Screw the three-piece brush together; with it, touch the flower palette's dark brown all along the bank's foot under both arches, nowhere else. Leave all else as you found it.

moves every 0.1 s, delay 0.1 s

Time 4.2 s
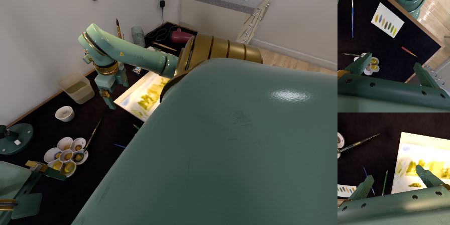C555 R452611346500600500523499597110e517586352 L435591252500600500477500403110e411528185 E424555

hold
E509500
E533501
E567503
E602504
E627505
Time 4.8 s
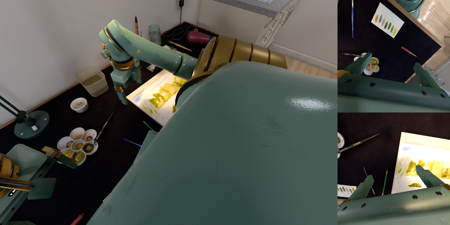C556 R477611354500600500543500590110e542586346 L441590265500600500457500410110e403528205 E436556

E637506
E631506
E610505
E576503
hold
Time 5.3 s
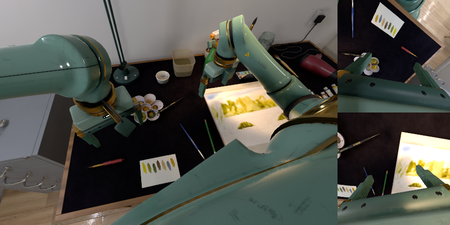C558 R553610345500600500588500548110e601585300 L472590295500600499412500453110e405527269 E472557

hold
hold
hold
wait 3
B499499499
B498495496
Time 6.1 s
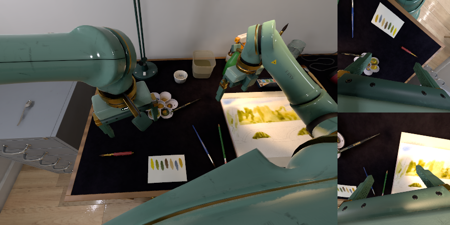C558 R560610341500600500591500542110e605585293 L476590296500600499409500458110e408527275 E476557

B496490492
B494486488
B492481484
B490476480
B487472476
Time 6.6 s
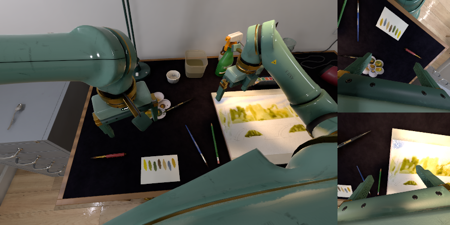C558 R560610341501600500591499542110e607585293 L476590296500600500409500458110e410527276 E476557

R501500500 B485469473
L501499499 B484465470
B483462468
B482459465
B480457463
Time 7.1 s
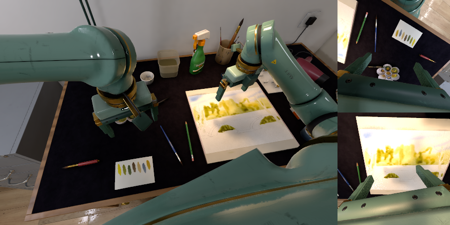C558 R560610341501600500591499542110e608585292 L476590296500600499409500458110e411527276 E476557

B479455462
B479454461
B479454461
B479454461
B479455461
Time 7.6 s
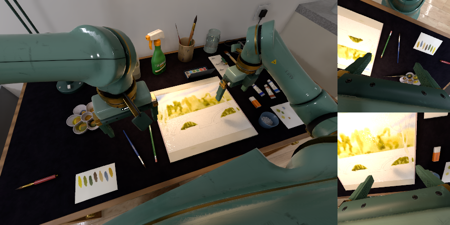C558 R559610341500600500591500542110e608585292 L476590296500600499409500458110e411527276 E476557

B480456462
B480457464
B481459466
B483462468
B485465470
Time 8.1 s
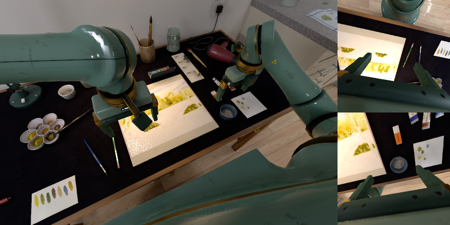C558 R559610341500600500591500542110e607585293 L475590296500600499409500458110e410527276 E476557

B486469473
B488473477
B490477481
B492481484
B494486488
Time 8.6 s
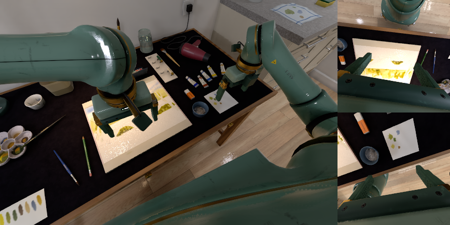C558 R559610341500600500591500542110e606585293 L475590296500600499409500458110e409527275 E476557

B496491492
hold
B501496496
B505490491
B509481483
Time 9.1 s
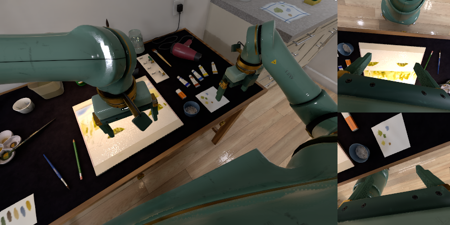C558 R560610341501600500591499542110e606585294 L476590297500600500409500458110e409527276 E476557

B513473476
B516466469
B519459463
B521453457
B524448453
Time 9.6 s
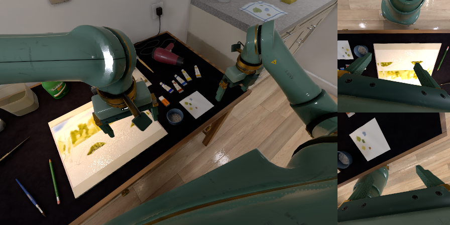C558 R560610341501600500591499542110e609585294 L476590297500600500409500458110e411527279 E476557

B525444449
B526441447
B527439446
B527439446
B526440446
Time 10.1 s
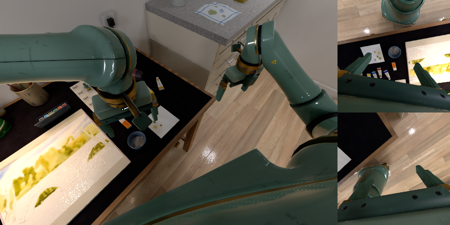C558 R560610341500600500591500542110e609585294 L476590296500600499409500458110e411527279 E476557

B525443448
B524447452
B522452457
B520457462
B517464467
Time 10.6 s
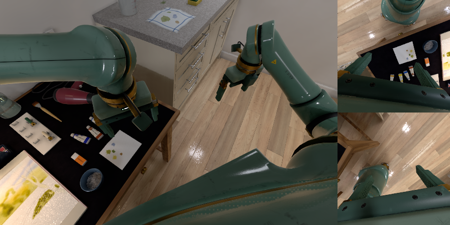C558 R559610341500600500591500542110e607585294 L475590296500600499409500458110e410527277 E476557

B513471474
B509479482
B506488489
hold
hold
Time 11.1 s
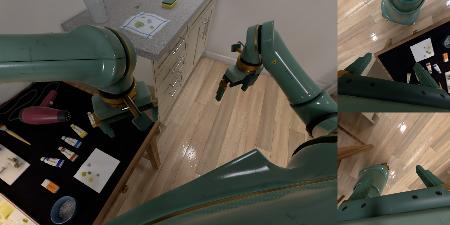C558 R559610341500600500591500542110e604585293 L475590296500600499409500458110e407527274 E476557

hold
hold
R501500500
hold
hold
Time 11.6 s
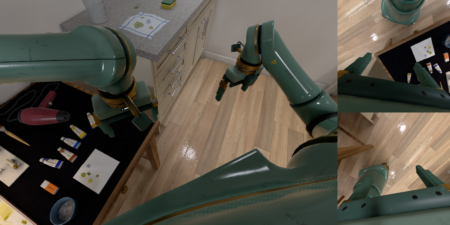C558 R560610341500600500591500542110e605585293 L475590296500600499409500458110e408527274 E476557

hold
hold
E505499
E525495
E556490
E591483
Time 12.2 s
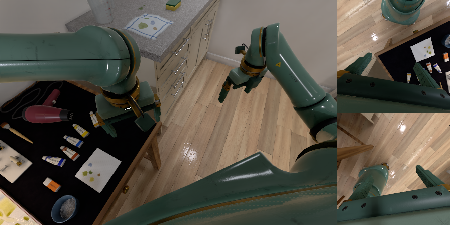C557 R568610336500600500594500535110e609585285 L481590298500600499406500466110e411528282 E481556

E618479
E630476
E624477
E602481
E567488
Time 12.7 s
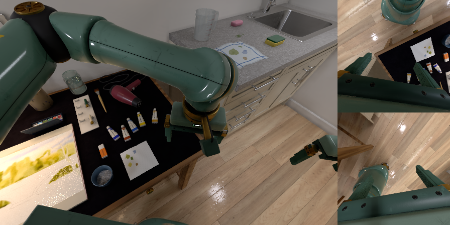C550 R615612276500600500597500474110e619587211 L522592296500600499404500526110e456530322 E516550

hold
hold
hold
hold
hold
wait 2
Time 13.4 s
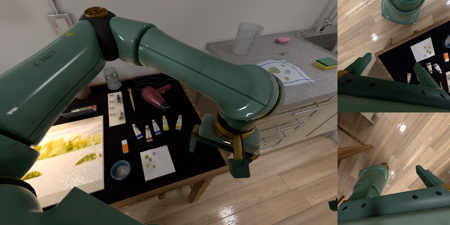C549 R620613262500600500593500463110e616588196 L530593293500600499407500538110e467530327 E523549

Le502485497
Le502464493
Le504452488
L499500500e507453483
Le507454480
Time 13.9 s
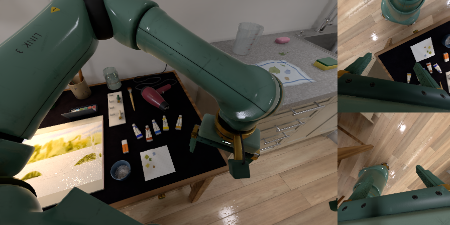C549 R620613262500600500593500463110e616588196 L530593292500600500407500538110e469513322 E523549

Le510455475
L499499500e512458471
L499499500500500501500e513462469
Le515467467
R501498502500495495460 L501498502499502496460e504476478
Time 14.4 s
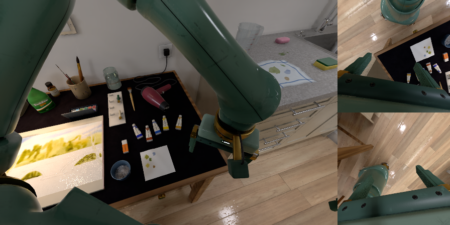C549 R620613262500600500593499463110e616588196 L530593292499600499408499538110e476493308 E523549

R503495508501479482460 L505494507496508482460e472495510
R505491514501464470460 L508490512494514470460e445511534
R506487518499458464470 L508487515496518465462
R508487518494458462500 L508484515500518464500
R514489516487461461500 L509479515502516463500
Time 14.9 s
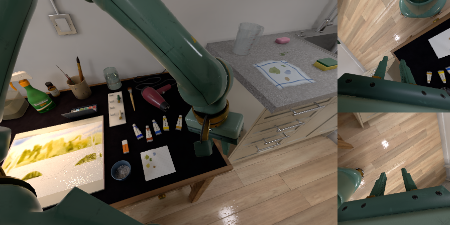C549 R623609269546588511586453518040e621582197 L534588298544589490429542557032e453497318 E523549

R516489515482464460500 L507475515501511462500
R512486515478467460500 L503473516495503463500
R505481516476468459500 L500472516487495466500
R498476518476470458500 L497473516478489471500
R491472519476472457500e497508514 L495474515471487475500
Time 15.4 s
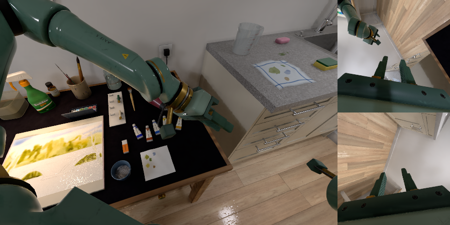C549 R627600277585544527510434575040e626573206 L535575306587545482468581549032e421524326 E523549

R482467520476475455500e488525503 L493474514468487477500
R476463518477478453500e484528496 L492475516467488477500
R470460516478481450500e488519495 L489475519467488477500e473549486
R468461515480485448500e494509496 L487476521467488476500e478545484
R469466514482491446500e497505498 L485477523467488476500e483536485
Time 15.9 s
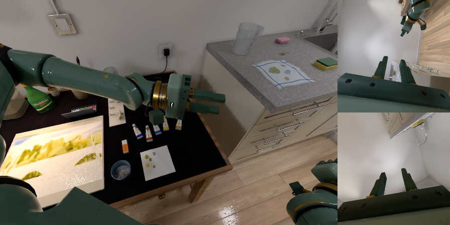C549 R615581287582485555444492582040e621582206 L530562315600498491502600493032e405548320 E523549

R472471512485498444500e499502498 L483478524471488476500
R474475511488503443500 L482481522482491477500
R474477510492506443500 L482484518497494480500
R472480509496510444500 L483487512516498484500
R471482508500513444500 L485490506531500487500
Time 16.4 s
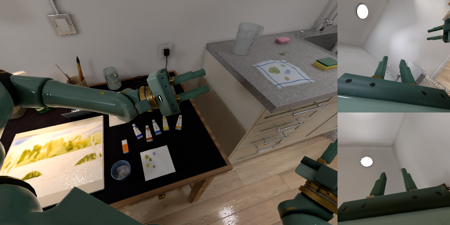C549 R600568292540430559476554580040e621582207 L520552325592461505539590479032e400556316 E523549

R470484508505516445500 L486494503538502489500
R470486507509518446500e503496512 L487497501540503490500
R469489507514520449500e502496515 L487499501540504491500
R469491507518521451500 L488500501540504492500
R469493507523523454500 L488502501540506493500
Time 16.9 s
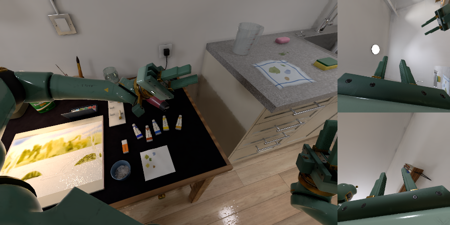C549 R584561296478411539548525584040e621582213 L513551325584456469554576537032e403554317 E523549

R469495507527524456500 L489504502540507494500e512488510
R470497508531524459500 L489507504540508496500e513486510
R471499509535524462500 L489508505540509497500e514485510
R472501509538524464500 L489509507539510498500e515484510
R472503510540522466500 L489510509539511499500
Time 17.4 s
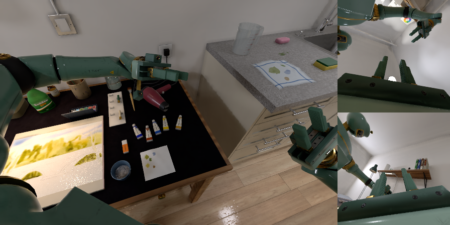C549 R568560300429431511566439544040e619581224 L506555327574485434566533568032e409548322 E523549

R474504511543520468500 L489511512540512500500
R475506513545518469500e500487523 L488512515540512502500
R477507513546516470500e501484521 L487513519539513504500
R478508514547513471500e501484519 L486513522539513507500
R481508515548510472500e500484518 L484512526538512510500
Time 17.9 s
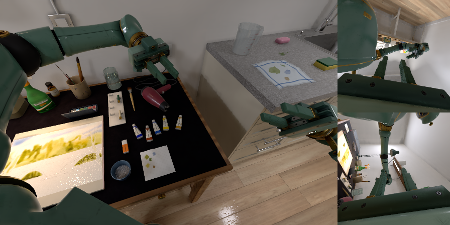C549 R556564307403476498523411461040e619575236 L499562336557539428581492559032e416537326 E523549

R482508516549507473500e501484517 L482512530538512512500
R484507517550504473500 L480510534538511514500
R486508518550502473500 L479507536537509517500
R489506519550499473500 L477503538536507520500
R491506519550496472500 L475501539536505522500
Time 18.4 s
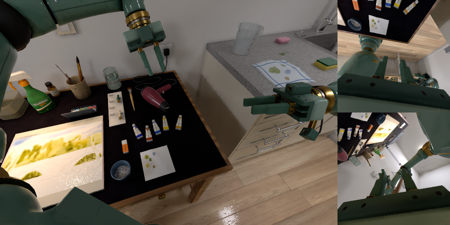C549 R548568316403524505490476404040e619567244 L488567353528588461593486535032e420522325 E523549

R492505520550493472500 L473498539535502523500
R492504520549491472500 L475496534531500521500
R494502521548489471500 L486496521519500513500
R495500521547487470500
R496499522545485470500 L501498501
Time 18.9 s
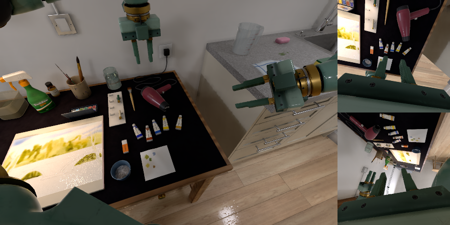C549 R544570327422556526517560422040e618558250 L478567366500600499595500530032e421513323 E523549

R496497522544484469500
R497495521544483468500
R497494518538484471500
R498496510522491482500
hold
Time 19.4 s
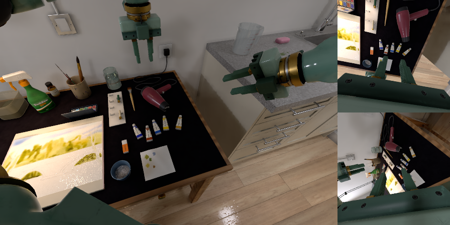C549 R542568337442564550566573482040e617551254 L478566366500600500595500530032e421513323 E523549

hold
hold
hold
R500501500 L500501500
R501505500e501503500 L500505500e500504501
R500512500e503509502 L500512500e499512503
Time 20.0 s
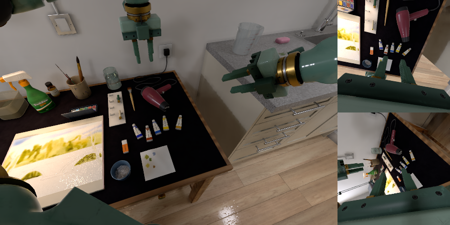C549 R542569337442564550566573482040e617551253 L478567366500600500595500530032e421513323 E523549

R500519500e504517503 L500519500e498522505
R500524501e505522504 L500525501e497528507
R500528501e505525504 L500529500e497531508
R500528500e505526504 L500527499e497530508
R500523499e505524504 L500523499499500500500e498527507
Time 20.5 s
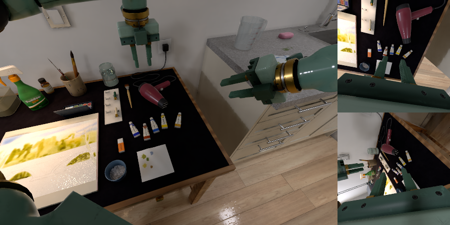C549 R541571333442564550566573482040e618551251 L477569362500600500595500530032e417516322 E523549

R500520499e505522505 L500521500e498525506
R500521500499500500500e505522505 L499521500e497526507
R500521500e505522505 L500521500e497526506
R500520500e505522505 L500521499e497525506
R500520499e506522505 L500520499e497525506
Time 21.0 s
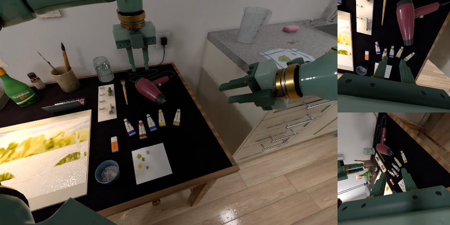C549 R539570328442565549566573481040e618551248 L474569357500600499595500530032e414518320 E523549

R500521499e506523505 L500520499e497526507
R499521499e506523505 L499521499e497527507
R499519499e506522505 L499520499e497527507
R499517499501500500500e506521505 L499517499e497526506
R500512499e506518506 L500512498501500500500e497524506
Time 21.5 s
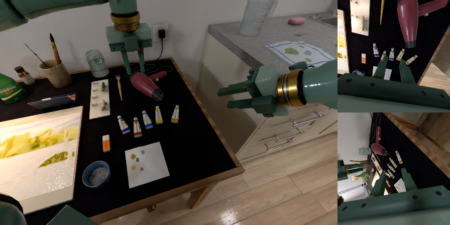C549 R536569322442565550566573482040e619551245 L472567351500600499595500530032e409520318 E523549

R500506498e504511505 L500506498e498516504
R499500498 L499500498e500506502
L499498498e500500500
R499500499 Le500500500
hold
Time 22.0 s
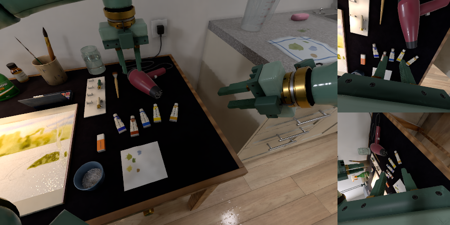C549 R535566319442564550566573482040e619549245 L471565349500600500595500530032e408519317 E523549

hold
L479509503
L458518505
L447524507
L448524507
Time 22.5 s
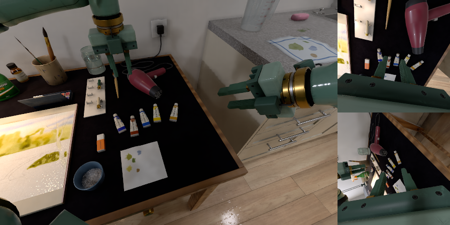C549 R535566319442564550566573482040e619549245 L457571350500600500595500530032e398524311 E523549

L450523506
L450523506
L451524506
L456526505
L471531504
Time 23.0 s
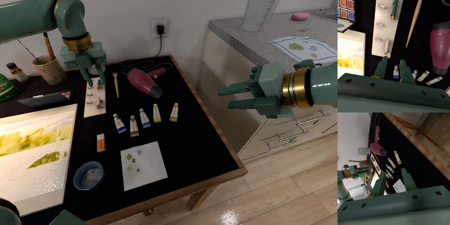C549 R535566319442564550566573482040e619549245 L432584353500600500595500530032e384532300 E523549

L486533502
L496523500
hold
L500500499
hold
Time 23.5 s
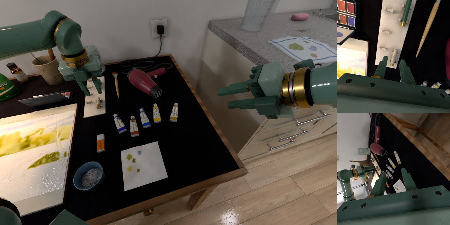C549 R535566319442564550566573482040e619549245 L428593354500600500595500530032e383535299 E523549

L501501499
L503509494
L505516489
L504518491
L502516495
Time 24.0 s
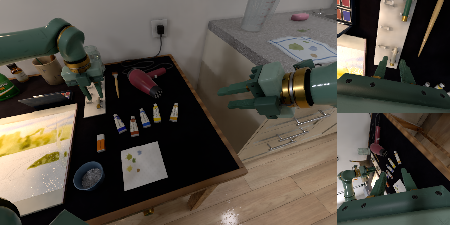C549 R535566319442564550566573482040e619549245 L430598351500600500595500530032e382536298 E523549

L501514498
L500512499
L500509500
L500507500
hold
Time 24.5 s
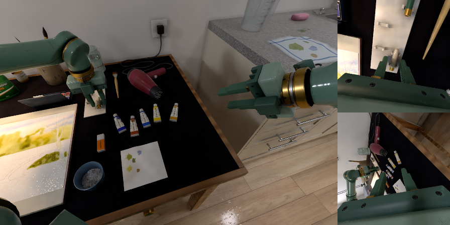C549 R535566319442564550566573482040e619549245 L430604351500600500595500530032e382538299 E523549

hold
hold
L500499499500499500468
hold
hold
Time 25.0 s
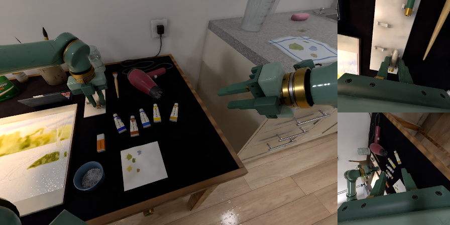C549 R535566319442564550566573482040e619549245 L430605351500600500595500531011e382538299 E523549

hold
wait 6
L499485499
L500471499
L501466499e499489498
L504469498500501500500
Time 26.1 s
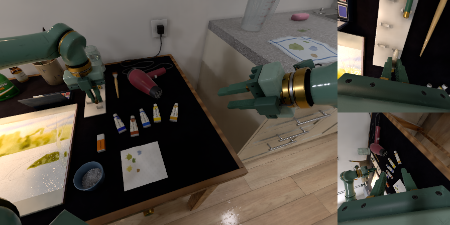C549 R535567319442564550566573482040e619550245 L430596351500600500595500531011e382536298 E523549

L509474498501506498500
L515481497502512496500
L523487496504519494500
L529492495505524493500
L532495494505526492500
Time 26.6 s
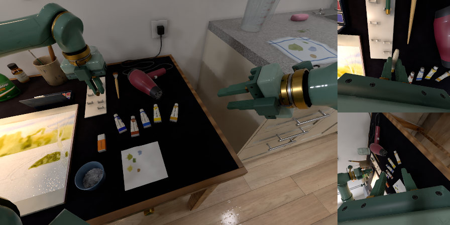C549 R535567320442564550566573482040e619550245 L440587350508600504599492506011e382534299 E523549

L533498493505526491500
L533498492505526491500
L533497492506526491500
L534497492506526491500
L534497493505526491500
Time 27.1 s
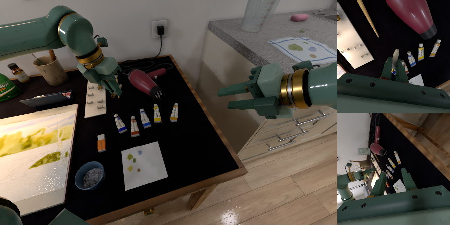C549 R535567320442564550566573482040e619550245 L457586346525597506589479459011e385535302 E523549

L534497492505526491500e509496509
L533497492505526491500e509497509
L533497491505526491500
L533497491505526491500
L533497491506526491500
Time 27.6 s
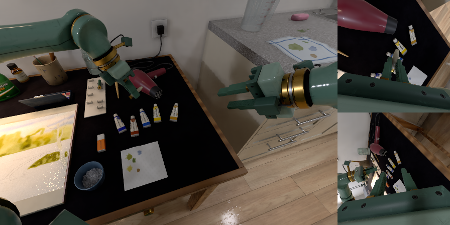C549 R535567319442564550566573482040e619549245 L475585342541591499557474422011e390534307 E523549

L533497491506526491500
L532497491505526491500
L532497491505526492500
L532496491505526492500
L532497490505526491500
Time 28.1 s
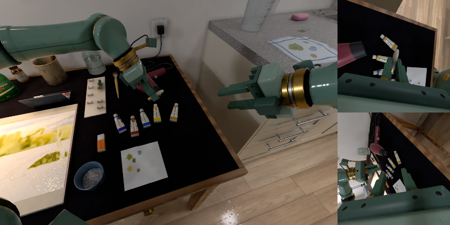C549 R535567319442564550566573482040e619550245 L492583338550585486510477403011e400535314 E523549

L532496490505526491500
L531497490505526491500e526501514
L531497490506526491500
L530497490506526492500
L530497490506525492500
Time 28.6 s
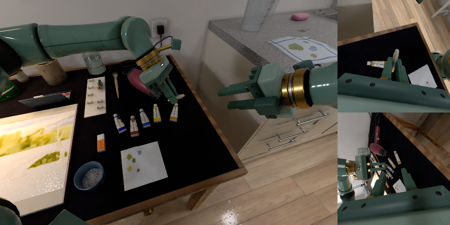C549 R535567319442564550566573482040e619549245 L508582333552579469462489408011e414536322 E523549

L529496490505524492500
L526494490504520493500
R498499500 L522491489503514495500
R486499504501499500500 L518488489502507497500
R476500508 L514487489
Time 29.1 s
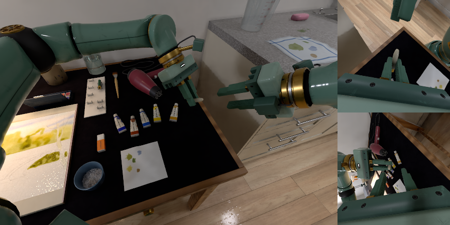C549 R533567320442564550566573483040e618550246 L521579328549577458435500424011e427536326 E523549

R480500507 L507491493
L502496497500500500500
hold
hold
hold
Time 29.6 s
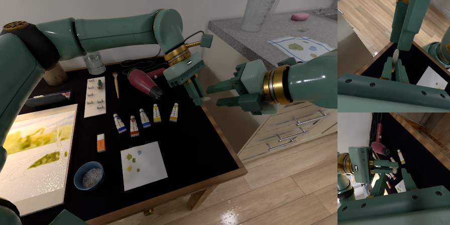C549 R528567322442564550566573483040e615550250 L523576327549577458435500424011e428535326 E523549

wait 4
R497503501500500500486
R495506502
R494508502
R494507503
R494506504
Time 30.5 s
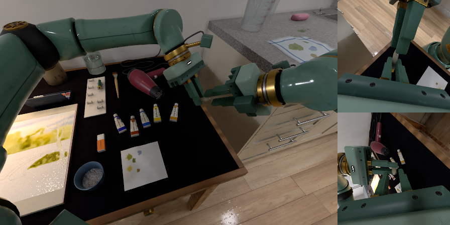C549 R526570323441564550566573483026e614551252 L523576327549577458435500424011e428535326 E523549

R494505504
R495505504
R495505504
hold
hold
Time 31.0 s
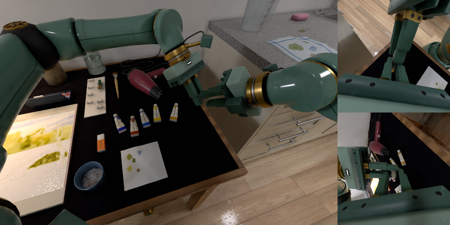C549 R524573325441564550566573483026e611553254 L523576327549577458435500424011e428535326 E523549

hold
R500499499500500500474
hold
hold
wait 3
L500500499500500500521
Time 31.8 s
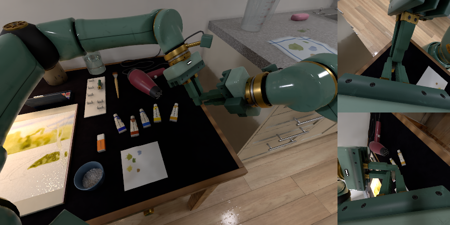C549 R524573325442564550566573483011e611553254 L523576327549577458435500424011e428535326 E523549

hold
hold
hold
L496496503
L488490509
R503496496 L480487515500497501500
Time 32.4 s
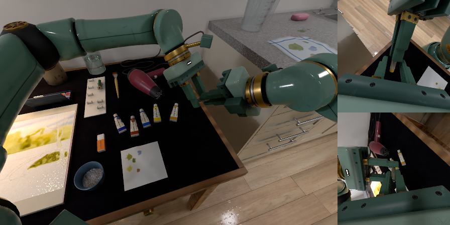C549 R524573325441564550566573483011e611553254 L522576328549577458435500424032e427535325 E523549

R510488491 L475490518498492503500
R515482486 L472495518497485505500
R517480485 L469501519496478507500
R518480486 L466505520495474508500
R520479488500499500500 L465506520494473508500e470496488
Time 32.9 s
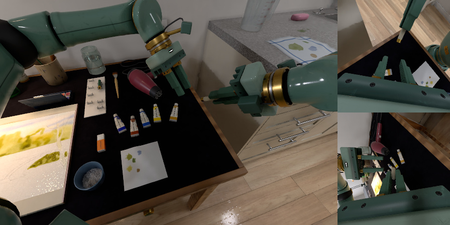C549 R530566320442564550566573483011e617548248 L508573337552579467456491410032e414533321 E523549

R516482491 L465505520494473509500
R508490495 L465505520495474509500
L464506520495473509500
L464506520495473509500
L464505520495473509500
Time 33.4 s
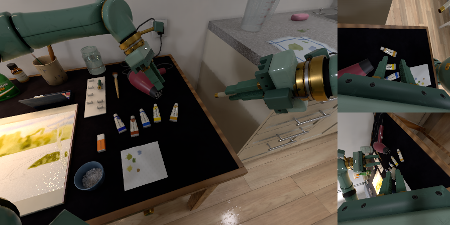C549 R536560317441564549566573484011e620546244 L489577347552584484506478403032e401532315 E523549

L464505520495473509500
L463506520495473509500
L463505520495473509500
L463505519495474509500
L463505518494474509500
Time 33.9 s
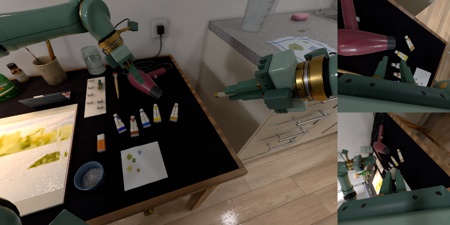C549 R535560317441564550566573484011e620546244 L470579358542591499554474420032e394532310 E523549

L462506519494473509500
L463506519495473509500
L463505518495473509500e497496497
L462505518495473509500e499493498
L462505518495473509500e501495500
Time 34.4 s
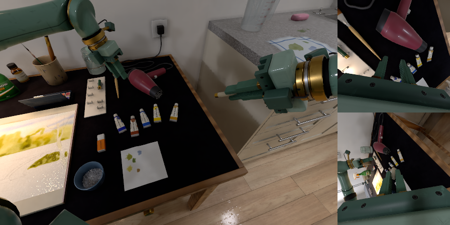C549 R535560317441564550566573484011e620546244 L450583367527596505588478458032e392530308 E523549

L462505518495473509500
L463505517495473509500
L463505517495473509500
L464505516495474509500
L465508515494474509500
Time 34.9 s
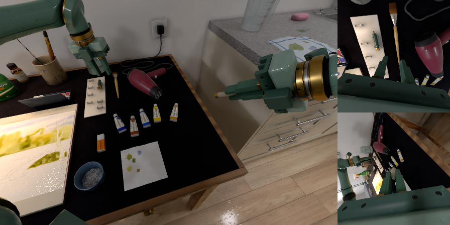C549 R535560317441564550566573484011e620546244 L431586376509599504599491506032e394529310 E523549

L473515512495479507500
L485526507498489504500
L494526502
L498515500
hold
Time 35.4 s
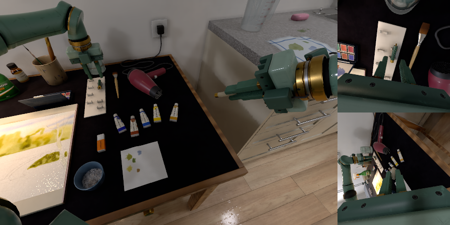C549 R535560317441564550566573484011e620546244 L421595380500600500595500530032e398532313 E523549

hold
hold
L500505500
L500511500
L501514500
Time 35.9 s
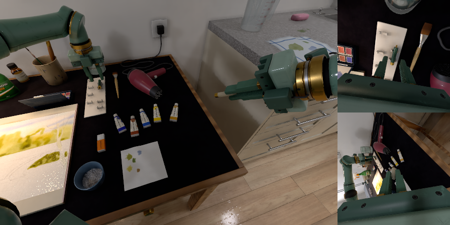C549 R535560317441564550566573484011e620546244 L421598380500600500595500530032e398534313 E523549

L501513500
L500511500
L500510500
L500508500
L500506499
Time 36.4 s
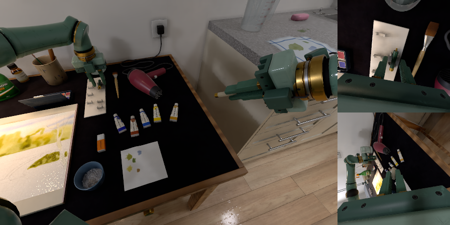C549 R535560317441564550566573484011e620546244 L421604381500600500595500530032e399536314 E523549

hold
hold
L500499500
L500499500500500500468
hold
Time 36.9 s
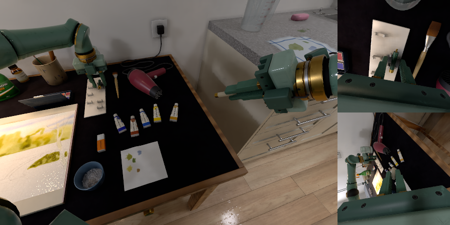C549 R535560317441564550566573484011e620546244 L421605381500600500595500530014e399536314 E523549

hold
hold
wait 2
L500485499
L500472499
L501466498
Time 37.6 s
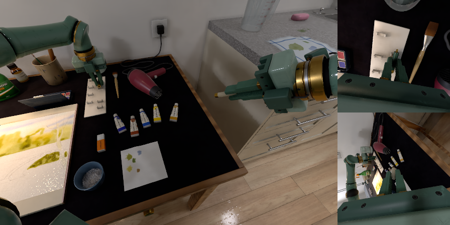C549 R535560317441564550566573484011e620546244 L421599381500600500595500530011e398534313 E523549

L503469497500501500500
L510474495501506499500
L517480492502512497500
L525487488503518494500
L531492485504523492500
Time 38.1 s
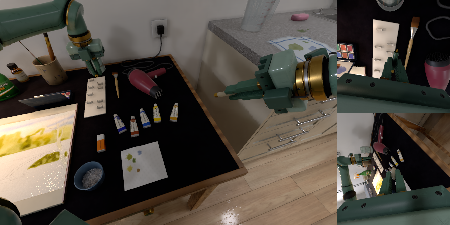C549 R535560317441564550566573484011e620546244 L428588378505600503599495515011e395530311 E523549

L534495483505526492500
L536497482506526491500
L537497482505526491500e495500496
L537497481505526491500
L538497481505526491500
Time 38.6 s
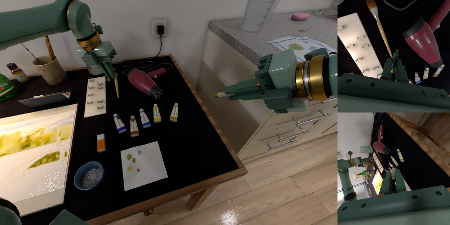C549 R535560317441564550566573484011e620546244 L447586369521597507593482468011e392531308 E523549

L537498481505526491500
L537497481505527491500
L537497480505527491500
L537497480505526491500
L537497480505526491500
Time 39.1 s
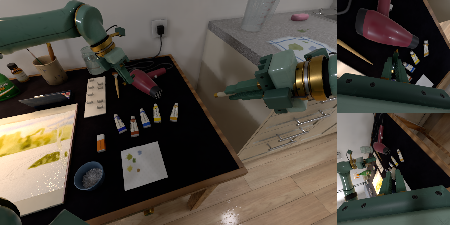C549 R535560317441564550566573484011e620546244 L466585360538593501564475428011e393533309 E523549

L537497480505526491500
L536497480505526491500
L536496480505526491500e513500509
L535497479505526492500e515499510
L536496479505526492500
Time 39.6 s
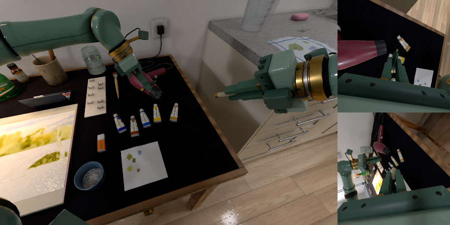C549 R535560317441564550566573484011e620546244 L485583350549586489520477405011e400534314 E523549

L535497479505526491500
L535497480505526491500
L534497479505526491500
L534497479505526491500
L534497479505525491500
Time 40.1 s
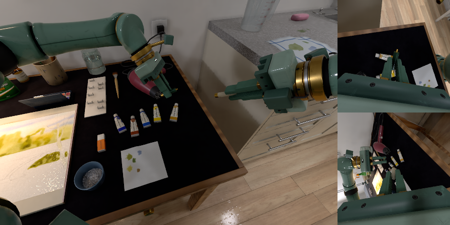C549 R535560317441564550566573484011e620546244 L503582339553580472471486405011e411536320 E523549

L534496479506525492500
L532496479506525492500
L528494481504520493500
L524491483502514495500
L519488486501507498500
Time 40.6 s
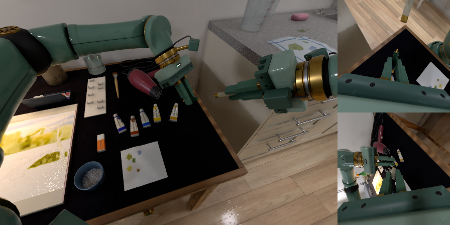C549 R535560317441564550566573484011e620546244 L519580330549576459437499423011e426537325 E523549

L514487488501502499500e511491502
L507491492
L502496496
hold
L500499500
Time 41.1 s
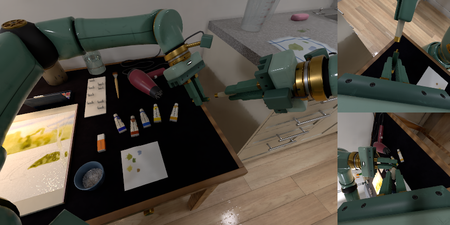C549 R535560317441564550566573484011e620546244 L523576327549576458435500424011e428535326 E523549

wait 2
R499500499
R498502499
R496503499
R496504499500500499500
R496504499
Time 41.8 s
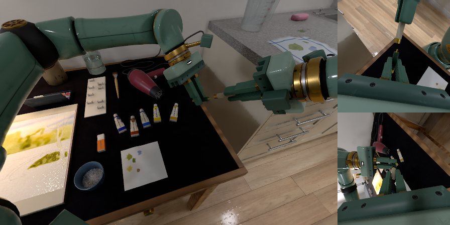C549 R535561317441564550566573484011e619546245 L523576327549576458435500424011e428535326 E523549

R496503499
R497503500
R497502501
R497502501
R497502501
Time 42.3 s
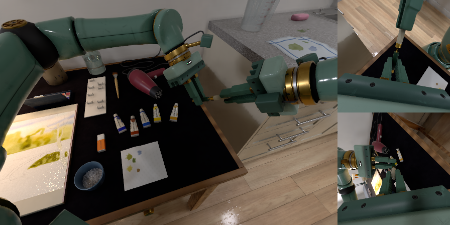C549 R533563317442564549567573484011e619547246 L523576327549576458435500424011e428535326 E523549

R498503501
R498502502
R498501501
hold
hold
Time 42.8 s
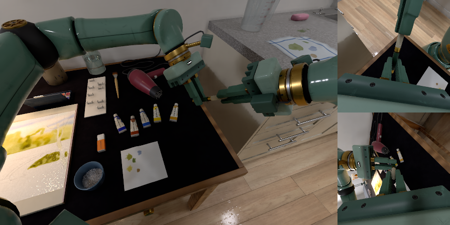C549 R532564318442564550566573484011e618548247 L523576327549576458435500424011e428535326 E523549

hold
R500500500487514511500
R500500500475528522500
R500500499469535527500
R500500499469535527500
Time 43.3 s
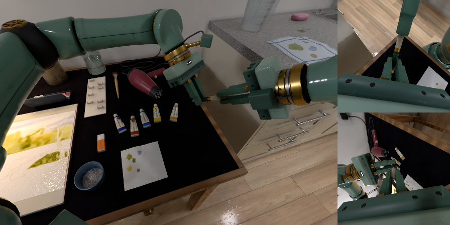C549 R532564318442564549536575445011e617551247 L523576327549576458435500424011e428535326 E523549

R500500499469535527500
R500500499469536527500
R500500499468536528500
R500500499469535528500
R500500500469535527500
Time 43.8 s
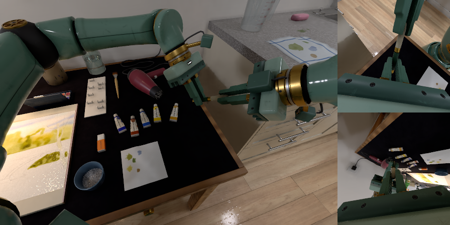C549 R532564318442564550460530414011e614558248 L523576327549577459435500424011e429535326 E523549

R500500499469535527500
R499500499469536528500
R500500499469536528500e489518503
R500499500468535527500
R500500500470533526500
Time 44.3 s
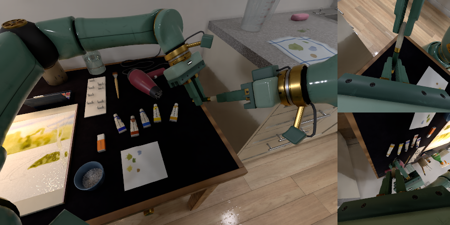C549 R532564318442565549419458459011e610566250 L523576327549577459435500424011e429535326 E523549

R499500499477526520500
R500500499485518513500
R500499499489513509500
R500500500490512509500
R500500500490512509500
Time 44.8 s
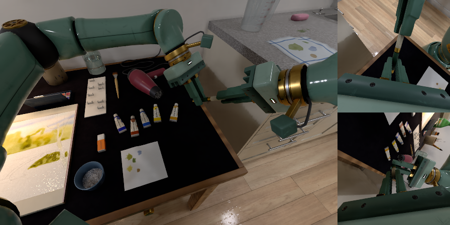C549 R532564318442564549427432503011e607571251 L523576327549577459435501424011e428535326 E523549

R500500499488513510500
R500500499481521516500
R500500499474530522500
R500500499470534526500e483517505
R500500500469535527500
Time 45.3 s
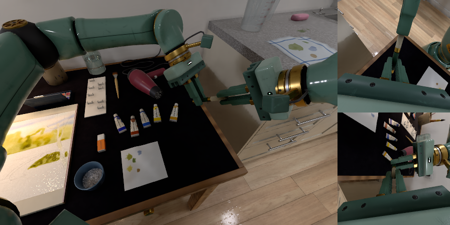C549 R532564318442564550464425555011e601576252 L523576327549577458435500424011e429535326 E523549

R499500500468535527500e486512503
R499500499468535527500e492505502
R499500499469535527500e496503500
R500500499471533526500e500500500
R500500500481521516500
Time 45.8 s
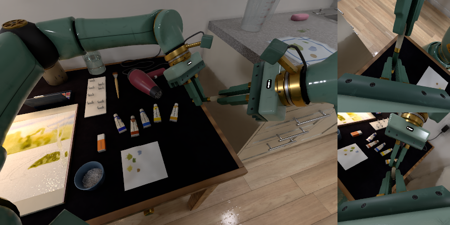C549 R532564318442564550539469586011e597580253 L523576327549577458435500424011e428535326 E523549

R500500499492508506500
hold
hold
R500500499500500500510
R499500499500500500508
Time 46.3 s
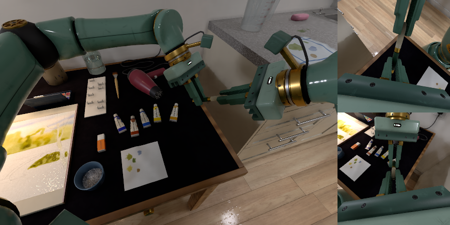C549 R532564318442564549547477585021e597580253 L523576327549577458435500424011e428535326 E523549

hold
hold
R500499500502497498500
R500499500513486489500
R500499500525473479500
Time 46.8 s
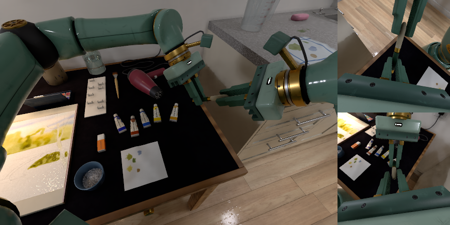C549 R532564319442564549539468587019e598579252 L523576327549576458435500424011e428535326 E523549

R500499499530466473500
R500499499531465472500
R500499499532465473500
R500499499532465473500
R500498500531465473500
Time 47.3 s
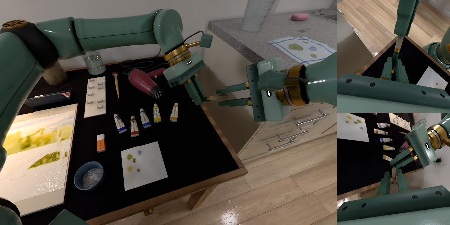C549 R531564318442564550463425555019e606571251 L523576327549576458435500424011e428535326 E523549

R500499500531465472500
R500499499532465472500
R500499499532464473500
R500499499531464473500
R500499500531465473500
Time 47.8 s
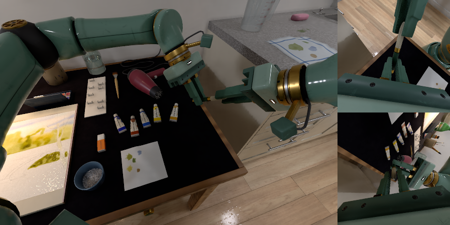C549 R531564318442564549419447474019e612562249 L523576327549576458435500424011e428535326 E523549

R500499499531465473500
R500499499531465472500
R500499499532465472500
R500499499532465473500
R500499499531465473500
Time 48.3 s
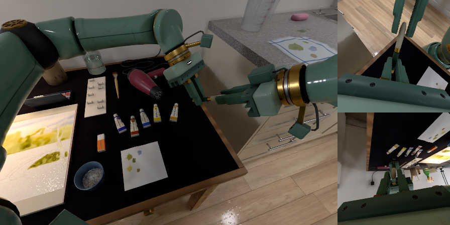C549 R532564318442564550447517417019e616554248 L523576327549576458435500424011e428535326 E523549

R500499500531465472500
R499499500531464472500
R499499499531464472500
R500499499531465473500
R500499499531465473500
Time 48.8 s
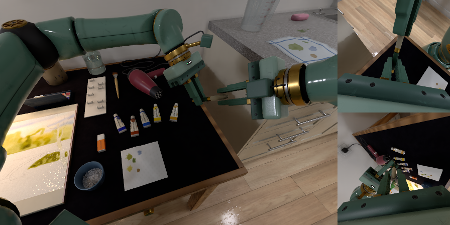C549 R532564318442564550522571433019e618547247 L523576327549576458435500424011e428535326 E523549

R500500499531465472500
R500499499529467474500
R500499500519479483500
hold
R499499499501498499500
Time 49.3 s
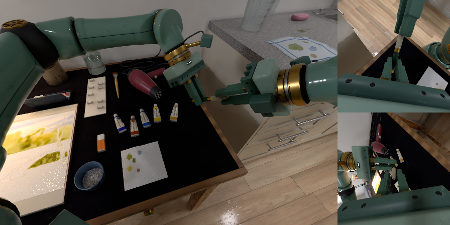C549 R532564319442565550567573483019e619543246 L523576327549576458435500424011e428535326 E523549

R499499499500500500481
hold
hold
hold
R500500499498502502500
R500500499487514511500
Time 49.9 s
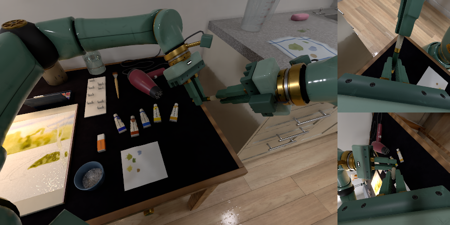C549 R532564318442564550566573482011e619543246 L523576327549576458435500424011e428535326 E523549

R500500500476527521500
R500499500470534526500
R500500500469535528500
R500500499469535528500
R500500499469535527500
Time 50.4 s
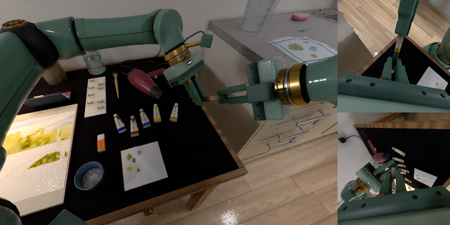C549 R532564318442564549506564423011e618549247 L523576327549577458435500424011e428535326 E523549

R500499500469535527500
R500500500469535528500
R500500500469536528500
R500500499469536527500
R500499499469535527500
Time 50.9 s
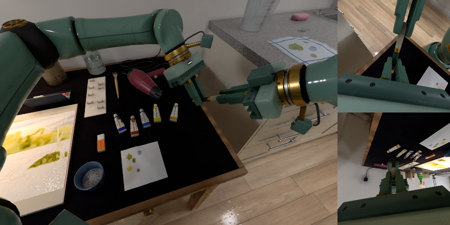C549 R532564319442564550436501423011e615556248 L523576327549577459435500424011e428535326 E523549

R500500499469535528500
R500500500469535528500
R500500500468535528500
R500500499468535527500
R499500499469535527500
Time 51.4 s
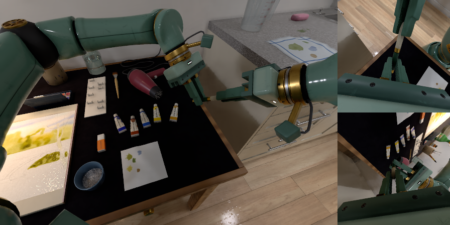C549 R532564319442564549423437491011e611563249 L523576327549577459435500424011e429535326 E523549

R499500499469535527500
R500500499469535527500
R500500500468536528500
R500500500468536528500e485518504
R499500499469535527500
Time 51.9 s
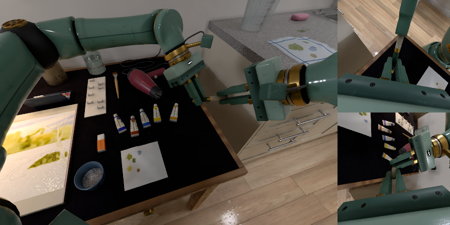C549 R532564319442564550479429567011e605572251 L523576327549577459435500424011e428535326 E523549

R499500499469535527500
R499500499469535527500
R500500500471533526500
R500500500481521517500
hold
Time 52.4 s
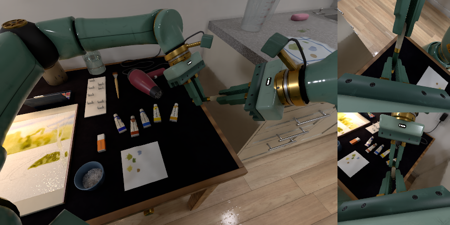C549 R532564319442565550546476585011e598579253 L523576327549577459435500424011e429535326 E523549

hold
hold
R499499499500500500510
R499499499500500500508
hold
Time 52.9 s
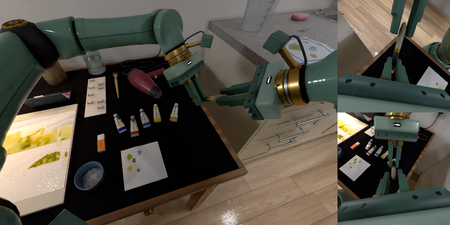C549 R531564319442565549547477585020e598579253 L523576327549576458435500424011e428535326 E523549

hold
R500500500507492494500
R499500500519479484500
R499500500528469476500
R499500500532465473500
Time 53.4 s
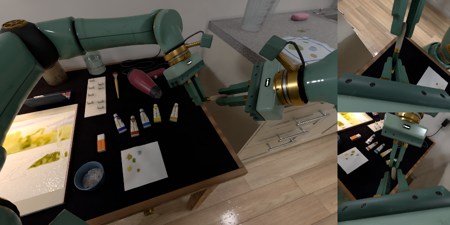C549 R531565319442565549518451585019e602576252 L523576327549576458435500424011e428535326 E523549

R499500500532465472500
R499500500531465472500
R499500500531465473500
R499501501531465473500
R498501501532465473500e508488498
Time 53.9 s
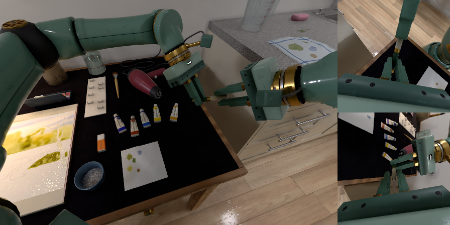C549 R531565319442565550444424533019e608567251 L523576327549576458435500424011e428535326 E523549

R498500500532464472500
R498500500531464472500
R499500500531465473500
R499501500531465473500
R499501500531465473500
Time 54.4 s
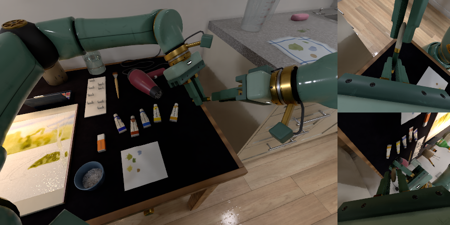C549 R530566320442564550420465451019e612560250 L523576327549576458435500424011e428535326 E523549

R499500500531465472500
R498500500532465472500
R498500500532464473500
R499501500531464473500
R499501501531465472500
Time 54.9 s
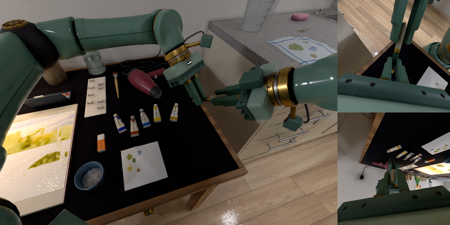C549 R529567320442564550467537413019e615552249 L523576327549576458435500424011e428535326 E523549

R498500501531465472500
R498500500531465472500
R499501500531465473500
R499501500531465473500
R499500500531465472500
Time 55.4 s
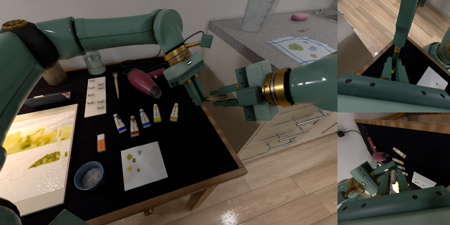C549 R529568321442564550543576452019e616545249 L523576327549576458435500424011e428535326 E523549

R499500500525472478500
R499500500512485489500
R500500500503496497500
hold
R499499499500500500481
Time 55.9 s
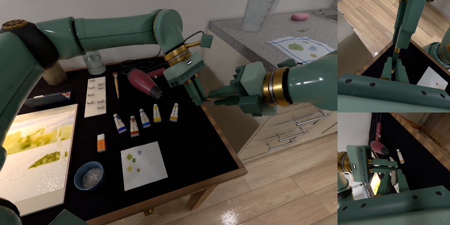C549 R529568321442565549567573483019e617543249 L523576327549576458435500424011e428535326 E523549

hold
hold
hold
R500499499493508506500
R500499499481521517500
R500500499473531525500
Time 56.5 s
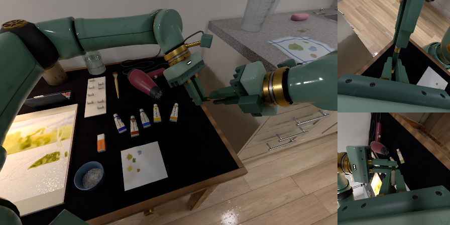C549 R529568321442565549561575473011e616544249 L523576327549576458435500424011e428535326 E523549

R500500499470535527500
R500499499469535527500
R500499499468535528500
R500500500469535528500
R500500499469535528500
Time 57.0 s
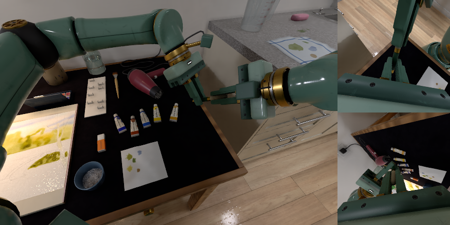C549 R529568321442564549490555417011e615551250 L523576327549576458435500424011e428535326 E523549

R500499499473530524500
R500499499481521517500 L500499500500500500500
R500499499487514511500
R500500499489512509500
R499500499490512509500
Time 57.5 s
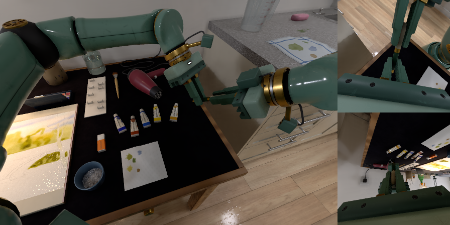C549 R529568321442564550443511419011e613556251 L523576327549577458435500424011e429535326 E523549

R499500499490511509500
R499499499485516513500
R500499499477525520500
R500500499471532525500
R500500499469535527500
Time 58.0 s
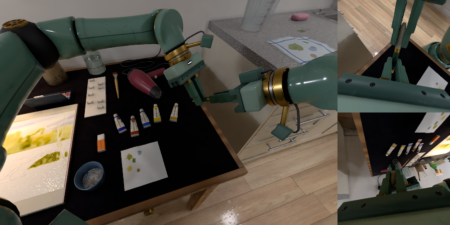C549 R529568321442564550422472445011e611561251 L523576327549577458435500424011e429535326 E523549

R499500499469535528500
R499500498469535528500
R499500498468535527500
R499499499468535527500
R499500499469535528500
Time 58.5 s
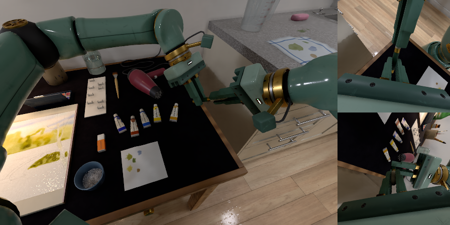C549 R528568321442565550438425525011e606569252 L523576327549577458435500424011e429535326 E523549

R499500499469535528500e485520502
R500500499468535528500
R499500499468535528500
R499500499469535527500
R499500499469535527500
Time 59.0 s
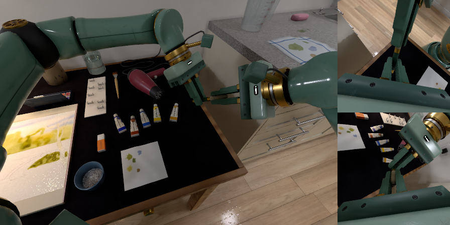C549 R528568321442564550511445583011e598578253 L523576327549577458435500424011e429535326 E523549

R499500499475527522500e493506501
R500500499487514511500
hold
hold
hold
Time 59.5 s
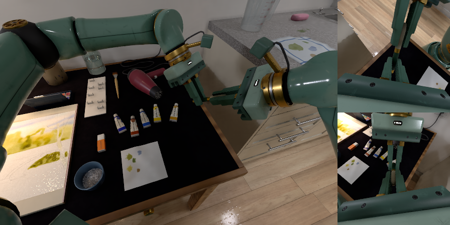C549 R528568321442565550547477585011e596580253 L523576327549577458435500424011e429535326 E523549

R499499499500499500510
R499499499500500500508
R499499499500500500500
hold
R500499500507492494500
R500500500519479483500
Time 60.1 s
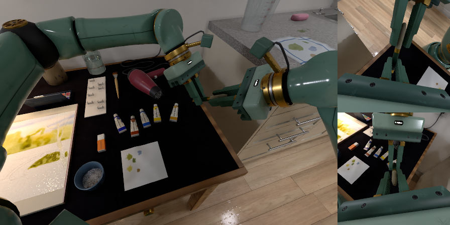C549 R528568321442564550546476585019e597579253 L523576327549577458435500424011e429535326 E523549

R500500499528469475500
R501499499531465473500
R500499499531465473500
R500499499531465473500
R500499499531464473500
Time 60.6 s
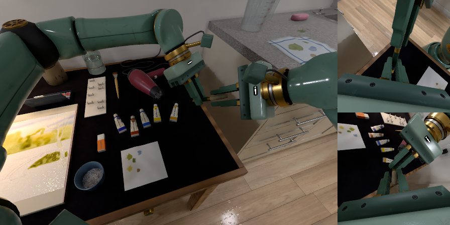C549 R528568321442565550478429567019e605571252 L523576327549577458435500424011e429535326 E523549

R500499499532464472500
R500499500532465472500
R500498499531465473500
R500499499531465473500
R500499499531465473500
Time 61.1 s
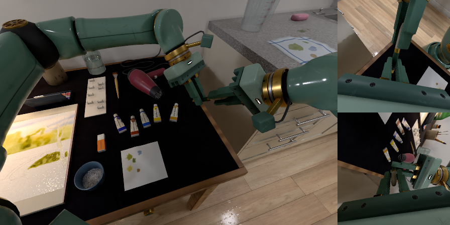C549 R528568321442565550423437491019e611562251 L523576327549576458435500424011e429535326 E523549

R500499500527470477500
R500499500519479483500
R500499499513485489500
R500499499511488491500
R500499499510489491500
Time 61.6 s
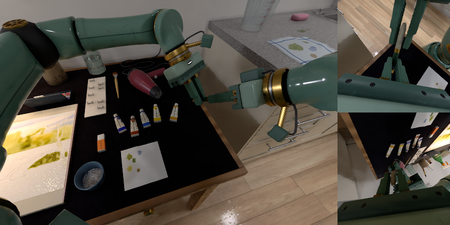C549 R528568321442564550423477440019e613557250 L523576327549577458435500424011e429535326 E523549

R499500499510489491500
R499500499515483487500
R500499499523474480500
R500499500529468474500
R500499499531465473500
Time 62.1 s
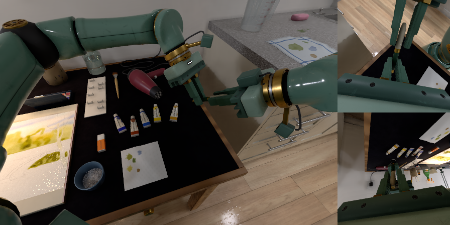C549 R528568321442564550447517417019e615552250 L523576327549577458435500424011e429535326 E523549

R500499499531465472500
R500499499531465472500
R499499499531465472500
R500499500531464473500
R500500499531464473500
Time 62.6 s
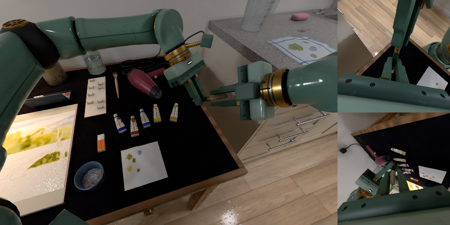C549 R528568321442564550522571433019e616545249 L523576327549577458435500424011e429535326 E523549

R500500499531465472500
R499499499524473478500
R500499500512486489500
R500499500504496497500
R500500499
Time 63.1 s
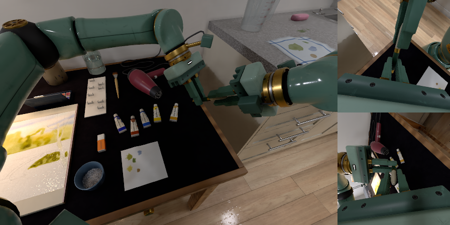C549 R529568321442565549566573483019e617541249 L523576327549577458435500424011e429535326 E523549

R499500499500500500481
hold
R500499499
R500499499
R500499499493508506500
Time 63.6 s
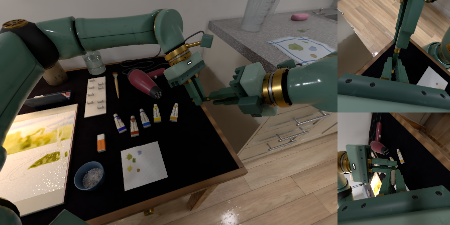C549 R528568321442564550567573484011e617541249 L523576327549576458435500424011e429535326 E523549

R500499499482521516500
R500499500473530524500
R500499500470533527500
R500500500469534527500
R500500499469535527500
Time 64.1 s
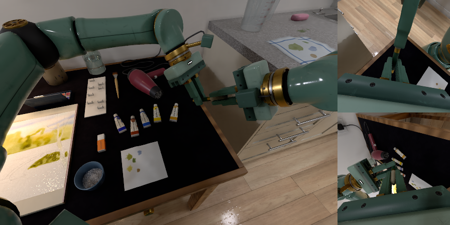C549 R528568321442564549523571434011e616547250 L523576327549577458435500424011e429535326 E523549

R501500499470535527500
R501500499470534526500
R501499499469534527500
R500500499469534527500
R500500499469534527500
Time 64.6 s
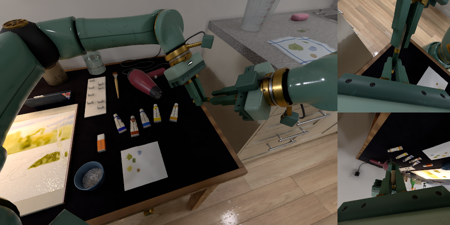C549 R528568321441564550449519416011e614554250 L523576327549577458435500424011e429535326 E523549

R500500499470534526500
R500500499469534526500
R500500499469534527500
R500500499469535527500
R500500498469535527500
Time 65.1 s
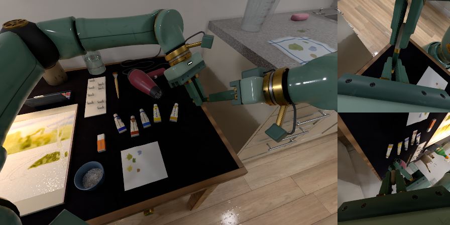C549 R529568321441564550419450469011e611562251 L523577327549577458435500424011e429535326 E523549

R500499498470534526500
R500499499470534526500
R500499499469534527500 L499499501
R499500499469534527500
R499500499469534527500
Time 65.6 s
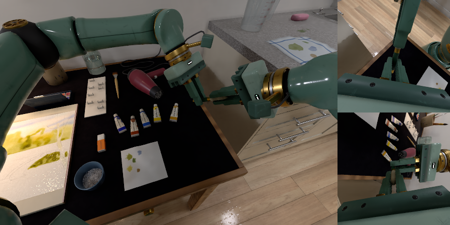C549 R529568321442564550458424549011e606570252 L523576327549576458435500424011e429535326 E523549

R500499499470534527500
R500499499476527521500
R500499499488514511500
hold
R500499498500500500500
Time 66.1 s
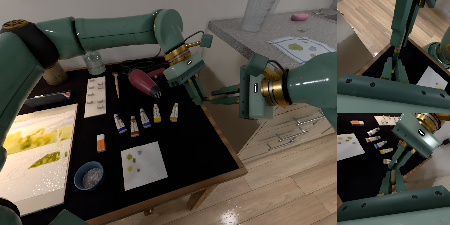C549 R529568322442564550510445583011e601575253 L523576327549576458435500424011e429535326 E523549

hold
R500499499498502501500
R500499499494506505500
R500499499491510508500
R500499499490512509500
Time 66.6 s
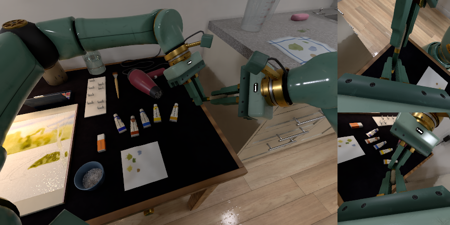C549 R529568321442564550517450585011e600576253 L523576327549576458435500424011e429535326 E523549

R500499499490512509500
R500499499489511509500
R501499499489511509500
R501499499490512509500
R500499499492509507500
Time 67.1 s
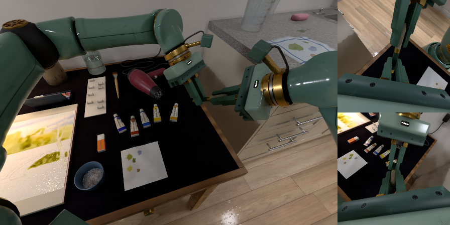C549 R529568321442564549542472586011e598579253 L523576327549576458435500424011e429535326 E523549

hold
hold
R501499499500501500500
hold
hold
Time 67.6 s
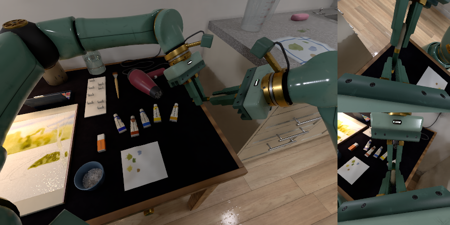C549 R529568321442564550548478585011e597580253 L523576327549576458435500424011e429535326 E523549

B499501501
B497505503
B494510506
B491516509
B487521512
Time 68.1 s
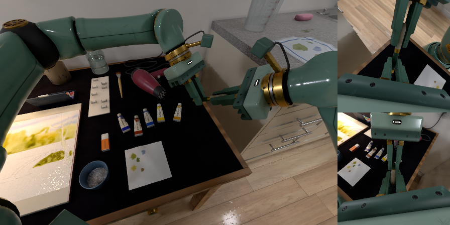C549 R529568321442564550548478585011e597580253 L523576327549576458435500424011e429535326 E523549

B484526515
B481531518
B478535520
B475539523
B473543525
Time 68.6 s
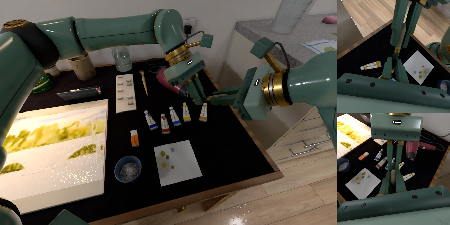C549 R529568321442564550548478585011e597580253 L523576327549576458435500424011e429535326 E523549

B471546527
B470548528
B469550530
B467552531
B466553531
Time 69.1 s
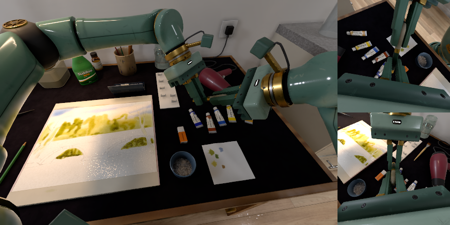C549 R529568321442564550548478585011e597580253 L523576327549576458435500424011e429535326 E523549

B466553531
B467552531
B468551530
B469550529
B470548528
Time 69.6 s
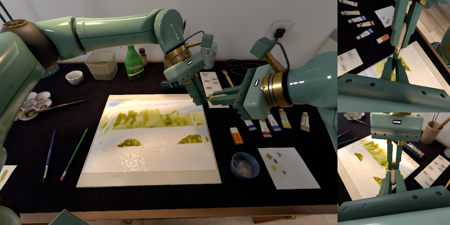C549 R529568321442564550548478585011e597580253 L523576327549576458435500424011e429535326 E523549

B471545527
R501499499 B473542525
B476539522
B479535520
B482530517
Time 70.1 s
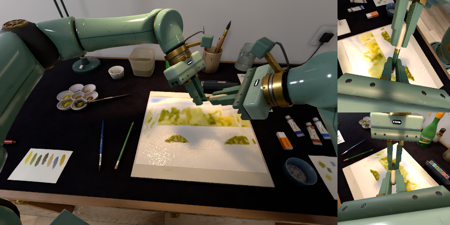C549 R529568321442565550548478585011e597580253 L523576327549576458435500424011e429535326 E523549

B485525515
B488520512
B491514508
B494509505
hold
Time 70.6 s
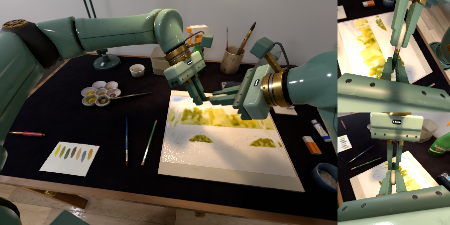C549 R529568321442565550548478585011e597580253 L523576327549576458435500424011e429535326 E523549

hold
hold
hold
hold
R500499499 L500499499500500500521
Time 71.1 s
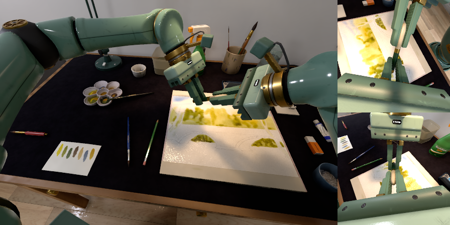C549 R529568321442564550548478585011e597580253 L523576327549576458435500424011e429535326 E523549

hold
hold
hold
L498498501
L491493507
R501498498 L483488513
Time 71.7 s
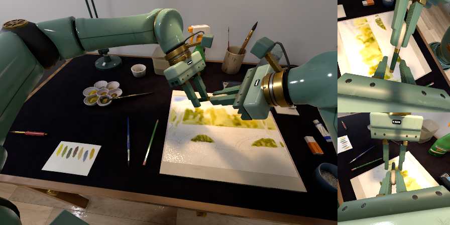C549 R529568321442564550548478585011e597580253 L523576327549576458435500424032e428534326 E523549

R507490492 L473489515501499501500
R515482486 L464494513502497503500
R519477483 L454501511502495505500
R519476482 L448505510502494507500
R518474482500499500500 L444508510503494507500
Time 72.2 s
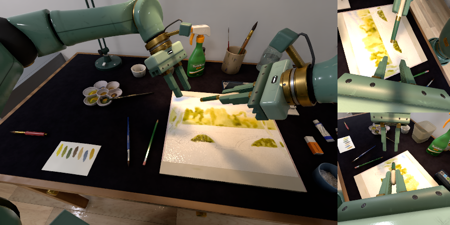C549 R535561316442564550549478585011e603575251 L505573334548580462439499421032e413532321 E523549

R517475483503496498500 L443507509503494508500
R510484489514484488500 L443507507503494508500
R504494496525472478500 L443508506503494508500
R500499500530466473500 L443508505503494507500
R500499500531465472500 L443508503503494508500
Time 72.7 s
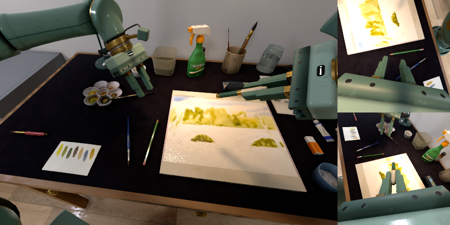C549 R541553311442564550517450585011e611567248 L476577338541587472449496414032e393532310 E523549

R500499499532465472500 L444507499503494508500
R500499499532465473500 L444507497503493509500
R500499499531465473500 L444508494503492509500
R500499500531465472500 L444508492503492509500
R500499500532464472500 L444508489504492509500
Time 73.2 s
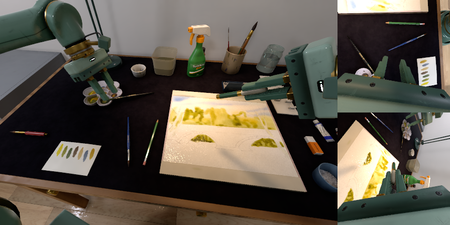C549 R541553311442565550443424533011e616560245 L447581336532593482461495408032e378535293 E523549

R500499499532464473500e506491496 L444508487504492510500
R500499499531465473500 L444508485504492510500
R500499499531465473500 L444508484503492510500
R500499499532465472500e504493496 L444508484503492510500e485513460
R500499499532465472500 L444508484503492509500
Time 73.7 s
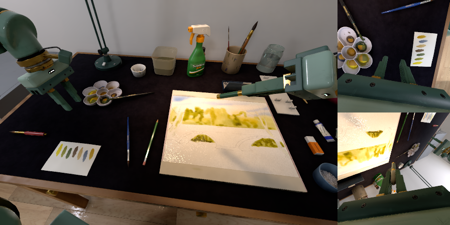C549 R541553311442565549420466451011e619555243 L418585329518598491476496403032e368541272 E523549

R500500500531465472500 L444508483503492509500
R500499500531464473500 L444508483503492510500
R500499499531464473500 L447509484504493510500e495505462
R500499499532465472500 L454513486503493509500e497506467
R500499500532465472500 L470523491e499507479
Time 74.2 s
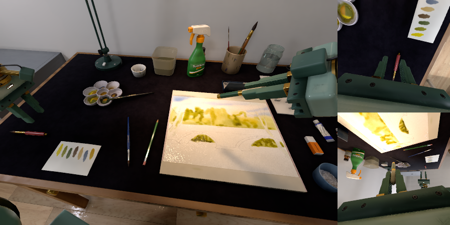C549 R541553311442564550468538413011e621549241 L390590320504600499490500401032e364545252 E523549

R500499500531465472500 L485529496
R500500500531465472500 L495520499500500501500
R500500499531464472500
R500499499531464473500 L500500499501500501500
R500499499528468475500
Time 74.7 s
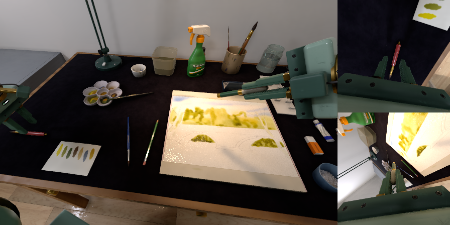C549 R541553311442565550545576453011e623545239 L385599319500600500492500400032e365547250 E523549

R500499500518480484500
hold
hold
hold
L500503499
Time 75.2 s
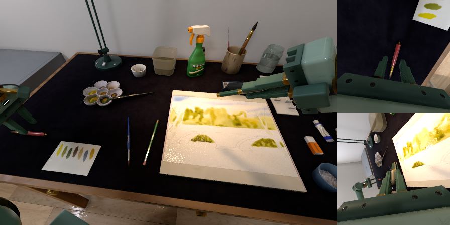C549 R541553311442565550567573483011e623543239 L385599319500600500492500400032e364547250 E523549

L499506498
L499507498
L499507497
L500508497
L500508498
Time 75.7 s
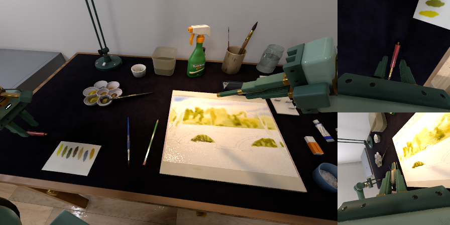C549 R541553311442565550566573483011e623543239 L384603318500600500492500400032e365547248 E523549

L500506499
L499504499
L500504499
L500504499
L500503500e501505502
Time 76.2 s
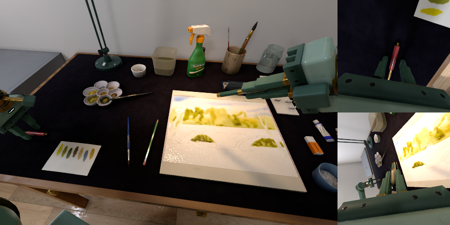C549 R541553311442565550566573483011e623543239 L384606317500600500492500400032e365548248 E523549

L500502500
L500502500
hold
L500501500
L500502500
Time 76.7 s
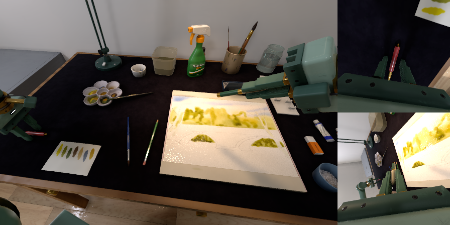C549 R541553311442565550566573483011e623543239 L384607317500600500492500400032e365549248 E523549

L500501499500500500468
hold
hold
hold
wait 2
L500486500
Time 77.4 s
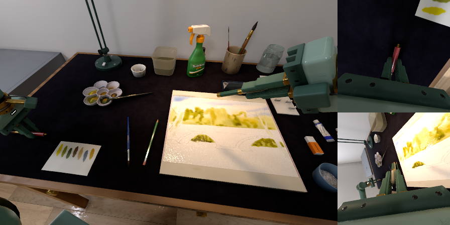C549 R541553311442565550566573483011e623543239 L384607317500600500492500400011e365549248 E523549

L500472500
L501465499
L502466500e499493503
L507469502
L515473505499501499500
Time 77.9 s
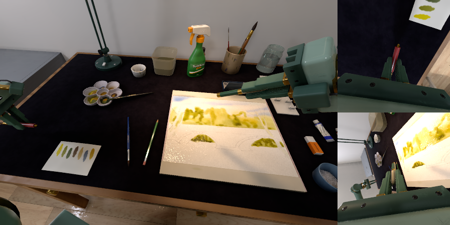C549 R541553311442565550566573483011e623543239 L386592318500600501492501400011e364545249 E523549

L527480508497504496500
L537485511496506493500
L546490514496507491500
L552493516497508491500e506500539
L555495517497508491500
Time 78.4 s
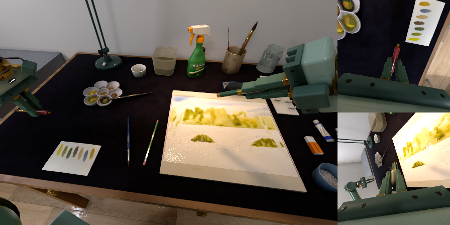C549 R541553311442565550566573483011e623543239 L405585324511599494482496402011e366542265 E523549

L555495517497508491500
L555495516497508491500
L555494516497508490500
L555495515497508490500
L555495514497507490500
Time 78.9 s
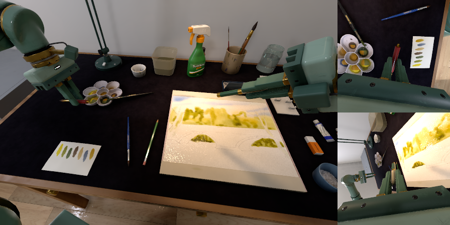C549 R541553311442565550566573483011e623543239 L434582333524596485467494406011e374537287 E523549

L555496512497507491500
L555496509497508491500e526489534
L555497506497508491500
L556496503497507491500
L556498500497506491500
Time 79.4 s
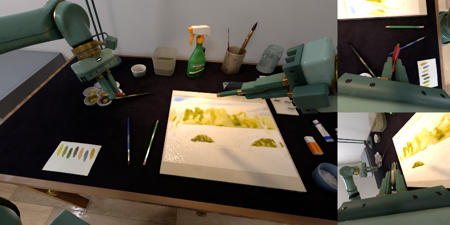C549 R541553311442565550566573483011e623544239 L462580338535590475453494412011e388533305 E523549

L556499498497506492500
L556499495497506492500
L556499492498506492500e533500522
L556500491498505492500
L556499490498505492500
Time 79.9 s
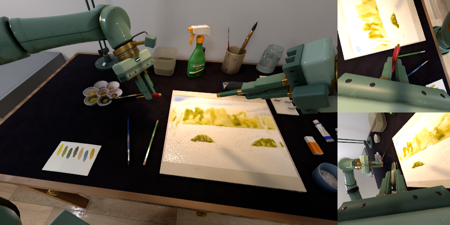C549 R541553311442565550566573483011e623544239 L491580335543584466443496418011e406533318 E523549

L556499489497506492500
L554499489497506493500
L546497489498504494500
L537493488499503495500
R499499499501499500500 L525489488
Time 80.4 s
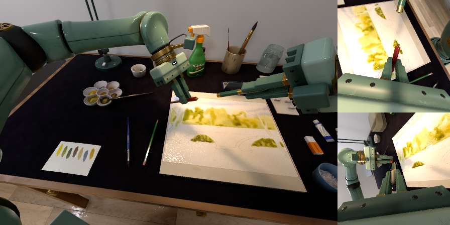C549 R541553311442565550566573483011e623543239 L516579330548577458435499424011e424536325 E523549

L517487489
R500500499500500500500 L509491493
hold
hold
hold
hold
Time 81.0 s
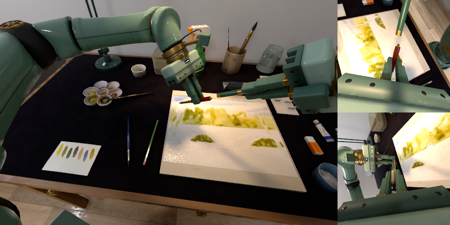C549 R541553311442565550567573483011e623544239 L521575327549577458435500424011e427535325 E523549

hold
L499499500
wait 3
R499500500
R498501500
R496503500
R496503499500499501500
R496503500
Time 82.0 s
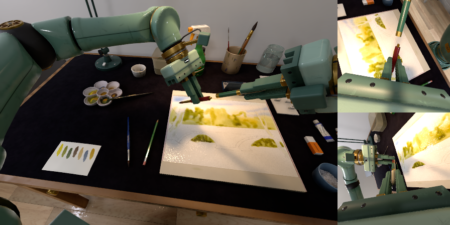C549 R540554311442564549567573483011e623544240 L521575327549577458435500424011e427535325 E523549

R497503500
R496503501
R496503501
R497502501
R498502501
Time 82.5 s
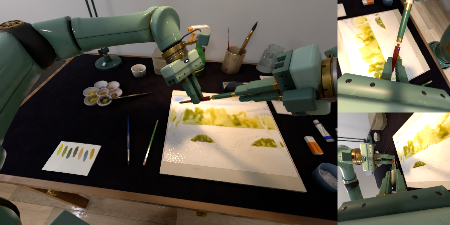C549 R538556312441564549566573484011e622545241 L521575327549577458435500424011e427535325 E523549

R497502501
R497502502
R498502502
hold
hold
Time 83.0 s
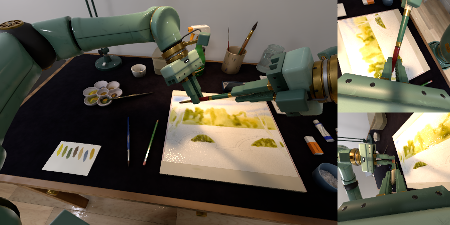C549 R537557313441564549566573484011e621546242 L521576327549577458435500424011e427535325 E523549

hold
R499500499488514511500
R499500499475528522500
R500500500469535527500
R500500500468535528500
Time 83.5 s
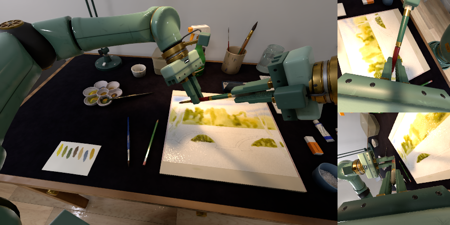C549 R537557313441564549536576446011e621549242 L521575327548577459435500424011e427535325 E523549

R500500500468535528500
R500500500468535528500
R500500499468535527500
R499501499468535527500
R499501499468535527500
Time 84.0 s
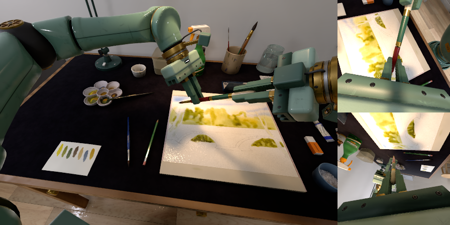C549 R537557313440563550460531414011e619555243 L521576327548577459435500424011e427535325 E523549

R500501499468535527500
R500500499468535527500
R499500499468535527500
R499500499468535527500
R499500499468535528500
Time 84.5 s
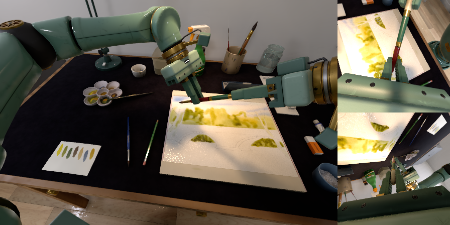C549 R537557313441563551419458458011e616561245 L521575327548577458435500424011e427535325 E523549

R499500499468535528500
R499500499468534528500
R499500499468534527500
R499500500468534527500
R499500500468534528500
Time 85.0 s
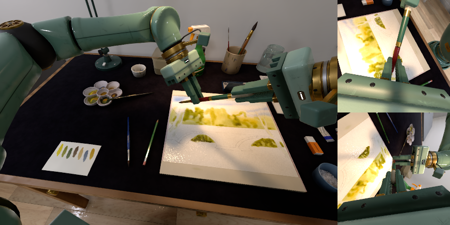C549 R537557313442564551450423540011e611568248 L521575327549577458435500424011e427535325 E523549

R499500500468535528500
R499500499468535528500e484515508
R499499499468534528500
R499499500468534528500
R499499500470532526500
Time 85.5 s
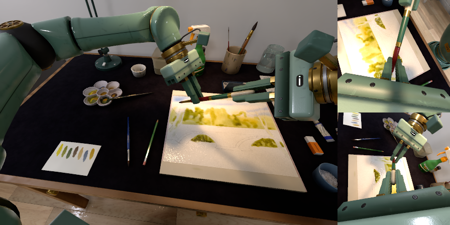C549 R537557313442564550526456586011e603575251 L521575327549576458435500424011e427535325 E523549

R499499500481521516500
R499500500492508506500
hold
hold
R499499500500500500510
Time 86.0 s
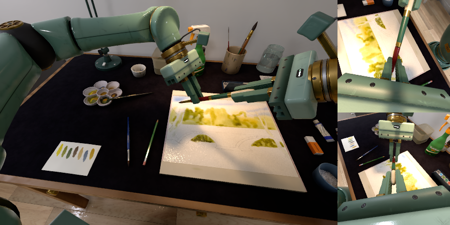C549 R537557313442564549547477585011e601577252 L521575327549576458435500424011e427535325 E523549

R499499500500500500508
hold
hold
R500500499503497498500
R500500499513486489500
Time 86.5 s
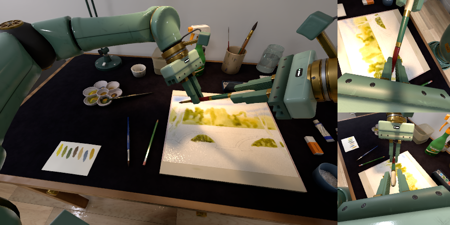C549 R537557313442564549546476586019e601577252 L521575327549577458435500424011e427535325 E523549

R500499499524473479500
R500499499531466473500
R500499499532465472500e513488495
R500499499532465473500
R500499499532465473500
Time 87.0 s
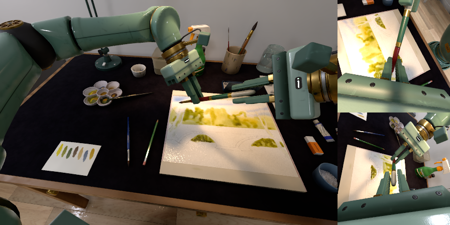C549 R537557313442564550478429567019e608570250 L521575327549577458435500424011e427535325 E523549

R500499499532465473500
R500499499531465472500
R500499499531465472500
R499499499532465473500
R500499499532465473500
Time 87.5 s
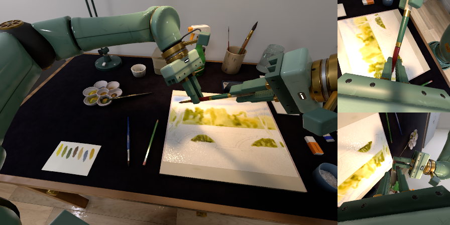C549 R537557313442564550423437491019e614563247 L521575327549577458435500424011e427535325 E523549

R500499499532465473500
R500499499531465472500
R500500499531465472500
R499499499532465473500
R500499499532465473500
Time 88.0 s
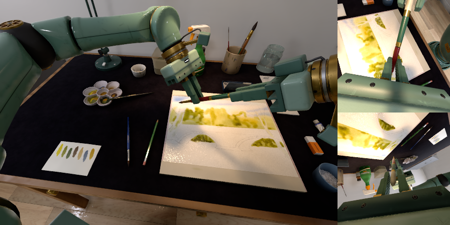C549 R537557313442564550436502423019e618555244 L521575327549577458435500424011e427535325 E523549

R500499499532465473500
R500499499531465472500
R499500499531465472500
R499499499532465472500
R500499499532465473500
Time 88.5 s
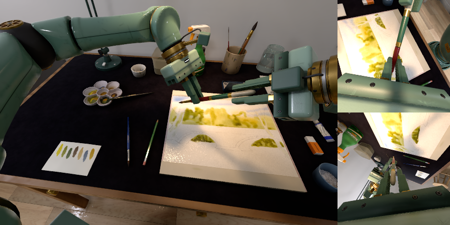C549 R536557313442564550506565424019e620549243 L521575327549577458435500424011e427535325 E523549

R500499499531465473500
R500500499531465472500
R499499499530467474500
R500499499519479483500
R500499499507492494500
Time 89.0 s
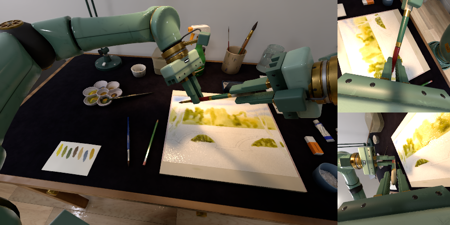C549 R537557312441564550565574483019e622545241 L521575327549577458435500424011e427535325 E523549

R500499500501499499500
R500500500500500500481
hold
hold
hold
R499499499498503502500
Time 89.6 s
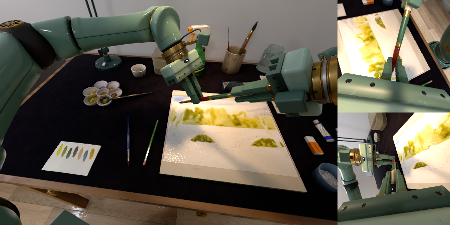C549 R537557312441564550566573484011e622545241 L521575327549577458435500424011e427535325 E523549

R499499499487514511500
R499499499476526521500
R500500500470533527500
R500500500469535528500
R500500500468535528500e495514504
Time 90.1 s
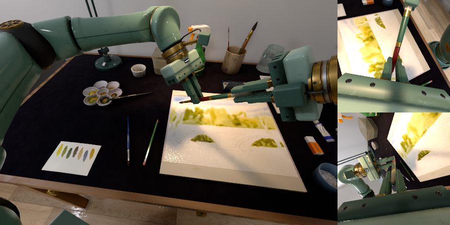C549 R537557313441563550528574439011e621548242 L521575327549577458435500424011e427535325 E523549

R500499499468535527500
R500500499468535527500
R500500500469535527500
R500500500469535528500
R500500499468535528500
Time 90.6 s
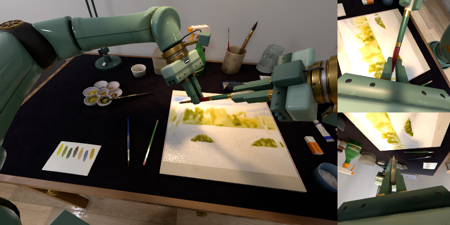C549 R537557313441564550453524415011e618555244 L521575327548577458435500424011e427535325 E523549

R500500499468535528500
R500500499468534527500
R500500499468534527500
R499500499468535527500
R499500499468535527500
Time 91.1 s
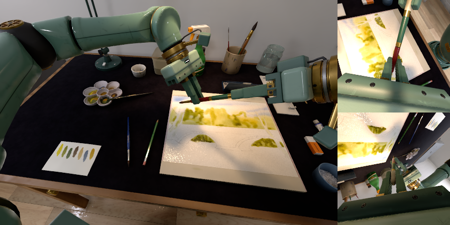C549 R537557313441564550419452466011e615561246 L521575327548577458435500424011e427535325 E523549

R499499499468534528500
R500500499468534528500
R500499499468534528500e488516506
R499499499468534528500
R499499499468534527500
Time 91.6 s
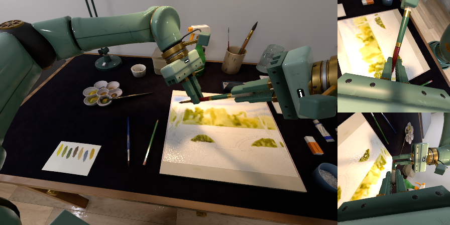C549 R537557313441564550457423548011e609569249 L521575327549577458435500424011e427535325 E523549

R499499499468534527500
R499499499468535528500
R499500500468535528500
R499499500470532526500
R500499500481520517500
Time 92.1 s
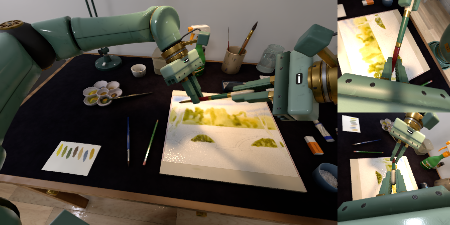C549 R537557313441564550533463587011e602576251 L521575327549577458435500424011e427535325 E523549

R500499499493508507500
hold
hold
hold
hold
R499499500500500500510
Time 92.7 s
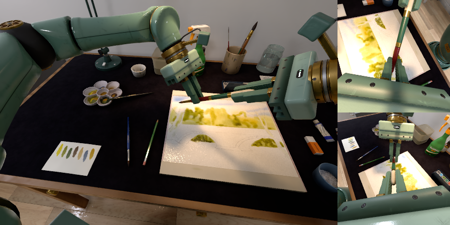C549 R537557313441564550547477585011e602576252 L521575327549577458435500424011e427535325 E523549

R499499500500500500508
hold
hold
R500499499507492494500
R500499499519479483500e507494497
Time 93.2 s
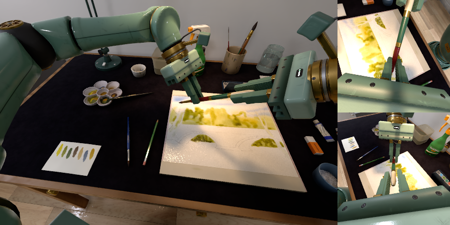C549 R537557313441564550546476586019e602576252 L521575327549577458435500424011e427535325 E523549

R500499499529469475500
R500499499532465473500
R500500499532465473500
R500500499532465473500
R500499499532465472500
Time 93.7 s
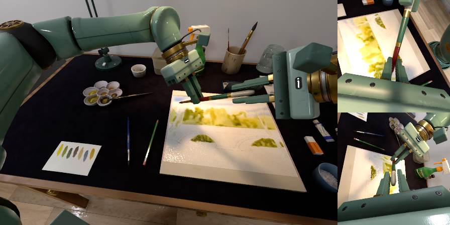C549 R537557313441564550478428566019e609570249 L521575327549577458435500424011e427535325 E523549

R500499499532466472500
R500499499532466473500
R500499499531465473500
R500499500531465472500
R499499500532465472500
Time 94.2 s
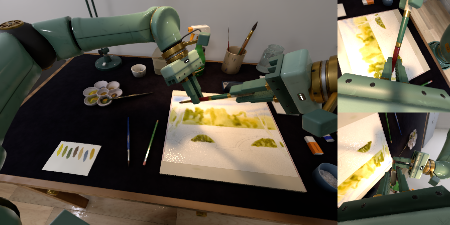C549 R537557313441564549423437491019e615561246 L521575327549577458435500424011e427535325 E523549

R499499499532465473500
R500499499532465473500
R500499499532465473500e506491496
R500499499532465472500
R500500499532465472500
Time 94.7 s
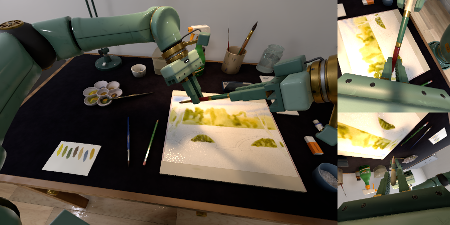C549 R536557313441564550436501423019e618555244 L521575327549577458435500424011e427535325 E523549

R500499499532466472500
R499499499531466473500
R499499499531465473500
R500500499531465472500
R500499499532465472500
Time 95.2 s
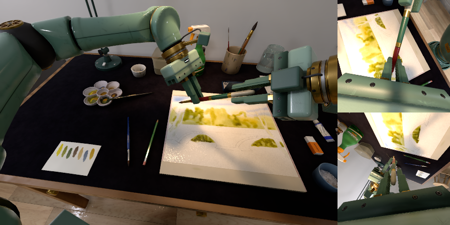C549 R536557313441564550506565424019e621549242 L521575327549577458435500424011e427535325 E523549

R500499499532465472500
R499499500532465472500
R500499500524473478500
R500500499512486489500
hold
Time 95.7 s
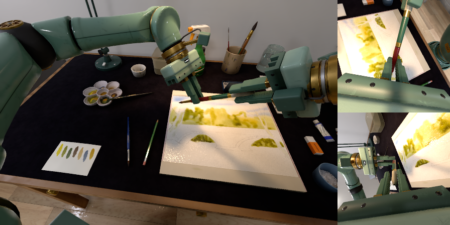C549 R537557313441564550565574482019e622545241 L521575327549577458435500424011e427535325 E523549

hold
R500499500500500500481
hold
hold
hold
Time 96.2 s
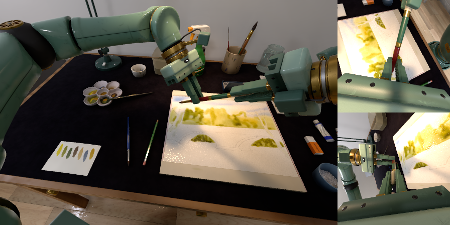C549 R537557313441564550566573484011e622545241 L521575327549577458435500424011e427535325 E523549

R500499499493508506500
R500499499481521517500
R500499499472531525500
R500499500469534527500
R500499500469535527500
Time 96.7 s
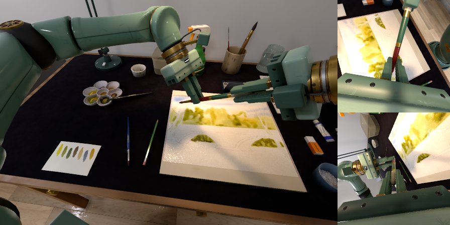C549 R537557313441564550536576445011e621548242 L521575327549577458435500424011e427535325 E523549

R500500499469535527500
R500500499469535528500
R500500499468535528500
R500499499468535528500
R500499499468535527500
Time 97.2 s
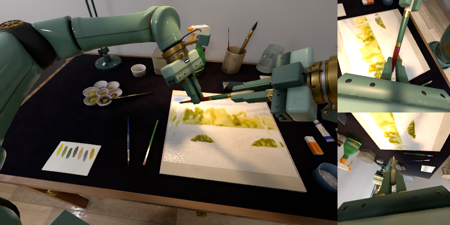C549 R536557313441564550460530414011e619554244 L521575327548577458435500424011e427535325 E523549

R500499499468535527500
R500500499468535528500e493516504
R500500499469535528500
R500500499469534527500
R500499499468534527500
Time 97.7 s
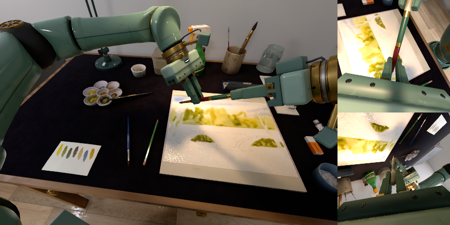C549 R537557313441563550419458459011e615561246 L521575327548577458435500424011e427535325 E523549

R500499499468535528500
R500500499468535528500
R500500499468534527500
R500499499468534527500
R500499499468535528500
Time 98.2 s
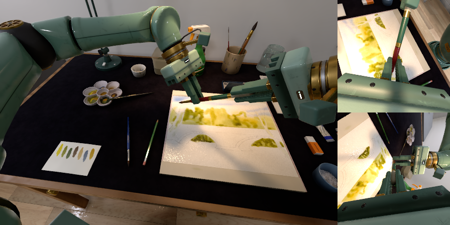C549 R537557313441564550450423540011e610567248 L521575327549577458435500424011e427535325 E523549

R500499499468535528500
R500500499468534528500e484516506
R500499499468534527500
R499499499468535527500
R500499499475527521500
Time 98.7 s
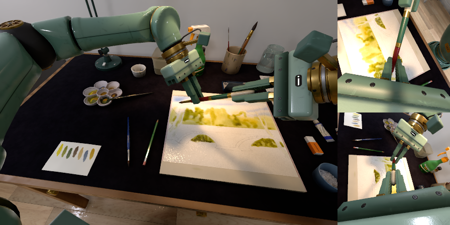C549 R537557313441564550526457586011e603575251 L521575327549577458435500424011e427535325 E523549

R500499499488514511500
hold
R500499499500500500500
hold
hold
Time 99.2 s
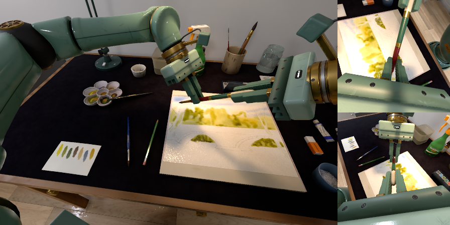C549 R537557313441564550547477585011e602577252 L521575327549577458435500424011e427535325 E523549

R500499499500500500510
R500499499500500500508
hold
hold
R499500499507493494500
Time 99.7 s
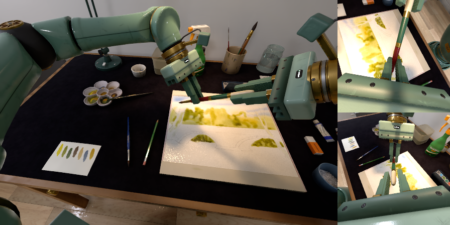C549 R537557313441564550547477585021e602577252 L521575327549577458435500424011e427535325 E523549

R499499499519479484500
R500499499528469476500
R501499500532466473500
R500499499532465472500
R500499499532465472500e512487496
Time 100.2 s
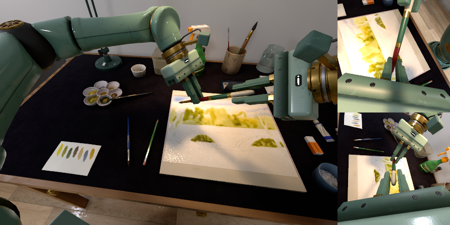C549 R537557313441564550494435576019e608570249 L521575327549577458435500424011e427535325 E523549

R500499499532465472500
R500499499532465473500
R500499499532465473500
R499499499532465473500
R499499499532465472500
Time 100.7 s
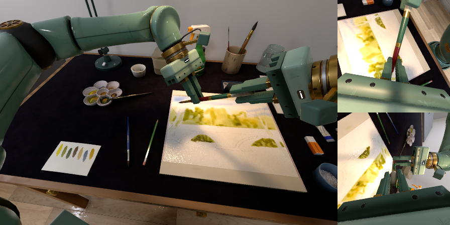C549 R537557313441564550430429507019e614563247 L521575327549577458435500424011e427535325 E523549

R500499500532466472500
R500499499532466473500
R500499499531465473500
R500499499527470476500
R500499500519479483500
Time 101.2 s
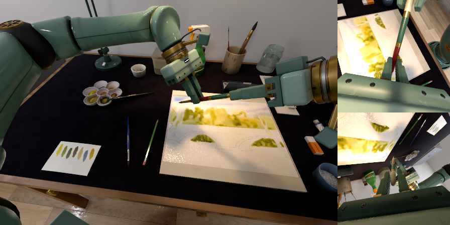C549 R536557313441564550427486433019e618556245 L521575327549577458435500424011e427535325 E523549

R500499499513486489500
R500499500511488491500
R499500499510489491500
R499500499510489491500
R500499499515484487500
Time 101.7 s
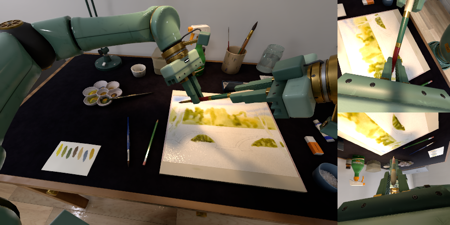C549 R536557313442564550447516417019e619553244 L521575327549577458435500424011e427535325 E523549

R500499499523474480500
R500499499529468475500
R499499499531466473500
R500499499532465472500
R500499499532465472500
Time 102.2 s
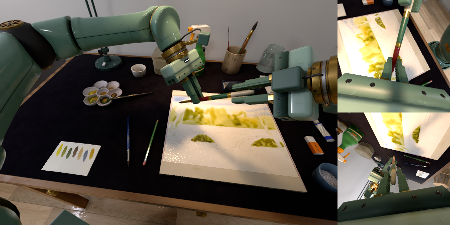C549 R536557313441564550505565424019e621548242 L521575327549577458435500424011e427535325 E523549

R500499500532465472500
R499499499531465472500
R499500499525473478500
R500499499513486489500
hold
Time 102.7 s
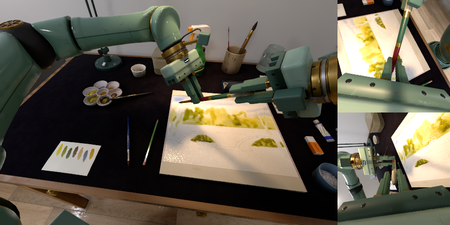C549 R536557313441563550565574483019e622544241 L521575327549577458435500424011e427535325 E523549

hold
R499500500499500500481
hold
R500500499500500500500
hold
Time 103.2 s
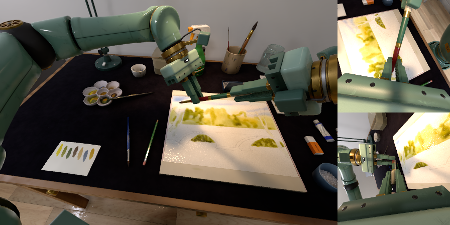C549 R536557313441564549566573484011e622544241 L521575327549577458435500424011e427535325 E523549

R500499499494508506500
R500499500482521516500
R500499500473530524500
R500499500470533527500
R500500499469534527500
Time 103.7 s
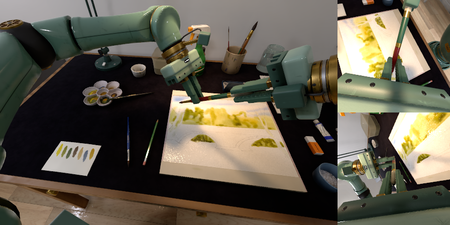C549 R537557313441564550537576446011e621547242 L521575327549577458435500424011e427535325 E523549

R500500499469534527500
R500500499469534527500
R500499500469534527500
R500499499469534527500
R500500499469534527500e494514504
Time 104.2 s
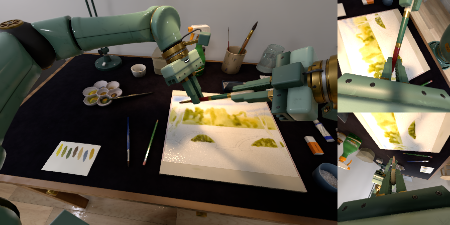C549 R537557313441564550462533413011e619552244 L521575327549577458435500424011e427535325 E523549

R500500499469534527500 Le498497499
R500500499469534527500
R500499499469534526500
R500500499469534526500
R500500499469533527500
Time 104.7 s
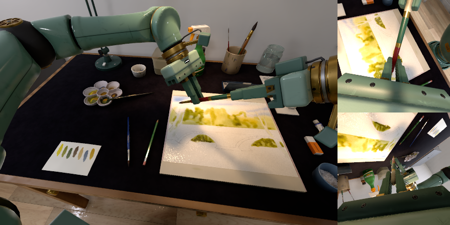C549 R537557313441564550420462454011e616560246 L521575327548577458435500424011e427534325 E523549

R500500499469533527500
R500499499469534527500
R499499499469534527500
R500499499469534527500e488516506
R500500499469533527500
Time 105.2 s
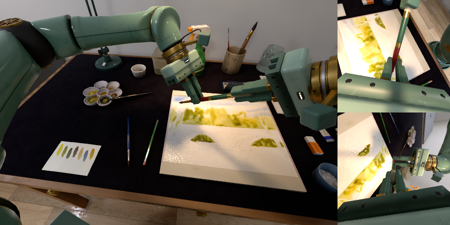C549 R537557313441564550446423534011e611567248 L521575327548577458435500424011e427534325 E523549

R500500499469533527500
R500499499469534527500
R499499499475526521500
R499499499487513511500
hold
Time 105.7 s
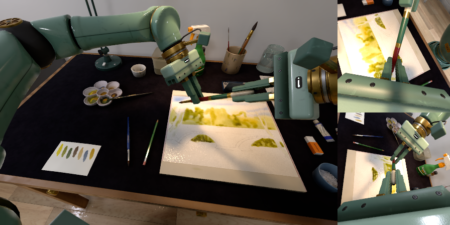C549 R537557313441564550508444582011e606573250 L521575327549577458435500424011e427534325 E523549

R500499499500500500500
hold
R500499499498502502500
R500499499494507505500
R500500499491510508500
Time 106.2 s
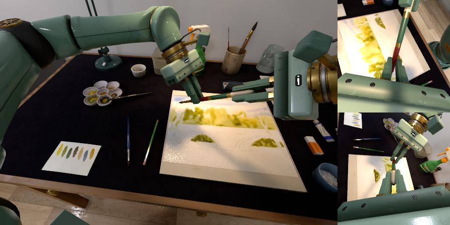C549 R537557313441564550513447584011e606573250 L521575327549577458435500424011e427534325 E523549

R500500499490511509500
R500500499489511509500
R500499499489512509500
R500499499490512509500
R500500499490511509500
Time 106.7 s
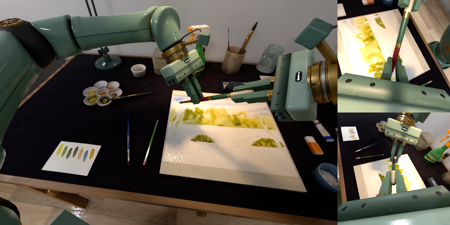C549 R537557313441564550537467587011e603576251 L521575327549577458435500424011e427534325 E523549

R500500499492509507500
hold
R500499499499501501500
hold
hold
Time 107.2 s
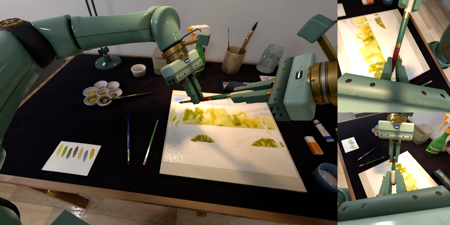C549 R537557313441563550548478585011e602577251 L521575327549577458435499424011e427534325 E523549

R500499499500500500521
hold
hold
hold
R504495496
R512486489
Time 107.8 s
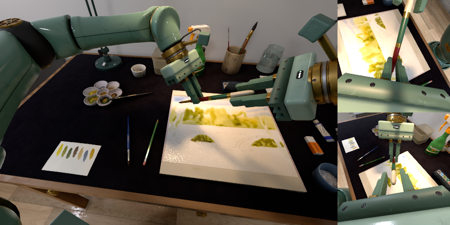C549 R537557313441563550548478585032e602576251 L521575327549577458435500424011e427534325 E523549

R519480484
R522479482
R528482485500503500500 L490498505500497498500
R537488489500508500500 L472497515498493496500
R545494491500512500500e519498475 L457495522497490494500
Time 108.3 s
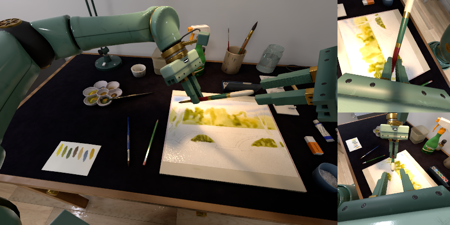C549 R549548306442563552551478583032e611571245 L518575329551576460437501422011e421535324 E523549

R550497493500514500500e518500471 L453495525497489494500
R553499493500515500500e518500469 L454495525497489494500
R554500491499516500500e517499467 L454495525497489494500
R554501488499516499500e515499465 L453495526497489494500
R553500485500516499500 L454494526497489494500
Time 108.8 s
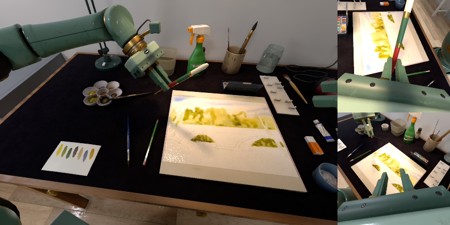C549 R575547302457563564570479568032e620571228 L494573341567567468455503411011e399538314 E523549

R552500482500516499500 L454495525497489494500
R551500480500516500500 L454496526497489494500
R549500478500516500500 L453495527497489493500
R548500475499516500500 L453495526497489493500
R547500471499515499500 L456496524497489494500
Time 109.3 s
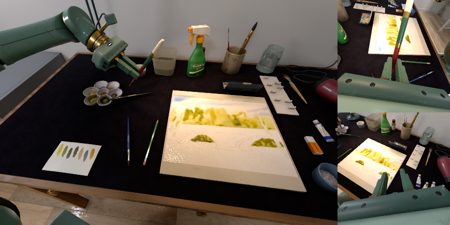C549 R602547292477563574586478546032e625571209 L470570355579557479474502404011e388540305 E523549

R546500469499515499500e501502465 L460499523497489494500
R544501467500516500500 L468505519498491495500
R544501467500516500500 L478513512499495497500
R535500473499513499500 L488519506
R518500485 L496524502e502502502
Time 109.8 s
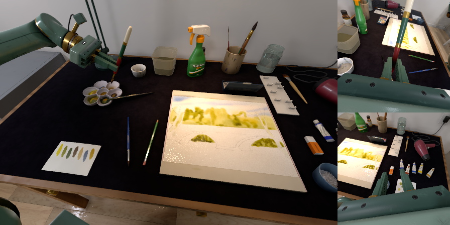C549 R625547277497563578595478521032e624572193 L453573364586550490488500401011e385542302 E523549

L499522501
L500511500
hold
hold
hold
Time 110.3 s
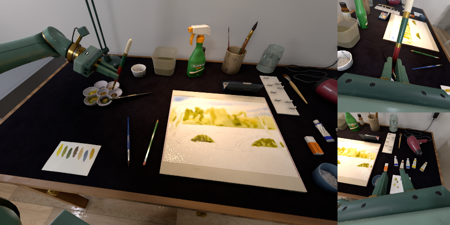C549 R627547275500564577596478518032e624572192 L452580365586550490488500401011e385543302 E523549

L499501500
L498502500
L498504500
L498505500
L498505500
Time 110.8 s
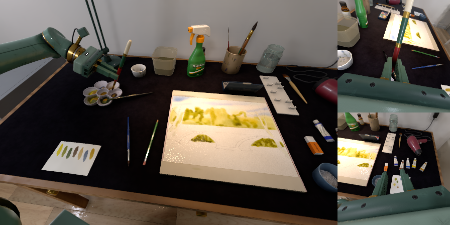C549 R627547275500564577596478518032e624572192 L452581365586550490488500401011e385543302 E523549

L497504500
L498504500
L499505500
L499505500
L499505500
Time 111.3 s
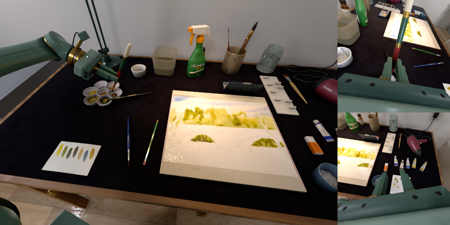C549 R627547275500564577596478518032e624572192 L451584365586550490488500401011e386544303 E523549

L500505499
L500505499
L500504499
L500503500
L500503500
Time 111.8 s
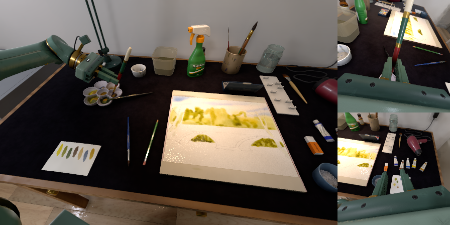C549 R627547275500564577596478518032e624572192 L451587365586550490488500401011e386545303 E523549

hold
L500501499
L500501499
hold
L499501500
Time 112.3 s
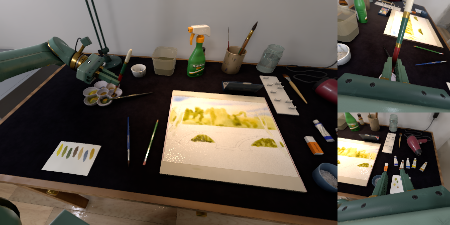C549 R627547275500564577596478518032e624572192 L451588365586550490488500401011e386545303 E523549

L499501500
L500502499
L500499499
hold
L499499500
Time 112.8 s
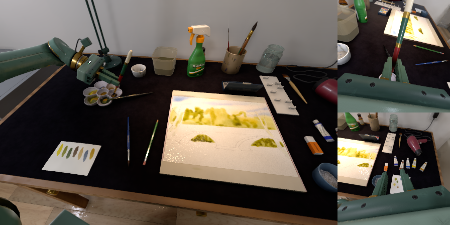C549 R627547275500564577596478518032e624572192 L451588365586550490488500401011e386545303 E523549

hold
hold
hold
hold
hold
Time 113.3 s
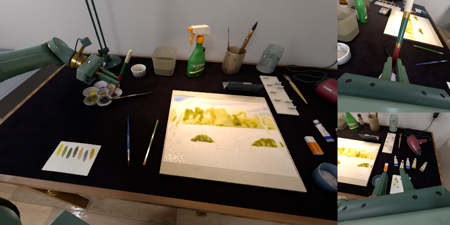C549 R627547275500564577596478518032e624572192 L451588365586550490488500401011e386545303 E523549

hold
hold
hold
hold
hold
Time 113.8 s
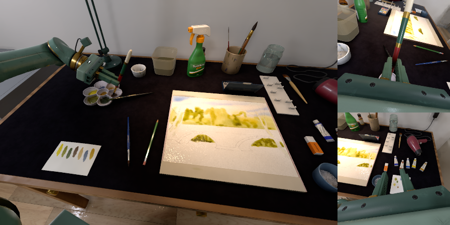C549 R627547275500564577596478518032e624572192 L451588365586550490488500401011e386545303 E523549

hold
hold
hold
L500485499
L500471499
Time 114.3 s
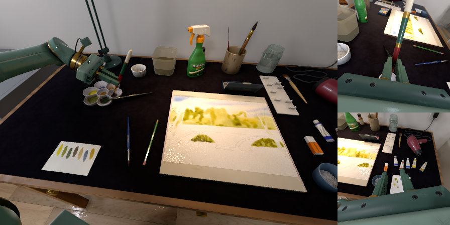C549 R627547275500564577596478518032e624572192 L451588365586550490488500401011e386545303 E523549

L501465498
L504468497
L511473492500501500500
L519478487500502500500
L529487480500504500500
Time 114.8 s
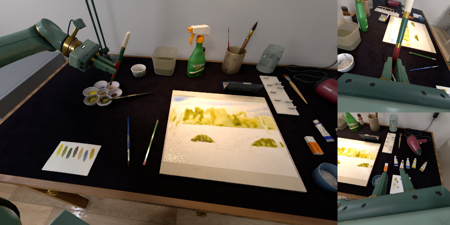C549 R627547275500564577596478518032e624572192 L454572363586550489487500401011e384541301 E523549

L537493475500506499500
L543498470500506499500
L545500468500506500500
L546501467500506500500e508499508
L546501468500506500500
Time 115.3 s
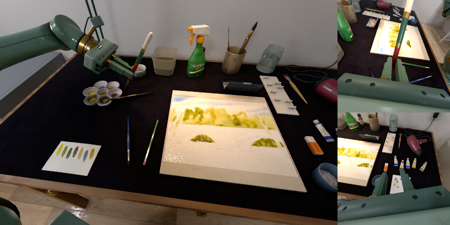C549 R627547275500564577596478518032e624572192 L475570349584551481478500403011e386541303 E523549

L547501468500506499500
L546501468500506499500
L546501468500507499500
L546501468500507500500e525501520
L547501468500506500500e527499520
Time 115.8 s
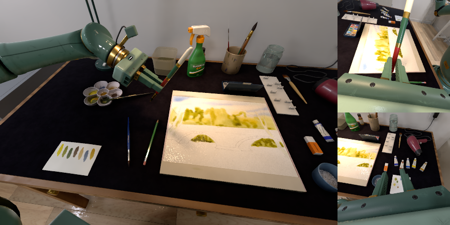C549 R628548275500564577596478518032e624572192 L499571334582550471466500406011e396543311 E523549

L547501468500506500500
L546501468500506500500
L546501468500506500500
L546501468500505499500
L546501468500506499500
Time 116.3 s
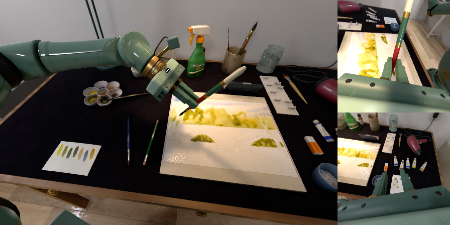C549 R627547275500564577596478518032e624572192 L523572317577550462456500410011e413543321 E523549

L545502469500506500500e545498514
L543504471500505500500e545497511
L534509477500504500500
L523515484
L511522493500501499500
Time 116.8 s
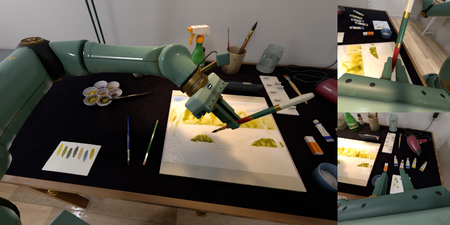C549 R627547275500564577596478518032e624572192 L544575304574550454448499415011e433544326 E523549

L504524498
L500516500
hold
hold
hold
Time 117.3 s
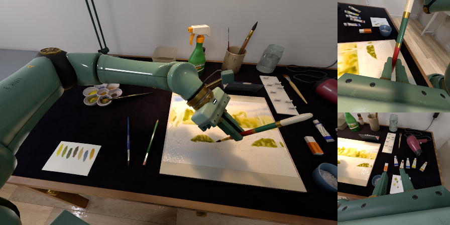C549 R627547275500564577596478518032e624572192 L546583302574550454447500415011e434548326 E523549

L500500500
hold
hold
hold
hold
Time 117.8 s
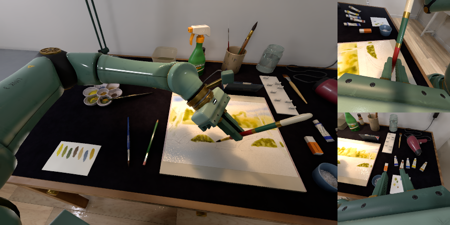C549 R627547275500564577596478518032e624572192 L546583302574550454447500415011e434549326 E523549

hold
hold
hold
hold
hold
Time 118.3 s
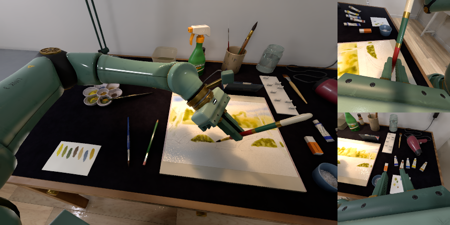C549 R627547275500564577596478518032e624572192 L546583302574550454447500415011e434548326 E523549

hold
hold
hold
hold
hold
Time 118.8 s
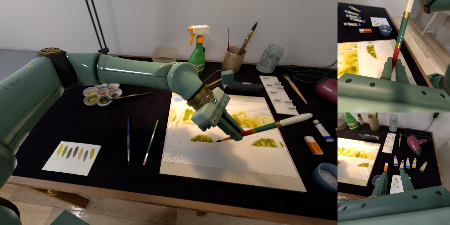C549 R627547275500564577596478518032e624572192 L546583302574550454447500415011e434548326 E523549

hold
hold
hold
hold
hold
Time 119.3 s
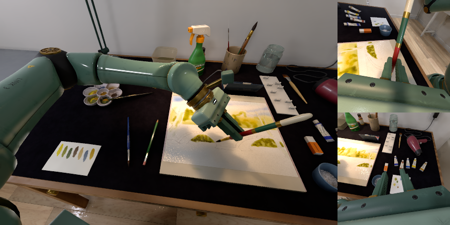C549 R627547275500564577596478518032e624572192 L546583302574550454447500415011e434548326 E523549

hold
hold
hold
hold
hold
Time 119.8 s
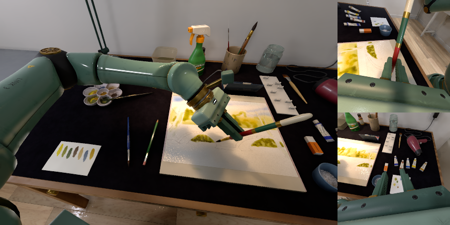C549 R627547275500564577596478518032e624572192 L546583302574550454447500415011e434548326 E523549

hold
L499501501
L499502503
L499502504
L499502504
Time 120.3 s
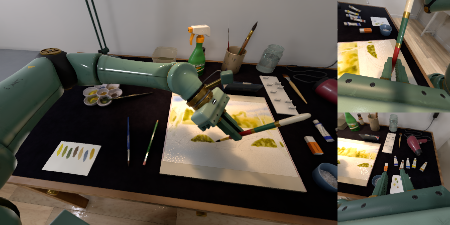C549 R627547275500564577596478518032e624572192 L546584303574550454447500415011e434549326 E523549

L499503503
L499503503
L500503501
L500503500
L500503499
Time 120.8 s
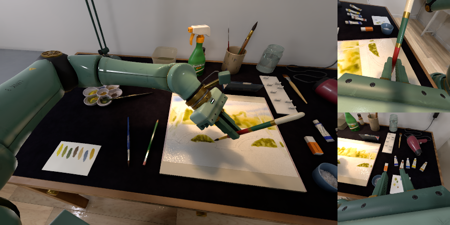C549 R627547275500564577596478518032e624572192 L546585305574550454447500415011e434550326 E523549

L500502500
L500502500
hold
L499501499
L499501499
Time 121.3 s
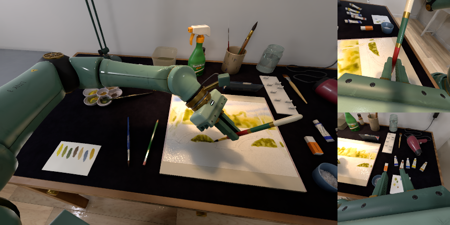C549 R627547275500564577596478518032e624572192 L546587305574550454447500415011e434551326 E523549

L500499500
L500499500
hold
hold
hold
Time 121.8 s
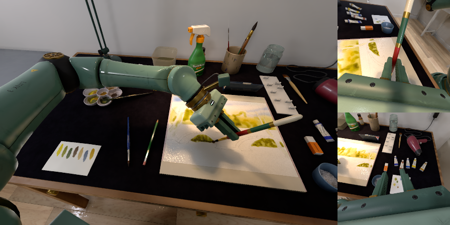C549 R627547275500564577596478518032e624572192 L546587305574550454447500415011e434551326 E523549

hold
L499500499
L498500499
L496501499
L495501500
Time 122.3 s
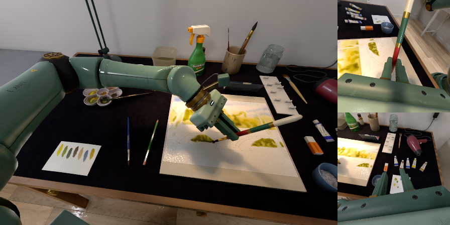C549 R627547275500564577596478518032e624572192 L546587305574550454447500415011e434551326 E523549

L495502500500500501500
L495502500
L494501500
L493501500
L494501501
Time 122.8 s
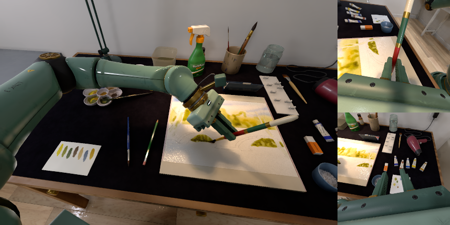C549 R627547275500564577596478518032e624572192 L543587305574550454447500415011e431551325 E523549

L495501500
L495501500
L494501500
L494500500
L494500500
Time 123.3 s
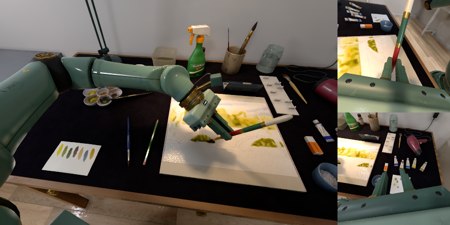C549 R627547275500564577596478518032e624572192 L541587305574550454447500415011e429551325 E523549

L495501501
L495501501
L495500500
L494500500
L494501500
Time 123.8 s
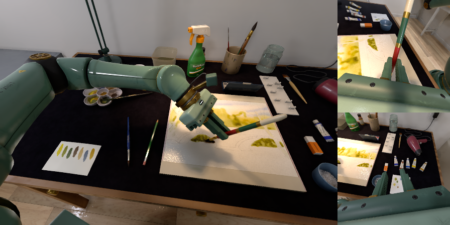C549 R627547275500564577596478518032e624572192 L539587305574550454447500415011e427551324 E523549

L495500500
L495500500
L495501500
L495500500
L494500500
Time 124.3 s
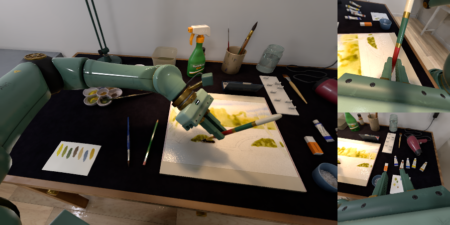C549 R627547275500564577596478518032e624572192 L536587306574550454447500415011e425551324 E523549

L494501500
L495501500
L495501500
L495500500
L494501500
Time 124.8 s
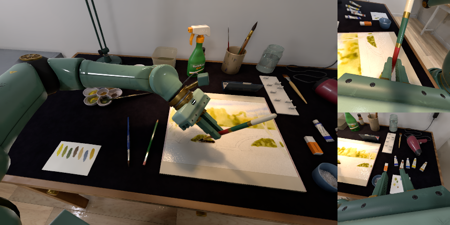C549 R627547275500564577596478518032e624572192 L534587306574550454447500415011e422551323 E523549

L494501500
L495500500
L495501500
L495501501
L495500501
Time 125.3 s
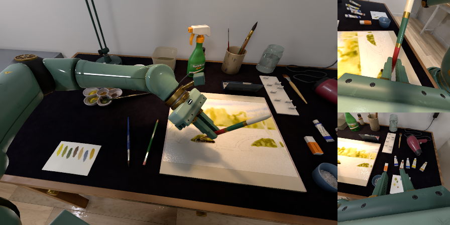C549 R627547275500564577596478518032e624572192 L532587306574550454447500415011e420551323 E523549

L494501500
L494501500
L495500500
L496500501
hold
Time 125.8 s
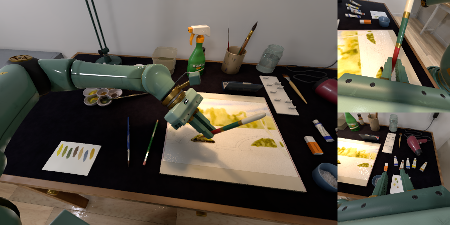C549 R627547275500564577596478518032e624572192 L529587306574550454447500415011e418551322 E523549

hold
hold
L500491499
L503484499
L514483498
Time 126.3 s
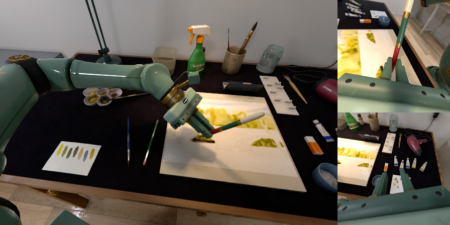C549 R627547275500564577596478518032e624572192 L529585306573550454448499415011e418549322 E523549

L526488497
L539494495
L547497494
L551499494
L552499494
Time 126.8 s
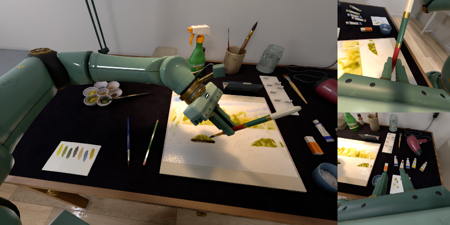C549 R627547275500564577596478518032e624572192 L547581305573550454447499415011e438549326 E523549

L552499494
L552499494501499499500
L552499494e551498492
L552499494e551498488
L551499494e551500483
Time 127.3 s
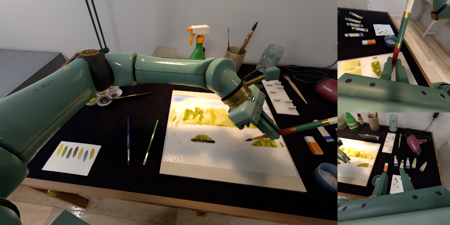C549 R627547275500564577596478518032e624572192 L574581302573550454447500415011e465548323 E523549

L549500495e549502480
L539502495e540503481
L528506497e529505484
L515508499e516506490
L506510500e506507495
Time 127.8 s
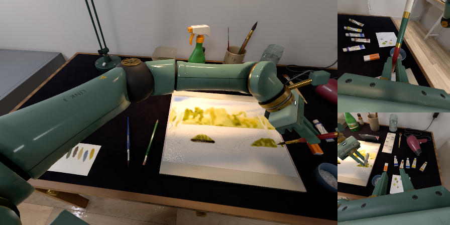C549 R627547275500564577596478518032e624572192 L594582300573550454447500415011e483550314 E523549

L501507500e501505499
L499503500e500502500
Le499500500
hold
hold
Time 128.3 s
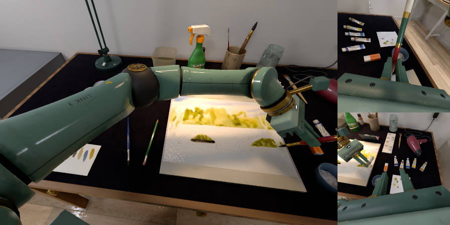C549 R627547275500564577596478518032e624572192 L595585300574550455447500415011e483551314 E523549

L499501501
L498502502
L498503502
L499502501
L499502500
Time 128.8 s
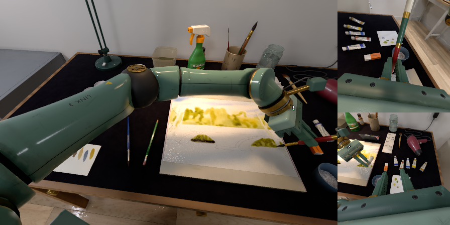C549 R627547275500564577596478518032e624572192 L594586301574550455447500415011e483552314 E523549

hold
L500501500
L500501500
L500501499
L500499499
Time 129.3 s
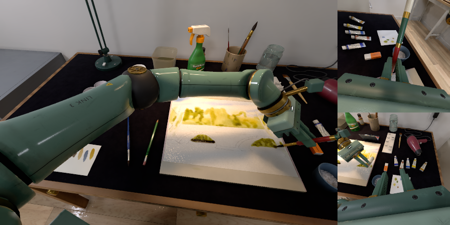C549 R627547275500564577596478518032e624572192 L594587301574550455447500415011e483553314 E523549

hold
hold
L499499500
hold
hold
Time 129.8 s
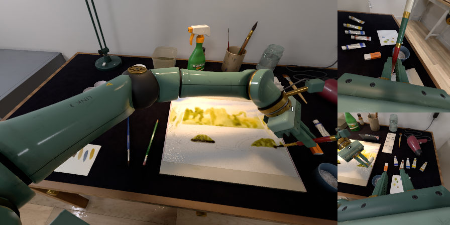C549 R627547275500564577596478518032e624572192 L594587301574550455447500415011e483553314 E523549

hold
L497500499
L496501499
L495501500
L494501500
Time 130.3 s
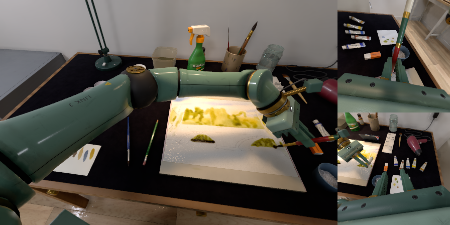C549 R627547275500564577596478518032e624572192 L593587301574550455448501415011e482553315 E523549

L494501500
L494501500
L494501499
L494501500
L494501500
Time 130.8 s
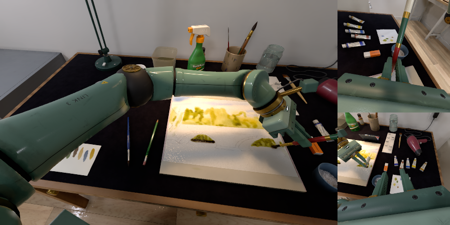C549 R627547275500564577596478518032e624572192 L591587301574550455447501415011e479553316 E523549

L494501501
L494501500
L494500500
L494501500
L494501501
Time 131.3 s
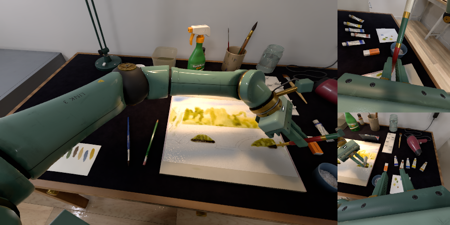C549 R627547275500564577596478518032e624572192 L588587301574550455448501415011e476553318 E523549

L494500500
L494501500
L495501500
L495501500
L494501501
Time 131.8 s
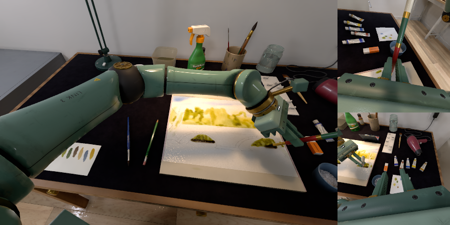C549 R627547275500564577596478518032e624572192 L586587301574550455447501415011e474553319 E523549

L494501501
L494500500
L494501500
L494501500
L495500500
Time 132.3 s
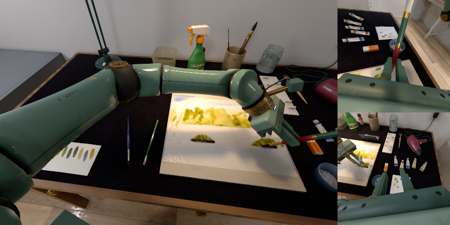C549 R627547275500564577596478518032e624572192 L583587302574550455448500415011e471553320 E523549

L495501500
L494501500
L494501500
L494501500
L494501500
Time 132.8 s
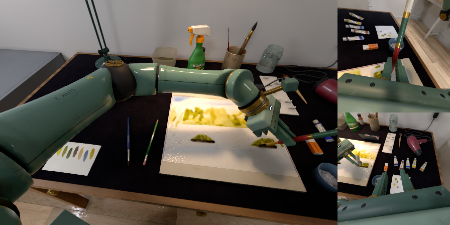C549 R627547275500564577596478518032e624572192 L581587302574550455448501415011e469553321 E523549

L494501500
L494500500
L494501500
L495501500
L495500500
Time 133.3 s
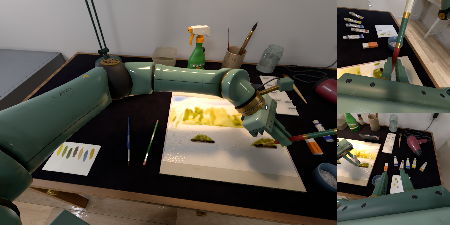C549 R627547275500564577596478518032e624572192 L578587302574550455448501415011e466553322 E523549

L494501500
L494501500
L495501500
L495500500
hold
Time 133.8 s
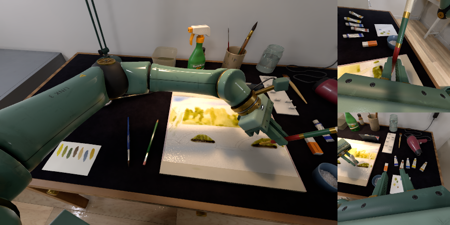C549 R627547275500564577596478518032e624572192 L576587302574550455448501415011e464553323 E523549

hold
hold
L500498500
L499489500
L499479500
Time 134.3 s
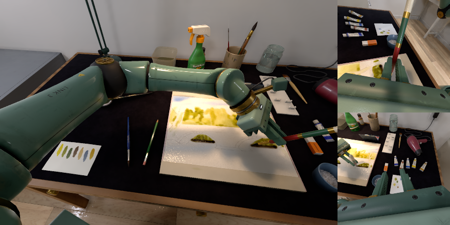C549 R627547275500564577596478518032e624572192 L576587302574550455447500415011e464552323 E523549

L496476503499498501500
L492480507498495502500
L486487515496489506500
L480492521494482509500
L477495526493478511500
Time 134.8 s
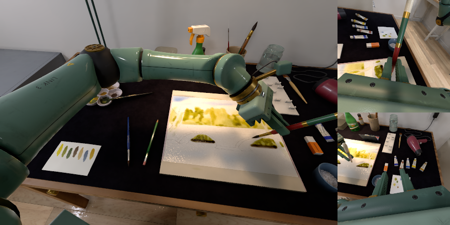C549 R627547275500564577596478518032e624572192 L571577307575553461458494409011e457542326 E523549

L475497527492478512500
L474499528492478512500
L474499527492478512500
L473498527493478512500
L473498527493478512500
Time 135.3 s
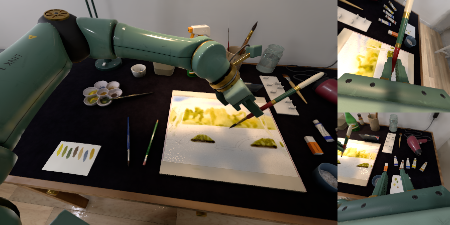C549 R627547275500564577596478518032e624572192 L558576321575564483499475403011e446526326 E523549

L473499528493477512500e489469494
L473499527492477512500e492471493
L472498527492477512500
L472498526493478512500
L472499526493478512500
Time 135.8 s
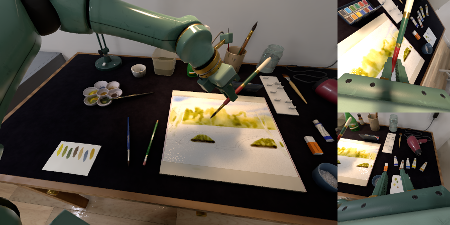C549 R628547275500564577596478518032e624572192 L544576335563578501543467416011e440513323 E523549

L472498526493478512500
L471498526492477513500
L473498523493479512500
L483498515496487507500
L494499505499495503500
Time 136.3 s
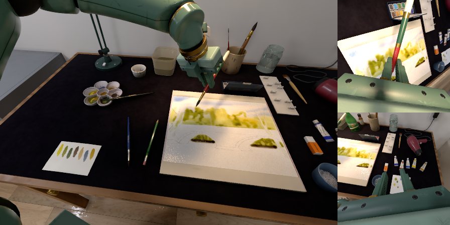C549 R628548275500564577596478518032e624572192 L530575347543589511577469444011e440507320 E523549

hold
hold
hold
hold
B501499499
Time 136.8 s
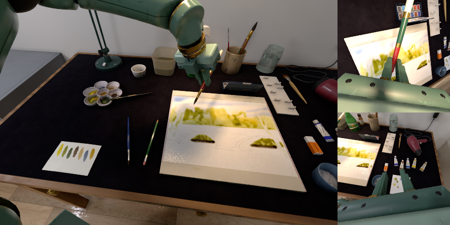C549 R628548275500564577596478518032e624572192 L529575348542590511578470445011e440506320 E523549

B503495496
B506490492
B509485488
B512480484
B515475480
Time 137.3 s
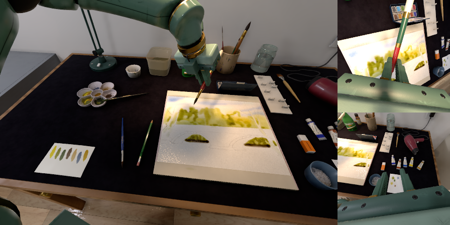C549 R628547275500564577596478518032e625572191 L529575348542590511578470445011e442506321 E523549

B517471477
B519467474
B521464472
B522463471
B522462470
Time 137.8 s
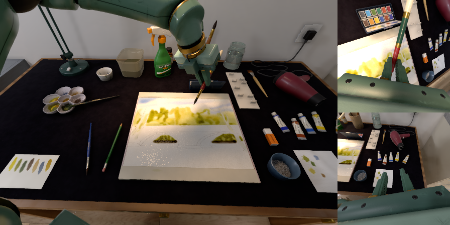C549 R628547275500564577596478518032e626572191 L529575348542590511578470445011e444506321 E523549

L499499500 B522462470
B522463471
B521464472
B520466473
B518470476
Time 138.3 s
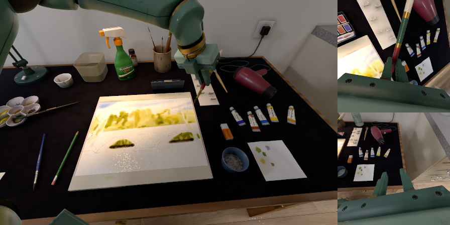C549 R628548275500564577596478518032e626572191 L529575348542590511578470445011e443506321 E523549

B515474479
B513478483
B510483486
B507488490
B504494495
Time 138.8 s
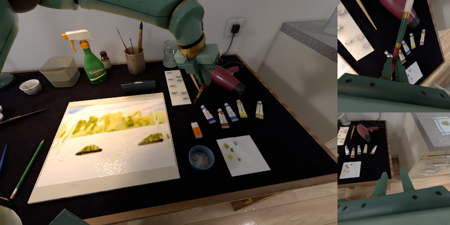C549 R627548275500564577596478518032e624572191 L529575348542590511578470445011e441506320 E523549

hold
hold
hold
hold
L486505513497490505500
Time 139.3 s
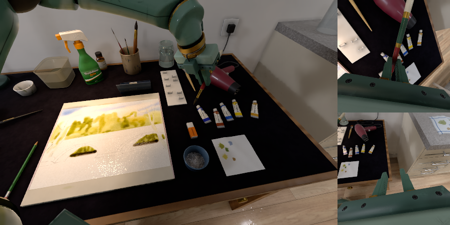C549 R628548275500564577596478518032e624572192 L529575348542590511578470445011e440506320 E523549

L471511527493480510500
L464514534492476512500
L464514534492475513500
L464514533492475513500e511510505
L464514532492475513500e512518507
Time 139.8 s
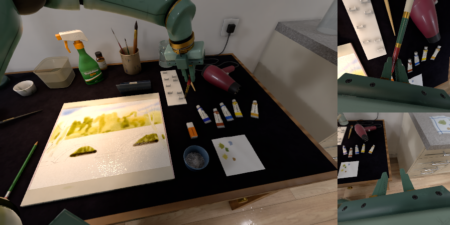C549 R628547275500564577596478518032e624572192 L514581362522597510596481480011e443509321 E523549

L466516529492475514500e517522508
L471515525492477513500e520523506
L479520517495485509500e514524506
L487524512498493504500
L493527506
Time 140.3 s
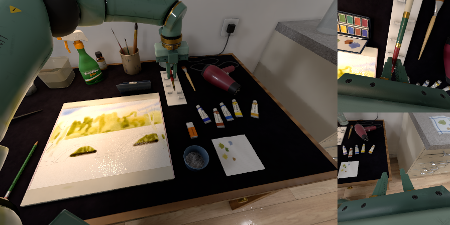C549 R627547275500564577596478518032e624572192 L500590374500600501599500516011e449520324 E523549

L497526502
L500517500
hold
L500499499
L499499499
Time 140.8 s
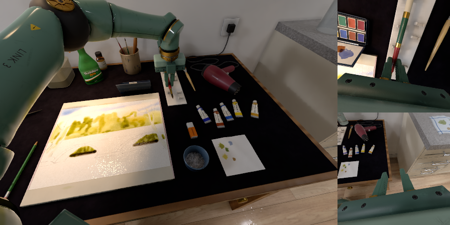C549 R627547275500564577596478518032e624572192 L499599375500600501599500517011e450524325 E523549

hold
L499502500
L499503501
L499504501
L500504500
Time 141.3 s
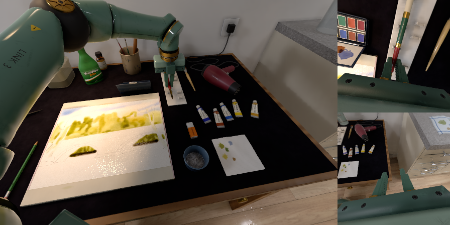C549 R627547275500564577596478518032e624572192 L499600376500600501599500517011e450525326 E523549

L500505500
L500505500
L499505500
L499504500
L500503500
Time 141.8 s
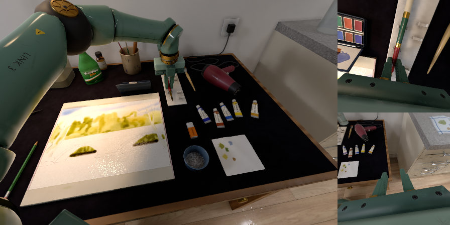C549 R627547275500564577596478518032e624572192 L498603376500600501599500517011e450527326 E523549

L500502499
L500502499
L499502500
L500502500
L500499500
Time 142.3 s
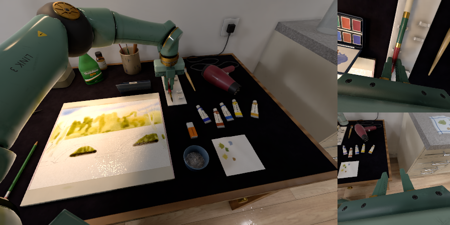C549 R627547275500564577596478518032e624572192 L499604376500600501599500517011e451528326 E523549

hold
hold
hold
hold
hold
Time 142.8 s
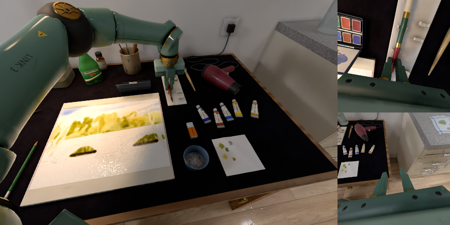C549 R627547275500564577596478518032e624572192 L499604376500600501599500517011e451528326 E523549

L500499499500500500519
hold
hold
hold
L500496500
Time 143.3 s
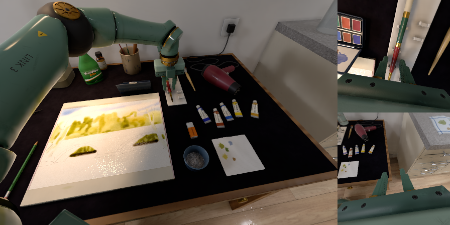C549 R627547275500564577596478518032e624572192 L499604376500600501599500517030e451528326 E523549

L499486500
L499475498
L500468494
L502465487
L503463478
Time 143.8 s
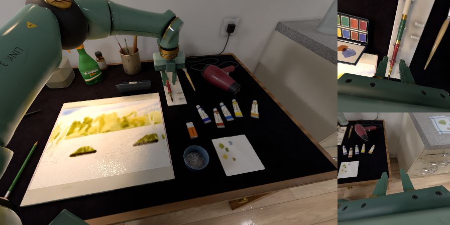C549 R627547275500564577596478518032e624572192 L499594374500600502599500517030e448520325 E523549

L504461469
L505459464
L505463466
L503478479
L501493492
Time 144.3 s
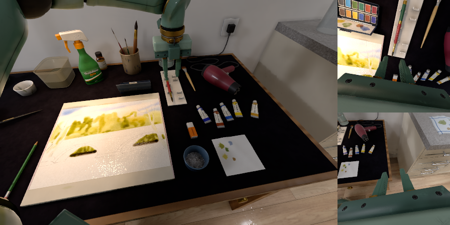C549 R627547275500564577596478518032e624572192 L501575360500600502599499517030e441506320 E523549

hold
hold
hold
L499499499
L500499499
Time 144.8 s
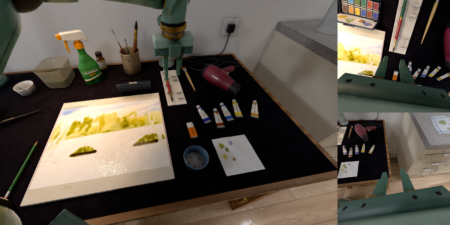C549 R627547275500564577596478518032e624572192 L502574359500600501599500517030e442506320 E523549

hold
hold
hold
hold
hold
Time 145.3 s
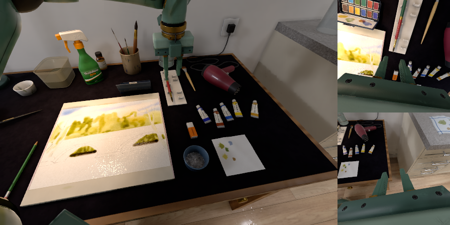C549 R627547275500564577596478518032e624572192 L502574359500600501599500517030e442506320 E523549

hold
hold
hold
hold
hold
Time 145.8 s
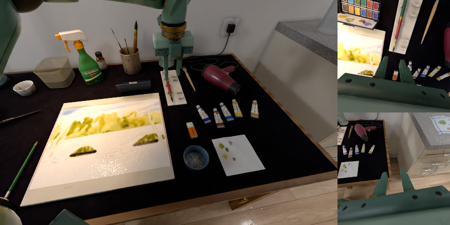C549 R627547275500564577596478518032e624572192 L502574359500600501599500517030e442506320 E523549

hold
hold
hold
hold
hold
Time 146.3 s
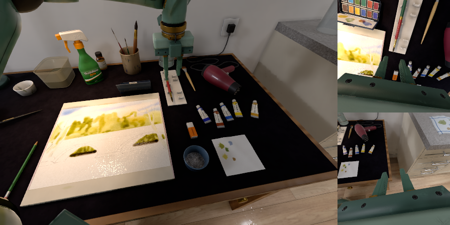C549 R627547275500564577596478518032e624572192 L502574359500600501599500517030e442506320 E523549

hold
hold
hold
hold
hold
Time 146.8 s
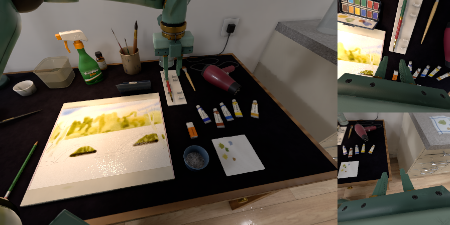C549 R627547275500564577596478518032e624572192 L502574359500600501599500517030e442506320 E523549

done
